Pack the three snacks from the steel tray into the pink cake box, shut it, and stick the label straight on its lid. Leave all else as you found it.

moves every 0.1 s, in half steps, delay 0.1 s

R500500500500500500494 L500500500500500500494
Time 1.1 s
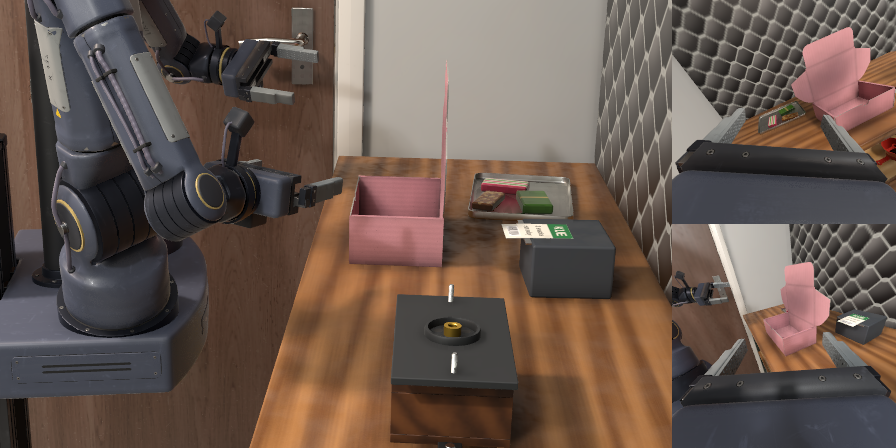C519 R491602587549510587587505450110e428528557 L489594714595507469469543415110e408528692

R511504500495498502500 L510506493500500509500
R530510498484496507488 L525514482497502523488
R542514496475494509500 L535520475495502533500
R545516497474494510495 L537522475494502536490
R547516496474496510500 L537524475494500536500
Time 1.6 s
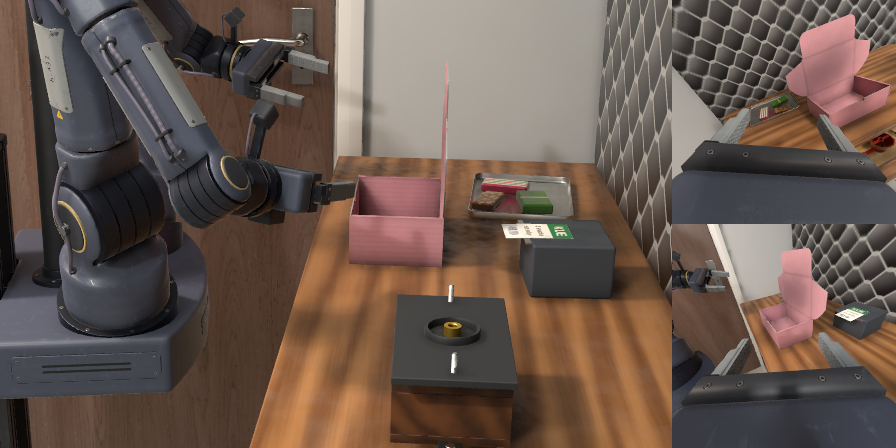C519 R496603587546521586588503452098e427528557 L493596711593519467462537415098e406527690

R546516495474496512494 L535522475496500535495
R546514495474496512500 L534522474496502535500
R546516495474494510494 L534522474495502537494
R544516495475494509500 L535522475494500536500
R546516495475494509494 L535520475494500536494
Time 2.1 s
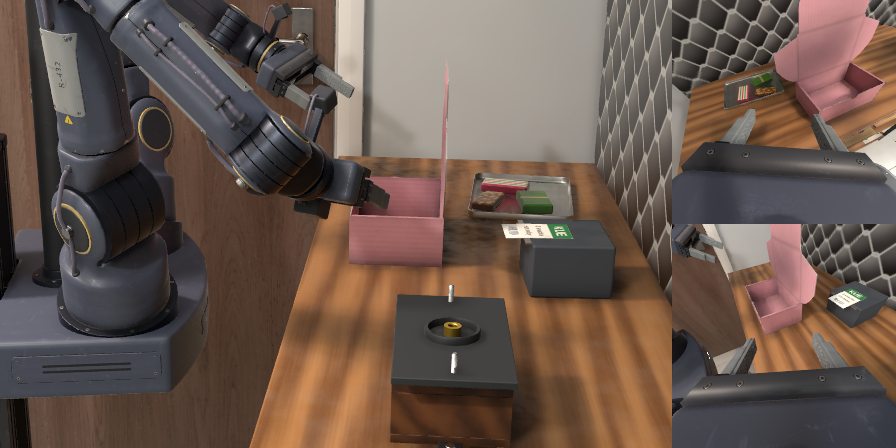C519 R509608586538546580590501457081e430529553 L504603703580548464451517414081e404528690

R546514495474496510500 L532520474494502536500
R544514495474496510500 L532520474496502535500
R533510496481496506500 L524514480496500526500
R516504497491498504500
hold
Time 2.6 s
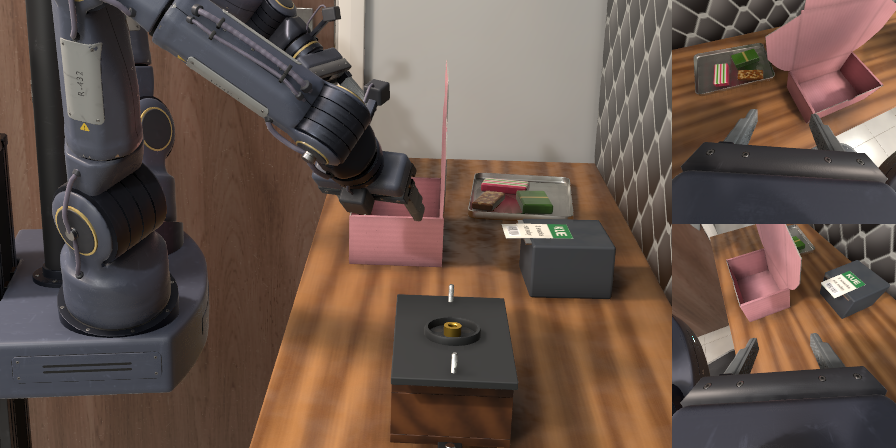C519 R520612585530564571592500461075e437531548 L512608698564567461448500415075e410529699

L496498500500500500500
hold
hold
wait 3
R496498500
L496498500
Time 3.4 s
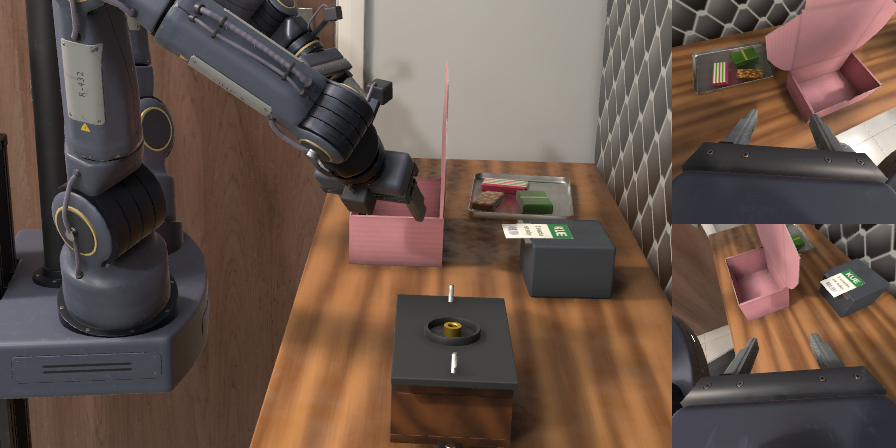C519 R520612585530564570592500461075e437531548 L512608697564567461448500415075e411529699

hold
hold
hold
B500501499
R498498501 B502510491
B506525478
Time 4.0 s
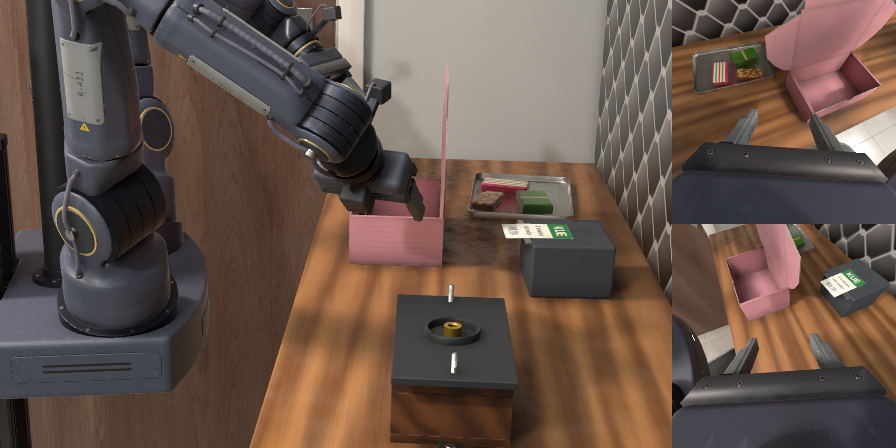C519 R520612585530564570592500461075e437531548 L511608697564567461448500415075e411529699

L500500504 B510541464
B513551456
B513552455
B512547459
B509536468
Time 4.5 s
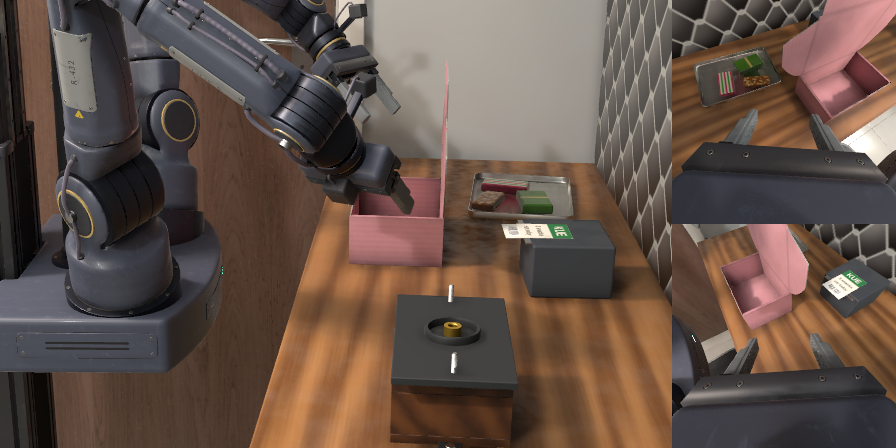C519 R517611592537564567587500451075e430531566 L521608704559567455439500421075e423529719

B505520482
hold
hold
hold
hold
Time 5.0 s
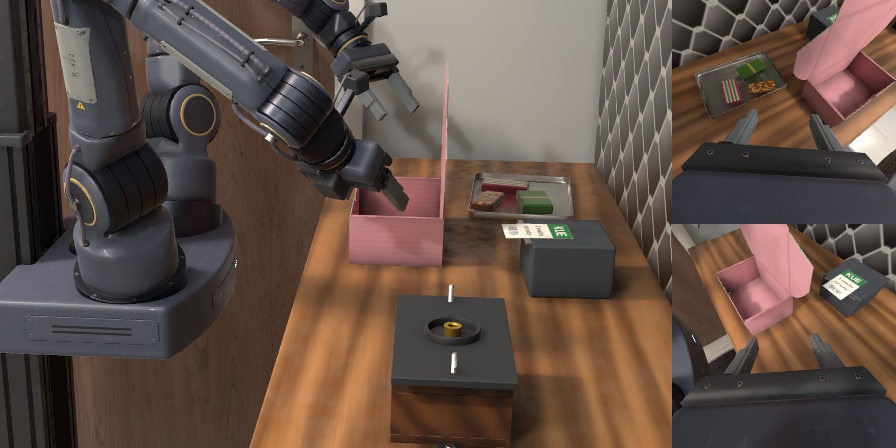C519 R516611596542564564583500444075e428531575 L529608708555567450433500426075e429529728

hold
hold
hold
L534512493503516501500
L570526486503532501497
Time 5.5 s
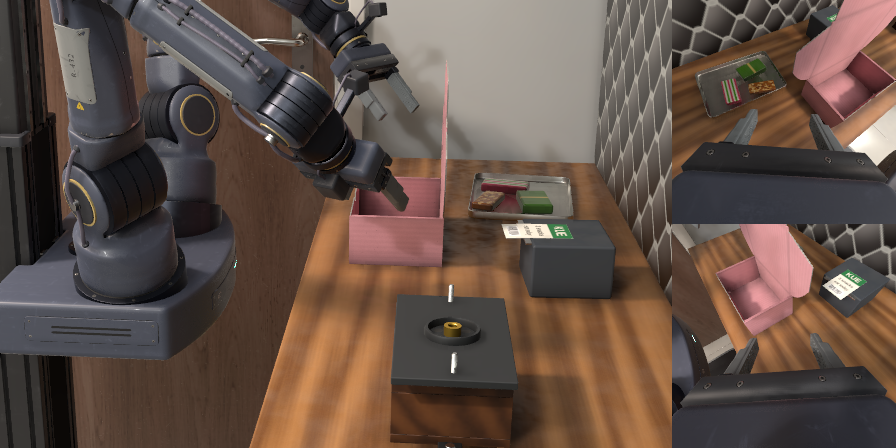C519 R516611596542564564583500445075e428531575 L529608708555567450433500425075e429529728

L591536483503538503500
L591536483504538500500
L590534481504538500500
L588534482504538500500
L587534485505538502500
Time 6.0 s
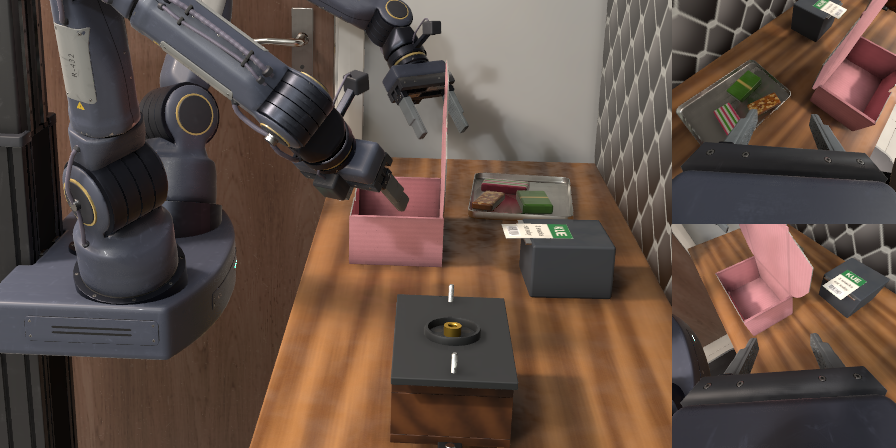C519 R516611596542564564583500444075e428531575 L550616704536570438413501450075e459540747

L587532485505538502500
L590532486504538500495
L588532486504536500494
L578530489504532500500
L571526488503530501500
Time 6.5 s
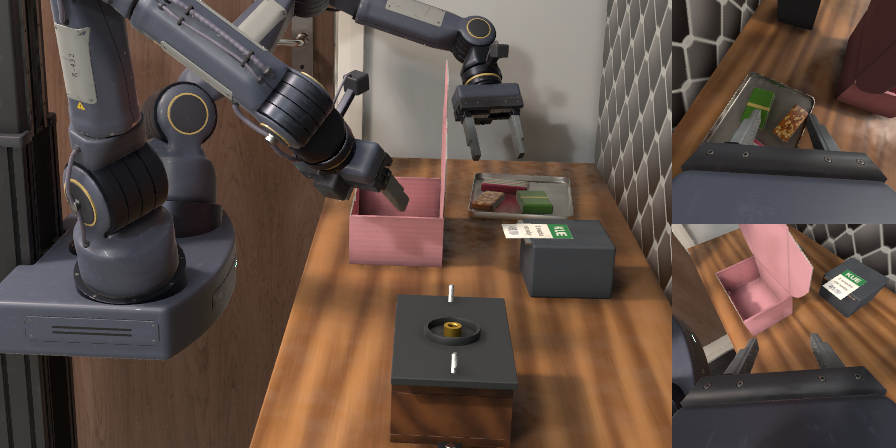C519 R516611596542564564583500444075e428531575 L573625700512573433402500483066e490561747

L556520492502524499500
L530510498502512499500
L509500500
hold
hold
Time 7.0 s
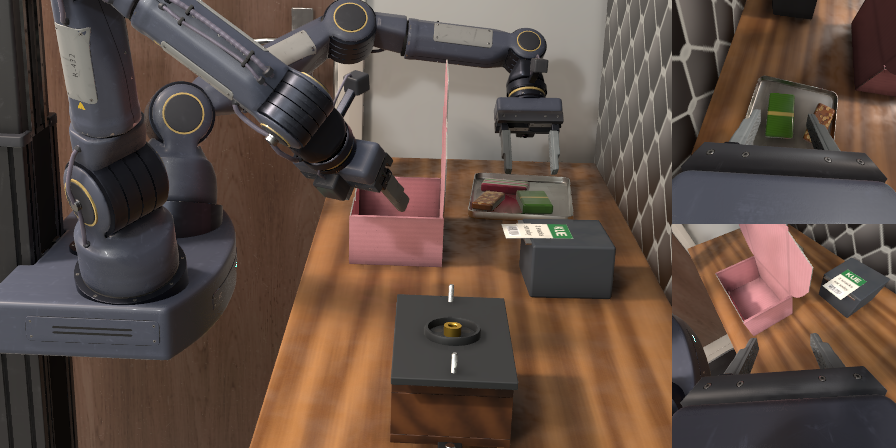C519 R516611596542564564583500444075e427531576 L584630698500574433400500500066e506578738

L498498501500500500500
L497498499
L502522484
L508552468499498498500
L507562466
L503546481500498500496
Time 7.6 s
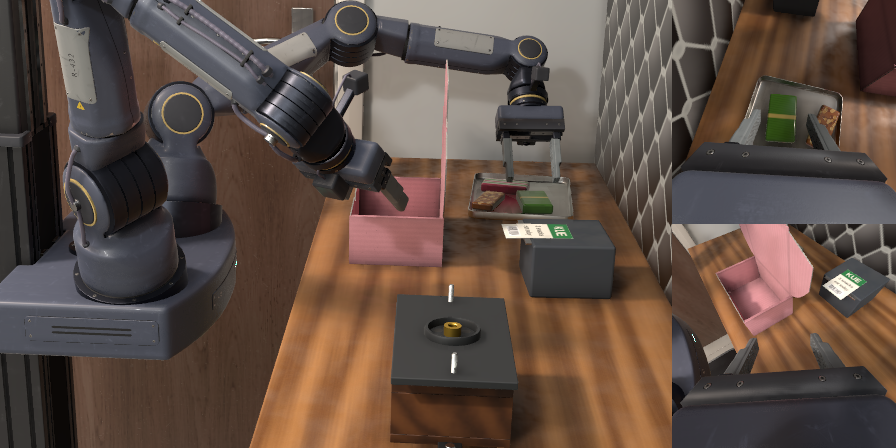C519 R516611596542564564583500444075e427531575 L585635695500574433400500499066e507579737

L499524494
L497510499500500500496
L498502501500500500496
hold
L498498501500500500496
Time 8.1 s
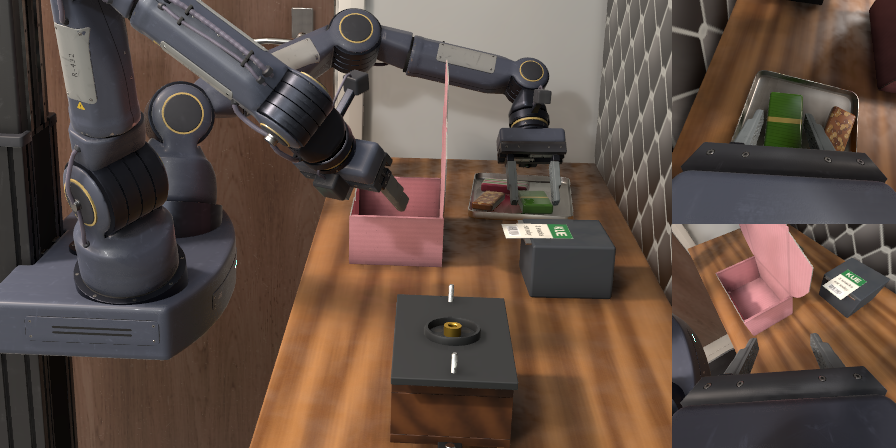C519 R516611596542564564583500444075e427531575 L586642693501574433400500499058e509582737

hold
L498498501500500500496
hold
L498498501499500498496
hold
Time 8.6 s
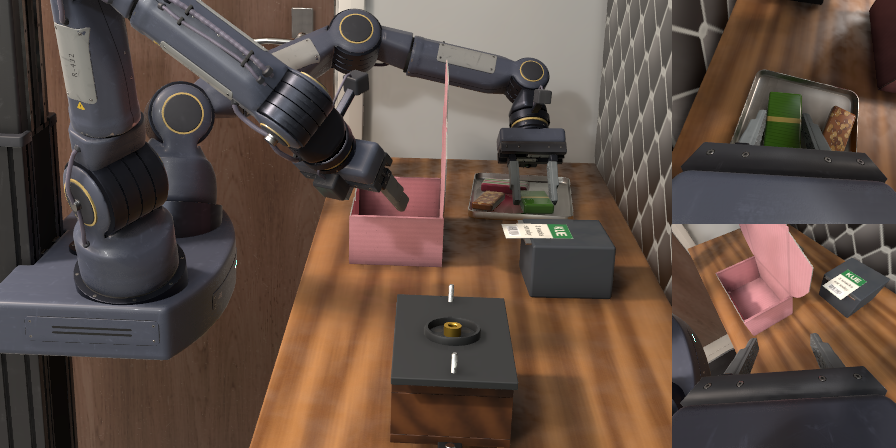C519 R516611596542564564583500444075e427531575 L586642693501574433400499499050e509582737

L498498501500500500496
L498498501500500500505
L497496499
L497468499
L495432502
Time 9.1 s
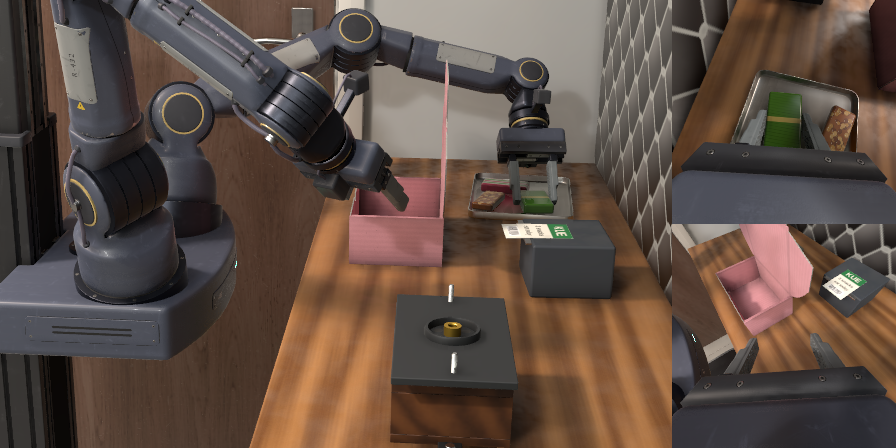C519 R516611596542564564583500444075e428531575 L586642693501574433400500499049e508582737

L474414516e474456516
L450420531500502500500
L427434546500504500500
L414446548498506501500
L401460543
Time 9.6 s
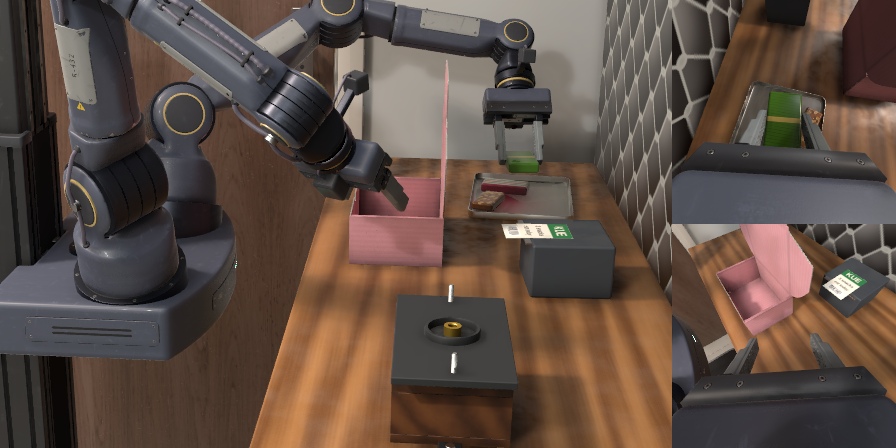C519 R516611596542564564583500445075e427531576 L577624698501574433400500500049e499569743

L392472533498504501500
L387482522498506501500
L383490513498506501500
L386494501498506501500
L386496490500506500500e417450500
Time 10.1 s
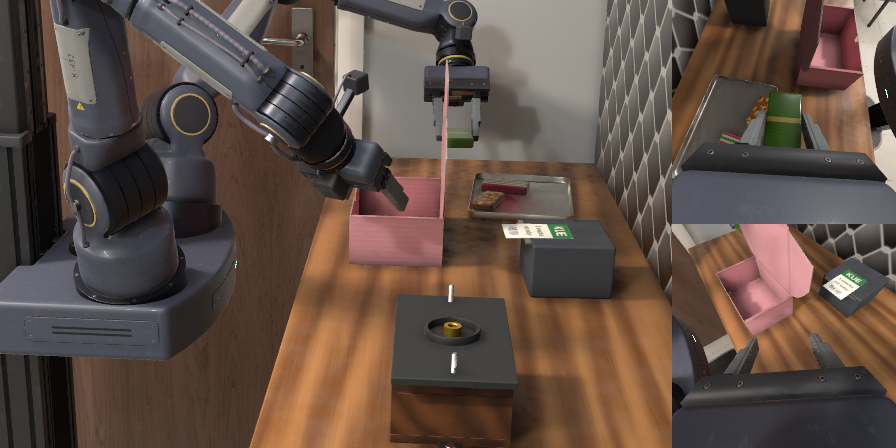C519 R516611596542564564583500445075e428531575 L550618706498573432400500504049e477552751

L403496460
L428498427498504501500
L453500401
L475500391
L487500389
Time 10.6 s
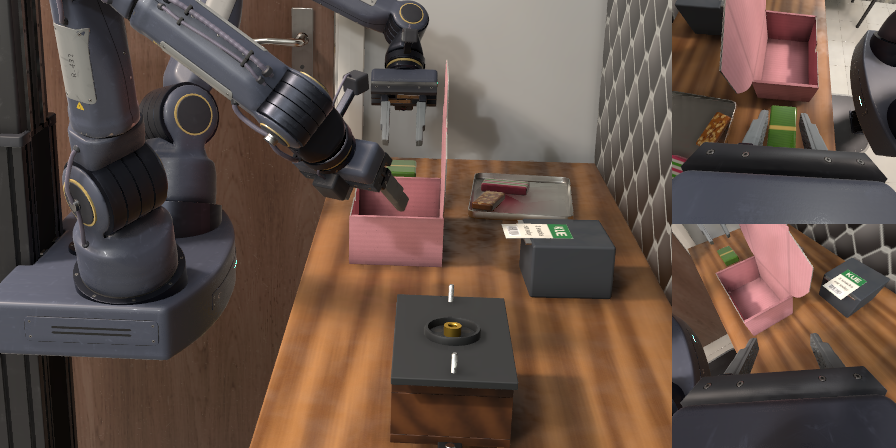C519 R516611596542564564583500444075e428531575 L529618693495572431400500507045e462542748

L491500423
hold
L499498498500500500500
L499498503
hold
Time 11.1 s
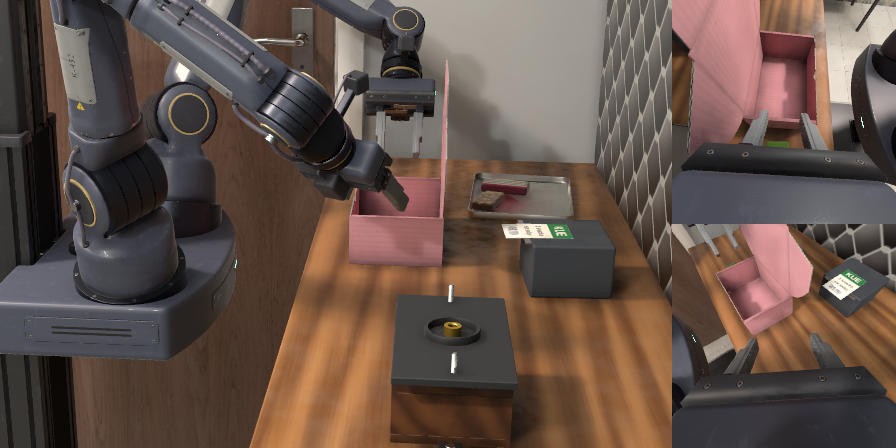C519 R516611596542564564583500445075e428531575 L527618678495573431400500507045e465541745

L499502507500500500506
L501516530502498499500
L502532558502494499514
L502540573502492499500
L503540575502494499512
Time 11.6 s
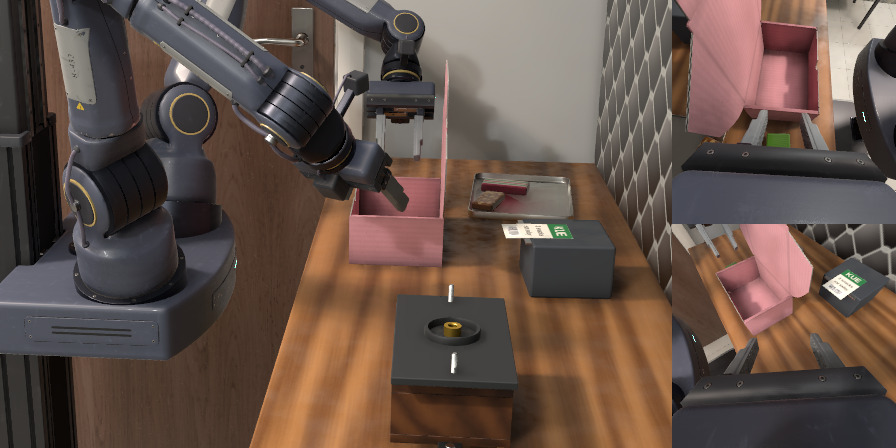C519 R516611596542564564583500444075e428531575 L527621683496573432400500505054e464542746

L503542575503494501500
L504538566503494501500
L501524541
L499506513
hold
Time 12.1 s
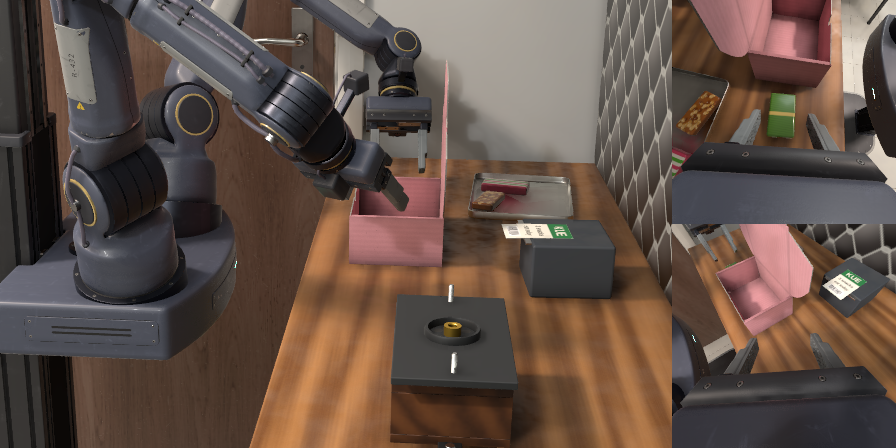C519 R516611596542564564583500444075e428531575 L528631700500574433400500500066e464544750

hold
hold
L498504496
L501530478
L504556461500502500500
L502560466
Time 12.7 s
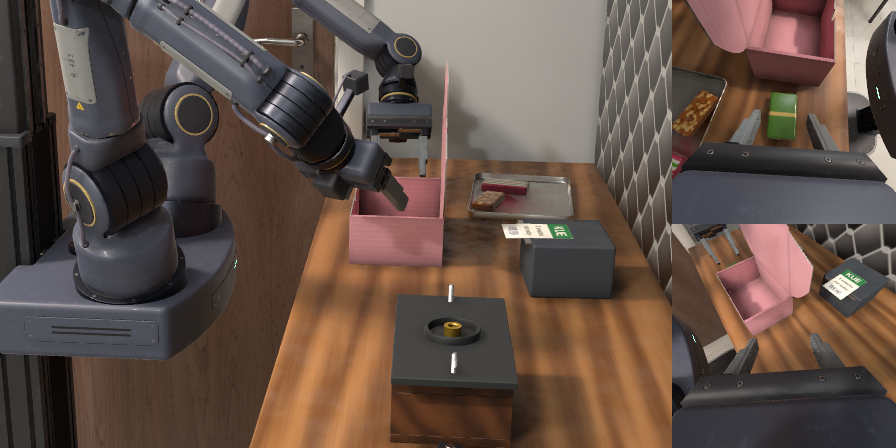C519 R516611596542564564583500444075e428531575 L529635697500574433400500500066e466545751

L501544482500500500496
L498524495
L497510499502500499496
hold
L499498498500500500496
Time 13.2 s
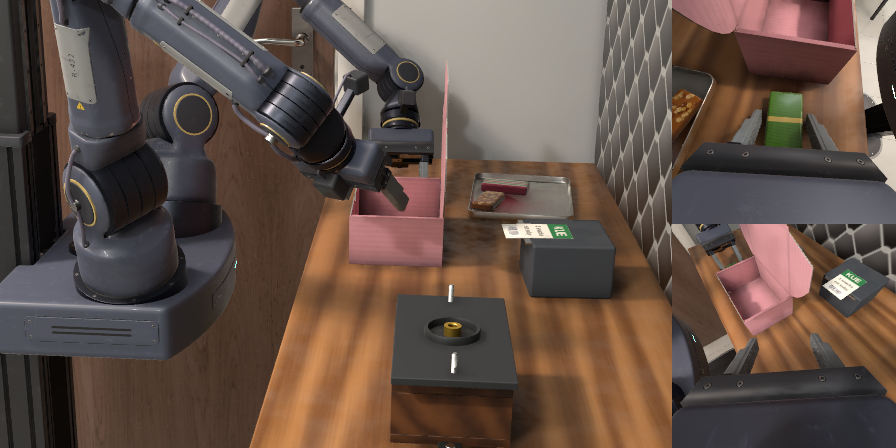C519 R516611596542564564583500444075e428531575 L529643694499575433400500501062e472550752

L499498498
L497498499499500498496
L498498501
L498498501500500500496
hold
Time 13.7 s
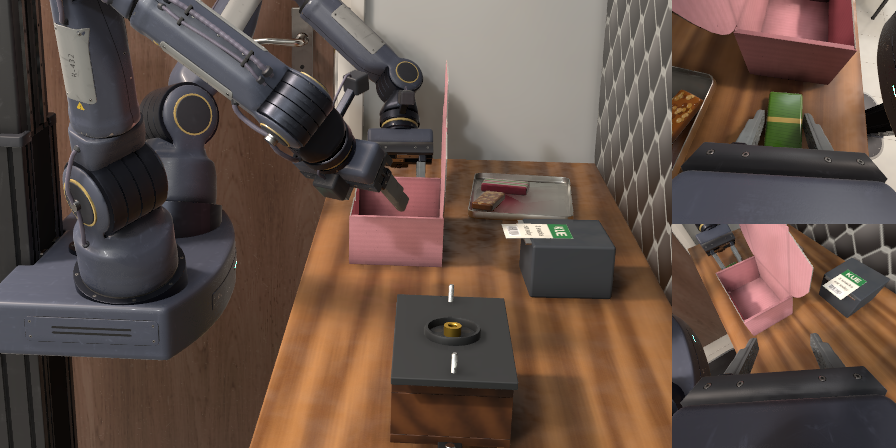C519 R516611596542564564583500444075e428531575 L529643694500574433400500501051e472550752

L498500501500500500496
hold
L498494501500500500496
L498466501e483488497
L500432500500500500496e467474491
L499410507499502498500
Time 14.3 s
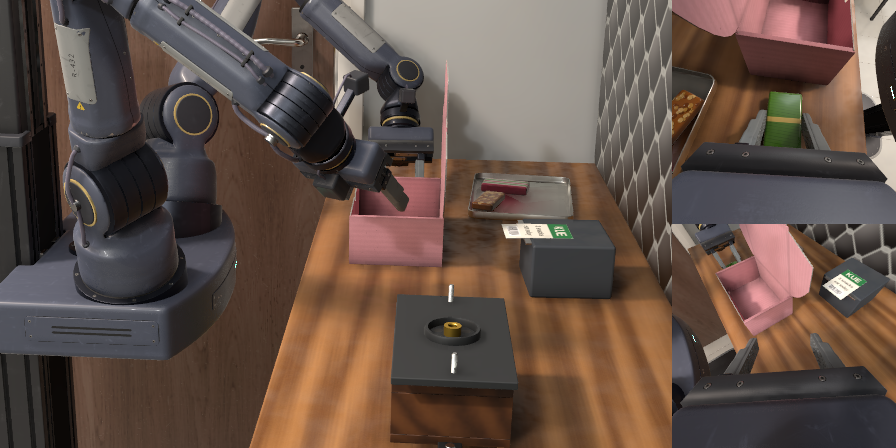C519 R516612596542564564583500444075e428531575 L529641694499574433400500501050e471549752

L500404509497506499505
L499416492496508502500
L494430463496508502500
L490458430497506499500
L487486409499504498500
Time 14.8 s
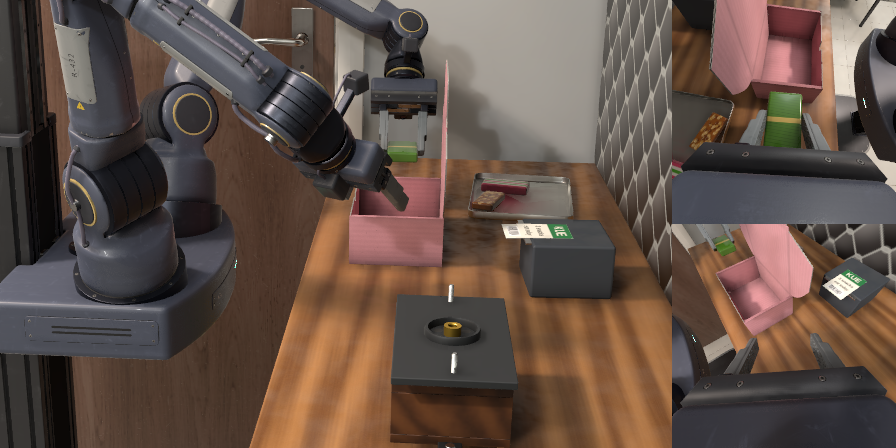C519 R516611596542564564583500444075e428531575 L529620692496573432400500505049e463542747

L489500398
L489502398498502501500
L486500397
L486500397
L488500396e541508475
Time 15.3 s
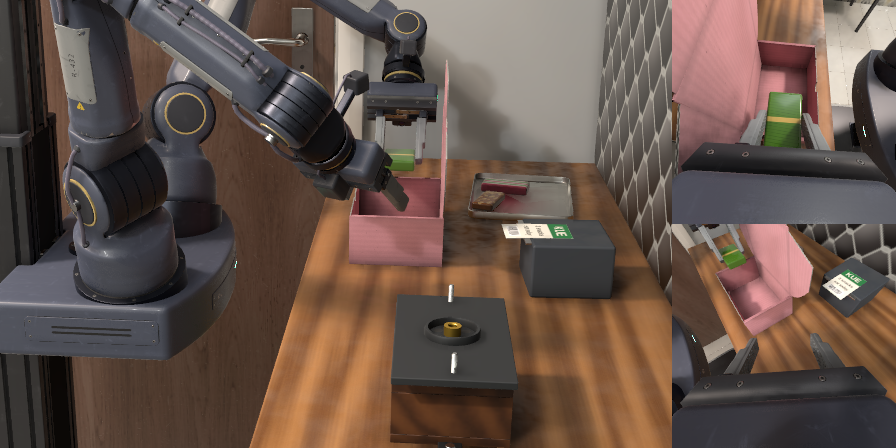C519 R516611596542564564583500444075e428531575 L527618667494573432400500508049e469541742

L488500406
L493500440
hold
hold
L499498503
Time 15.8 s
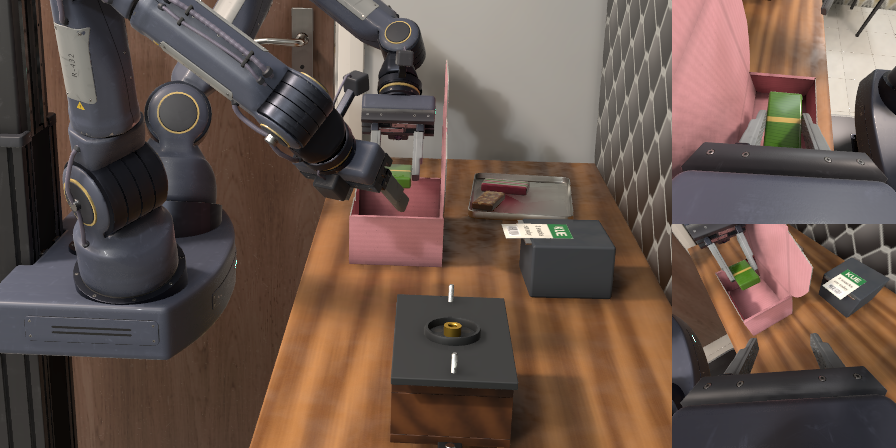C519 R516612596542564564583500444075e428531575 L524619648494573432400500508049e476543736

L499502498
L501520482
L503542468
L502560471
L500570485500498500500
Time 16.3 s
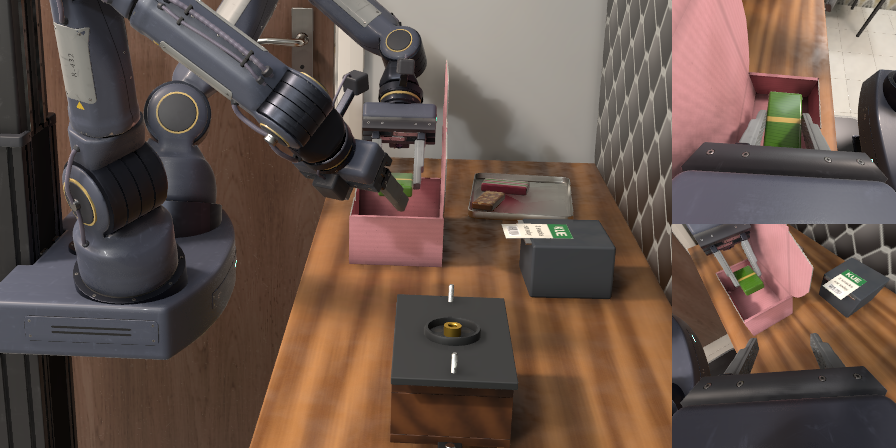C519 R516611596542564564583500444075e428531575 L525623644494573432400500508049e480544735

L498570495
L498568495
L499552498
L498534501499500498511
L496516502
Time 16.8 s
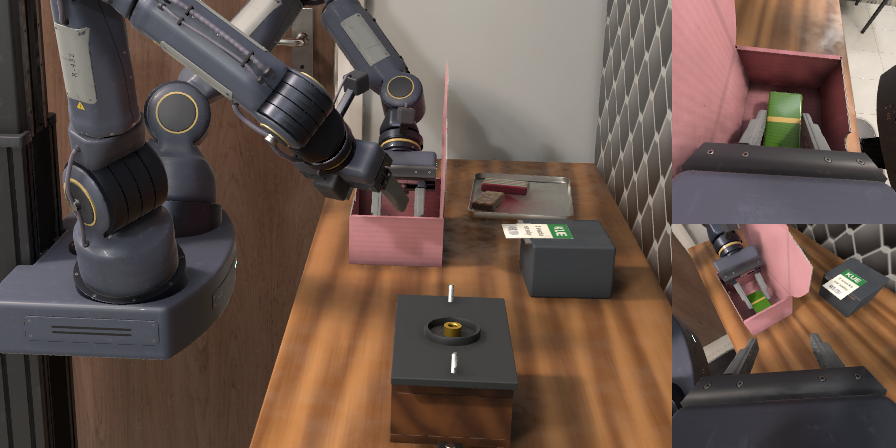C519 R516611596542564564583500444075e428531575 L525640642495573431400499507049e490552733

L498504501500500500500
hold
hold
hold
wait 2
L499454503
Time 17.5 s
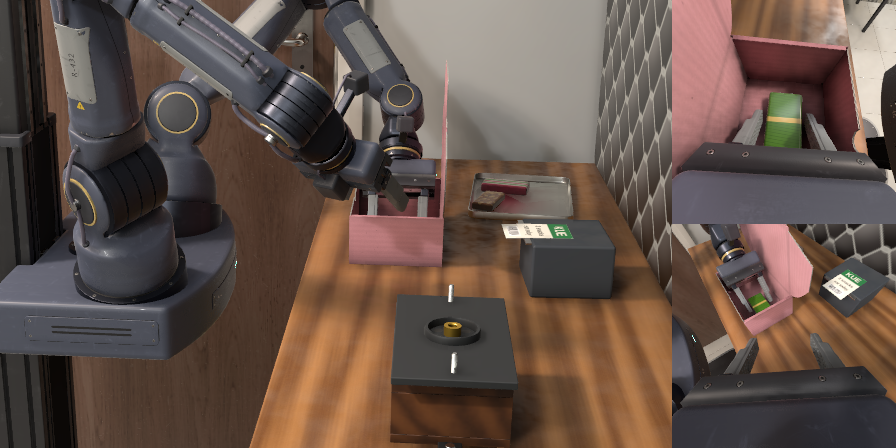C519 R516611596542564564583500444075e428531575 L525642642495573431400500507060e492553733

L499408507e448458506
L498384516e434452510
L500396529500498500500
L505430559500488500500
L507464593500480500500
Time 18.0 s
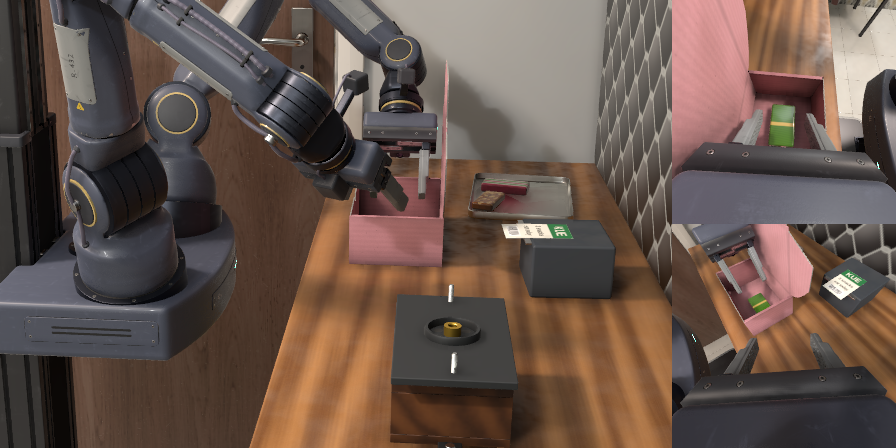C519 R516611596542564564583500445075e428531575 L525622645495573431400500507060e479544735

L507488613500476500500
L508496615500476500500
L507500618501476502500
L510500619501476502497
L514500614500476500500
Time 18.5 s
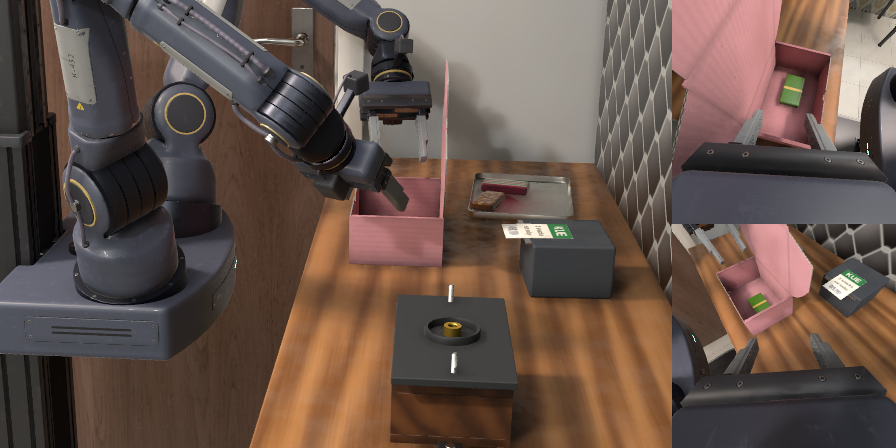C519 R516611596542564564583500445075e428531575 L528618672509573432401500487060e460538742

L521502614500474500500
L531506593503470501500
L538510570503466501500
L543512551502464499500
L546512543500460500500
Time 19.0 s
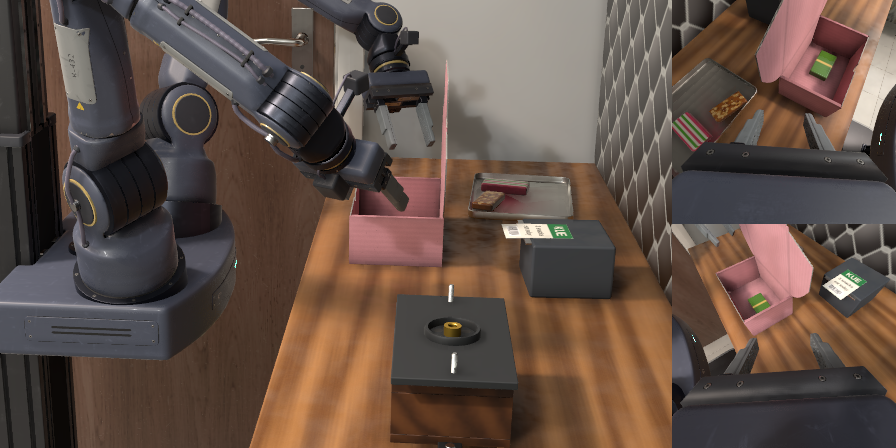C519 R516611596542564564583500444075e428531575 L535619697525573437407499462057e453536743

L551512534500460500500
L553514531502460499500
L556516527502460499500
L557516529500460500500e525510506
L556514527500462500500e528510503
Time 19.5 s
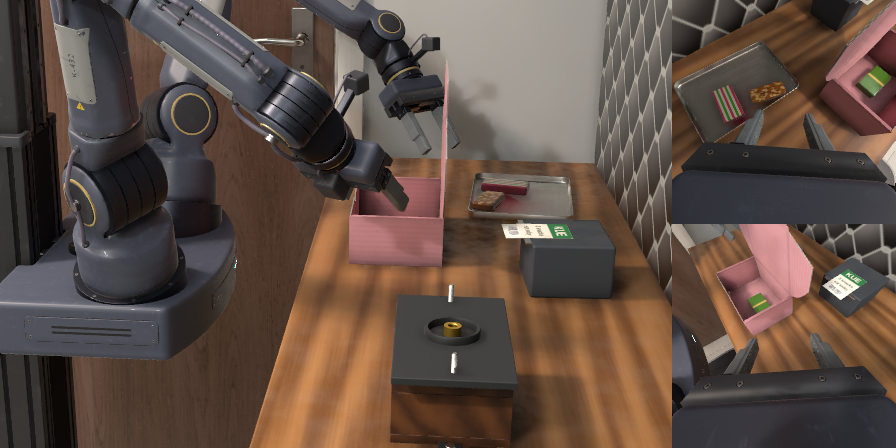C519 R516611596542564564583500444075e428531575 L548623707545574450426499432057e456537743

L557516529502460499500
L556516527502460499500
L554516528500460500500
L553516529500460500500
L552514527502462499500
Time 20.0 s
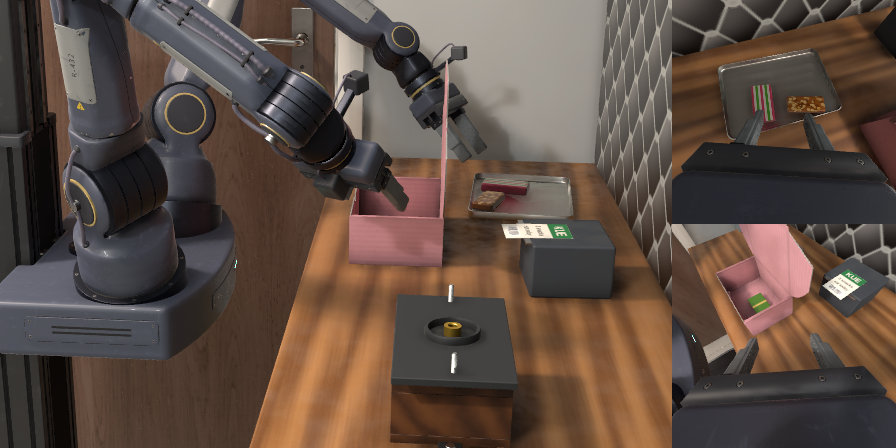C519 R516611596542564564583500444075e428531575 L563628714559574469454499411057e465539741

L532508516502476499500
L512502508
hold
hold
L521528497
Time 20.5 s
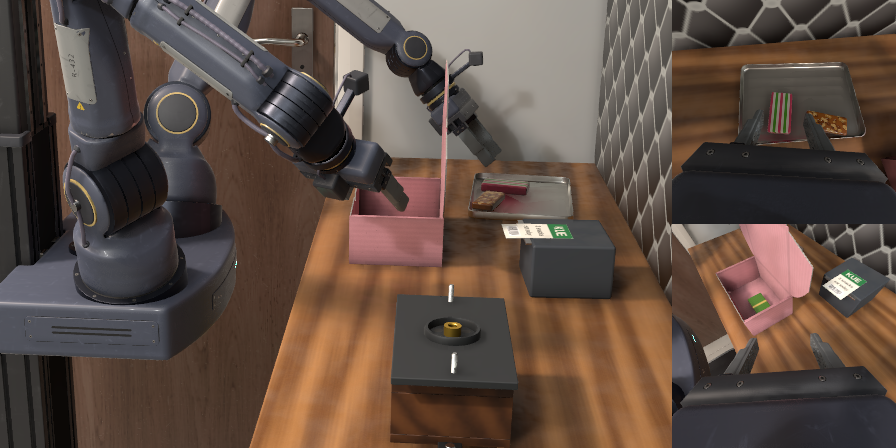C519 R516611596542564564583500444075e428531575 L571630718564574480471500404057e471539736

L540556495
L536564497
L517544499500500500496
L503522501
L499510498500500500496
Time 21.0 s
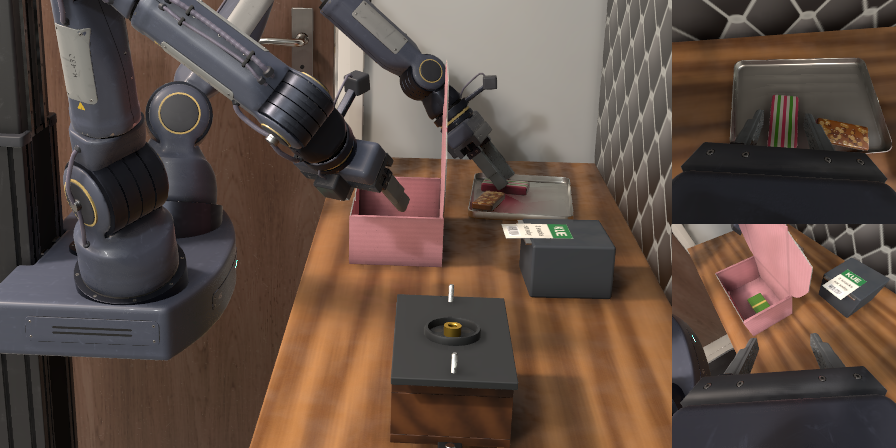C519 R516611596542564564583500445075e428531575 L577641717564574480471500404057e481546737

hold
L497498499500500500496
hold
L498498501500500500496
hold
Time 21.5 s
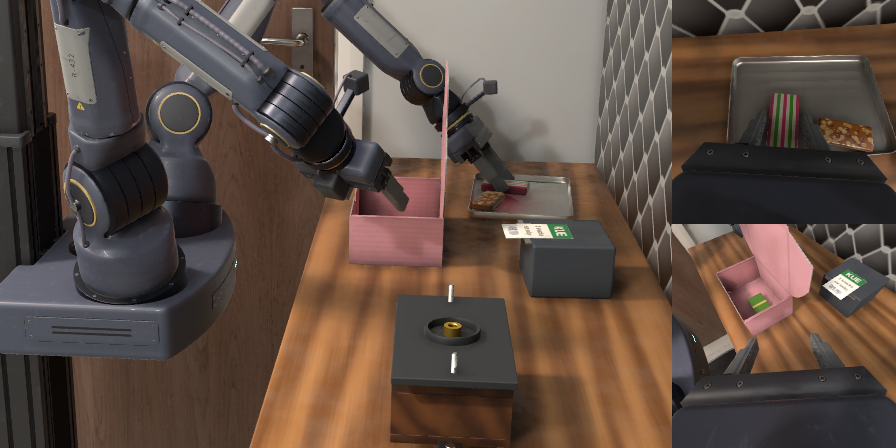C519 R516611596542564564583500444075e428531575 L577642717564574480471500404050e481547737

L498498501500500500496
hold
L500498500500500500496
hold
L497492499500500500496
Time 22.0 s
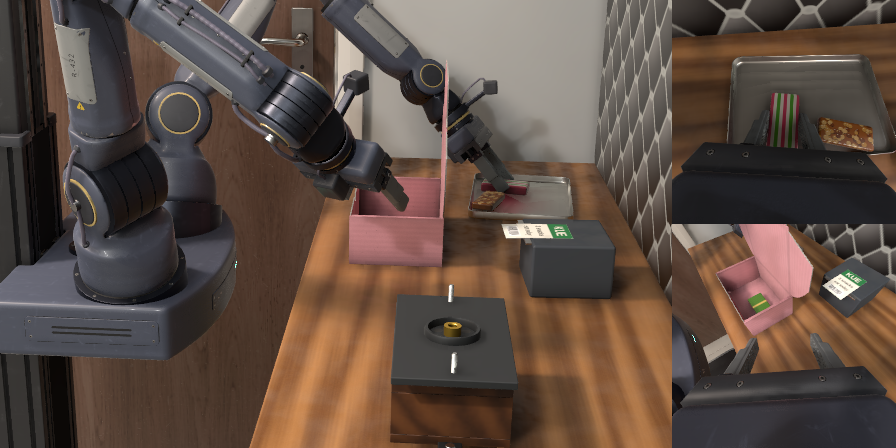C519 R516611596542564564583500444075e428531575 L577642717564575480471500404042e482547737

L496462500499500498505
L492430497499502498500
L476426491500512500500
L459444483500524500500
L444464479500534500500e448492541
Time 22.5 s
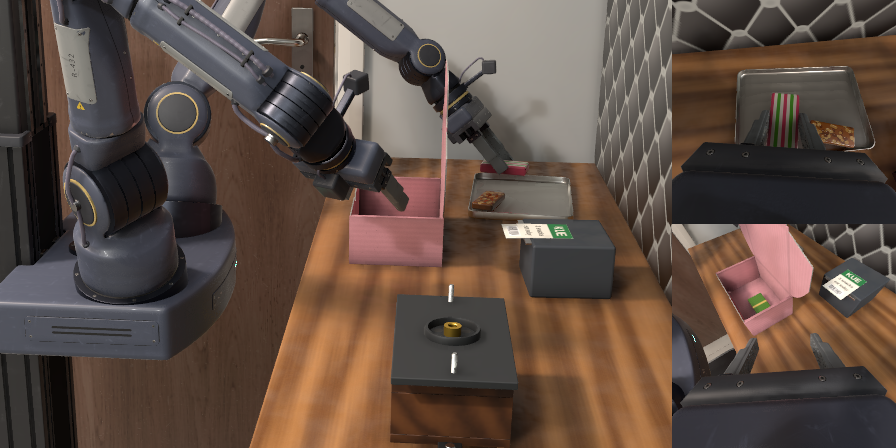C519 R516611596542564564583500445075e428531575 L575632716563574478468500405041e475542735

L436476474500538500500
L430480472500540500500
L432482471497540499500
L430482472497540499500
L430482472498540501500
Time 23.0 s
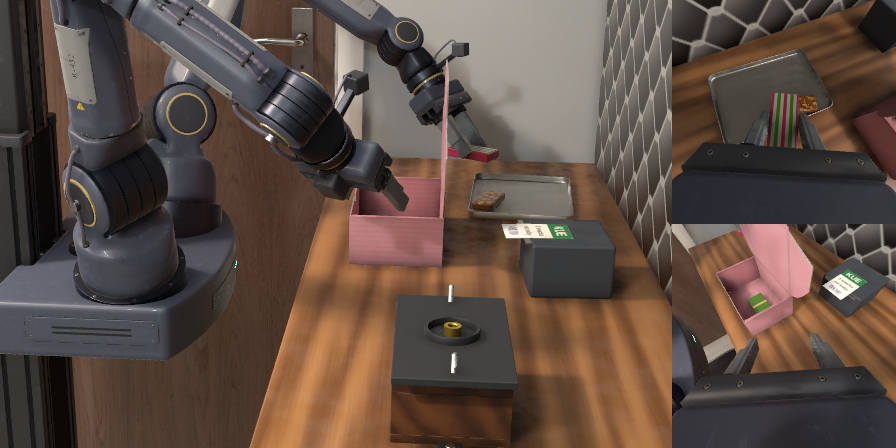C519 R516611596542564564583500445075e428531575 L560625710553574459439500421041e463540744

L430480472500538500500
L429482473500540500500
L432482471498540501500
L437484467498540501500
L443486462498538501500
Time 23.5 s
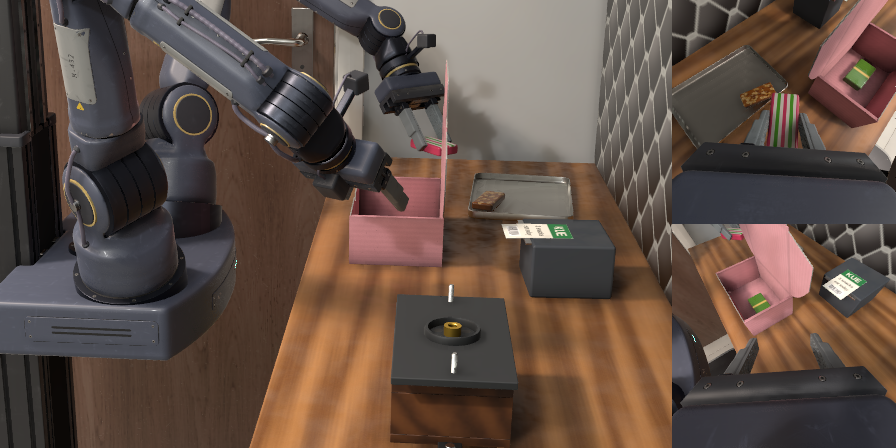C519 R516611596542564564583500445075e428531575 L542620703536574443415500447041e454537744

L447488451500538500500
L453490429500536500500
L459492404499532498500
L468496390497530499500
L479500386498528501500e552516503
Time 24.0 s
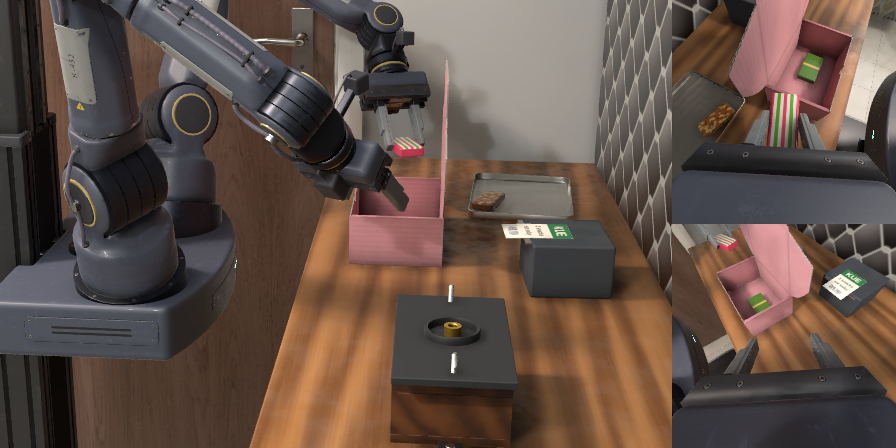C519 R516611596542564564583500444075e428531575 L530618687516573434403500476041e454536743

L486502386500526500500e565522499
L488500387499526498500
L486500386499526498500
L487500394497524499500
L490500434498514501500
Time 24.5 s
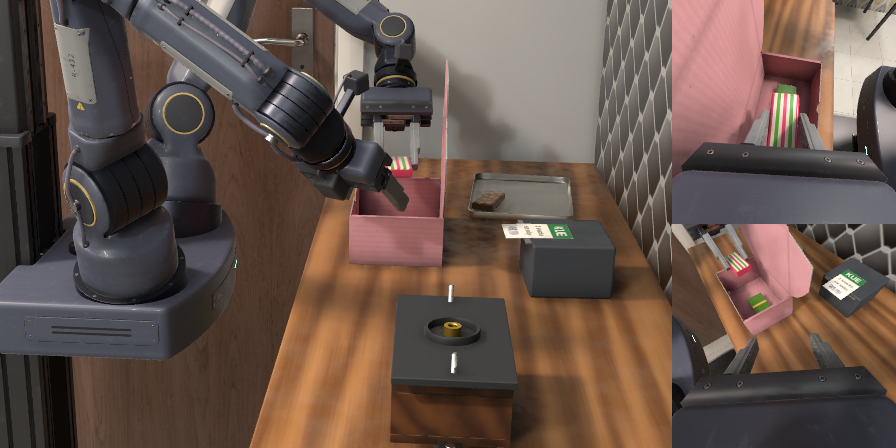C519 R516611596542564564583500444075e428531575 L526618657499573432400500501041e470541740

L496498476
L498498501
L499498503499500498500
hold
hold
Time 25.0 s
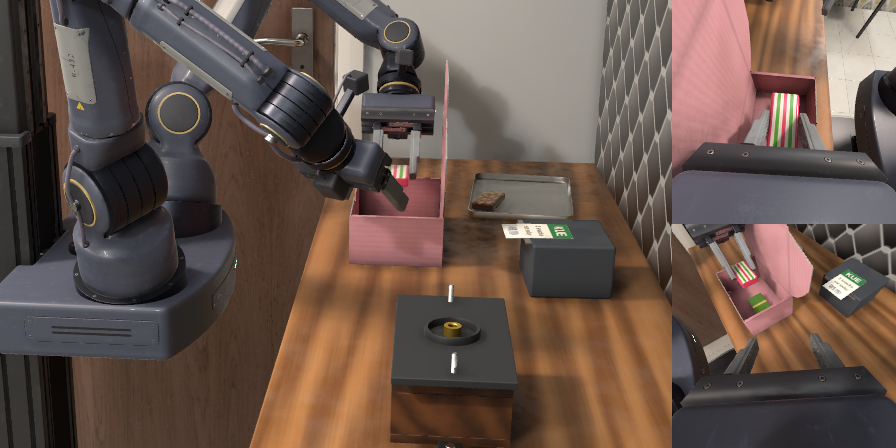C519 R516611596542564564583500444075e428531575 L525619649495572431400500507041e476543737

L502524479
L502552460
L501572462
L500576480
L498564495
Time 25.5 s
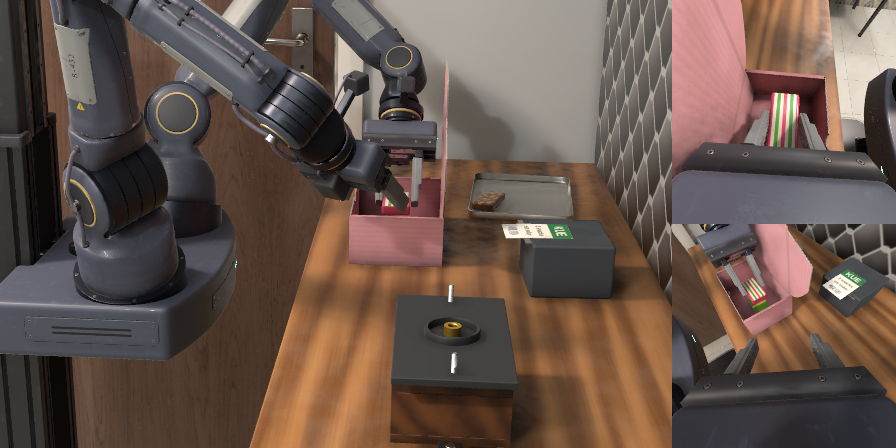C519 R516612596542564564583500444075e428531575 L525630642495572431400500508041e483547734

L498544501500500500511
L498524501
hold
hold
hold
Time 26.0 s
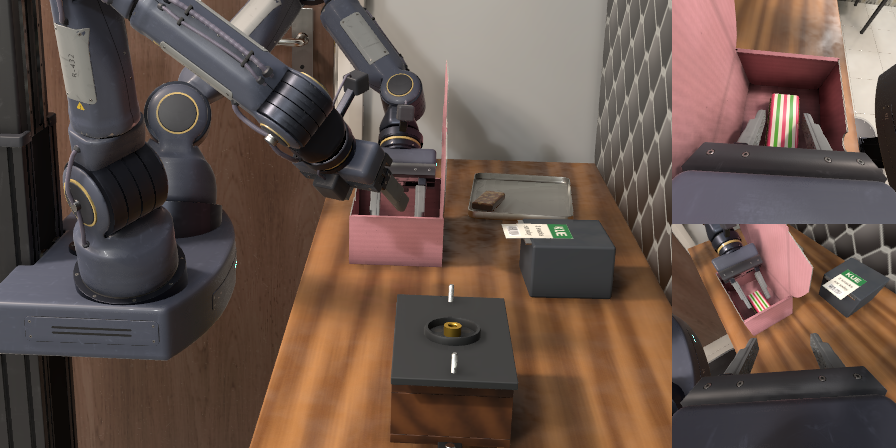C519 R516611596542564564583500444075e428531575 L525638642494572431400500508052e489552734

hold
L498452505
L499408512e447460509
L500396533e436460518
L502416558500502500500e438470528
L505450588e444480536
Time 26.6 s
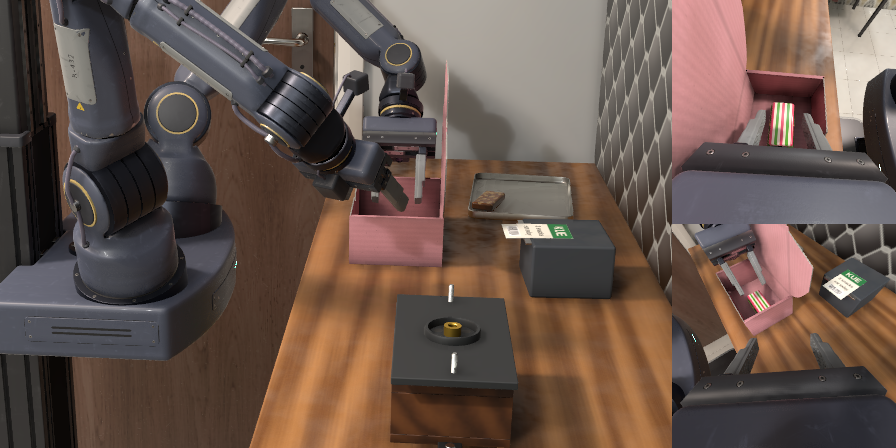C519 R516611596542564564583500445075e428531575 L525624645495573431400500508052e481545736

L505482608500504500500e454492538
L504498617500504500500e459498536
L503498619500504500500e463498530
L503498619502504499500e468500526
L505500618502504499497
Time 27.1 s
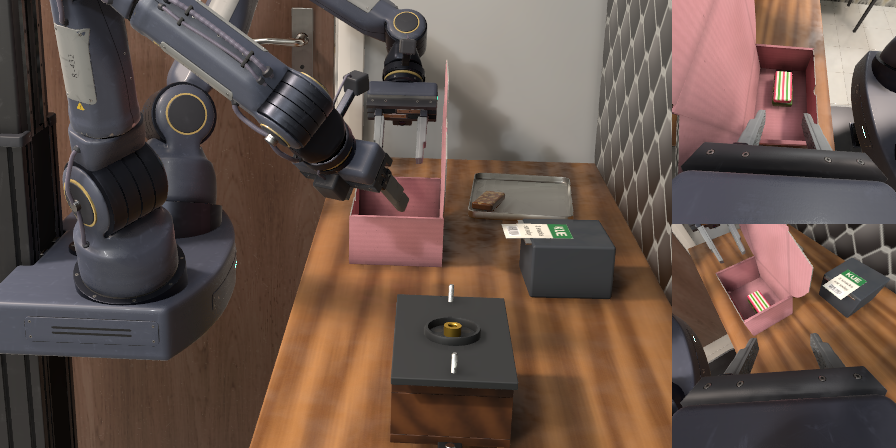C519 R516611596542564564583500445075e428531575 L527618671493572431401500510052e468542745

L515500616500506500500
L528500610501506502500
L556502585503510501500
L584502554502514499500
L605504523502516499500
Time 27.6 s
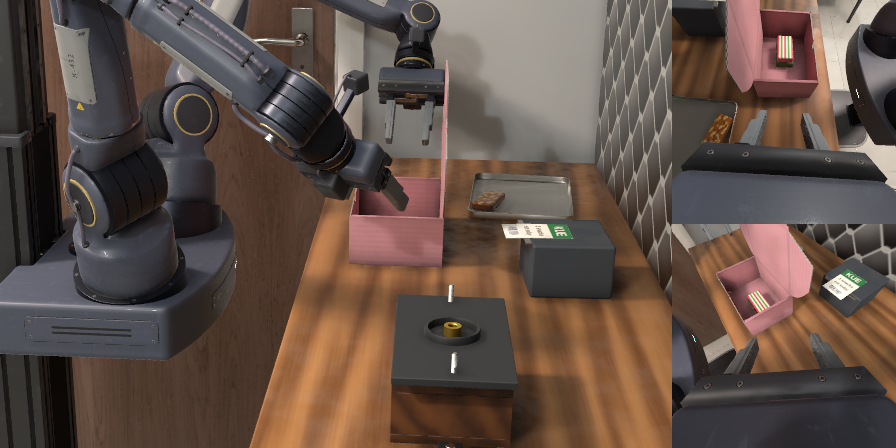C519 R516611596542564564583500444075e428531575 L531617697490573432401500514049e468546750

L611504503502514499500
L610510492502514499500
L611522489502516499500
L594546488502520499500
L576566488502524499500
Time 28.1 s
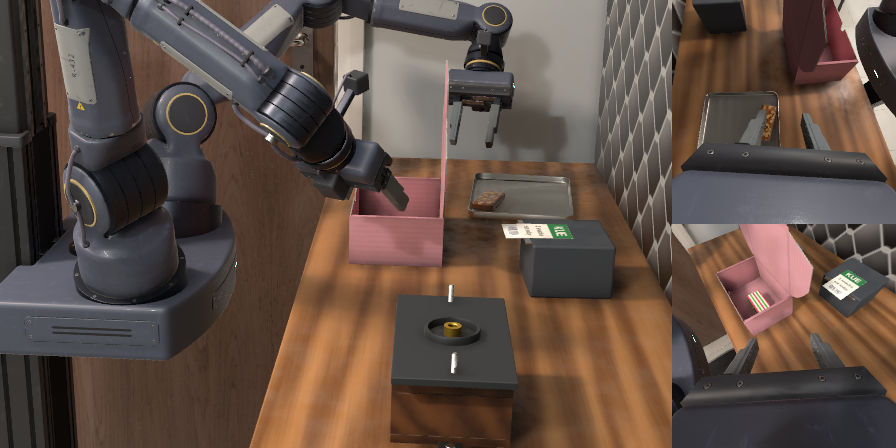C519 R516611596542564564583500444075e427531576 L561620702480574435404500529049e495566745

L544554491502518499500
L517524494
hold
hold
hold
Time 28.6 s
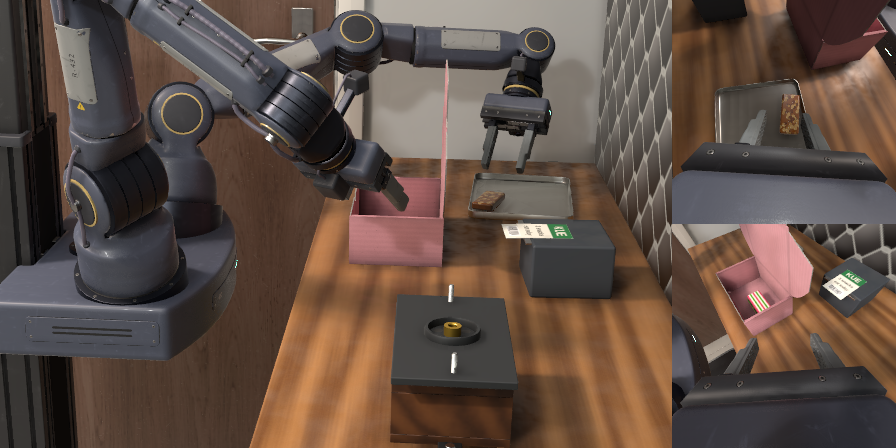C519 R516611596542564564583500444075e427531576 L572629701473574439409500540049e509583735

hold
L485532491500502500497
L474564486500504500497
L477566488e492508526
L489542494
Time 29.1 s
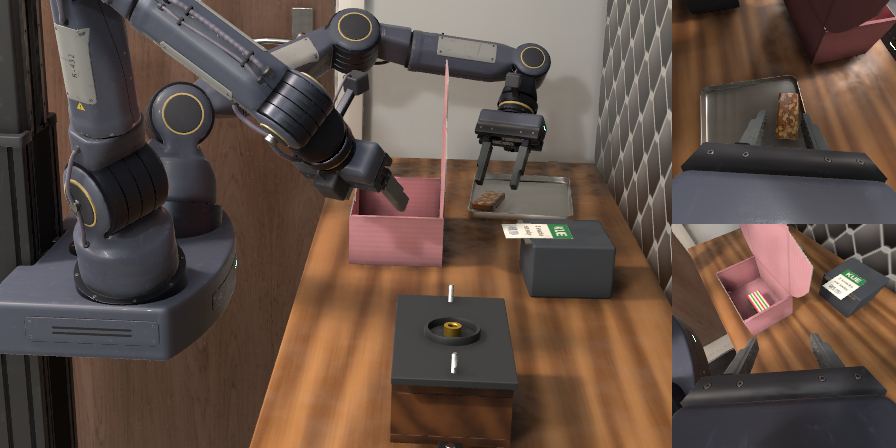C519 R516611596542564564583500444075e427531576 L569638699471574439409499542047e508582737

L495522498500500500496
L497508499
L498500501499500498496
hold
L498498501500500500496
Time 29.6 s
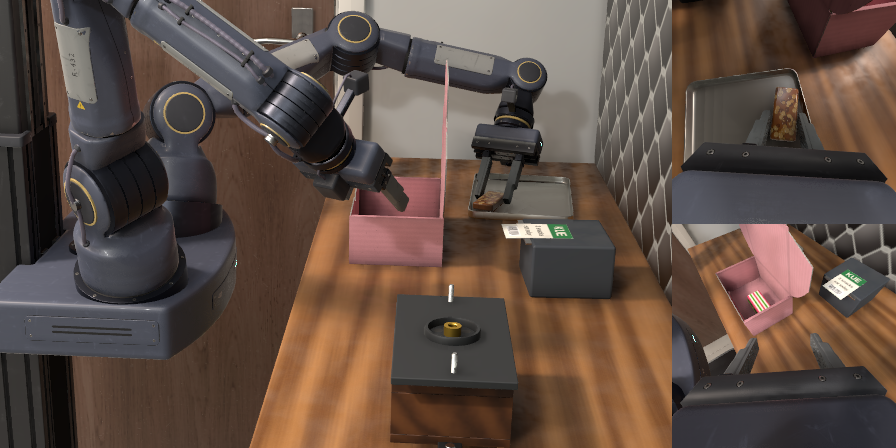C519 R516611596542564564583500444075e428531575 L568642698472574439409500542038e508584740

hold
L499498498502500499496
hold
L498500501500500500496
L498500501500500500505
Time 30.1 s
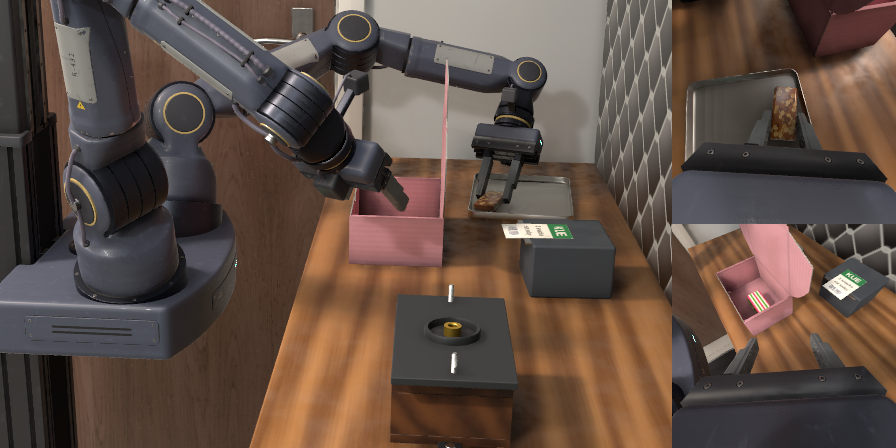C519 R516611596542564564583500444075e428531575 L568642698472575439409500542035e508583740

L498492501
L498460501
L498424505
L494402520500492500500
L484406533498484501500
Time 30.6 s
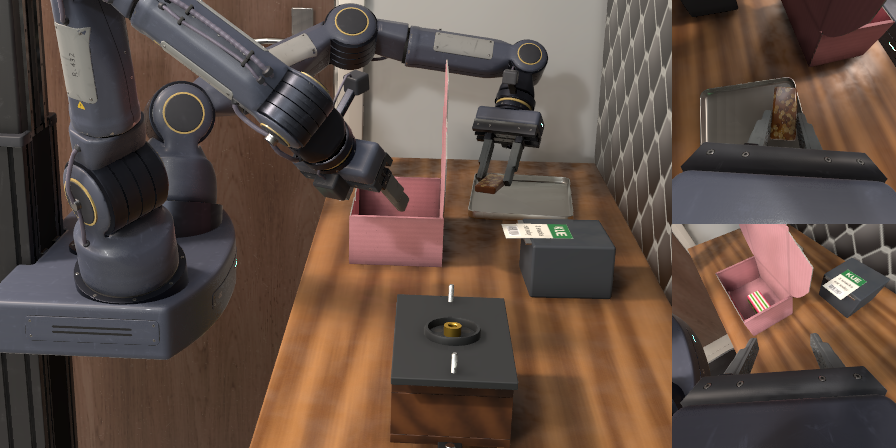C519 R516611596542564564583500444075e428531575 L568632699472575440409500541035e507580739

L456424538496480502500
L424450532496480500500
L398472522498480501500
L387486512500482500500e386418543
L385494499498484501500
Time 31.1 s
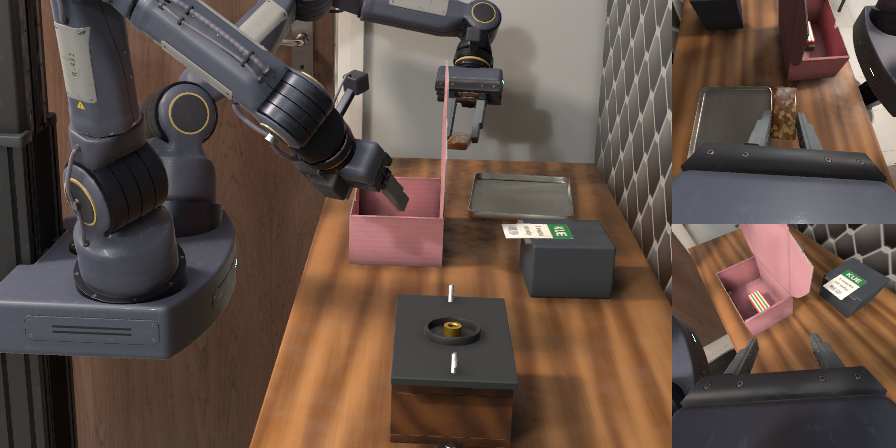C519 R516611596542564564583500445075e428531575 L552618707483574434403500525035e488561750

L389496487498486501500
L408496456498488501500
L431498424500490500500
L457500401500494500500
L477500392500496500500
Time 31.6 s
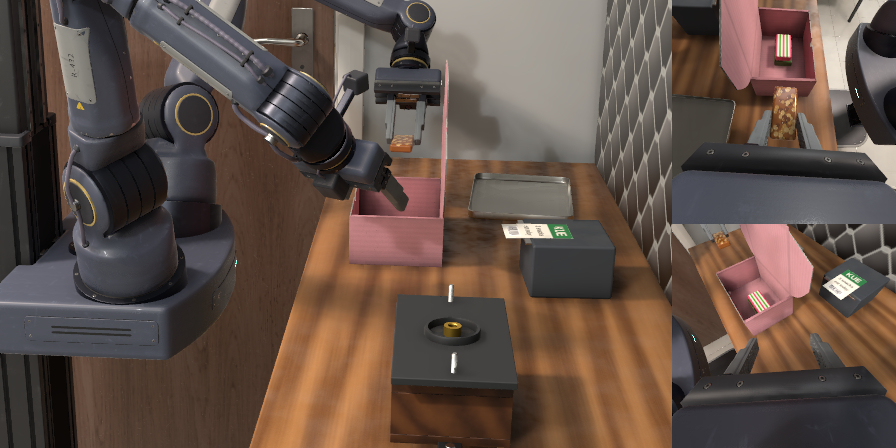C519 R516611596542564564583500445075e428531575 L529618696491573432401500513035e464544750

L489500384498496501500
L490500381498496501500
L489500384500496500500e533504481
L489500384500496500500
L490500386499496498500
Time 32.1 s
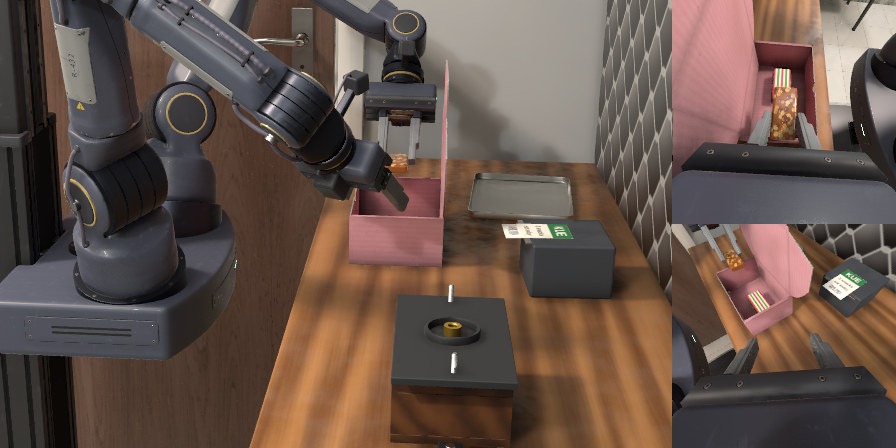C519 R516611596542564564583500444075e428531575 L526618666493573432400499510035e469542744

L492500390497496499500
L496500432
L497500475
hold
L499498503
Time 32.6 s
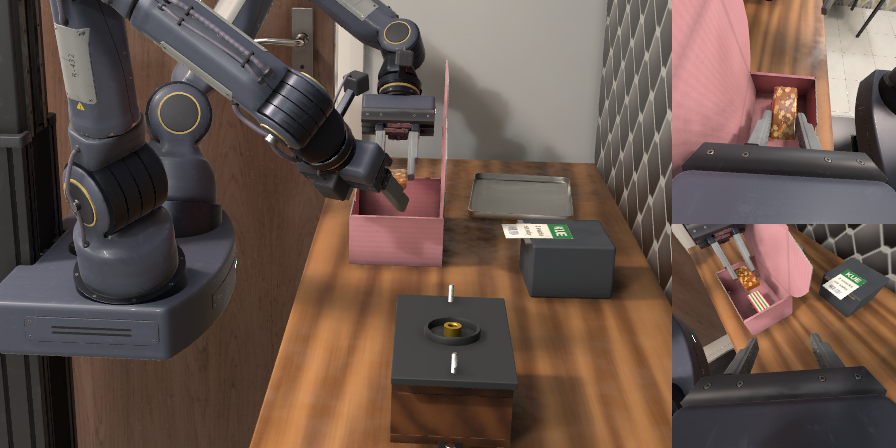C519 R516611596542564564583500444075e428531575 L525619648495573431400500508035e476543738

hold
hold
hold
L501498502
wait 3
L500518480
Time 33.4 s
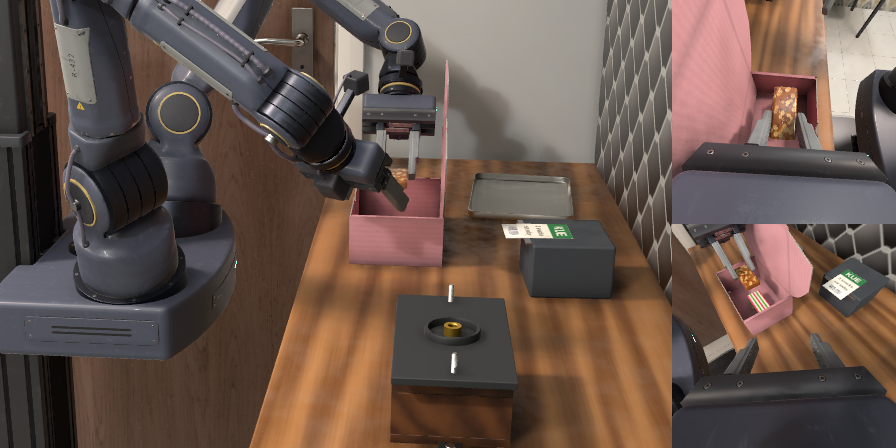C519 R516611596542564564583500444075e428531575 L525619648495572431400500508035e476543738

L502540462
L501558462
L499562478
L497552493
L497536499500500500511
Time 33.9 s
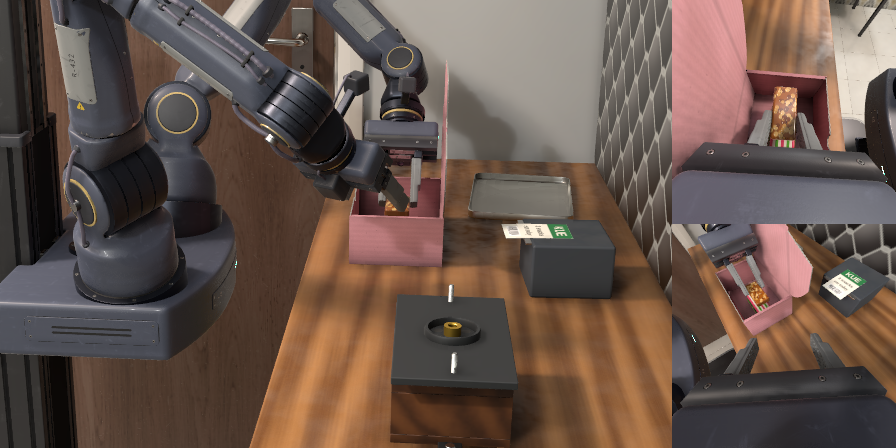C519 R516612596542564564583500444075e428531575 L525629642494572431400500508035e485548734

L498518501
hold
hold
hold
hold
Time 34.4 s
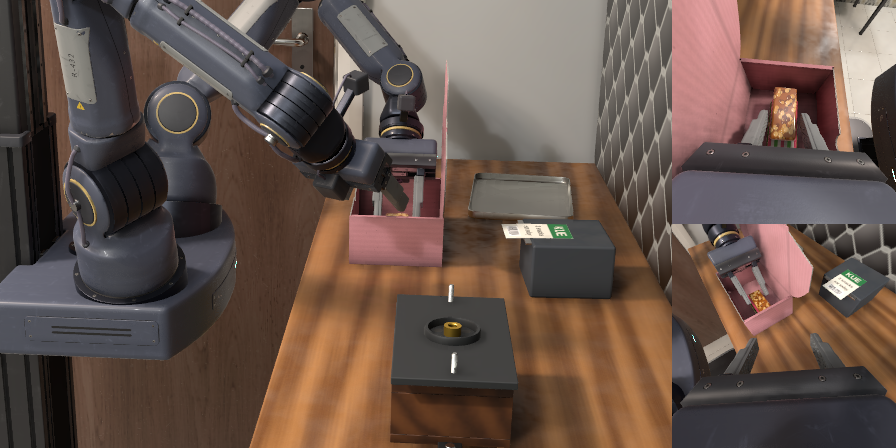C519 R516611596542564564583500444075e428531575 L525634642494572431400500508046e488550734

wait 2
R507480516500492500493 L498456505
R514460531500486500486 L495414513500498500500e449464508
R517450538500482500500 L492398532499494498500e427456518
R517450538502482499479 L492414554500488500497e419460524
R520450539502482499500 L493432576500480500500
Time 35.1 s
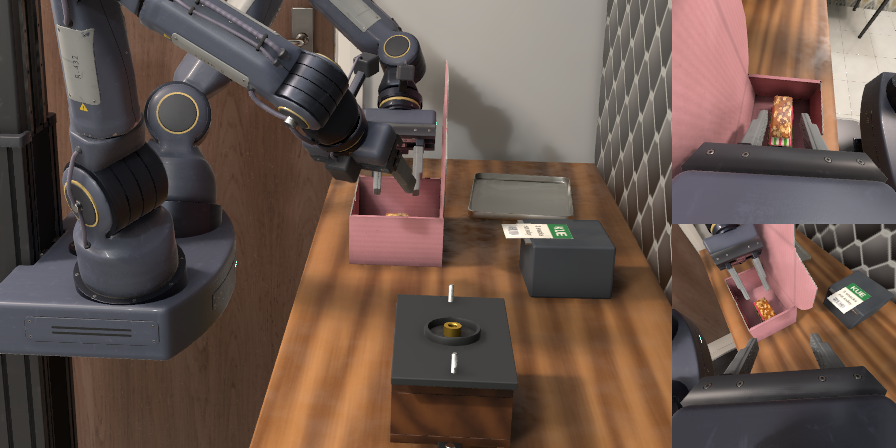C519 R519605601537564567587501451075e429531575 L525621645496572431400500506046e478544736

R518452540502484499486 L494448588500476500500
R517452538499482498500 L494456599500474500500
R519452537499482498493 L494458599500474500496
R519452537502482499500 L494456599500474500500
R519452537502484499492 L496454598500474500500
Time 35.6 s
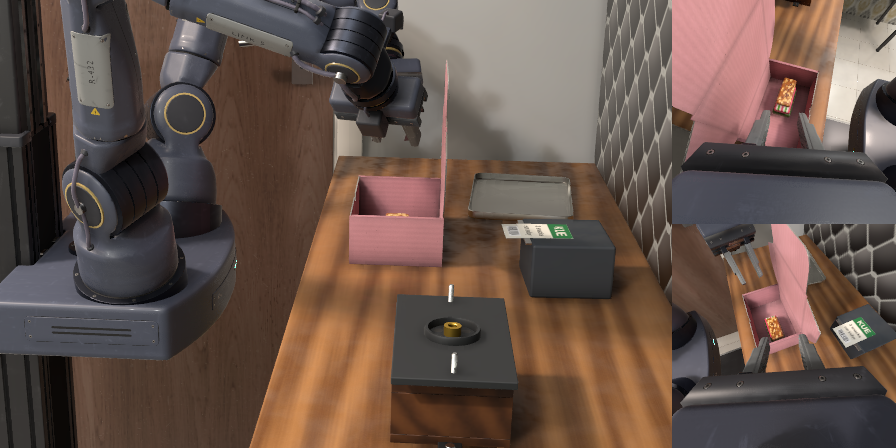C519 R524593611526564572594500466040e434532572 L523607667511572432401500485039e452534739

R520452535502482499500 L495456601500474500500
R526454532502482499500 L497456596500474500497
R534460526502482499500 L513458586500472500500
R543464522500482500500 L534458575500468500500
R550472515500482500500 L566470538500468500500
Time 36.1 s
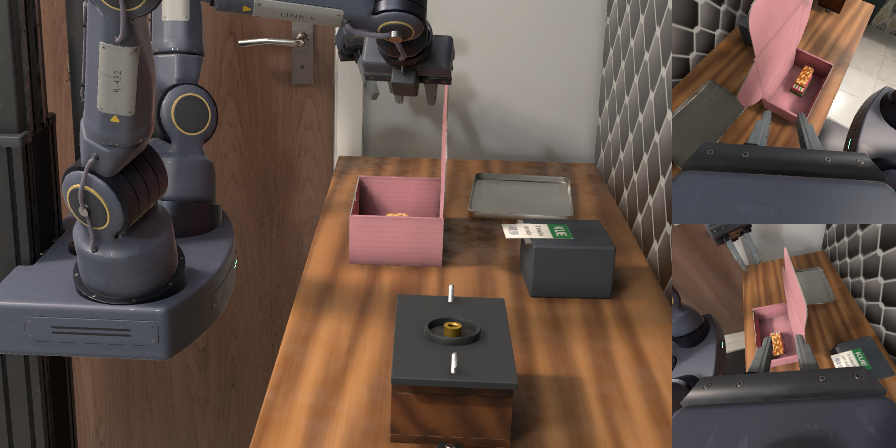C519 R531581619514563576598500481032e445536568 L524595692527572436408500461036e433530733

R552480507502484499497 L586482505500472500500
R531490501502490499500 L561494490500484500500
R509496500 L522496495
R496496500
hold
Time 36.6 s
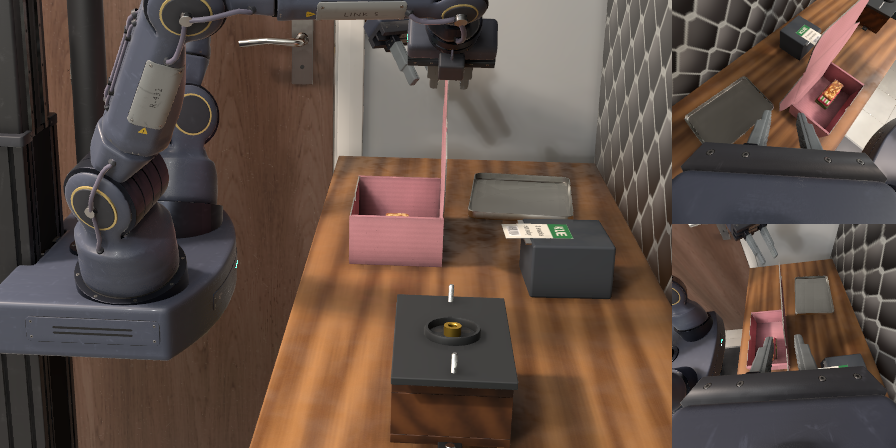C519 R541577621505563578600501493029e459541567 L538592696538572442417500445036e439531736

L499500498
hold
hold
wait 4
L496500500
hold
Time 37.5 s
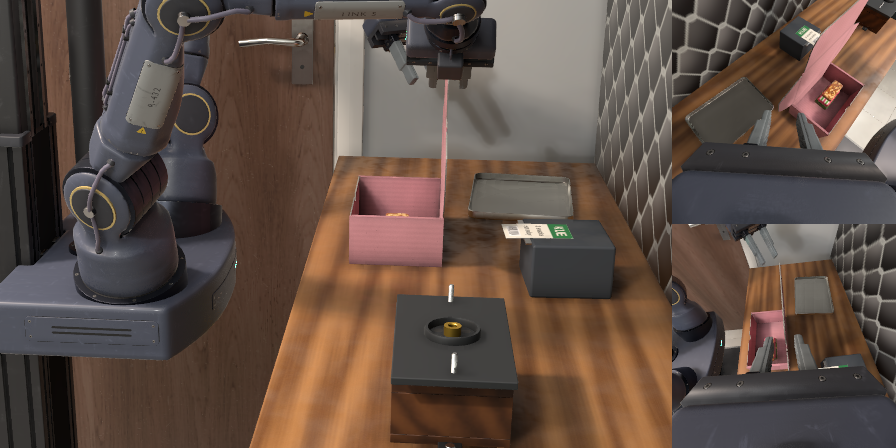C519 R540577621506563578600500492029e459541567 L538591696538572442417500445036e439531736

hold
L498498501
hold
R500498500 L500498500 B499500500
R504498500 L504498500 B498500500
R506498499 L506498499 B496500500
R510498498 L511498500 B494501500
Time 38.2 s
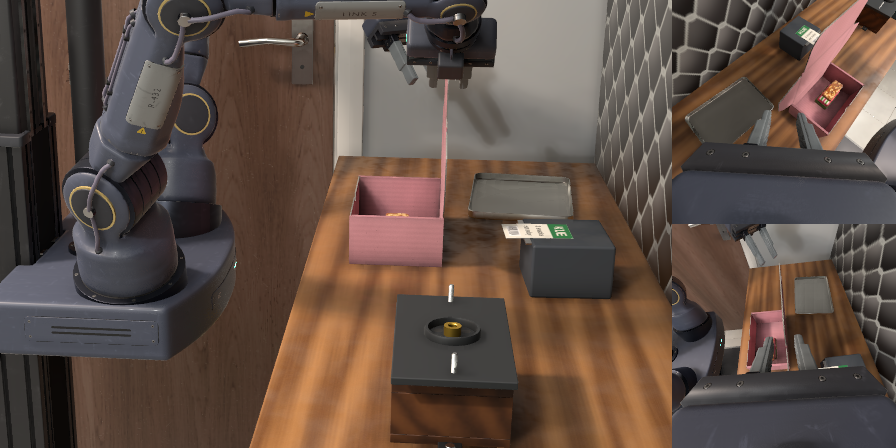C519 R541577621506563578600500492029e459541567 L538591696538572442417500445036e439531736

R514498498 L514498498 B491501500
R517498499 L517500499 B490501500
R520500500 L519500498 B489500499
R523500498 L523498496 B488500499
R525498497 L524498496 B486501499
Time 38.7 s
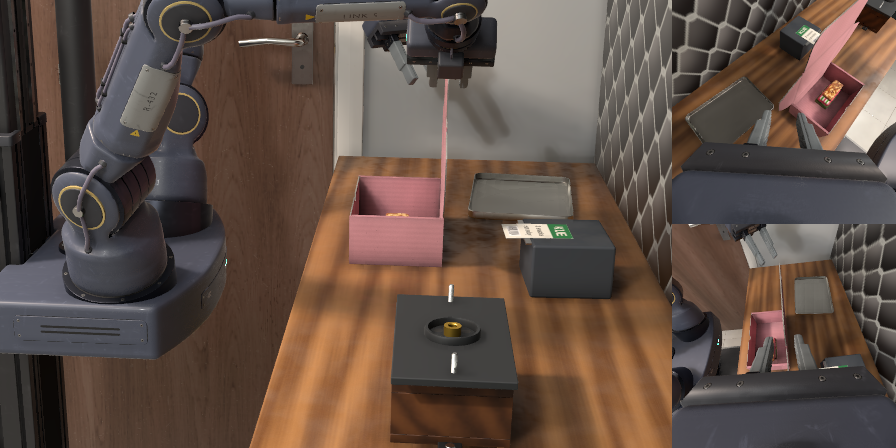C519 R541577621506563578600500492029e459543568 L538591696538572442417500445036e439532738

R527498497 L527498497 B485501500
R530498498 L528498498 B484501500
R531498497 L532498499 B483501500
R531498497 L531498497 B483501499
R532498499 L531500497500498500500 B483501499
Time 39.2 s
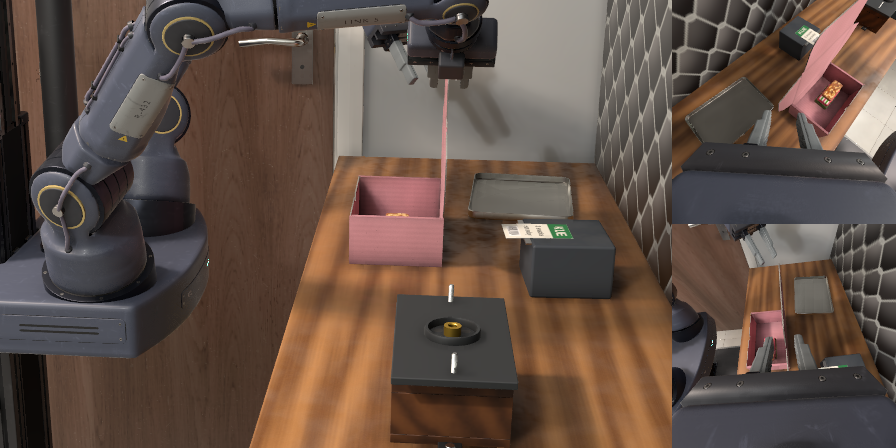C519 R541577621506563578600500492029e459547570 L538591696538572442416500445036e439535742

R531500497 L531500497 B483501499
R533500496 L531498497e534516511 B483502500
R530498498499498498500 L530498498 B484501500
R530498499 L530498498 B484501500
R530500498 L529498496 B484501499
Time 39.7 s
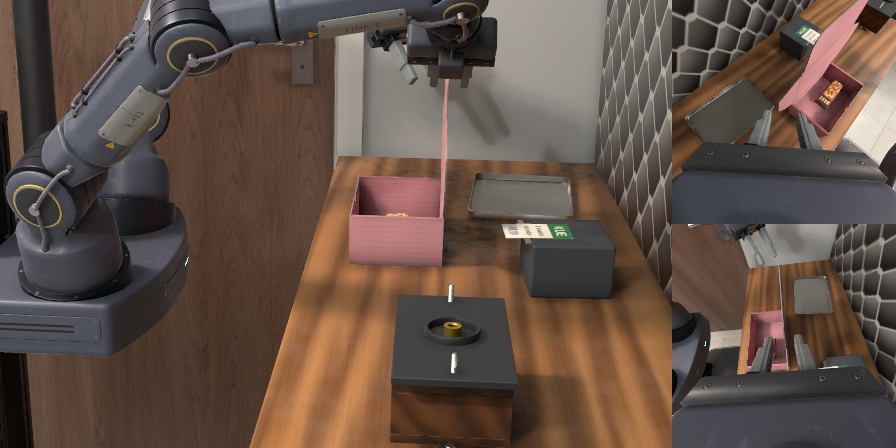C519 R541577621506563578600500493029e460553574 L538591696538572442417500444036e439538745

R525500497 L525498497 B485501499
R523498498 L523500498 B487501499
R521498497 L521498497 B488501500
R521500497 L521498497 B489501500
R515498500 L514496498 B491500500
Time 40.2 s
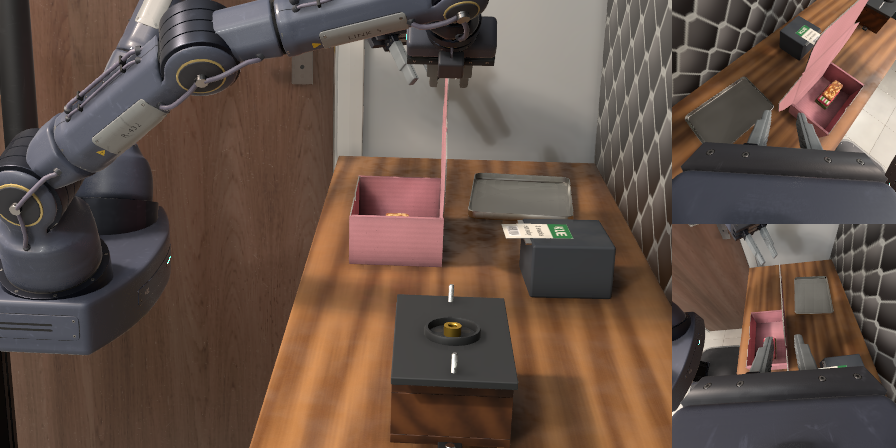C519 R541577621506563577600500493029e461560580 L538591696538572442417500445036e439541746

R513498499 L513500499 B493500500
R508500499 L508500499 B494500500
R504500500 L504498500
R500498500 B498500500
L500498500
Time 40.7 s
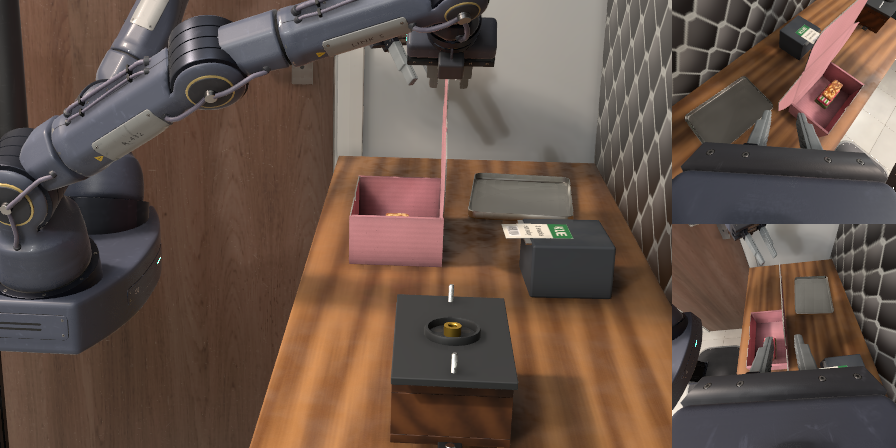C519 R540577621506563577600500493029e463565584 L538591696538572442417500445036e439542746

L499500498
hold
hold
R497502503500500500496
R499518522
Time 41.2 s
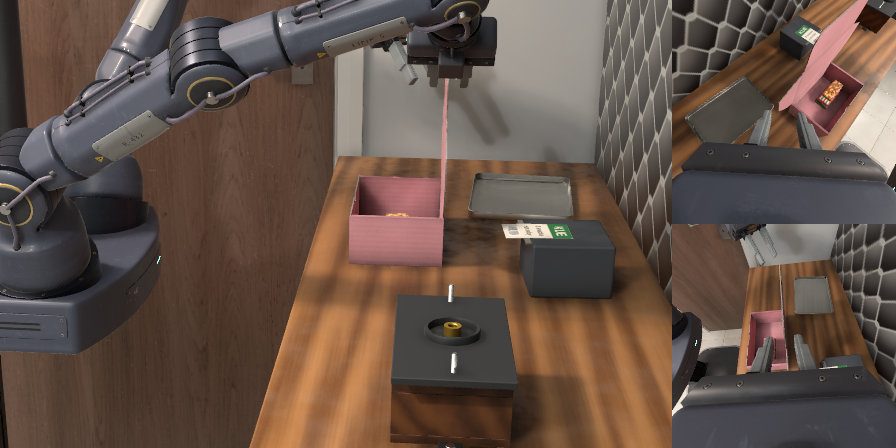C519 R541577621506563577600500493029e463565584 L538591696538572442417500445036e439542746

R499536542500498500494
R498542549
R501536546
R501518526501500497496
R498506510
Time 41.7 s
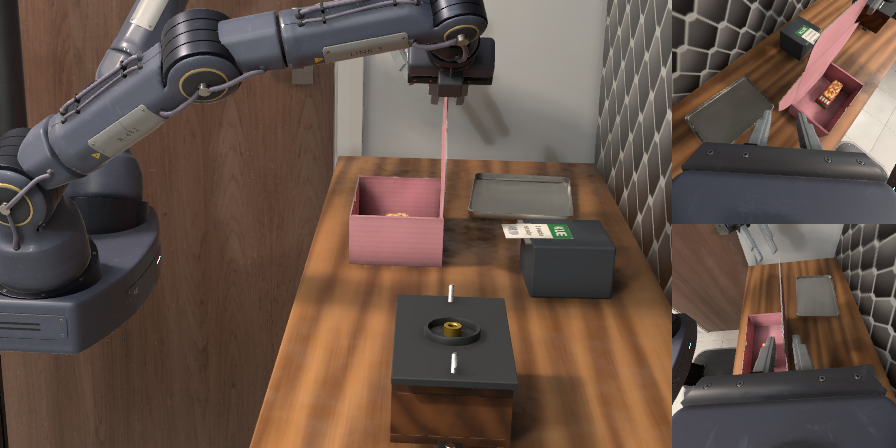C519 R541586631505563578600500494019e461563583 L538591696538572442417500445036e439542746

hold
R497498499500500500494
hold
R498498501500500500495
R496498500
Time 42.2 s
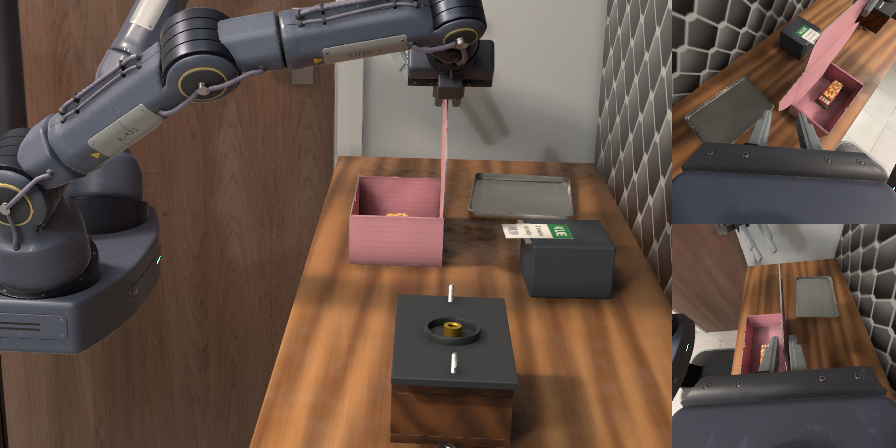C519 R541586631505563578600499494008e461562583 L538591696538572442417500445036e439542746

R496498500500500500497
hold
R497498499499500498497
R491498500500500485500
R482500499498500470500
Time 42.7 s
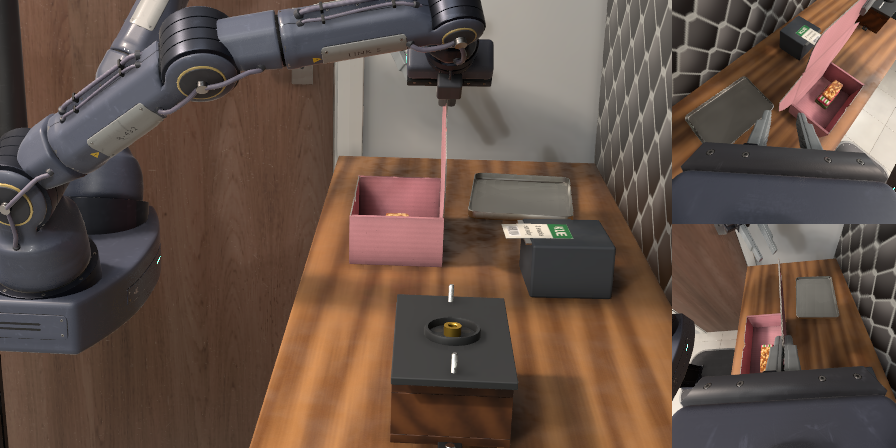C519 R541586632506563578600498494001e460562583 L538591696538572442417500445036e439542746

R476500500496500462504
R478502499498500461500
R480502500498500461500
R478504501496500462500
R478504501496500462500
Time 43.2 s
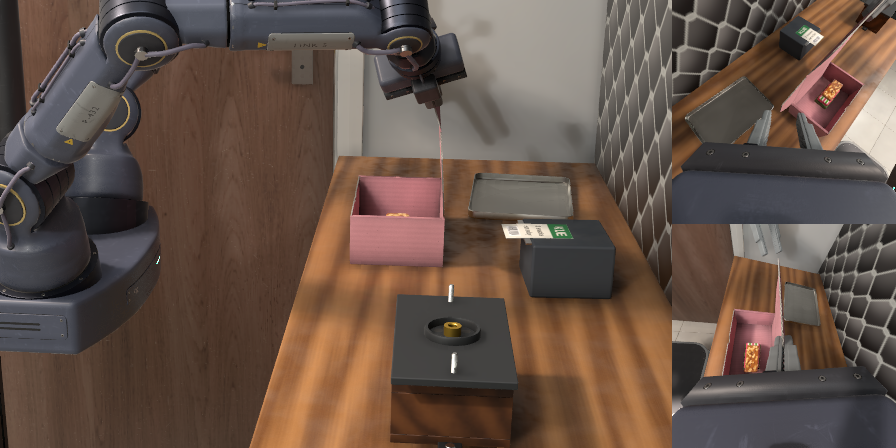C519 R536586632526559577594466494001e445551574 L538591696538572442417500445036e439542746

R480504500498500461500
R480506500497500460500
R480506500498500461500
R480508500498500461500
R481508502496500462500
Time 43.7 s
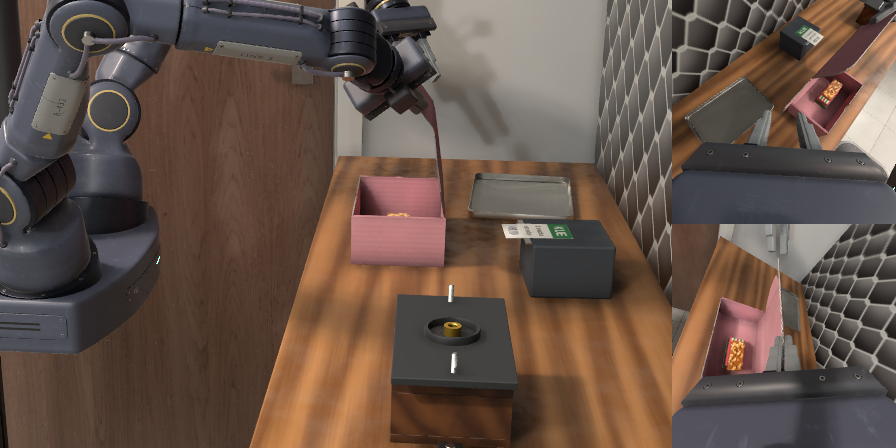C519 R531588632545548575577436495001e432546567 L538591696538572442417500445036e439542746

R483510501496500462500
R483510501498500461500e481526454
R485512500498500461500
R483512501498500461500
R486514502497498464500
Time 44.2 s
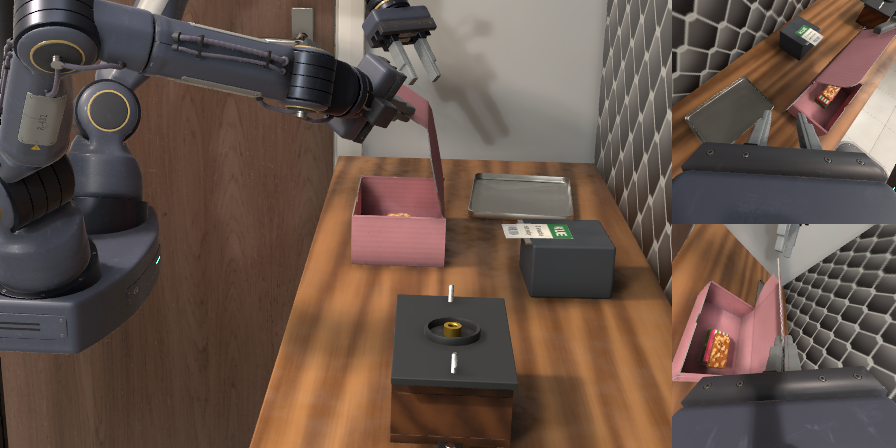C519 R527591632560532574550414496001e425550557 L538591696538572442417500445036e439542746

R486514502497498464500
R487514501499498463500
R487514501499498463500
R490514502497498464500
R492514501497498464500
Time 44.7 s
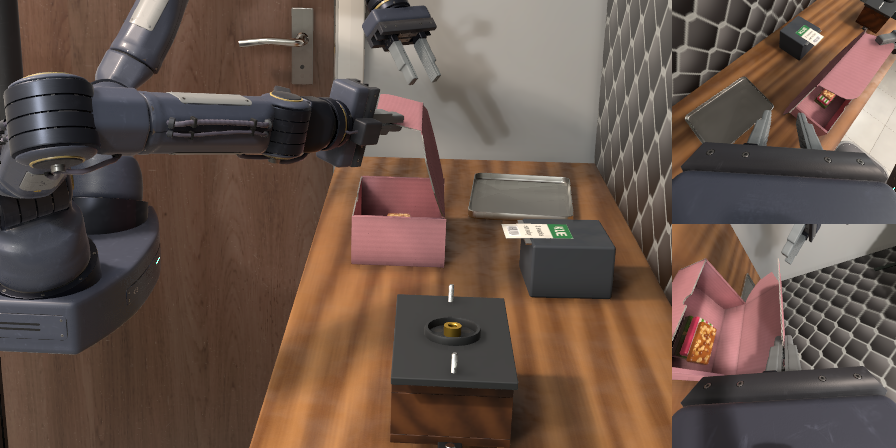C519 R524594632567512573519402499001e426573539 L538591696538572442417500445036e439542746

R495514502498498461500
R499512503498500461500
R501512502499500463500
R501512502498500461500
R501512502498500461500
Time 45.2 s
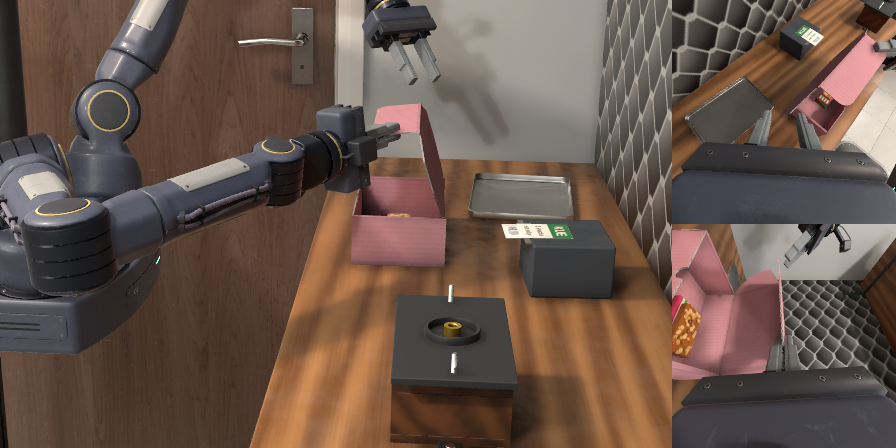C519 R523597632567490573485401501001e430607532 L538591696538572442417500445036e439542746

R503512501497500464500
R503512503499498463500
R503512501498498466528
R501508502498500477500
hold
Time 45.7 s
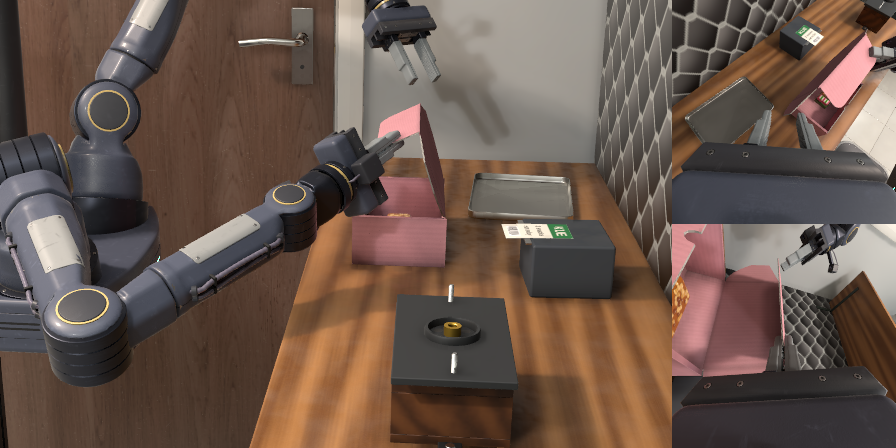C519 R524600632561471574454411503001e433635537 L538591696538572442417500445036e439542746

hold
hold
hold
hold
hold
R502488499500500515507
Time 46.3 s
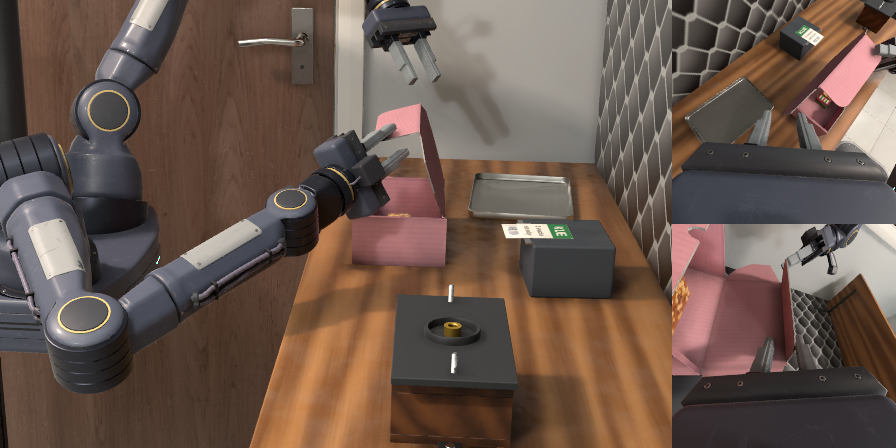C519 R524600632561470574453412503030e433638539 L538591696538572442417500445036e439542746

R505476498503500531514
R505468498502500539500
R505468496503500540521
R503470497502500539500
R502470495502500539510
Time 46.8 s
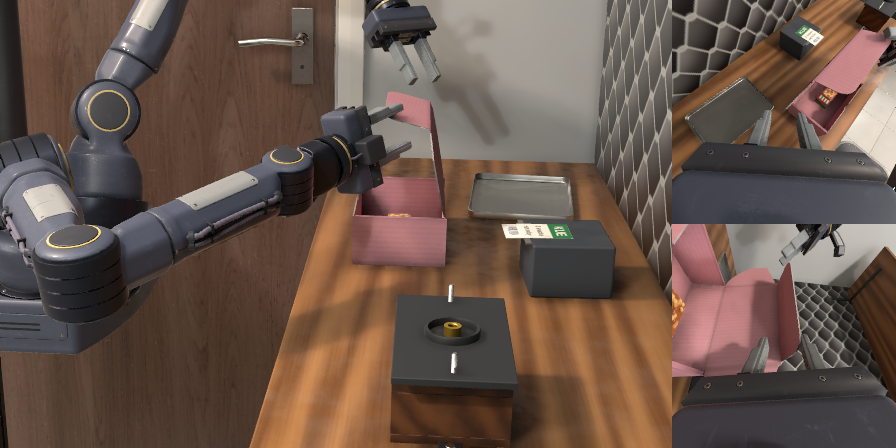C519 R526594632567487574480402501050e433615533 L538591696538572442417500445036e439542746

R501474487504502538500
R497480475508506536500
R491488456509510535500
R487494442511512534496
R485498439513514534500
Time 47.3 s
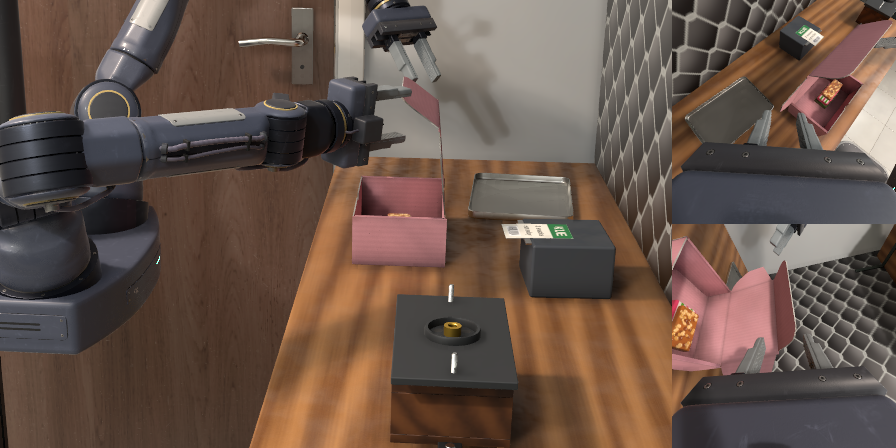C519 R526590625571506570513401495054e424583535 L538591696538572442417500445036e439542746

R491502441514514535495
R497504455513514534500
R506504469513514534500
R507506481513514534500
R508508488512514536496
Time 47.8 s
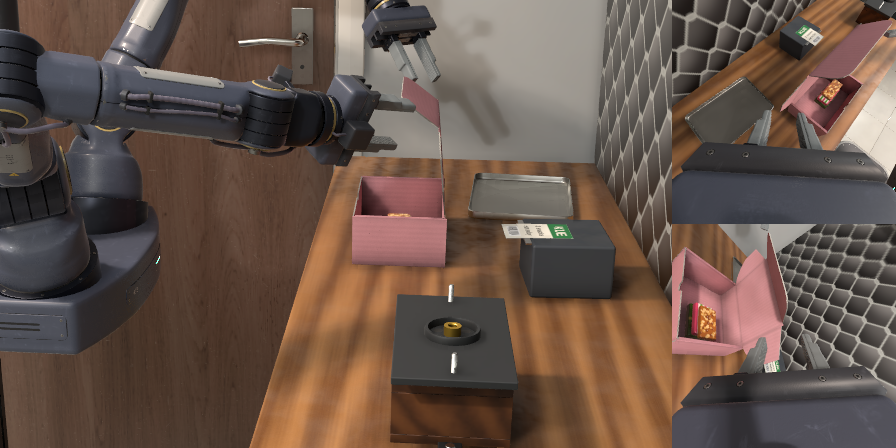C519 R525591613575521562541411480049e412563541 L538591696538572442417500445036e439542746

R507508490511514534500
R507506492513516534500
R507506492513516534500
R510506493513514534497
R510506493511514534500
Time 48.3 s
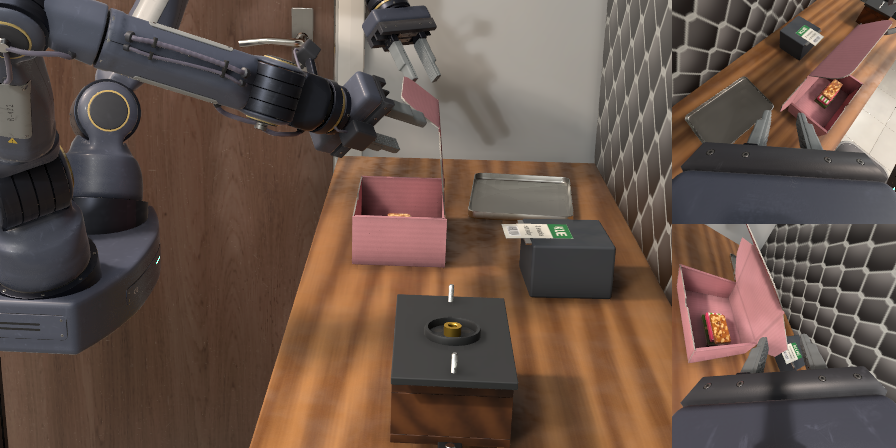C519 R527593610574537556562430464042e412546557 L538591696538572442417500445036e439542746

R510508493512514536500
R511508495514516535500
R511510495514516535497
R511510495513514534500
R511510495513514534500 L499500498
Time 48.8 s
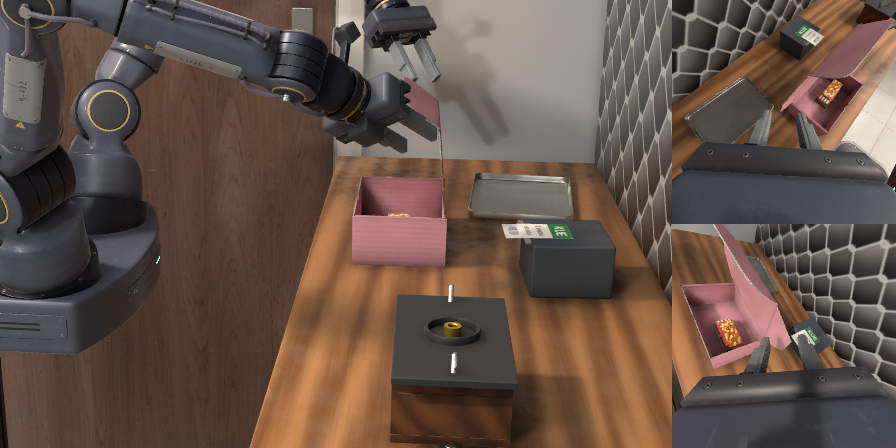C519 R531595609567553552574457449039e417540567 L538591696538572442417500445036e439542746

R509508496513516534500 L502512490500500496500
R509508496513516534496 L506524480500498489500
R509508496513514534500 L506528475499498487500
R509508496512512532500 L507526477497498488500
R505504498507508521500 L504516485499500492500
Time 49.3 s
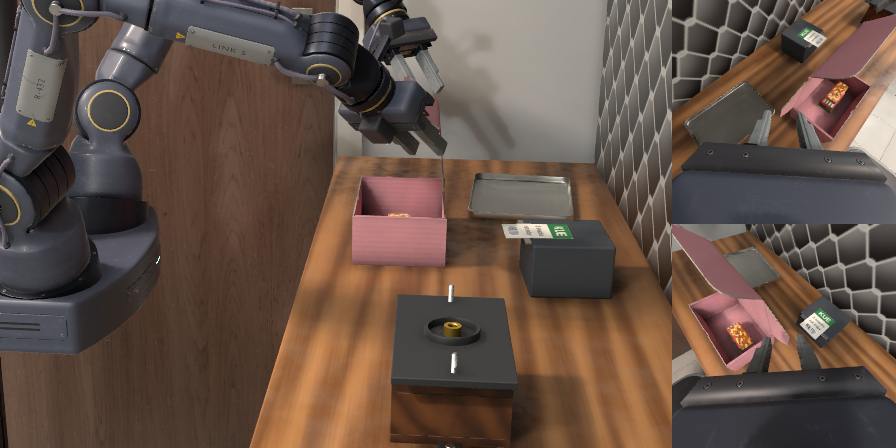C519 R534598608555565551575487436035e424540572 L540596692544569442417505444036e439543746

R500500500 L500506496
hold
hold
hold
hold
R507520515499506498500 L506520480501496497500
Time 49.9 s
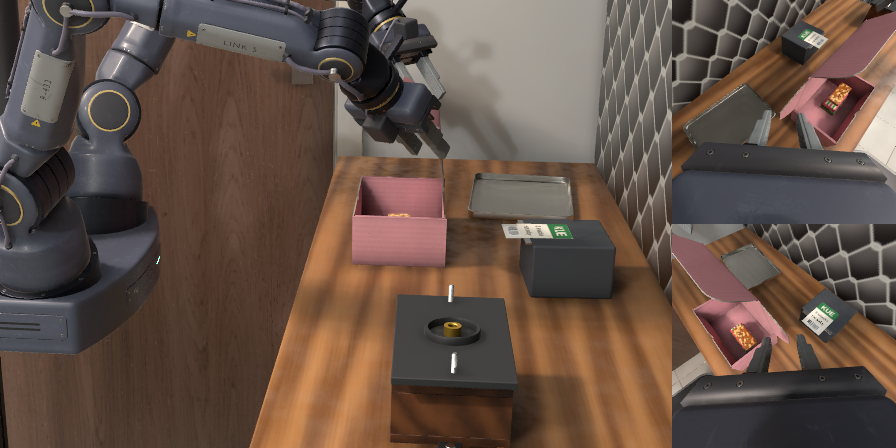C519 R534598608552568551574493434035e427540573 L540598691545568442418507444036e439543746

R516540530500512496500 L516540462500492496500
R522546534500510496500 L520546458
R518530525499506498494 L516532473499496498494
R501516517498514501500 L500516485500486500500
R483504512499526503500 L481506491502474504500
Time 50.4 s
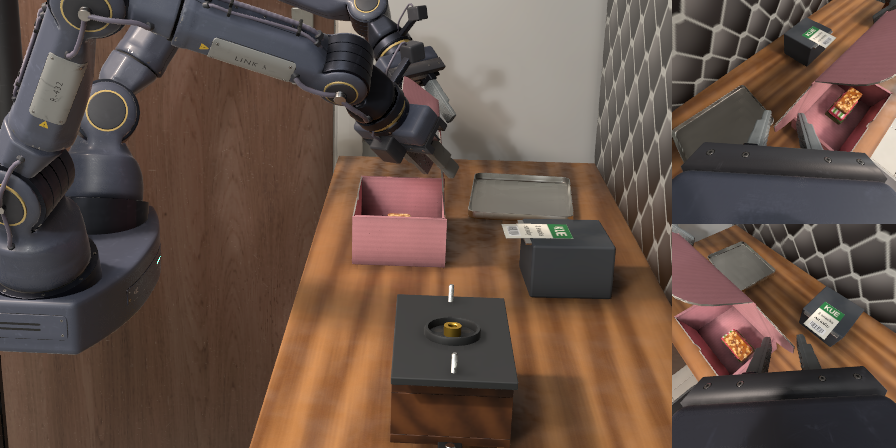C519 R539607614557567547569491429035e431542574 L544606683549567444421509440036e445545744

R474500510500534504500 L473498493502466504500
R476500511500534504500 L474500492502464504500
R483502510501534506494 L481502491501464506500
R486500508501534506500 L485500491499466507500
R489500509501536506494 L488500492499466507494
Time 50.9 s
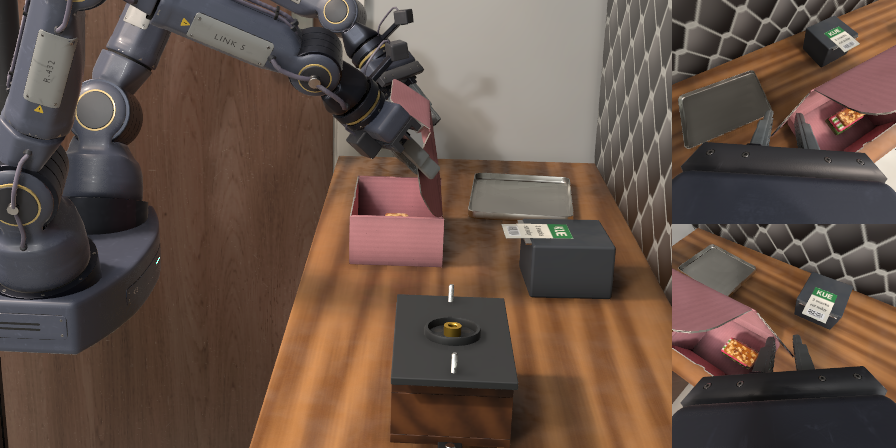C519 R534607616566570529546494411024e425535583 L539607682561570462442506419031e437537734

R490500511502534505500 L488502492501466506500e479474424
R491500509502532505496e492484569 L489502494501468506494e476474403
R492502506501530506500e493486582 L490500492500472504500e475478395
R491500513500522504500e492488585 L491500491498470505496e473486387
R488498527501512502500e492492569 L488500483497468503500e469494367
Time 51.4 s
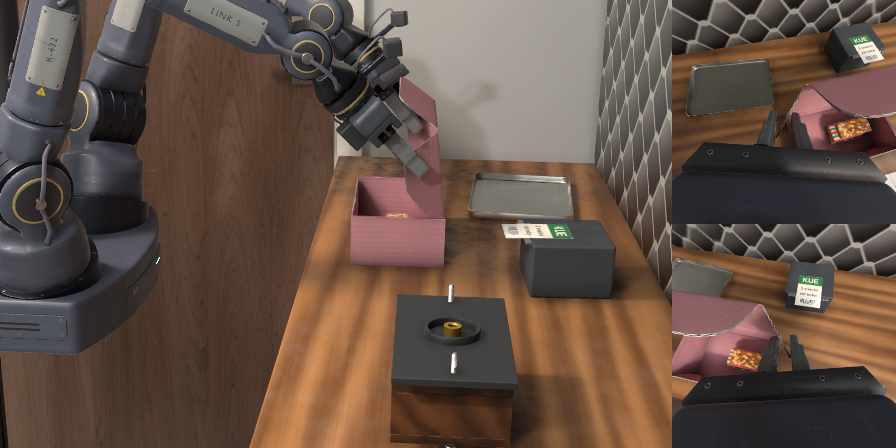C519 R532608618568573511520497402016e423530600 L536608680565573478466503406017e431530715

R489498538e493496553 L487500475498464501494e463508350
R492500536 L488498473499470498500e465518364
R497500519 L493498485499484498497e482514427
hold
L499500503500500500497
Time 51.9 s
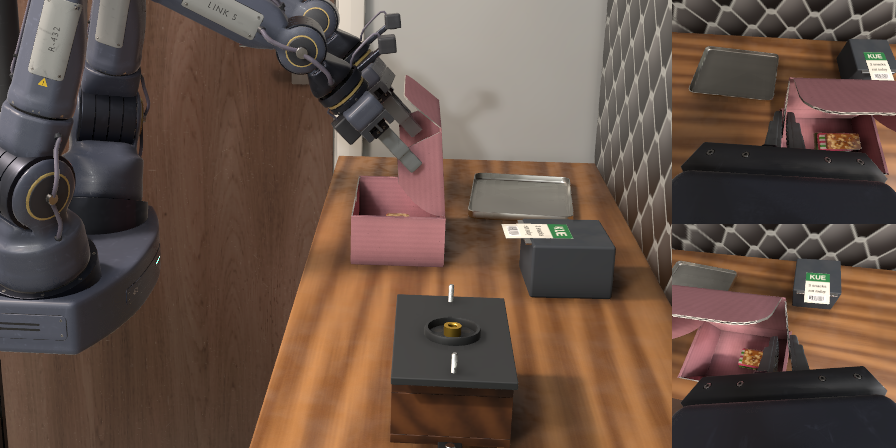C519 R530608625568573510517498401015e421529612 L534608675568573492488501401006e424532685

hold
L498498501500500500500
R498498501
R499496512500498504500 L497500499499492503497
R501494526499496507529e508504523 L498500496500484504500
R502496523501496506500e509504525 L498500496500486504500
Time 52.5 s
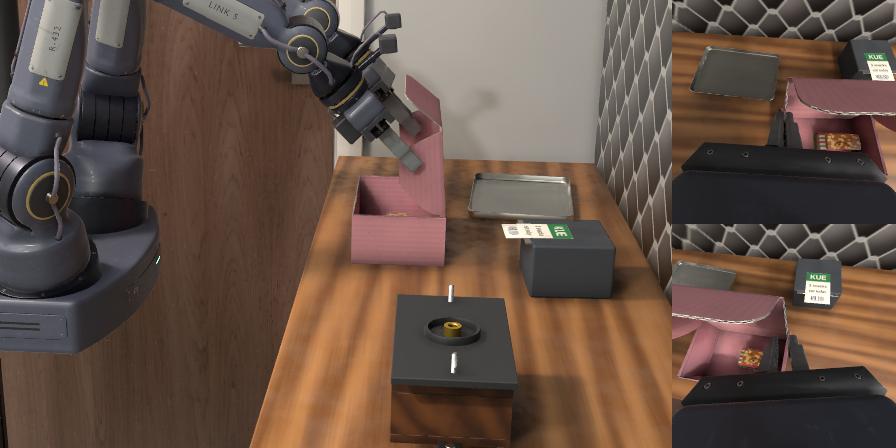C519 R530608626567574510517498402015e421529612 L535608675568573493489500401001e423532683

Re504502514 L497500497501492502504
R499498503500500500500 L497500499500498500500
hold
L498500501
R496498502
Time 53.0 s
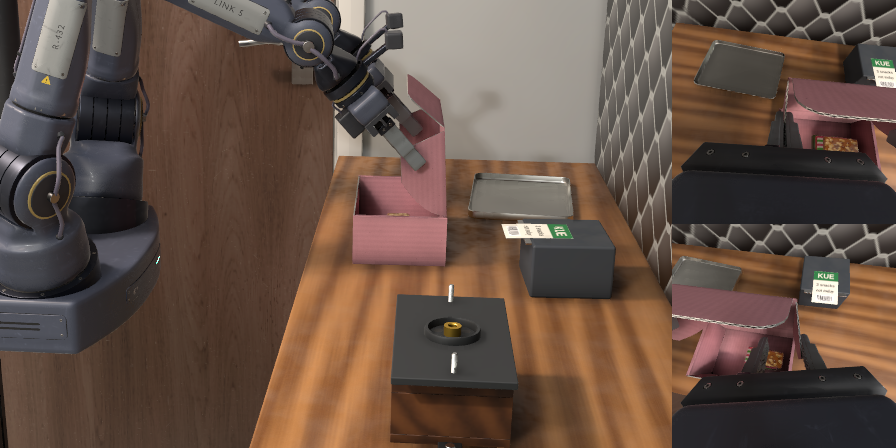C519 R531607629565576511519498402044e422530616 L535608675567574497496500400001e422535675

R481504511502486499500 L491504500500500489500e488498497
R464512523504470498500e488494453 L482510499497500475500e475492503
R455516518504462498500e491496432 L474514501498500466500e476486520
R462518508503460497500e497502420 L475516503498500466500
R469518499503460497500 L477520504500500465500e519476575
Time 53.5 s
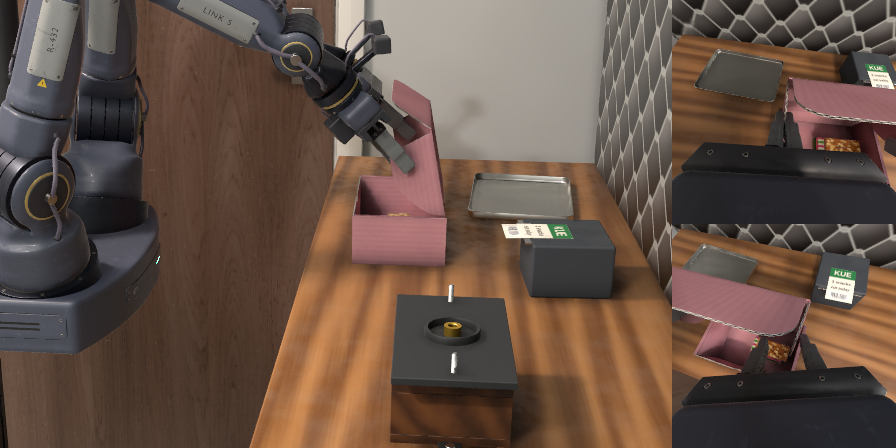C519 R525609632562575522534499406045e420529608 L532609675578563497496499400001e418533677

R472520495503458497500 L479520503500500465500e542484584
R472520497503458497500 L480520505498500466500e555494569
R474522496503458497500 L482520504498500466500e561510532
R479522496503458497500 L483520501498500466500e564520500
R480522494505458498500 L485522500498500466500e569532478
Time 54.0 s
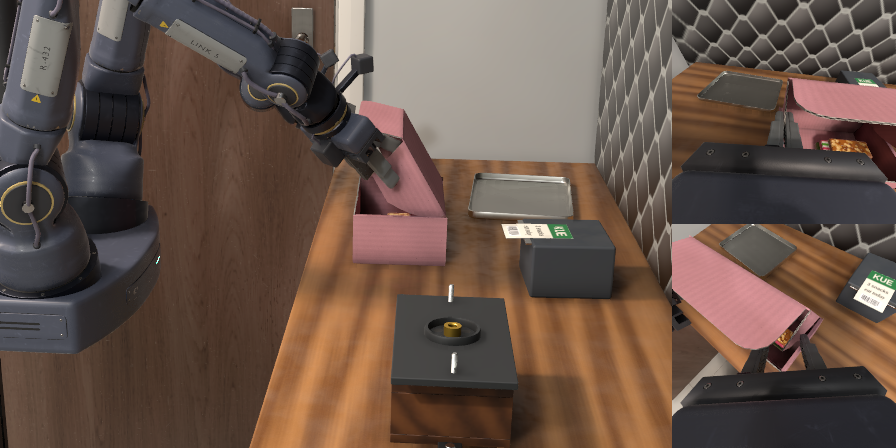C519 R518615631552572545565500424044e422532590 L527615676594535496496499400002e428531693

R481524493505458498500 L487524499499502463500e584542477
R482526495503460497500 L488524499497502464500e600554492
R490518498501472497500 L491516500498500477500e574542504
hold
hold
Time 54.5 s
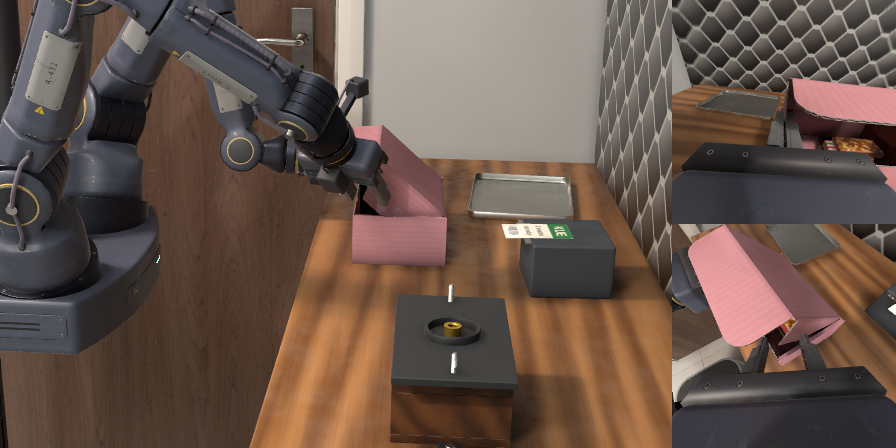C519 R515621629536569562587500450044e429537583 L524620675600506496496499400001e448541689

R496498502
hold
R497498497500500500494
R491482467
R486460434500502500500
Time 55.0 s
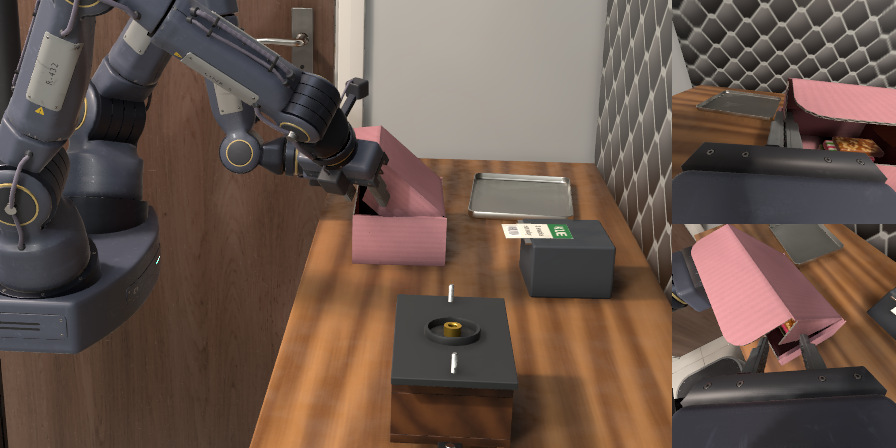C519 R514621629535569563587500451044e429537583 L523620675600506496496499400001e449541690

R486430434500504500494
R489410461
R492410510500502500494 L499498503499500498500
R492424550
R490458584500502500494
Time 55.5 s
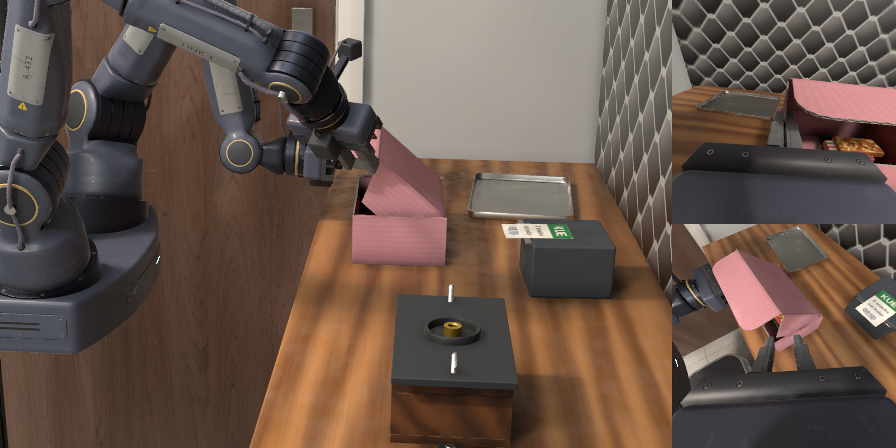C519 R512604619536569562586500449026e418533582 L524620675600506496496499400001e449541690

R489484602499504498500
R485500612499504498494
R485502612
R486502610500502500495
R486504605500502500500
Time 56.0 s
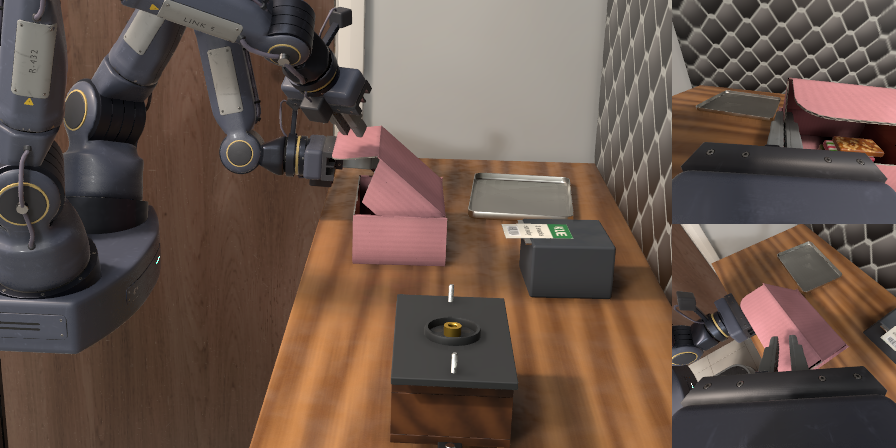C519 R509599643538569561585500447014e416531586 L524620675600506496496499400001e449541690

R488522585500502500497
R492542550 L498498501500500500513
R495534522502502499497
R496514506
R498500501500500500500
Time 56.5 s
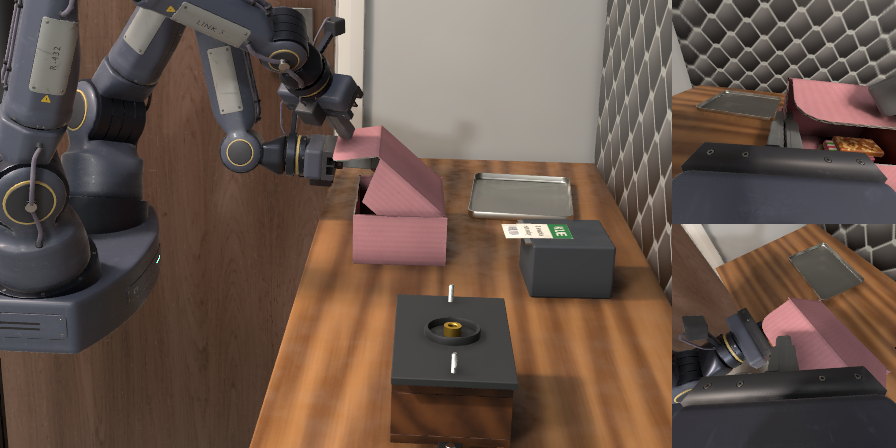C519 R507606661539569560584500446000e421531592 L524620676600506496496499400001e449541690

hold
hold
L494500501
L467496510499502507500e488484536
L440490518499504518512e467462583
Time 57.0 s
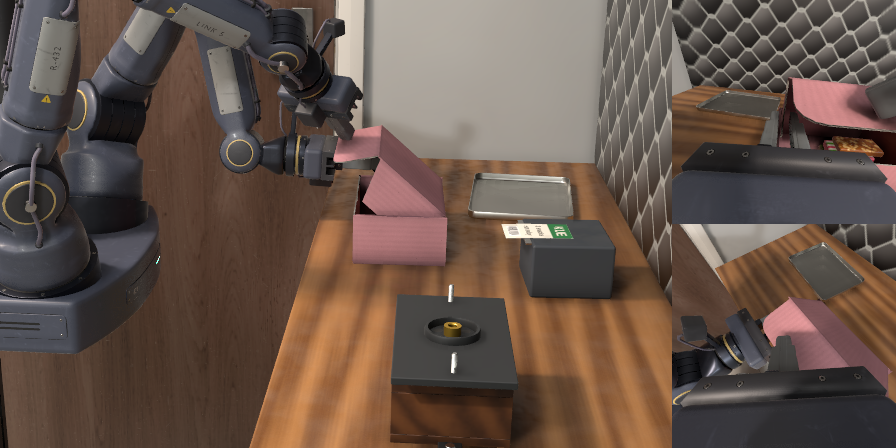C519 R507606661539569560584500446000e422531592 L523620676600506496496499400014e449541690

L450482531502506528500e445452621
L479482536502508534521e424454629
L498480540502508539500e409462618
L500480539500508539512e402474595
L502480539501508541500e410482573
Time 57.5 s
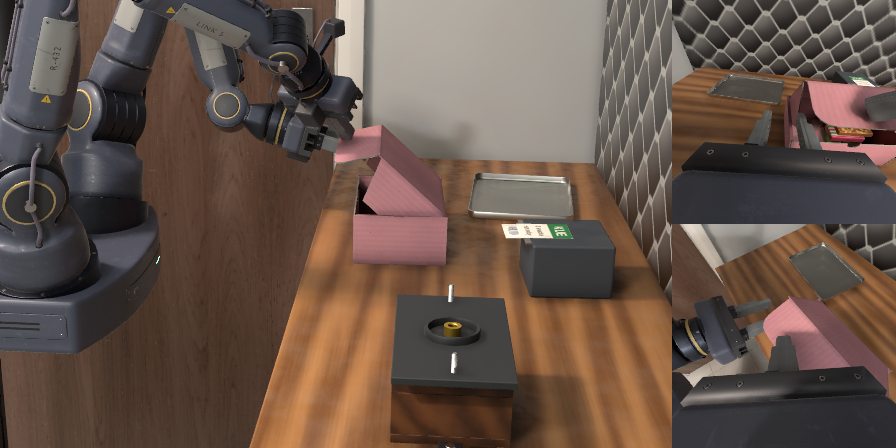C519 R507606661539569560584500446000e422531592 L515617683595530491491498400035e434531716

L502486534501508541511
L511486524499512536500
L518492516496514530500
L528494509495516522512
L539490498491518515500
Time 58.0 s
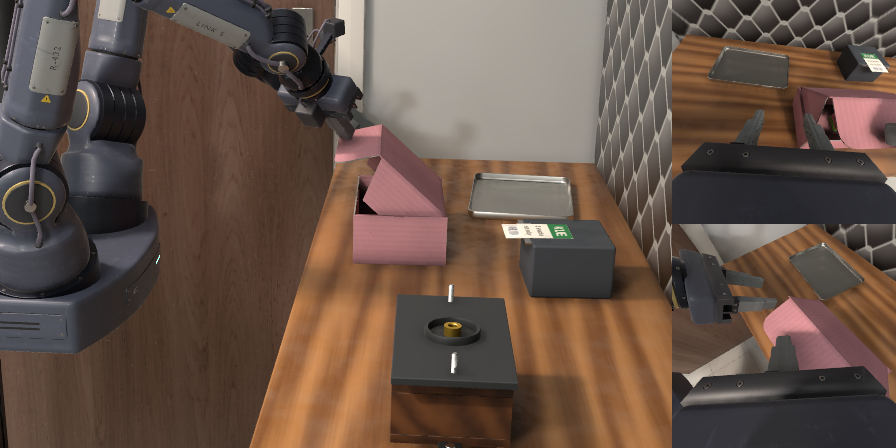C519 R507606661539569560584500446000e422531592 L518614691579559483484493401057e418529727

L545492493490518511500e529494419
L547494492491516513513e542502422
L560496493490520516500e563514436
L571498492487524519513e587528450
L578498489485528520500e605540459
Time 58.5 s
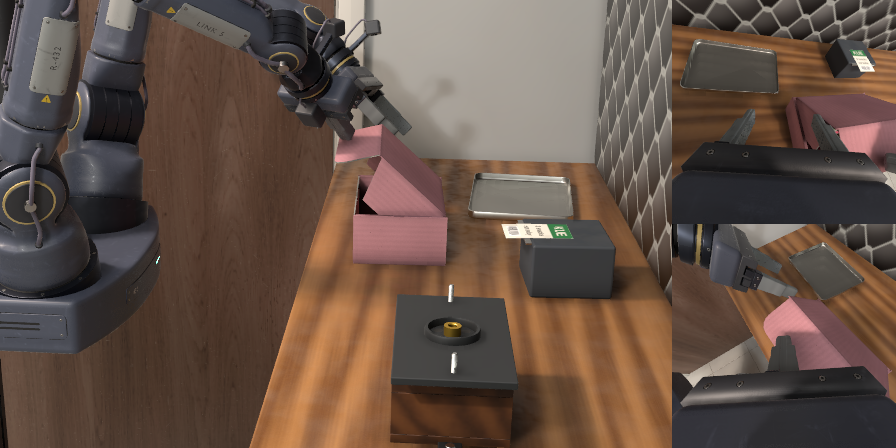C519 R507606661539569560584500446000e422531592 L531612689567566466470482406082e427529711

L576498483483530521503
L551504472483530521500
L526510460483530521500
L501514445483532521500
L485516439483530521500
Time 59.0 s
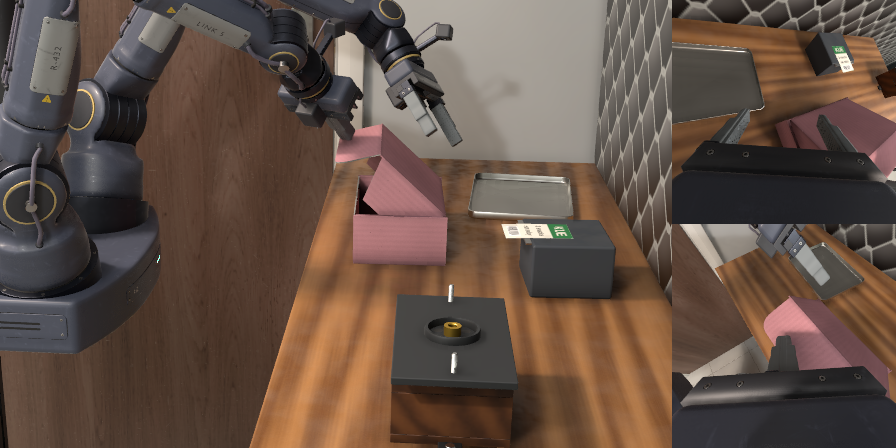C519 R507606661539569560584500446000e421531592 L546613684542570442453462420098e451540704

L476518432483530521500
L474520433485528520500
L472520434485528520500
L472520434483530521500
R500508500 L479516453487522515500
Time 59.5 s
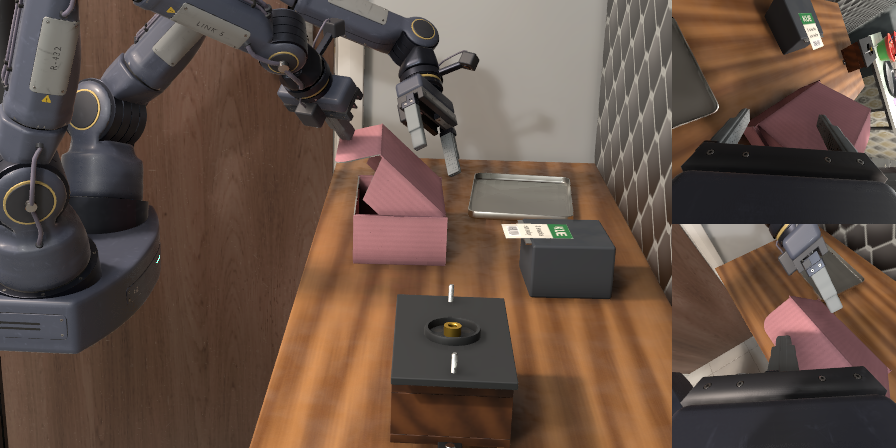C519 R507606661539569560584500446000e421531592 L541618667511566425443443441098e463550703

R502522499 L488510479
R504530500 L494504496
R508530499 L496506500
R515526500 L496510500
R520522500 L497510499
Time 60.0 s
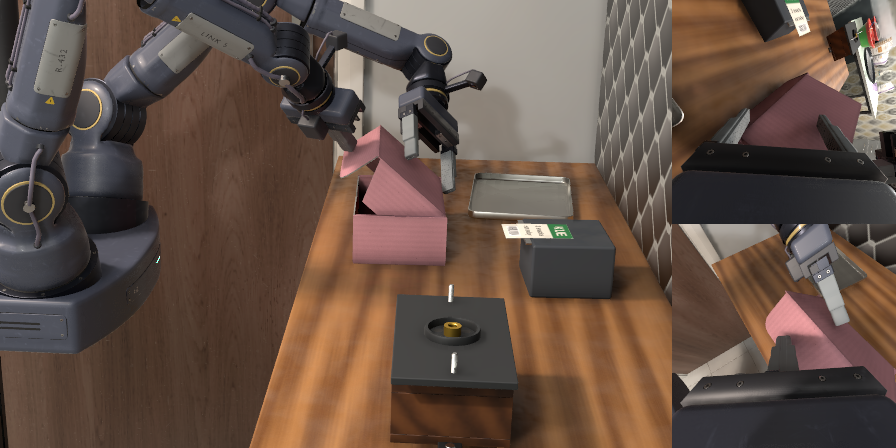C519 R508611661539569560584500446000e425532592 L539621661499562421442436450098e467555702

R526516499 L498510501
R530512498 L496510502
R523506498
hold
hold
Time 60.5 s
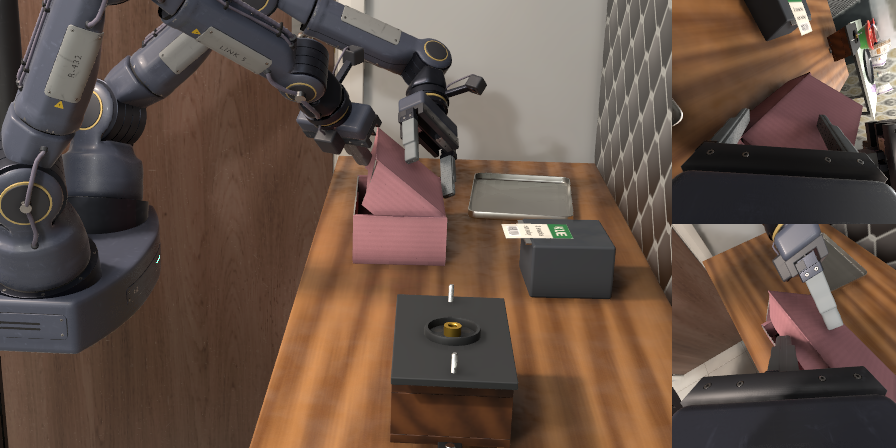C519 R514616661538570560584500446000e432535594 L539623661500561421442435450098e467555703

hold
R494504501 L496510502502500499500
R487512501 L497518503e505508491
R481514502 L497522503
R481512502 L496522502
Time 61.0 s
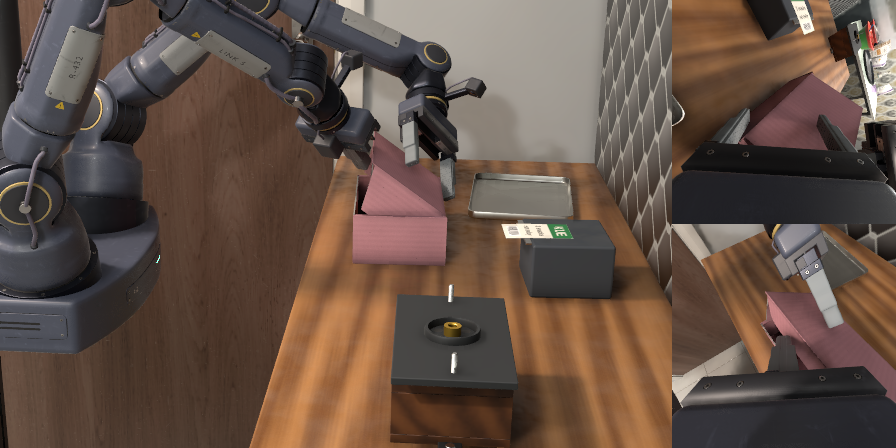C519 R513618661539570560584500446000e432535593 L539624661500561421442435450097e468556702

R483510501 L495524502
R485506500 L495524502
R480488496498498501500 L496522502
R479472488496496502500 L496524502
R498476481496494502500 L497520499
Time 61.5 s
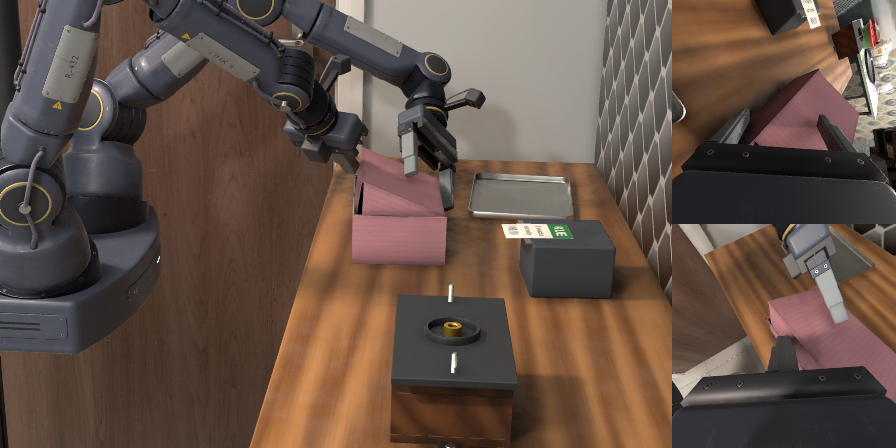C519 R508618661538570560585500447000e430534592 L539629661500561420443435451098e469557702

R521492478496494502500 L497518499
R537512475495496502500 L500516500
R538522478496496502500 L500516500
R524534489498498501500 L498510501502498499500
R509540496 L498504501
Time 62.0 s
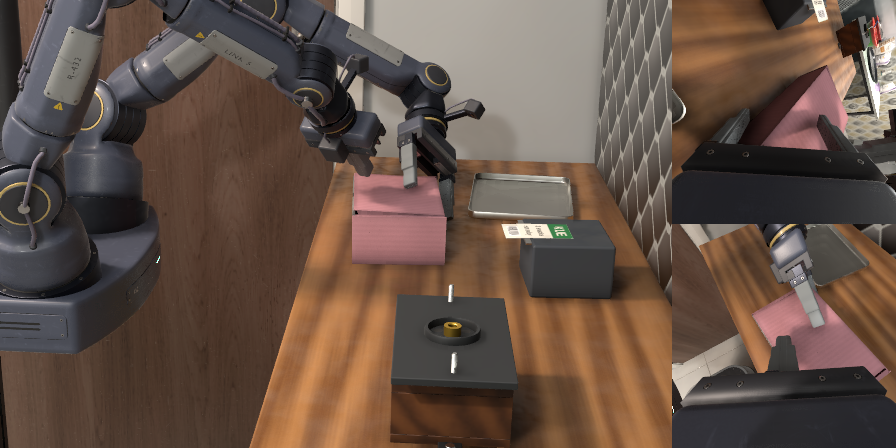C519 R515619655534573559587500450000e432536592 L539633661499561421443435450098e470559702

R500538500
R497530499
R496516500
R496510500
hold
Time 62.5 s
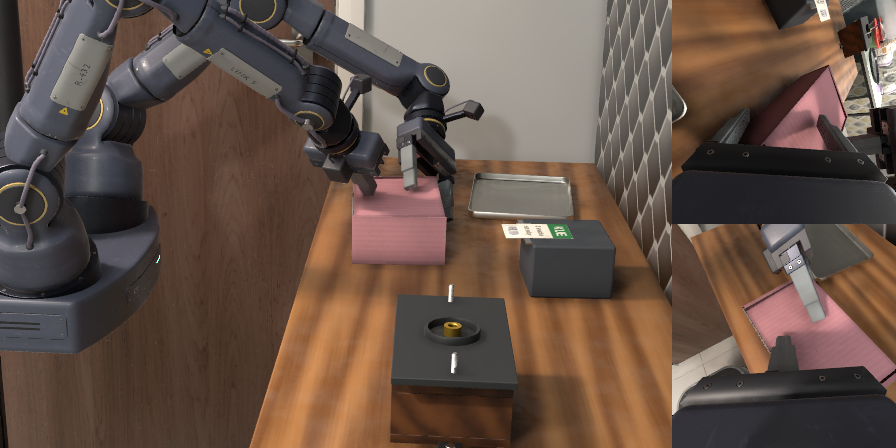C519 R516626655535572559587499450000e437538591 L539633661500562421443435449098e470559701

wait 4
L500498500
hold
hold
hold
R502478495496500502511 L504456498
R508450488492500497515 L509414500500502500496
R523448472483498488500 L506398504500504496500
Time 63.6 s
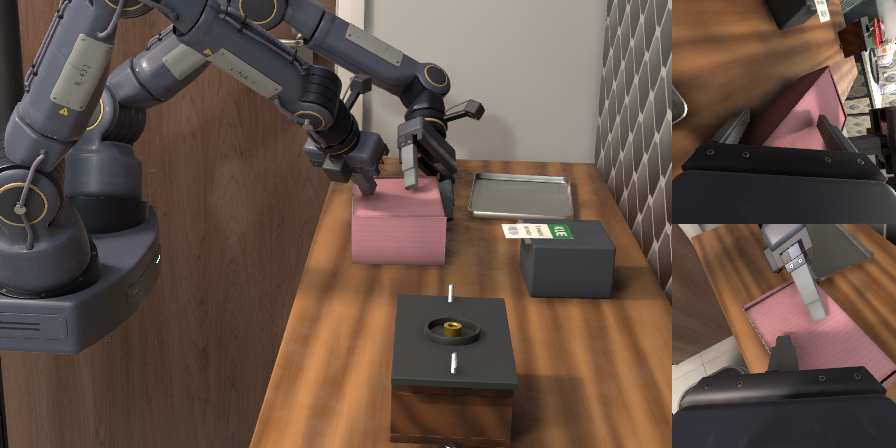C519 R516625655534573559587500450000e437538592 L539631661500562421443435449098e470558702

R534478458474498481520 L500420511502506490494
R543498450470498476500 L496452515503512483494
R544500447469498475504 L491478519505520476500e490490502
R547498444468498473500 L486492522505524472494
R547498444468498473505 L486494522505524472500
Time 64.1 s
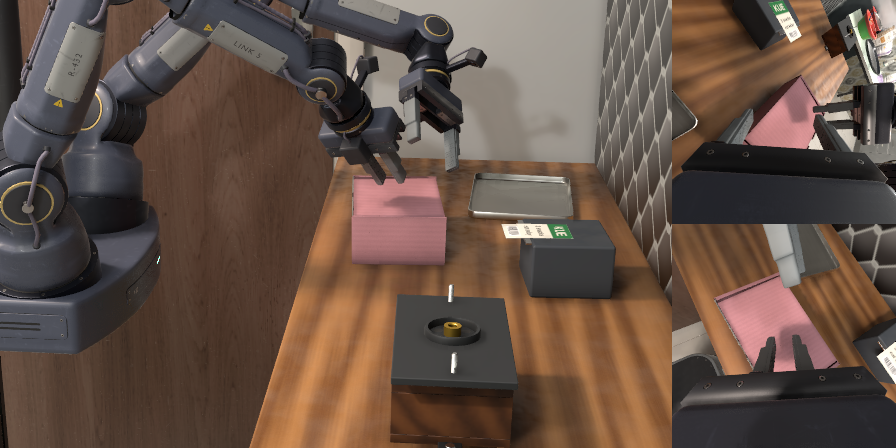C519 R525619644546577544585475454023e433535596 L540614664500563423432443454088e465552704

R546498446469498475500 L485494524505522472494
R544500447469498475504 L487496524505522472500
R545498444469498475500 L485494524507522471494
R543496445471498474504 L486496522507522473500
R545496444469500475500 L484494523505524472494
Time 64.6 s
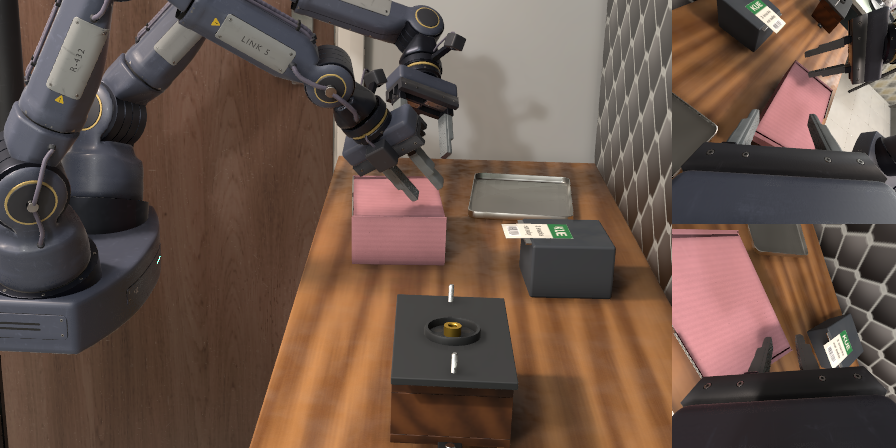C519 R537619630563574523577445467032e434535601 L536613670501567425412466468070e461549706

R544498447469500475505 L487494524505524472500
R546496446469498475500 L487494525505522472494
R543496445469498475504 L487494524506522473500
R545494444469498475500 L485494524507522471494
R540494453471498476500 L486494522506522473500
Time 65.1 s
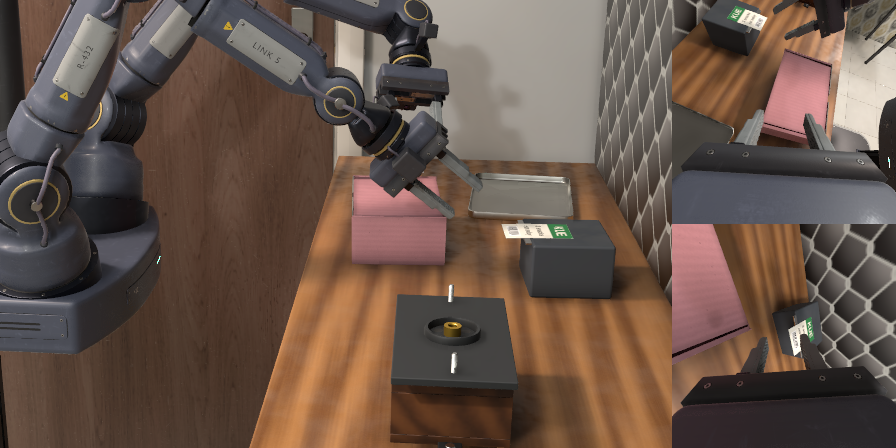C519 R549618616578562505562423487045e439537608 L533612676504569428401491486058e457545710

R526494466482500484500 L491496513503514483494
R508498488492500493500
R499498498 L498498501500500500494
R498500501500500500500 L498498501500500500500
L498498501500500500494
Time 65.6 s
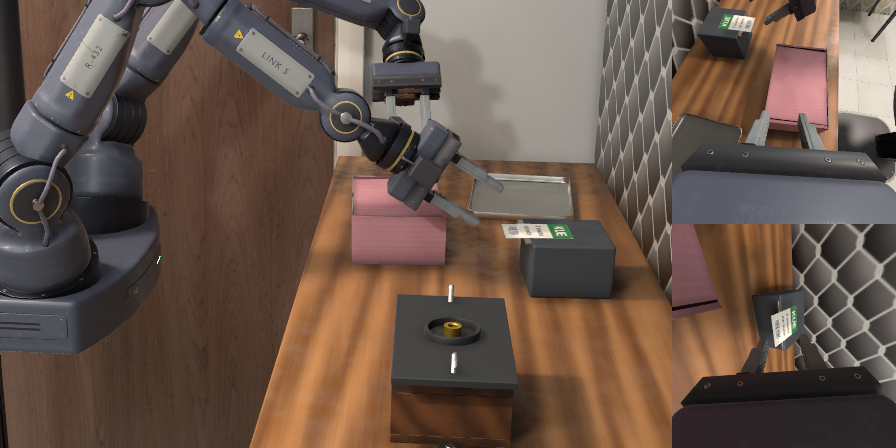C519 R555618609585553498553415499045e442539613 L532611679505571429400504496040e455543712

hold
L497498499500500500494
hold
R497498499 L497498499500500500494
hold
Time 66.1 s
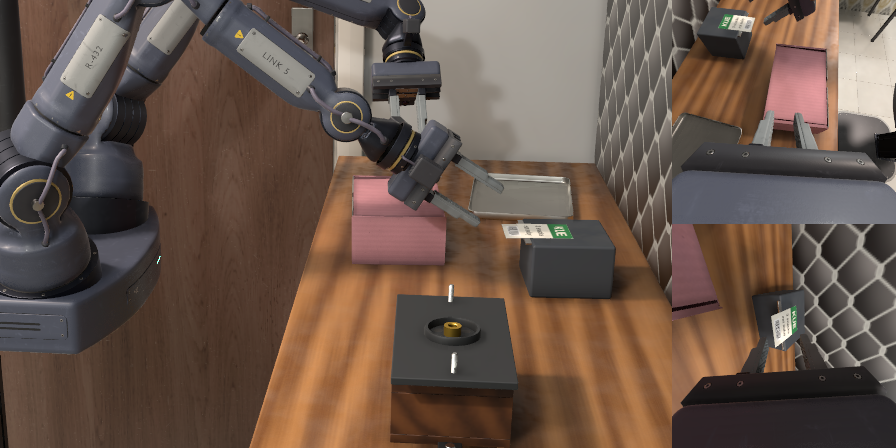C519 R555618609585553498553415499045e442539612 L532611679505571429400503496028e455543712

L498498501500500500494
hold
L497500499500500500494
hold
L499498498500500500497
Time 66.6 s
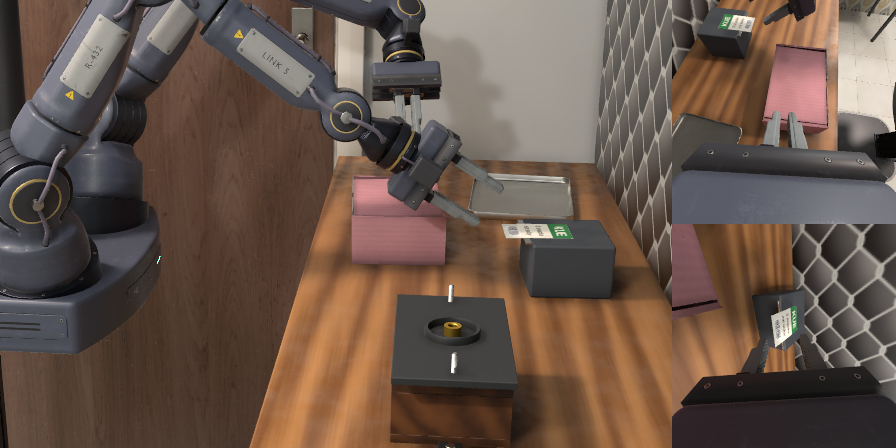C519 R555618609585553498553415499045e442539612 L532611679505571429400503496010e455543712

hold
L498498501499500498497
R504504500
R523520498
R539532498
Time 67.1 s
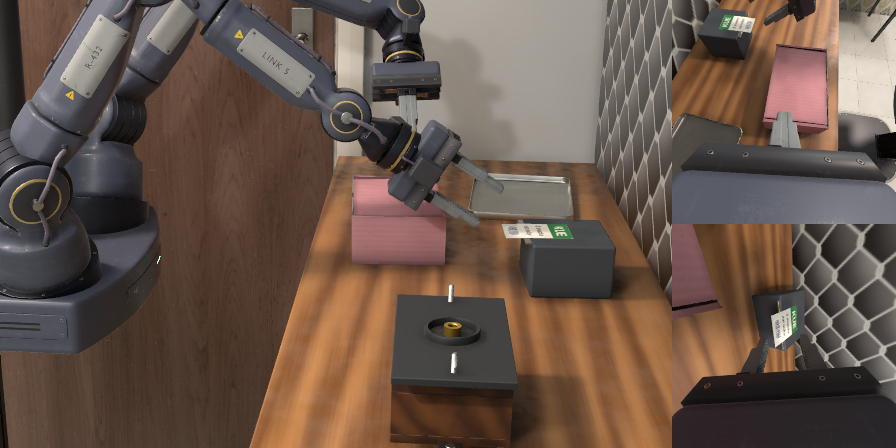C519 R556618609585553498553415499045e443540612 L532611679506570429400504496000e455543712

R541532499
R533522500500500500460
R517510499500500500460
R504502500500500500460
hold
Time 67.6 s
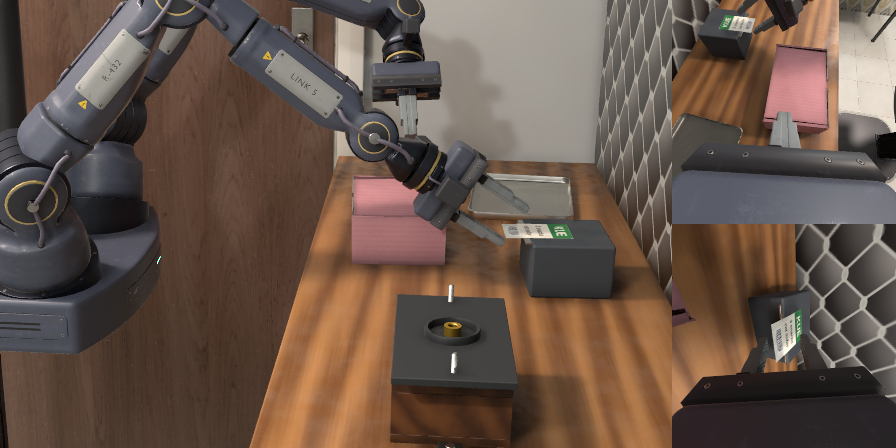C519 R564625609585553498553415499045e452546612 L532611679506570429400504496000e455543712

hold
R498498501500500500466
hold
hold
R496502500500500500500
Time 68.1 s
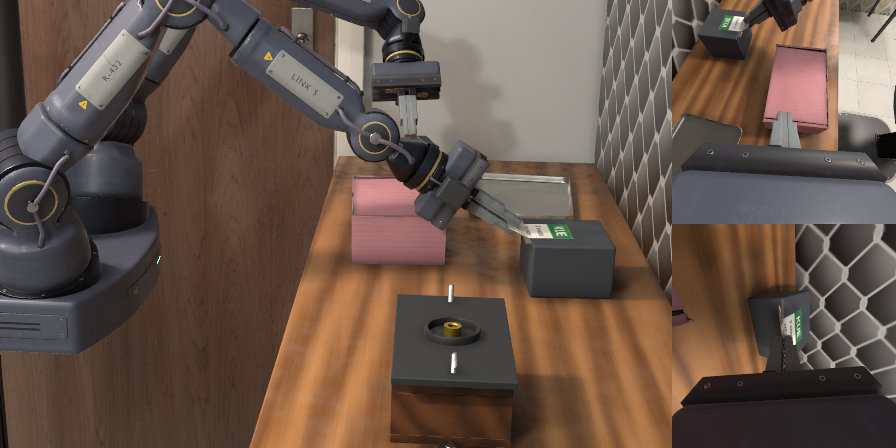C519 R565624609585553498553415499000e452546612 L532611679505570429400504496000e455543712

hold
hold
hold
hold
R502488499499500513500
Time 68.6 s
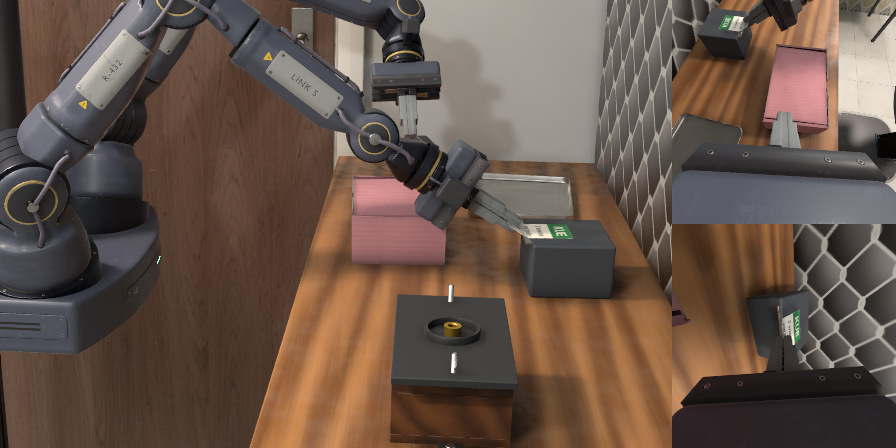C519 R565624609585552498552415499000e452546612 L532611679505570429400504496000e455543712

R506474499501500526500
R511462500501500530500
R513458499502500528500e510508474
R513450499500500520500e508506479
R508438499
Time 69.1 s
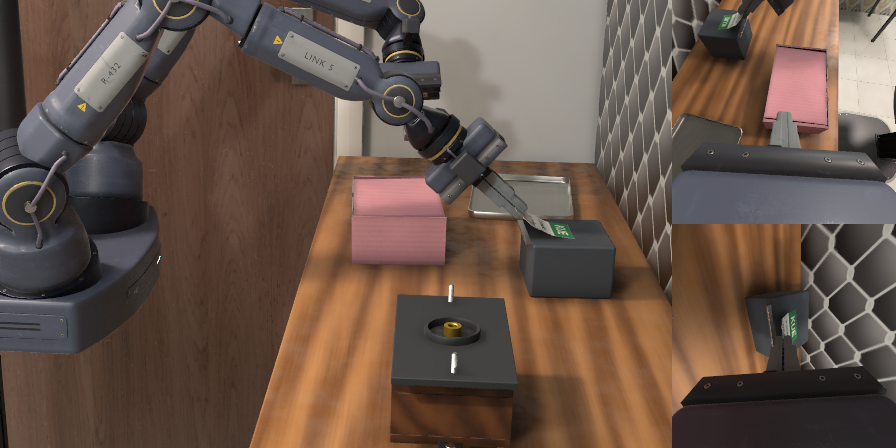C519 R567619609573568498568427498000e452546608 L532611679505570429400504496000e455543712

R499436512
R484444523
R462464541
R440488556
R428500565
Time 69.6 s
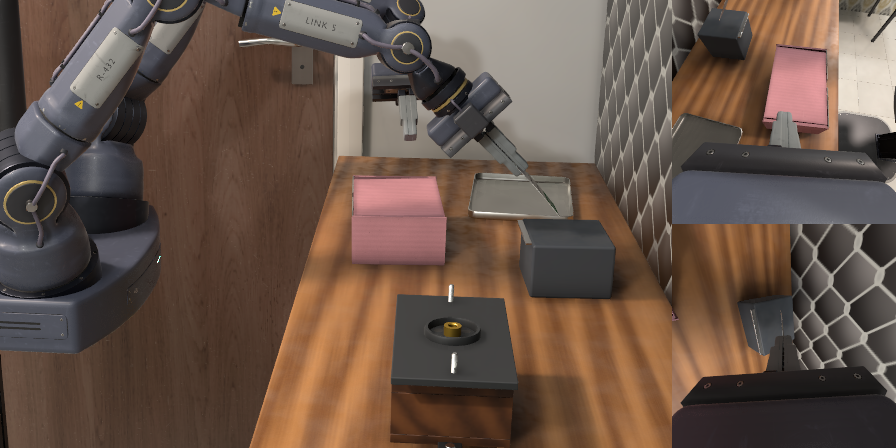C519 R565605613571571498571429498000e447542609 L532611679505570429400504496000e455543712

R425502567
R427502566501498502500
R426502569
R427504566
R428504565
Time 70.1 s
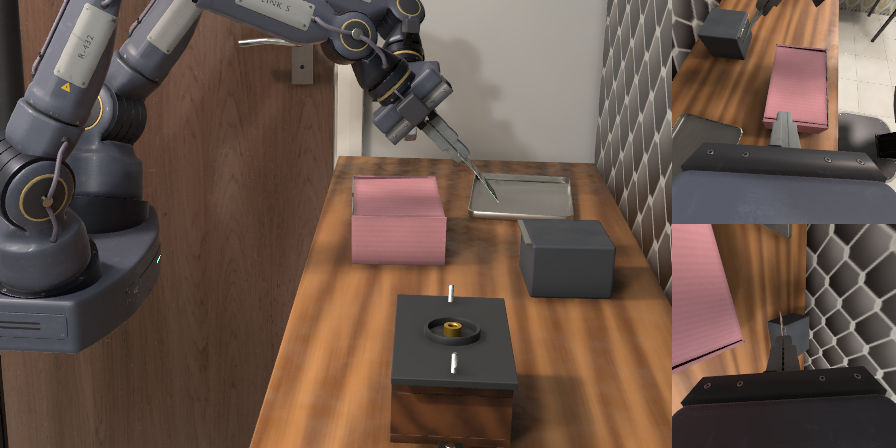C519 R548606629571571499571429499000e433534619 L532611679505570429400504496000e455543712

R427504566
R430506564500500500500
R440510558
R452512548
R471508528
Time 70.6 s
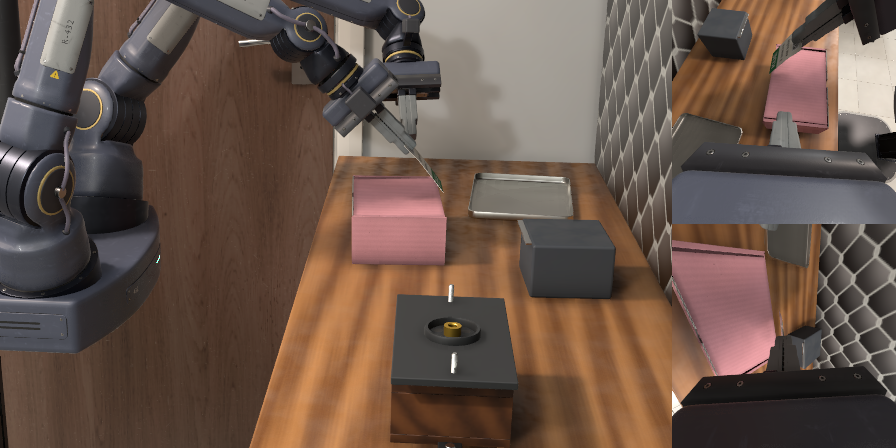C519 R529608647571571499571429499000e419531631 L532611679505570429400504496000e455543712

hold
hold
hold
R497510499
R496524500 L499500492
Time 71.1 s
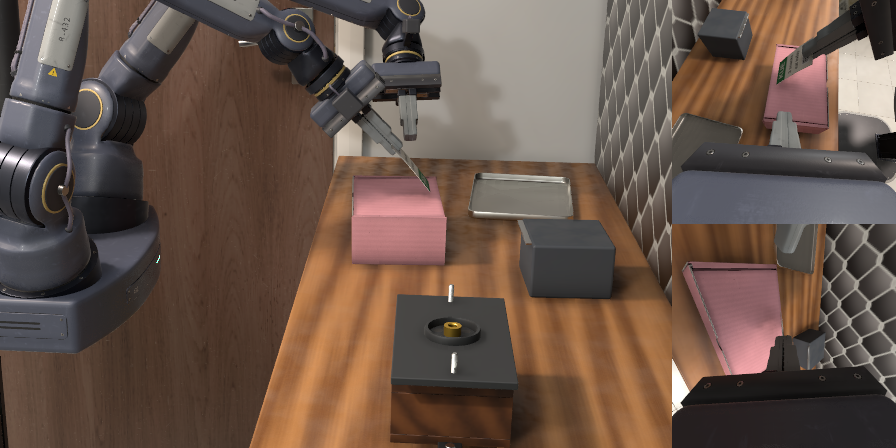C519 R526609651571571499571429499000e416531634 L532611679505570429400504496000e455543712

R487530499 L502508462
R478530499 L505518428e511510460
R473532499 L506524407
R475538498 L507524403
R480540500 L509522408
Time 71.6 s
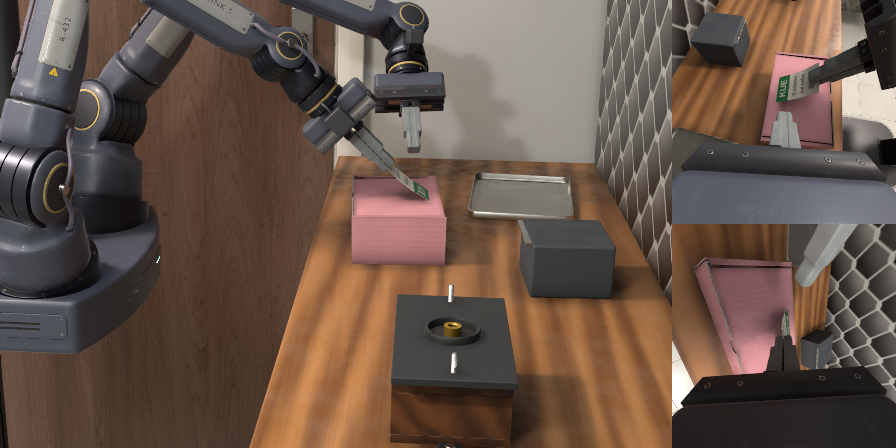C519 R522616651571571499571429499000e415533638 L533615667505570429400504496000e457545706

R484540498 L507524409
R492526497 L505528438
R496514500 L501534464
L500532489
L499526498
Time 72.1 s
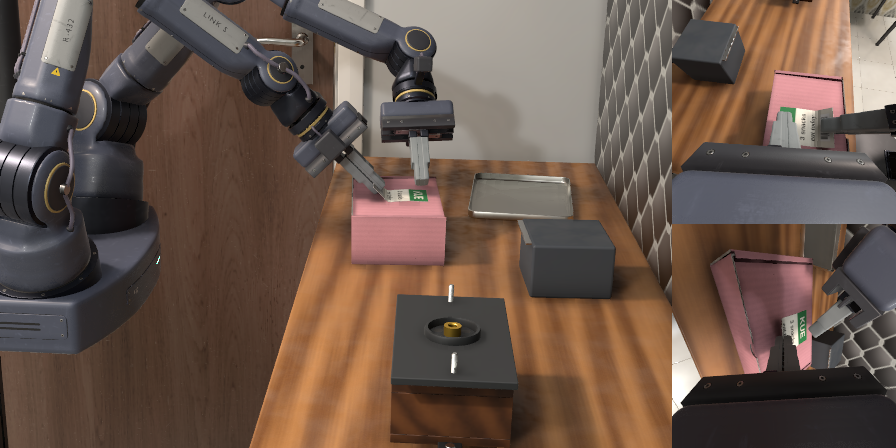C519 R519624651571571499571429499000e416535643 L535622649505570429400504496000e460549698

R498500501500498500500 L498514501
hold
hold
R500498500500500500516 L498506501503500501500
R502496499
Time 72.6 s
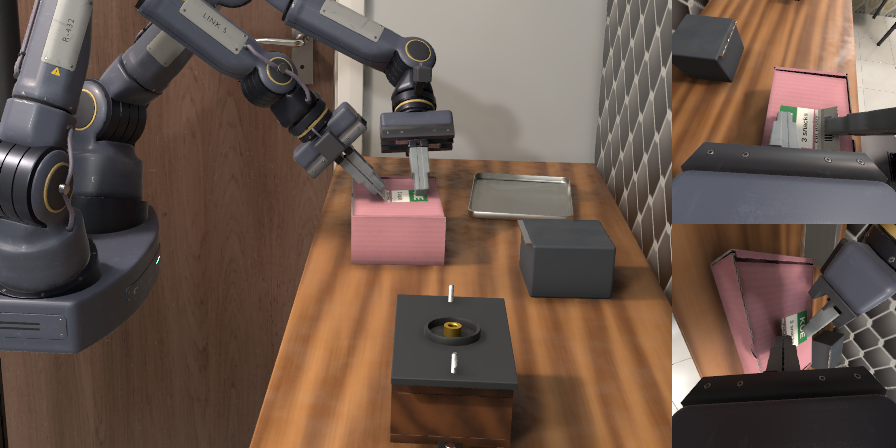C519 R519624651571570499570429499000e416535643 L535625649506570429400504496000e461550698

R502492499
R498492501
R489494500
R482496499
R473496499
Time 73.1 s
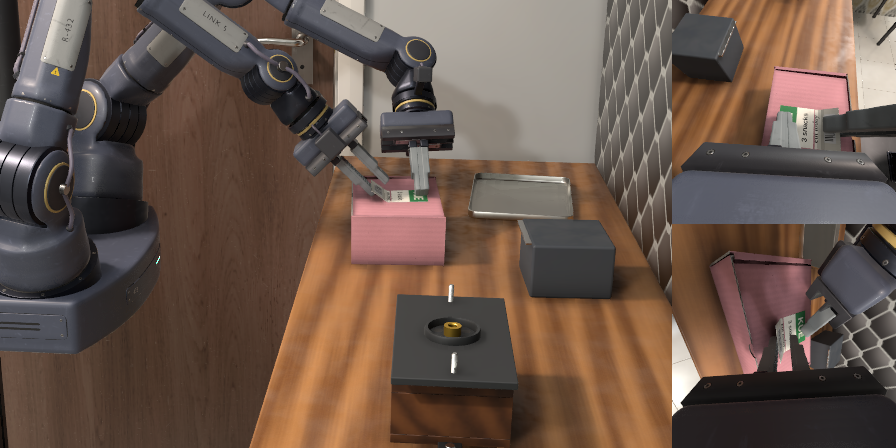C519 R519623651571571499571429499016e415535642 L535625649505570429400504496000e461550697

R466496493500500500491
R474492466
R487490438500500500484
R498498433
R505508447
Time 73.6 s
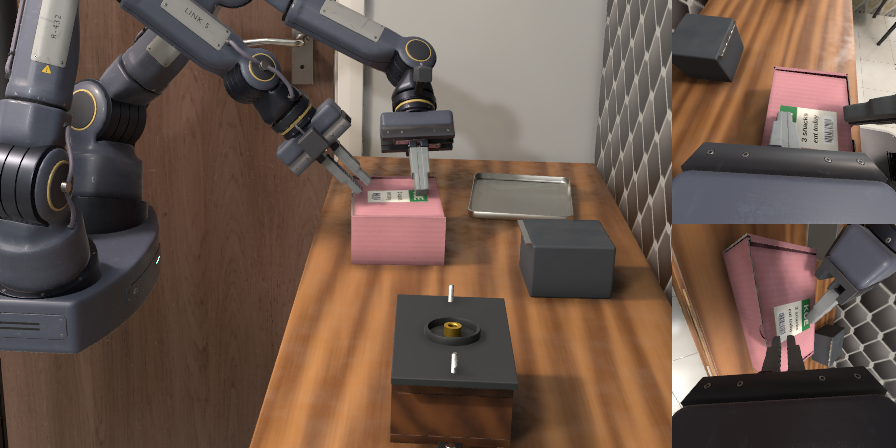C519 R513622645571571499571429499001e411532638 L535625649506570429400504496000e461550697

R512520473
R514524492 L496506500
R507516501 L481506502
R500504500 L465506500
L453506499
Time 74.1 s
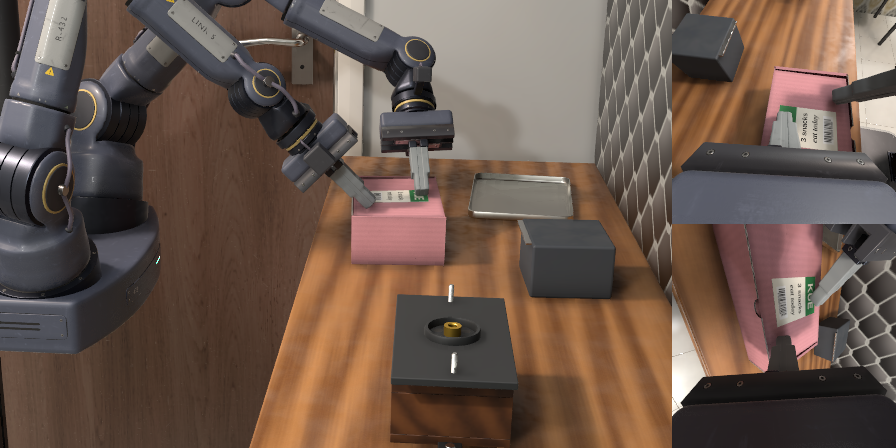C519 R516626638571571499571429499000e416532635 L534625649506570429400504496000e461549698

R500504500 L449506499
L449506499
L452506500
L452506500e474480501
L453506499
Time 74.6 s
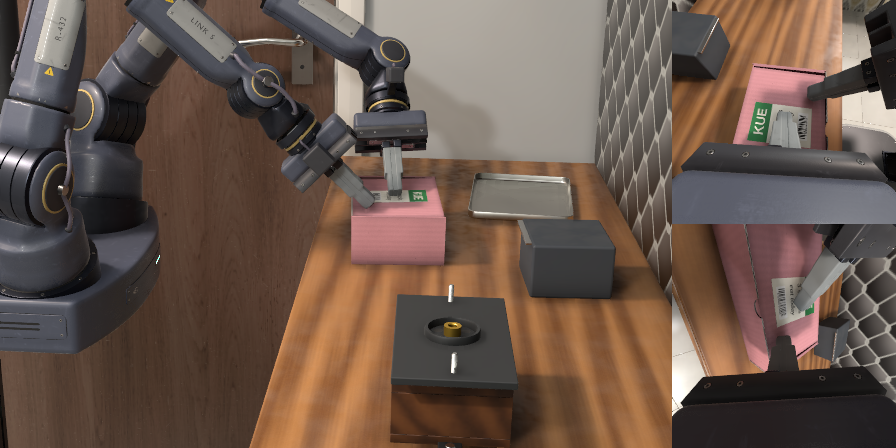C519 R516626638571570499570429499000e416532636 L524625649506570429400505495000e454543700

L469504499
L482504499
hold
hold
R499478498500500500518 L494476505501500502521
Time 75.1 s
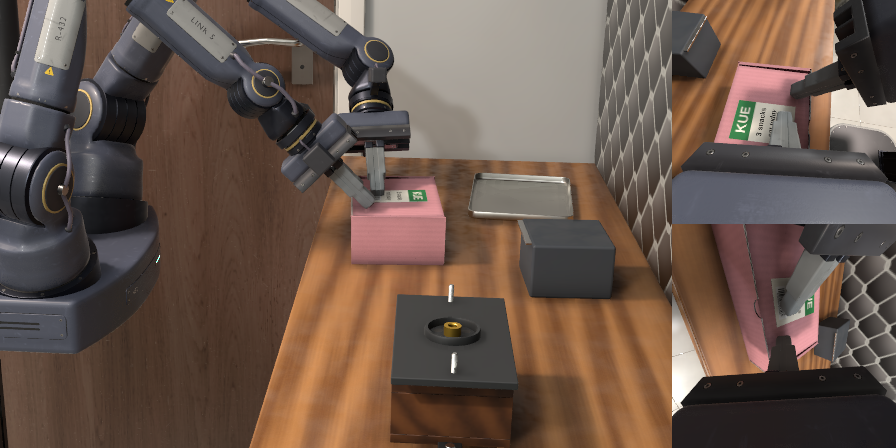C519 R516626638571570499570429499000e416532636 L518625649506570429400504496000e450540700

R496454491500500500540 L491450513501500502540
R482438471500500500540e463474433 L480434542500500500540
R469440450500500500540 L467438572500500500540
R460444437500500500540 L462446590500500500540
R457448429500500500540 L461452592500502500540
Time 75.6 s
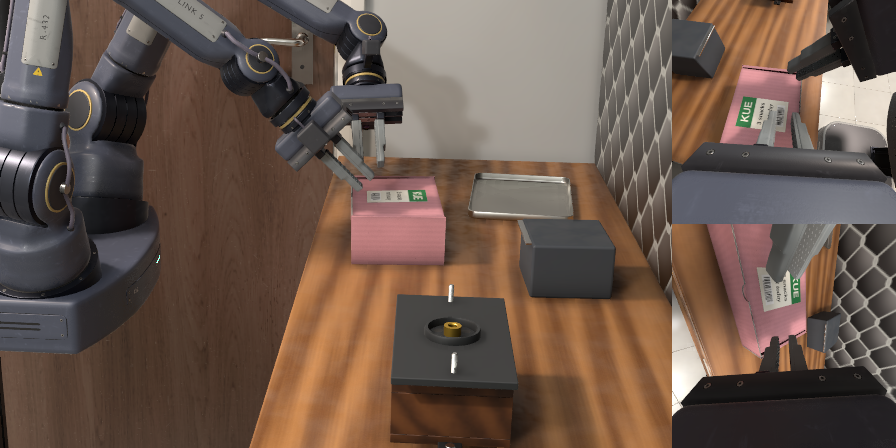C519 R513615632571571499571429499020e408528624 L514614657506571429400504495027e443535707

R456448423500500500540 L460452597500502500540
R459452429500500500539 L463454589500500500532
R473472455 L475470555
L489490520
hold
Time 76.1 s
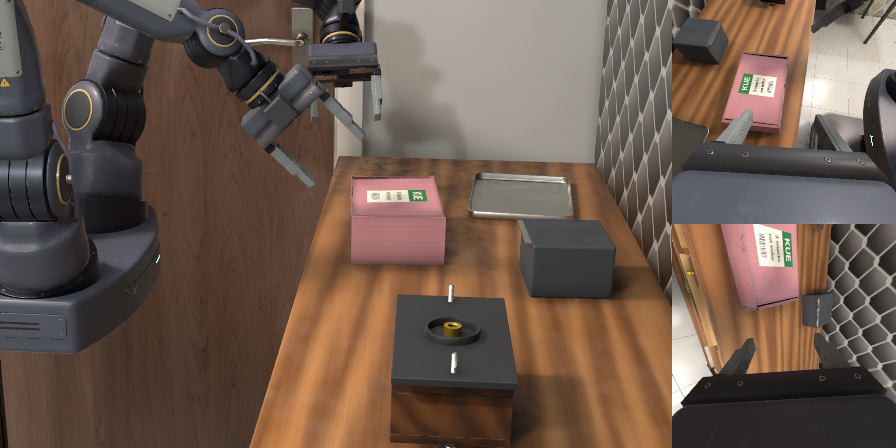C519 R503604616571571500571429500088e394526600 L506603679506570429400504495088e430530720

R500498500
hold
hold
hold
L497498497
hold
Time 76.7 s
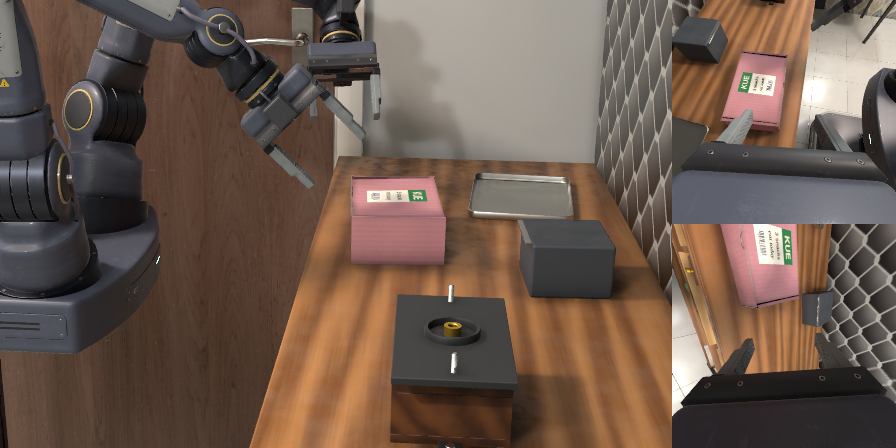C519 R503604615571571500571429499088e394526600 L506603679506570429400504496088e431530720

hold
hold
hold
hold
hold
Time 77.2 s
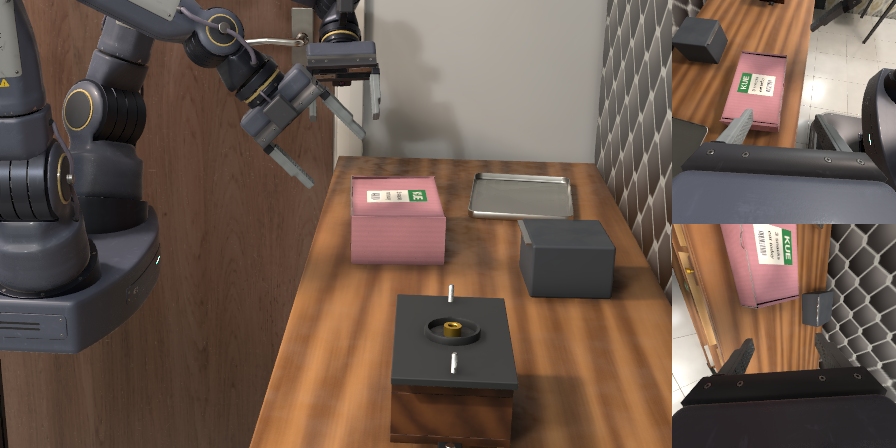C519 R503604615571571500571429499088e394526600 L505603679506570429400504496088e430530720

hold
hold
hold
hold
hold
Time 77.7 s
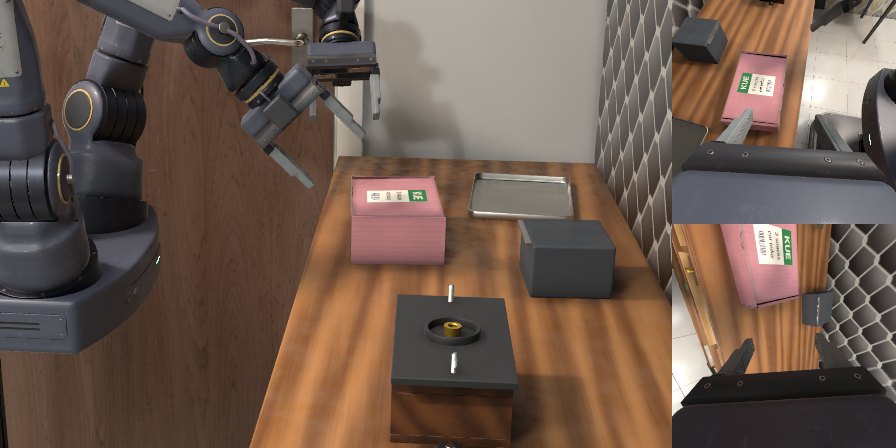C519 R503604615571571500571429499088e394526600 L505603679506570429400504496088e430530720

done
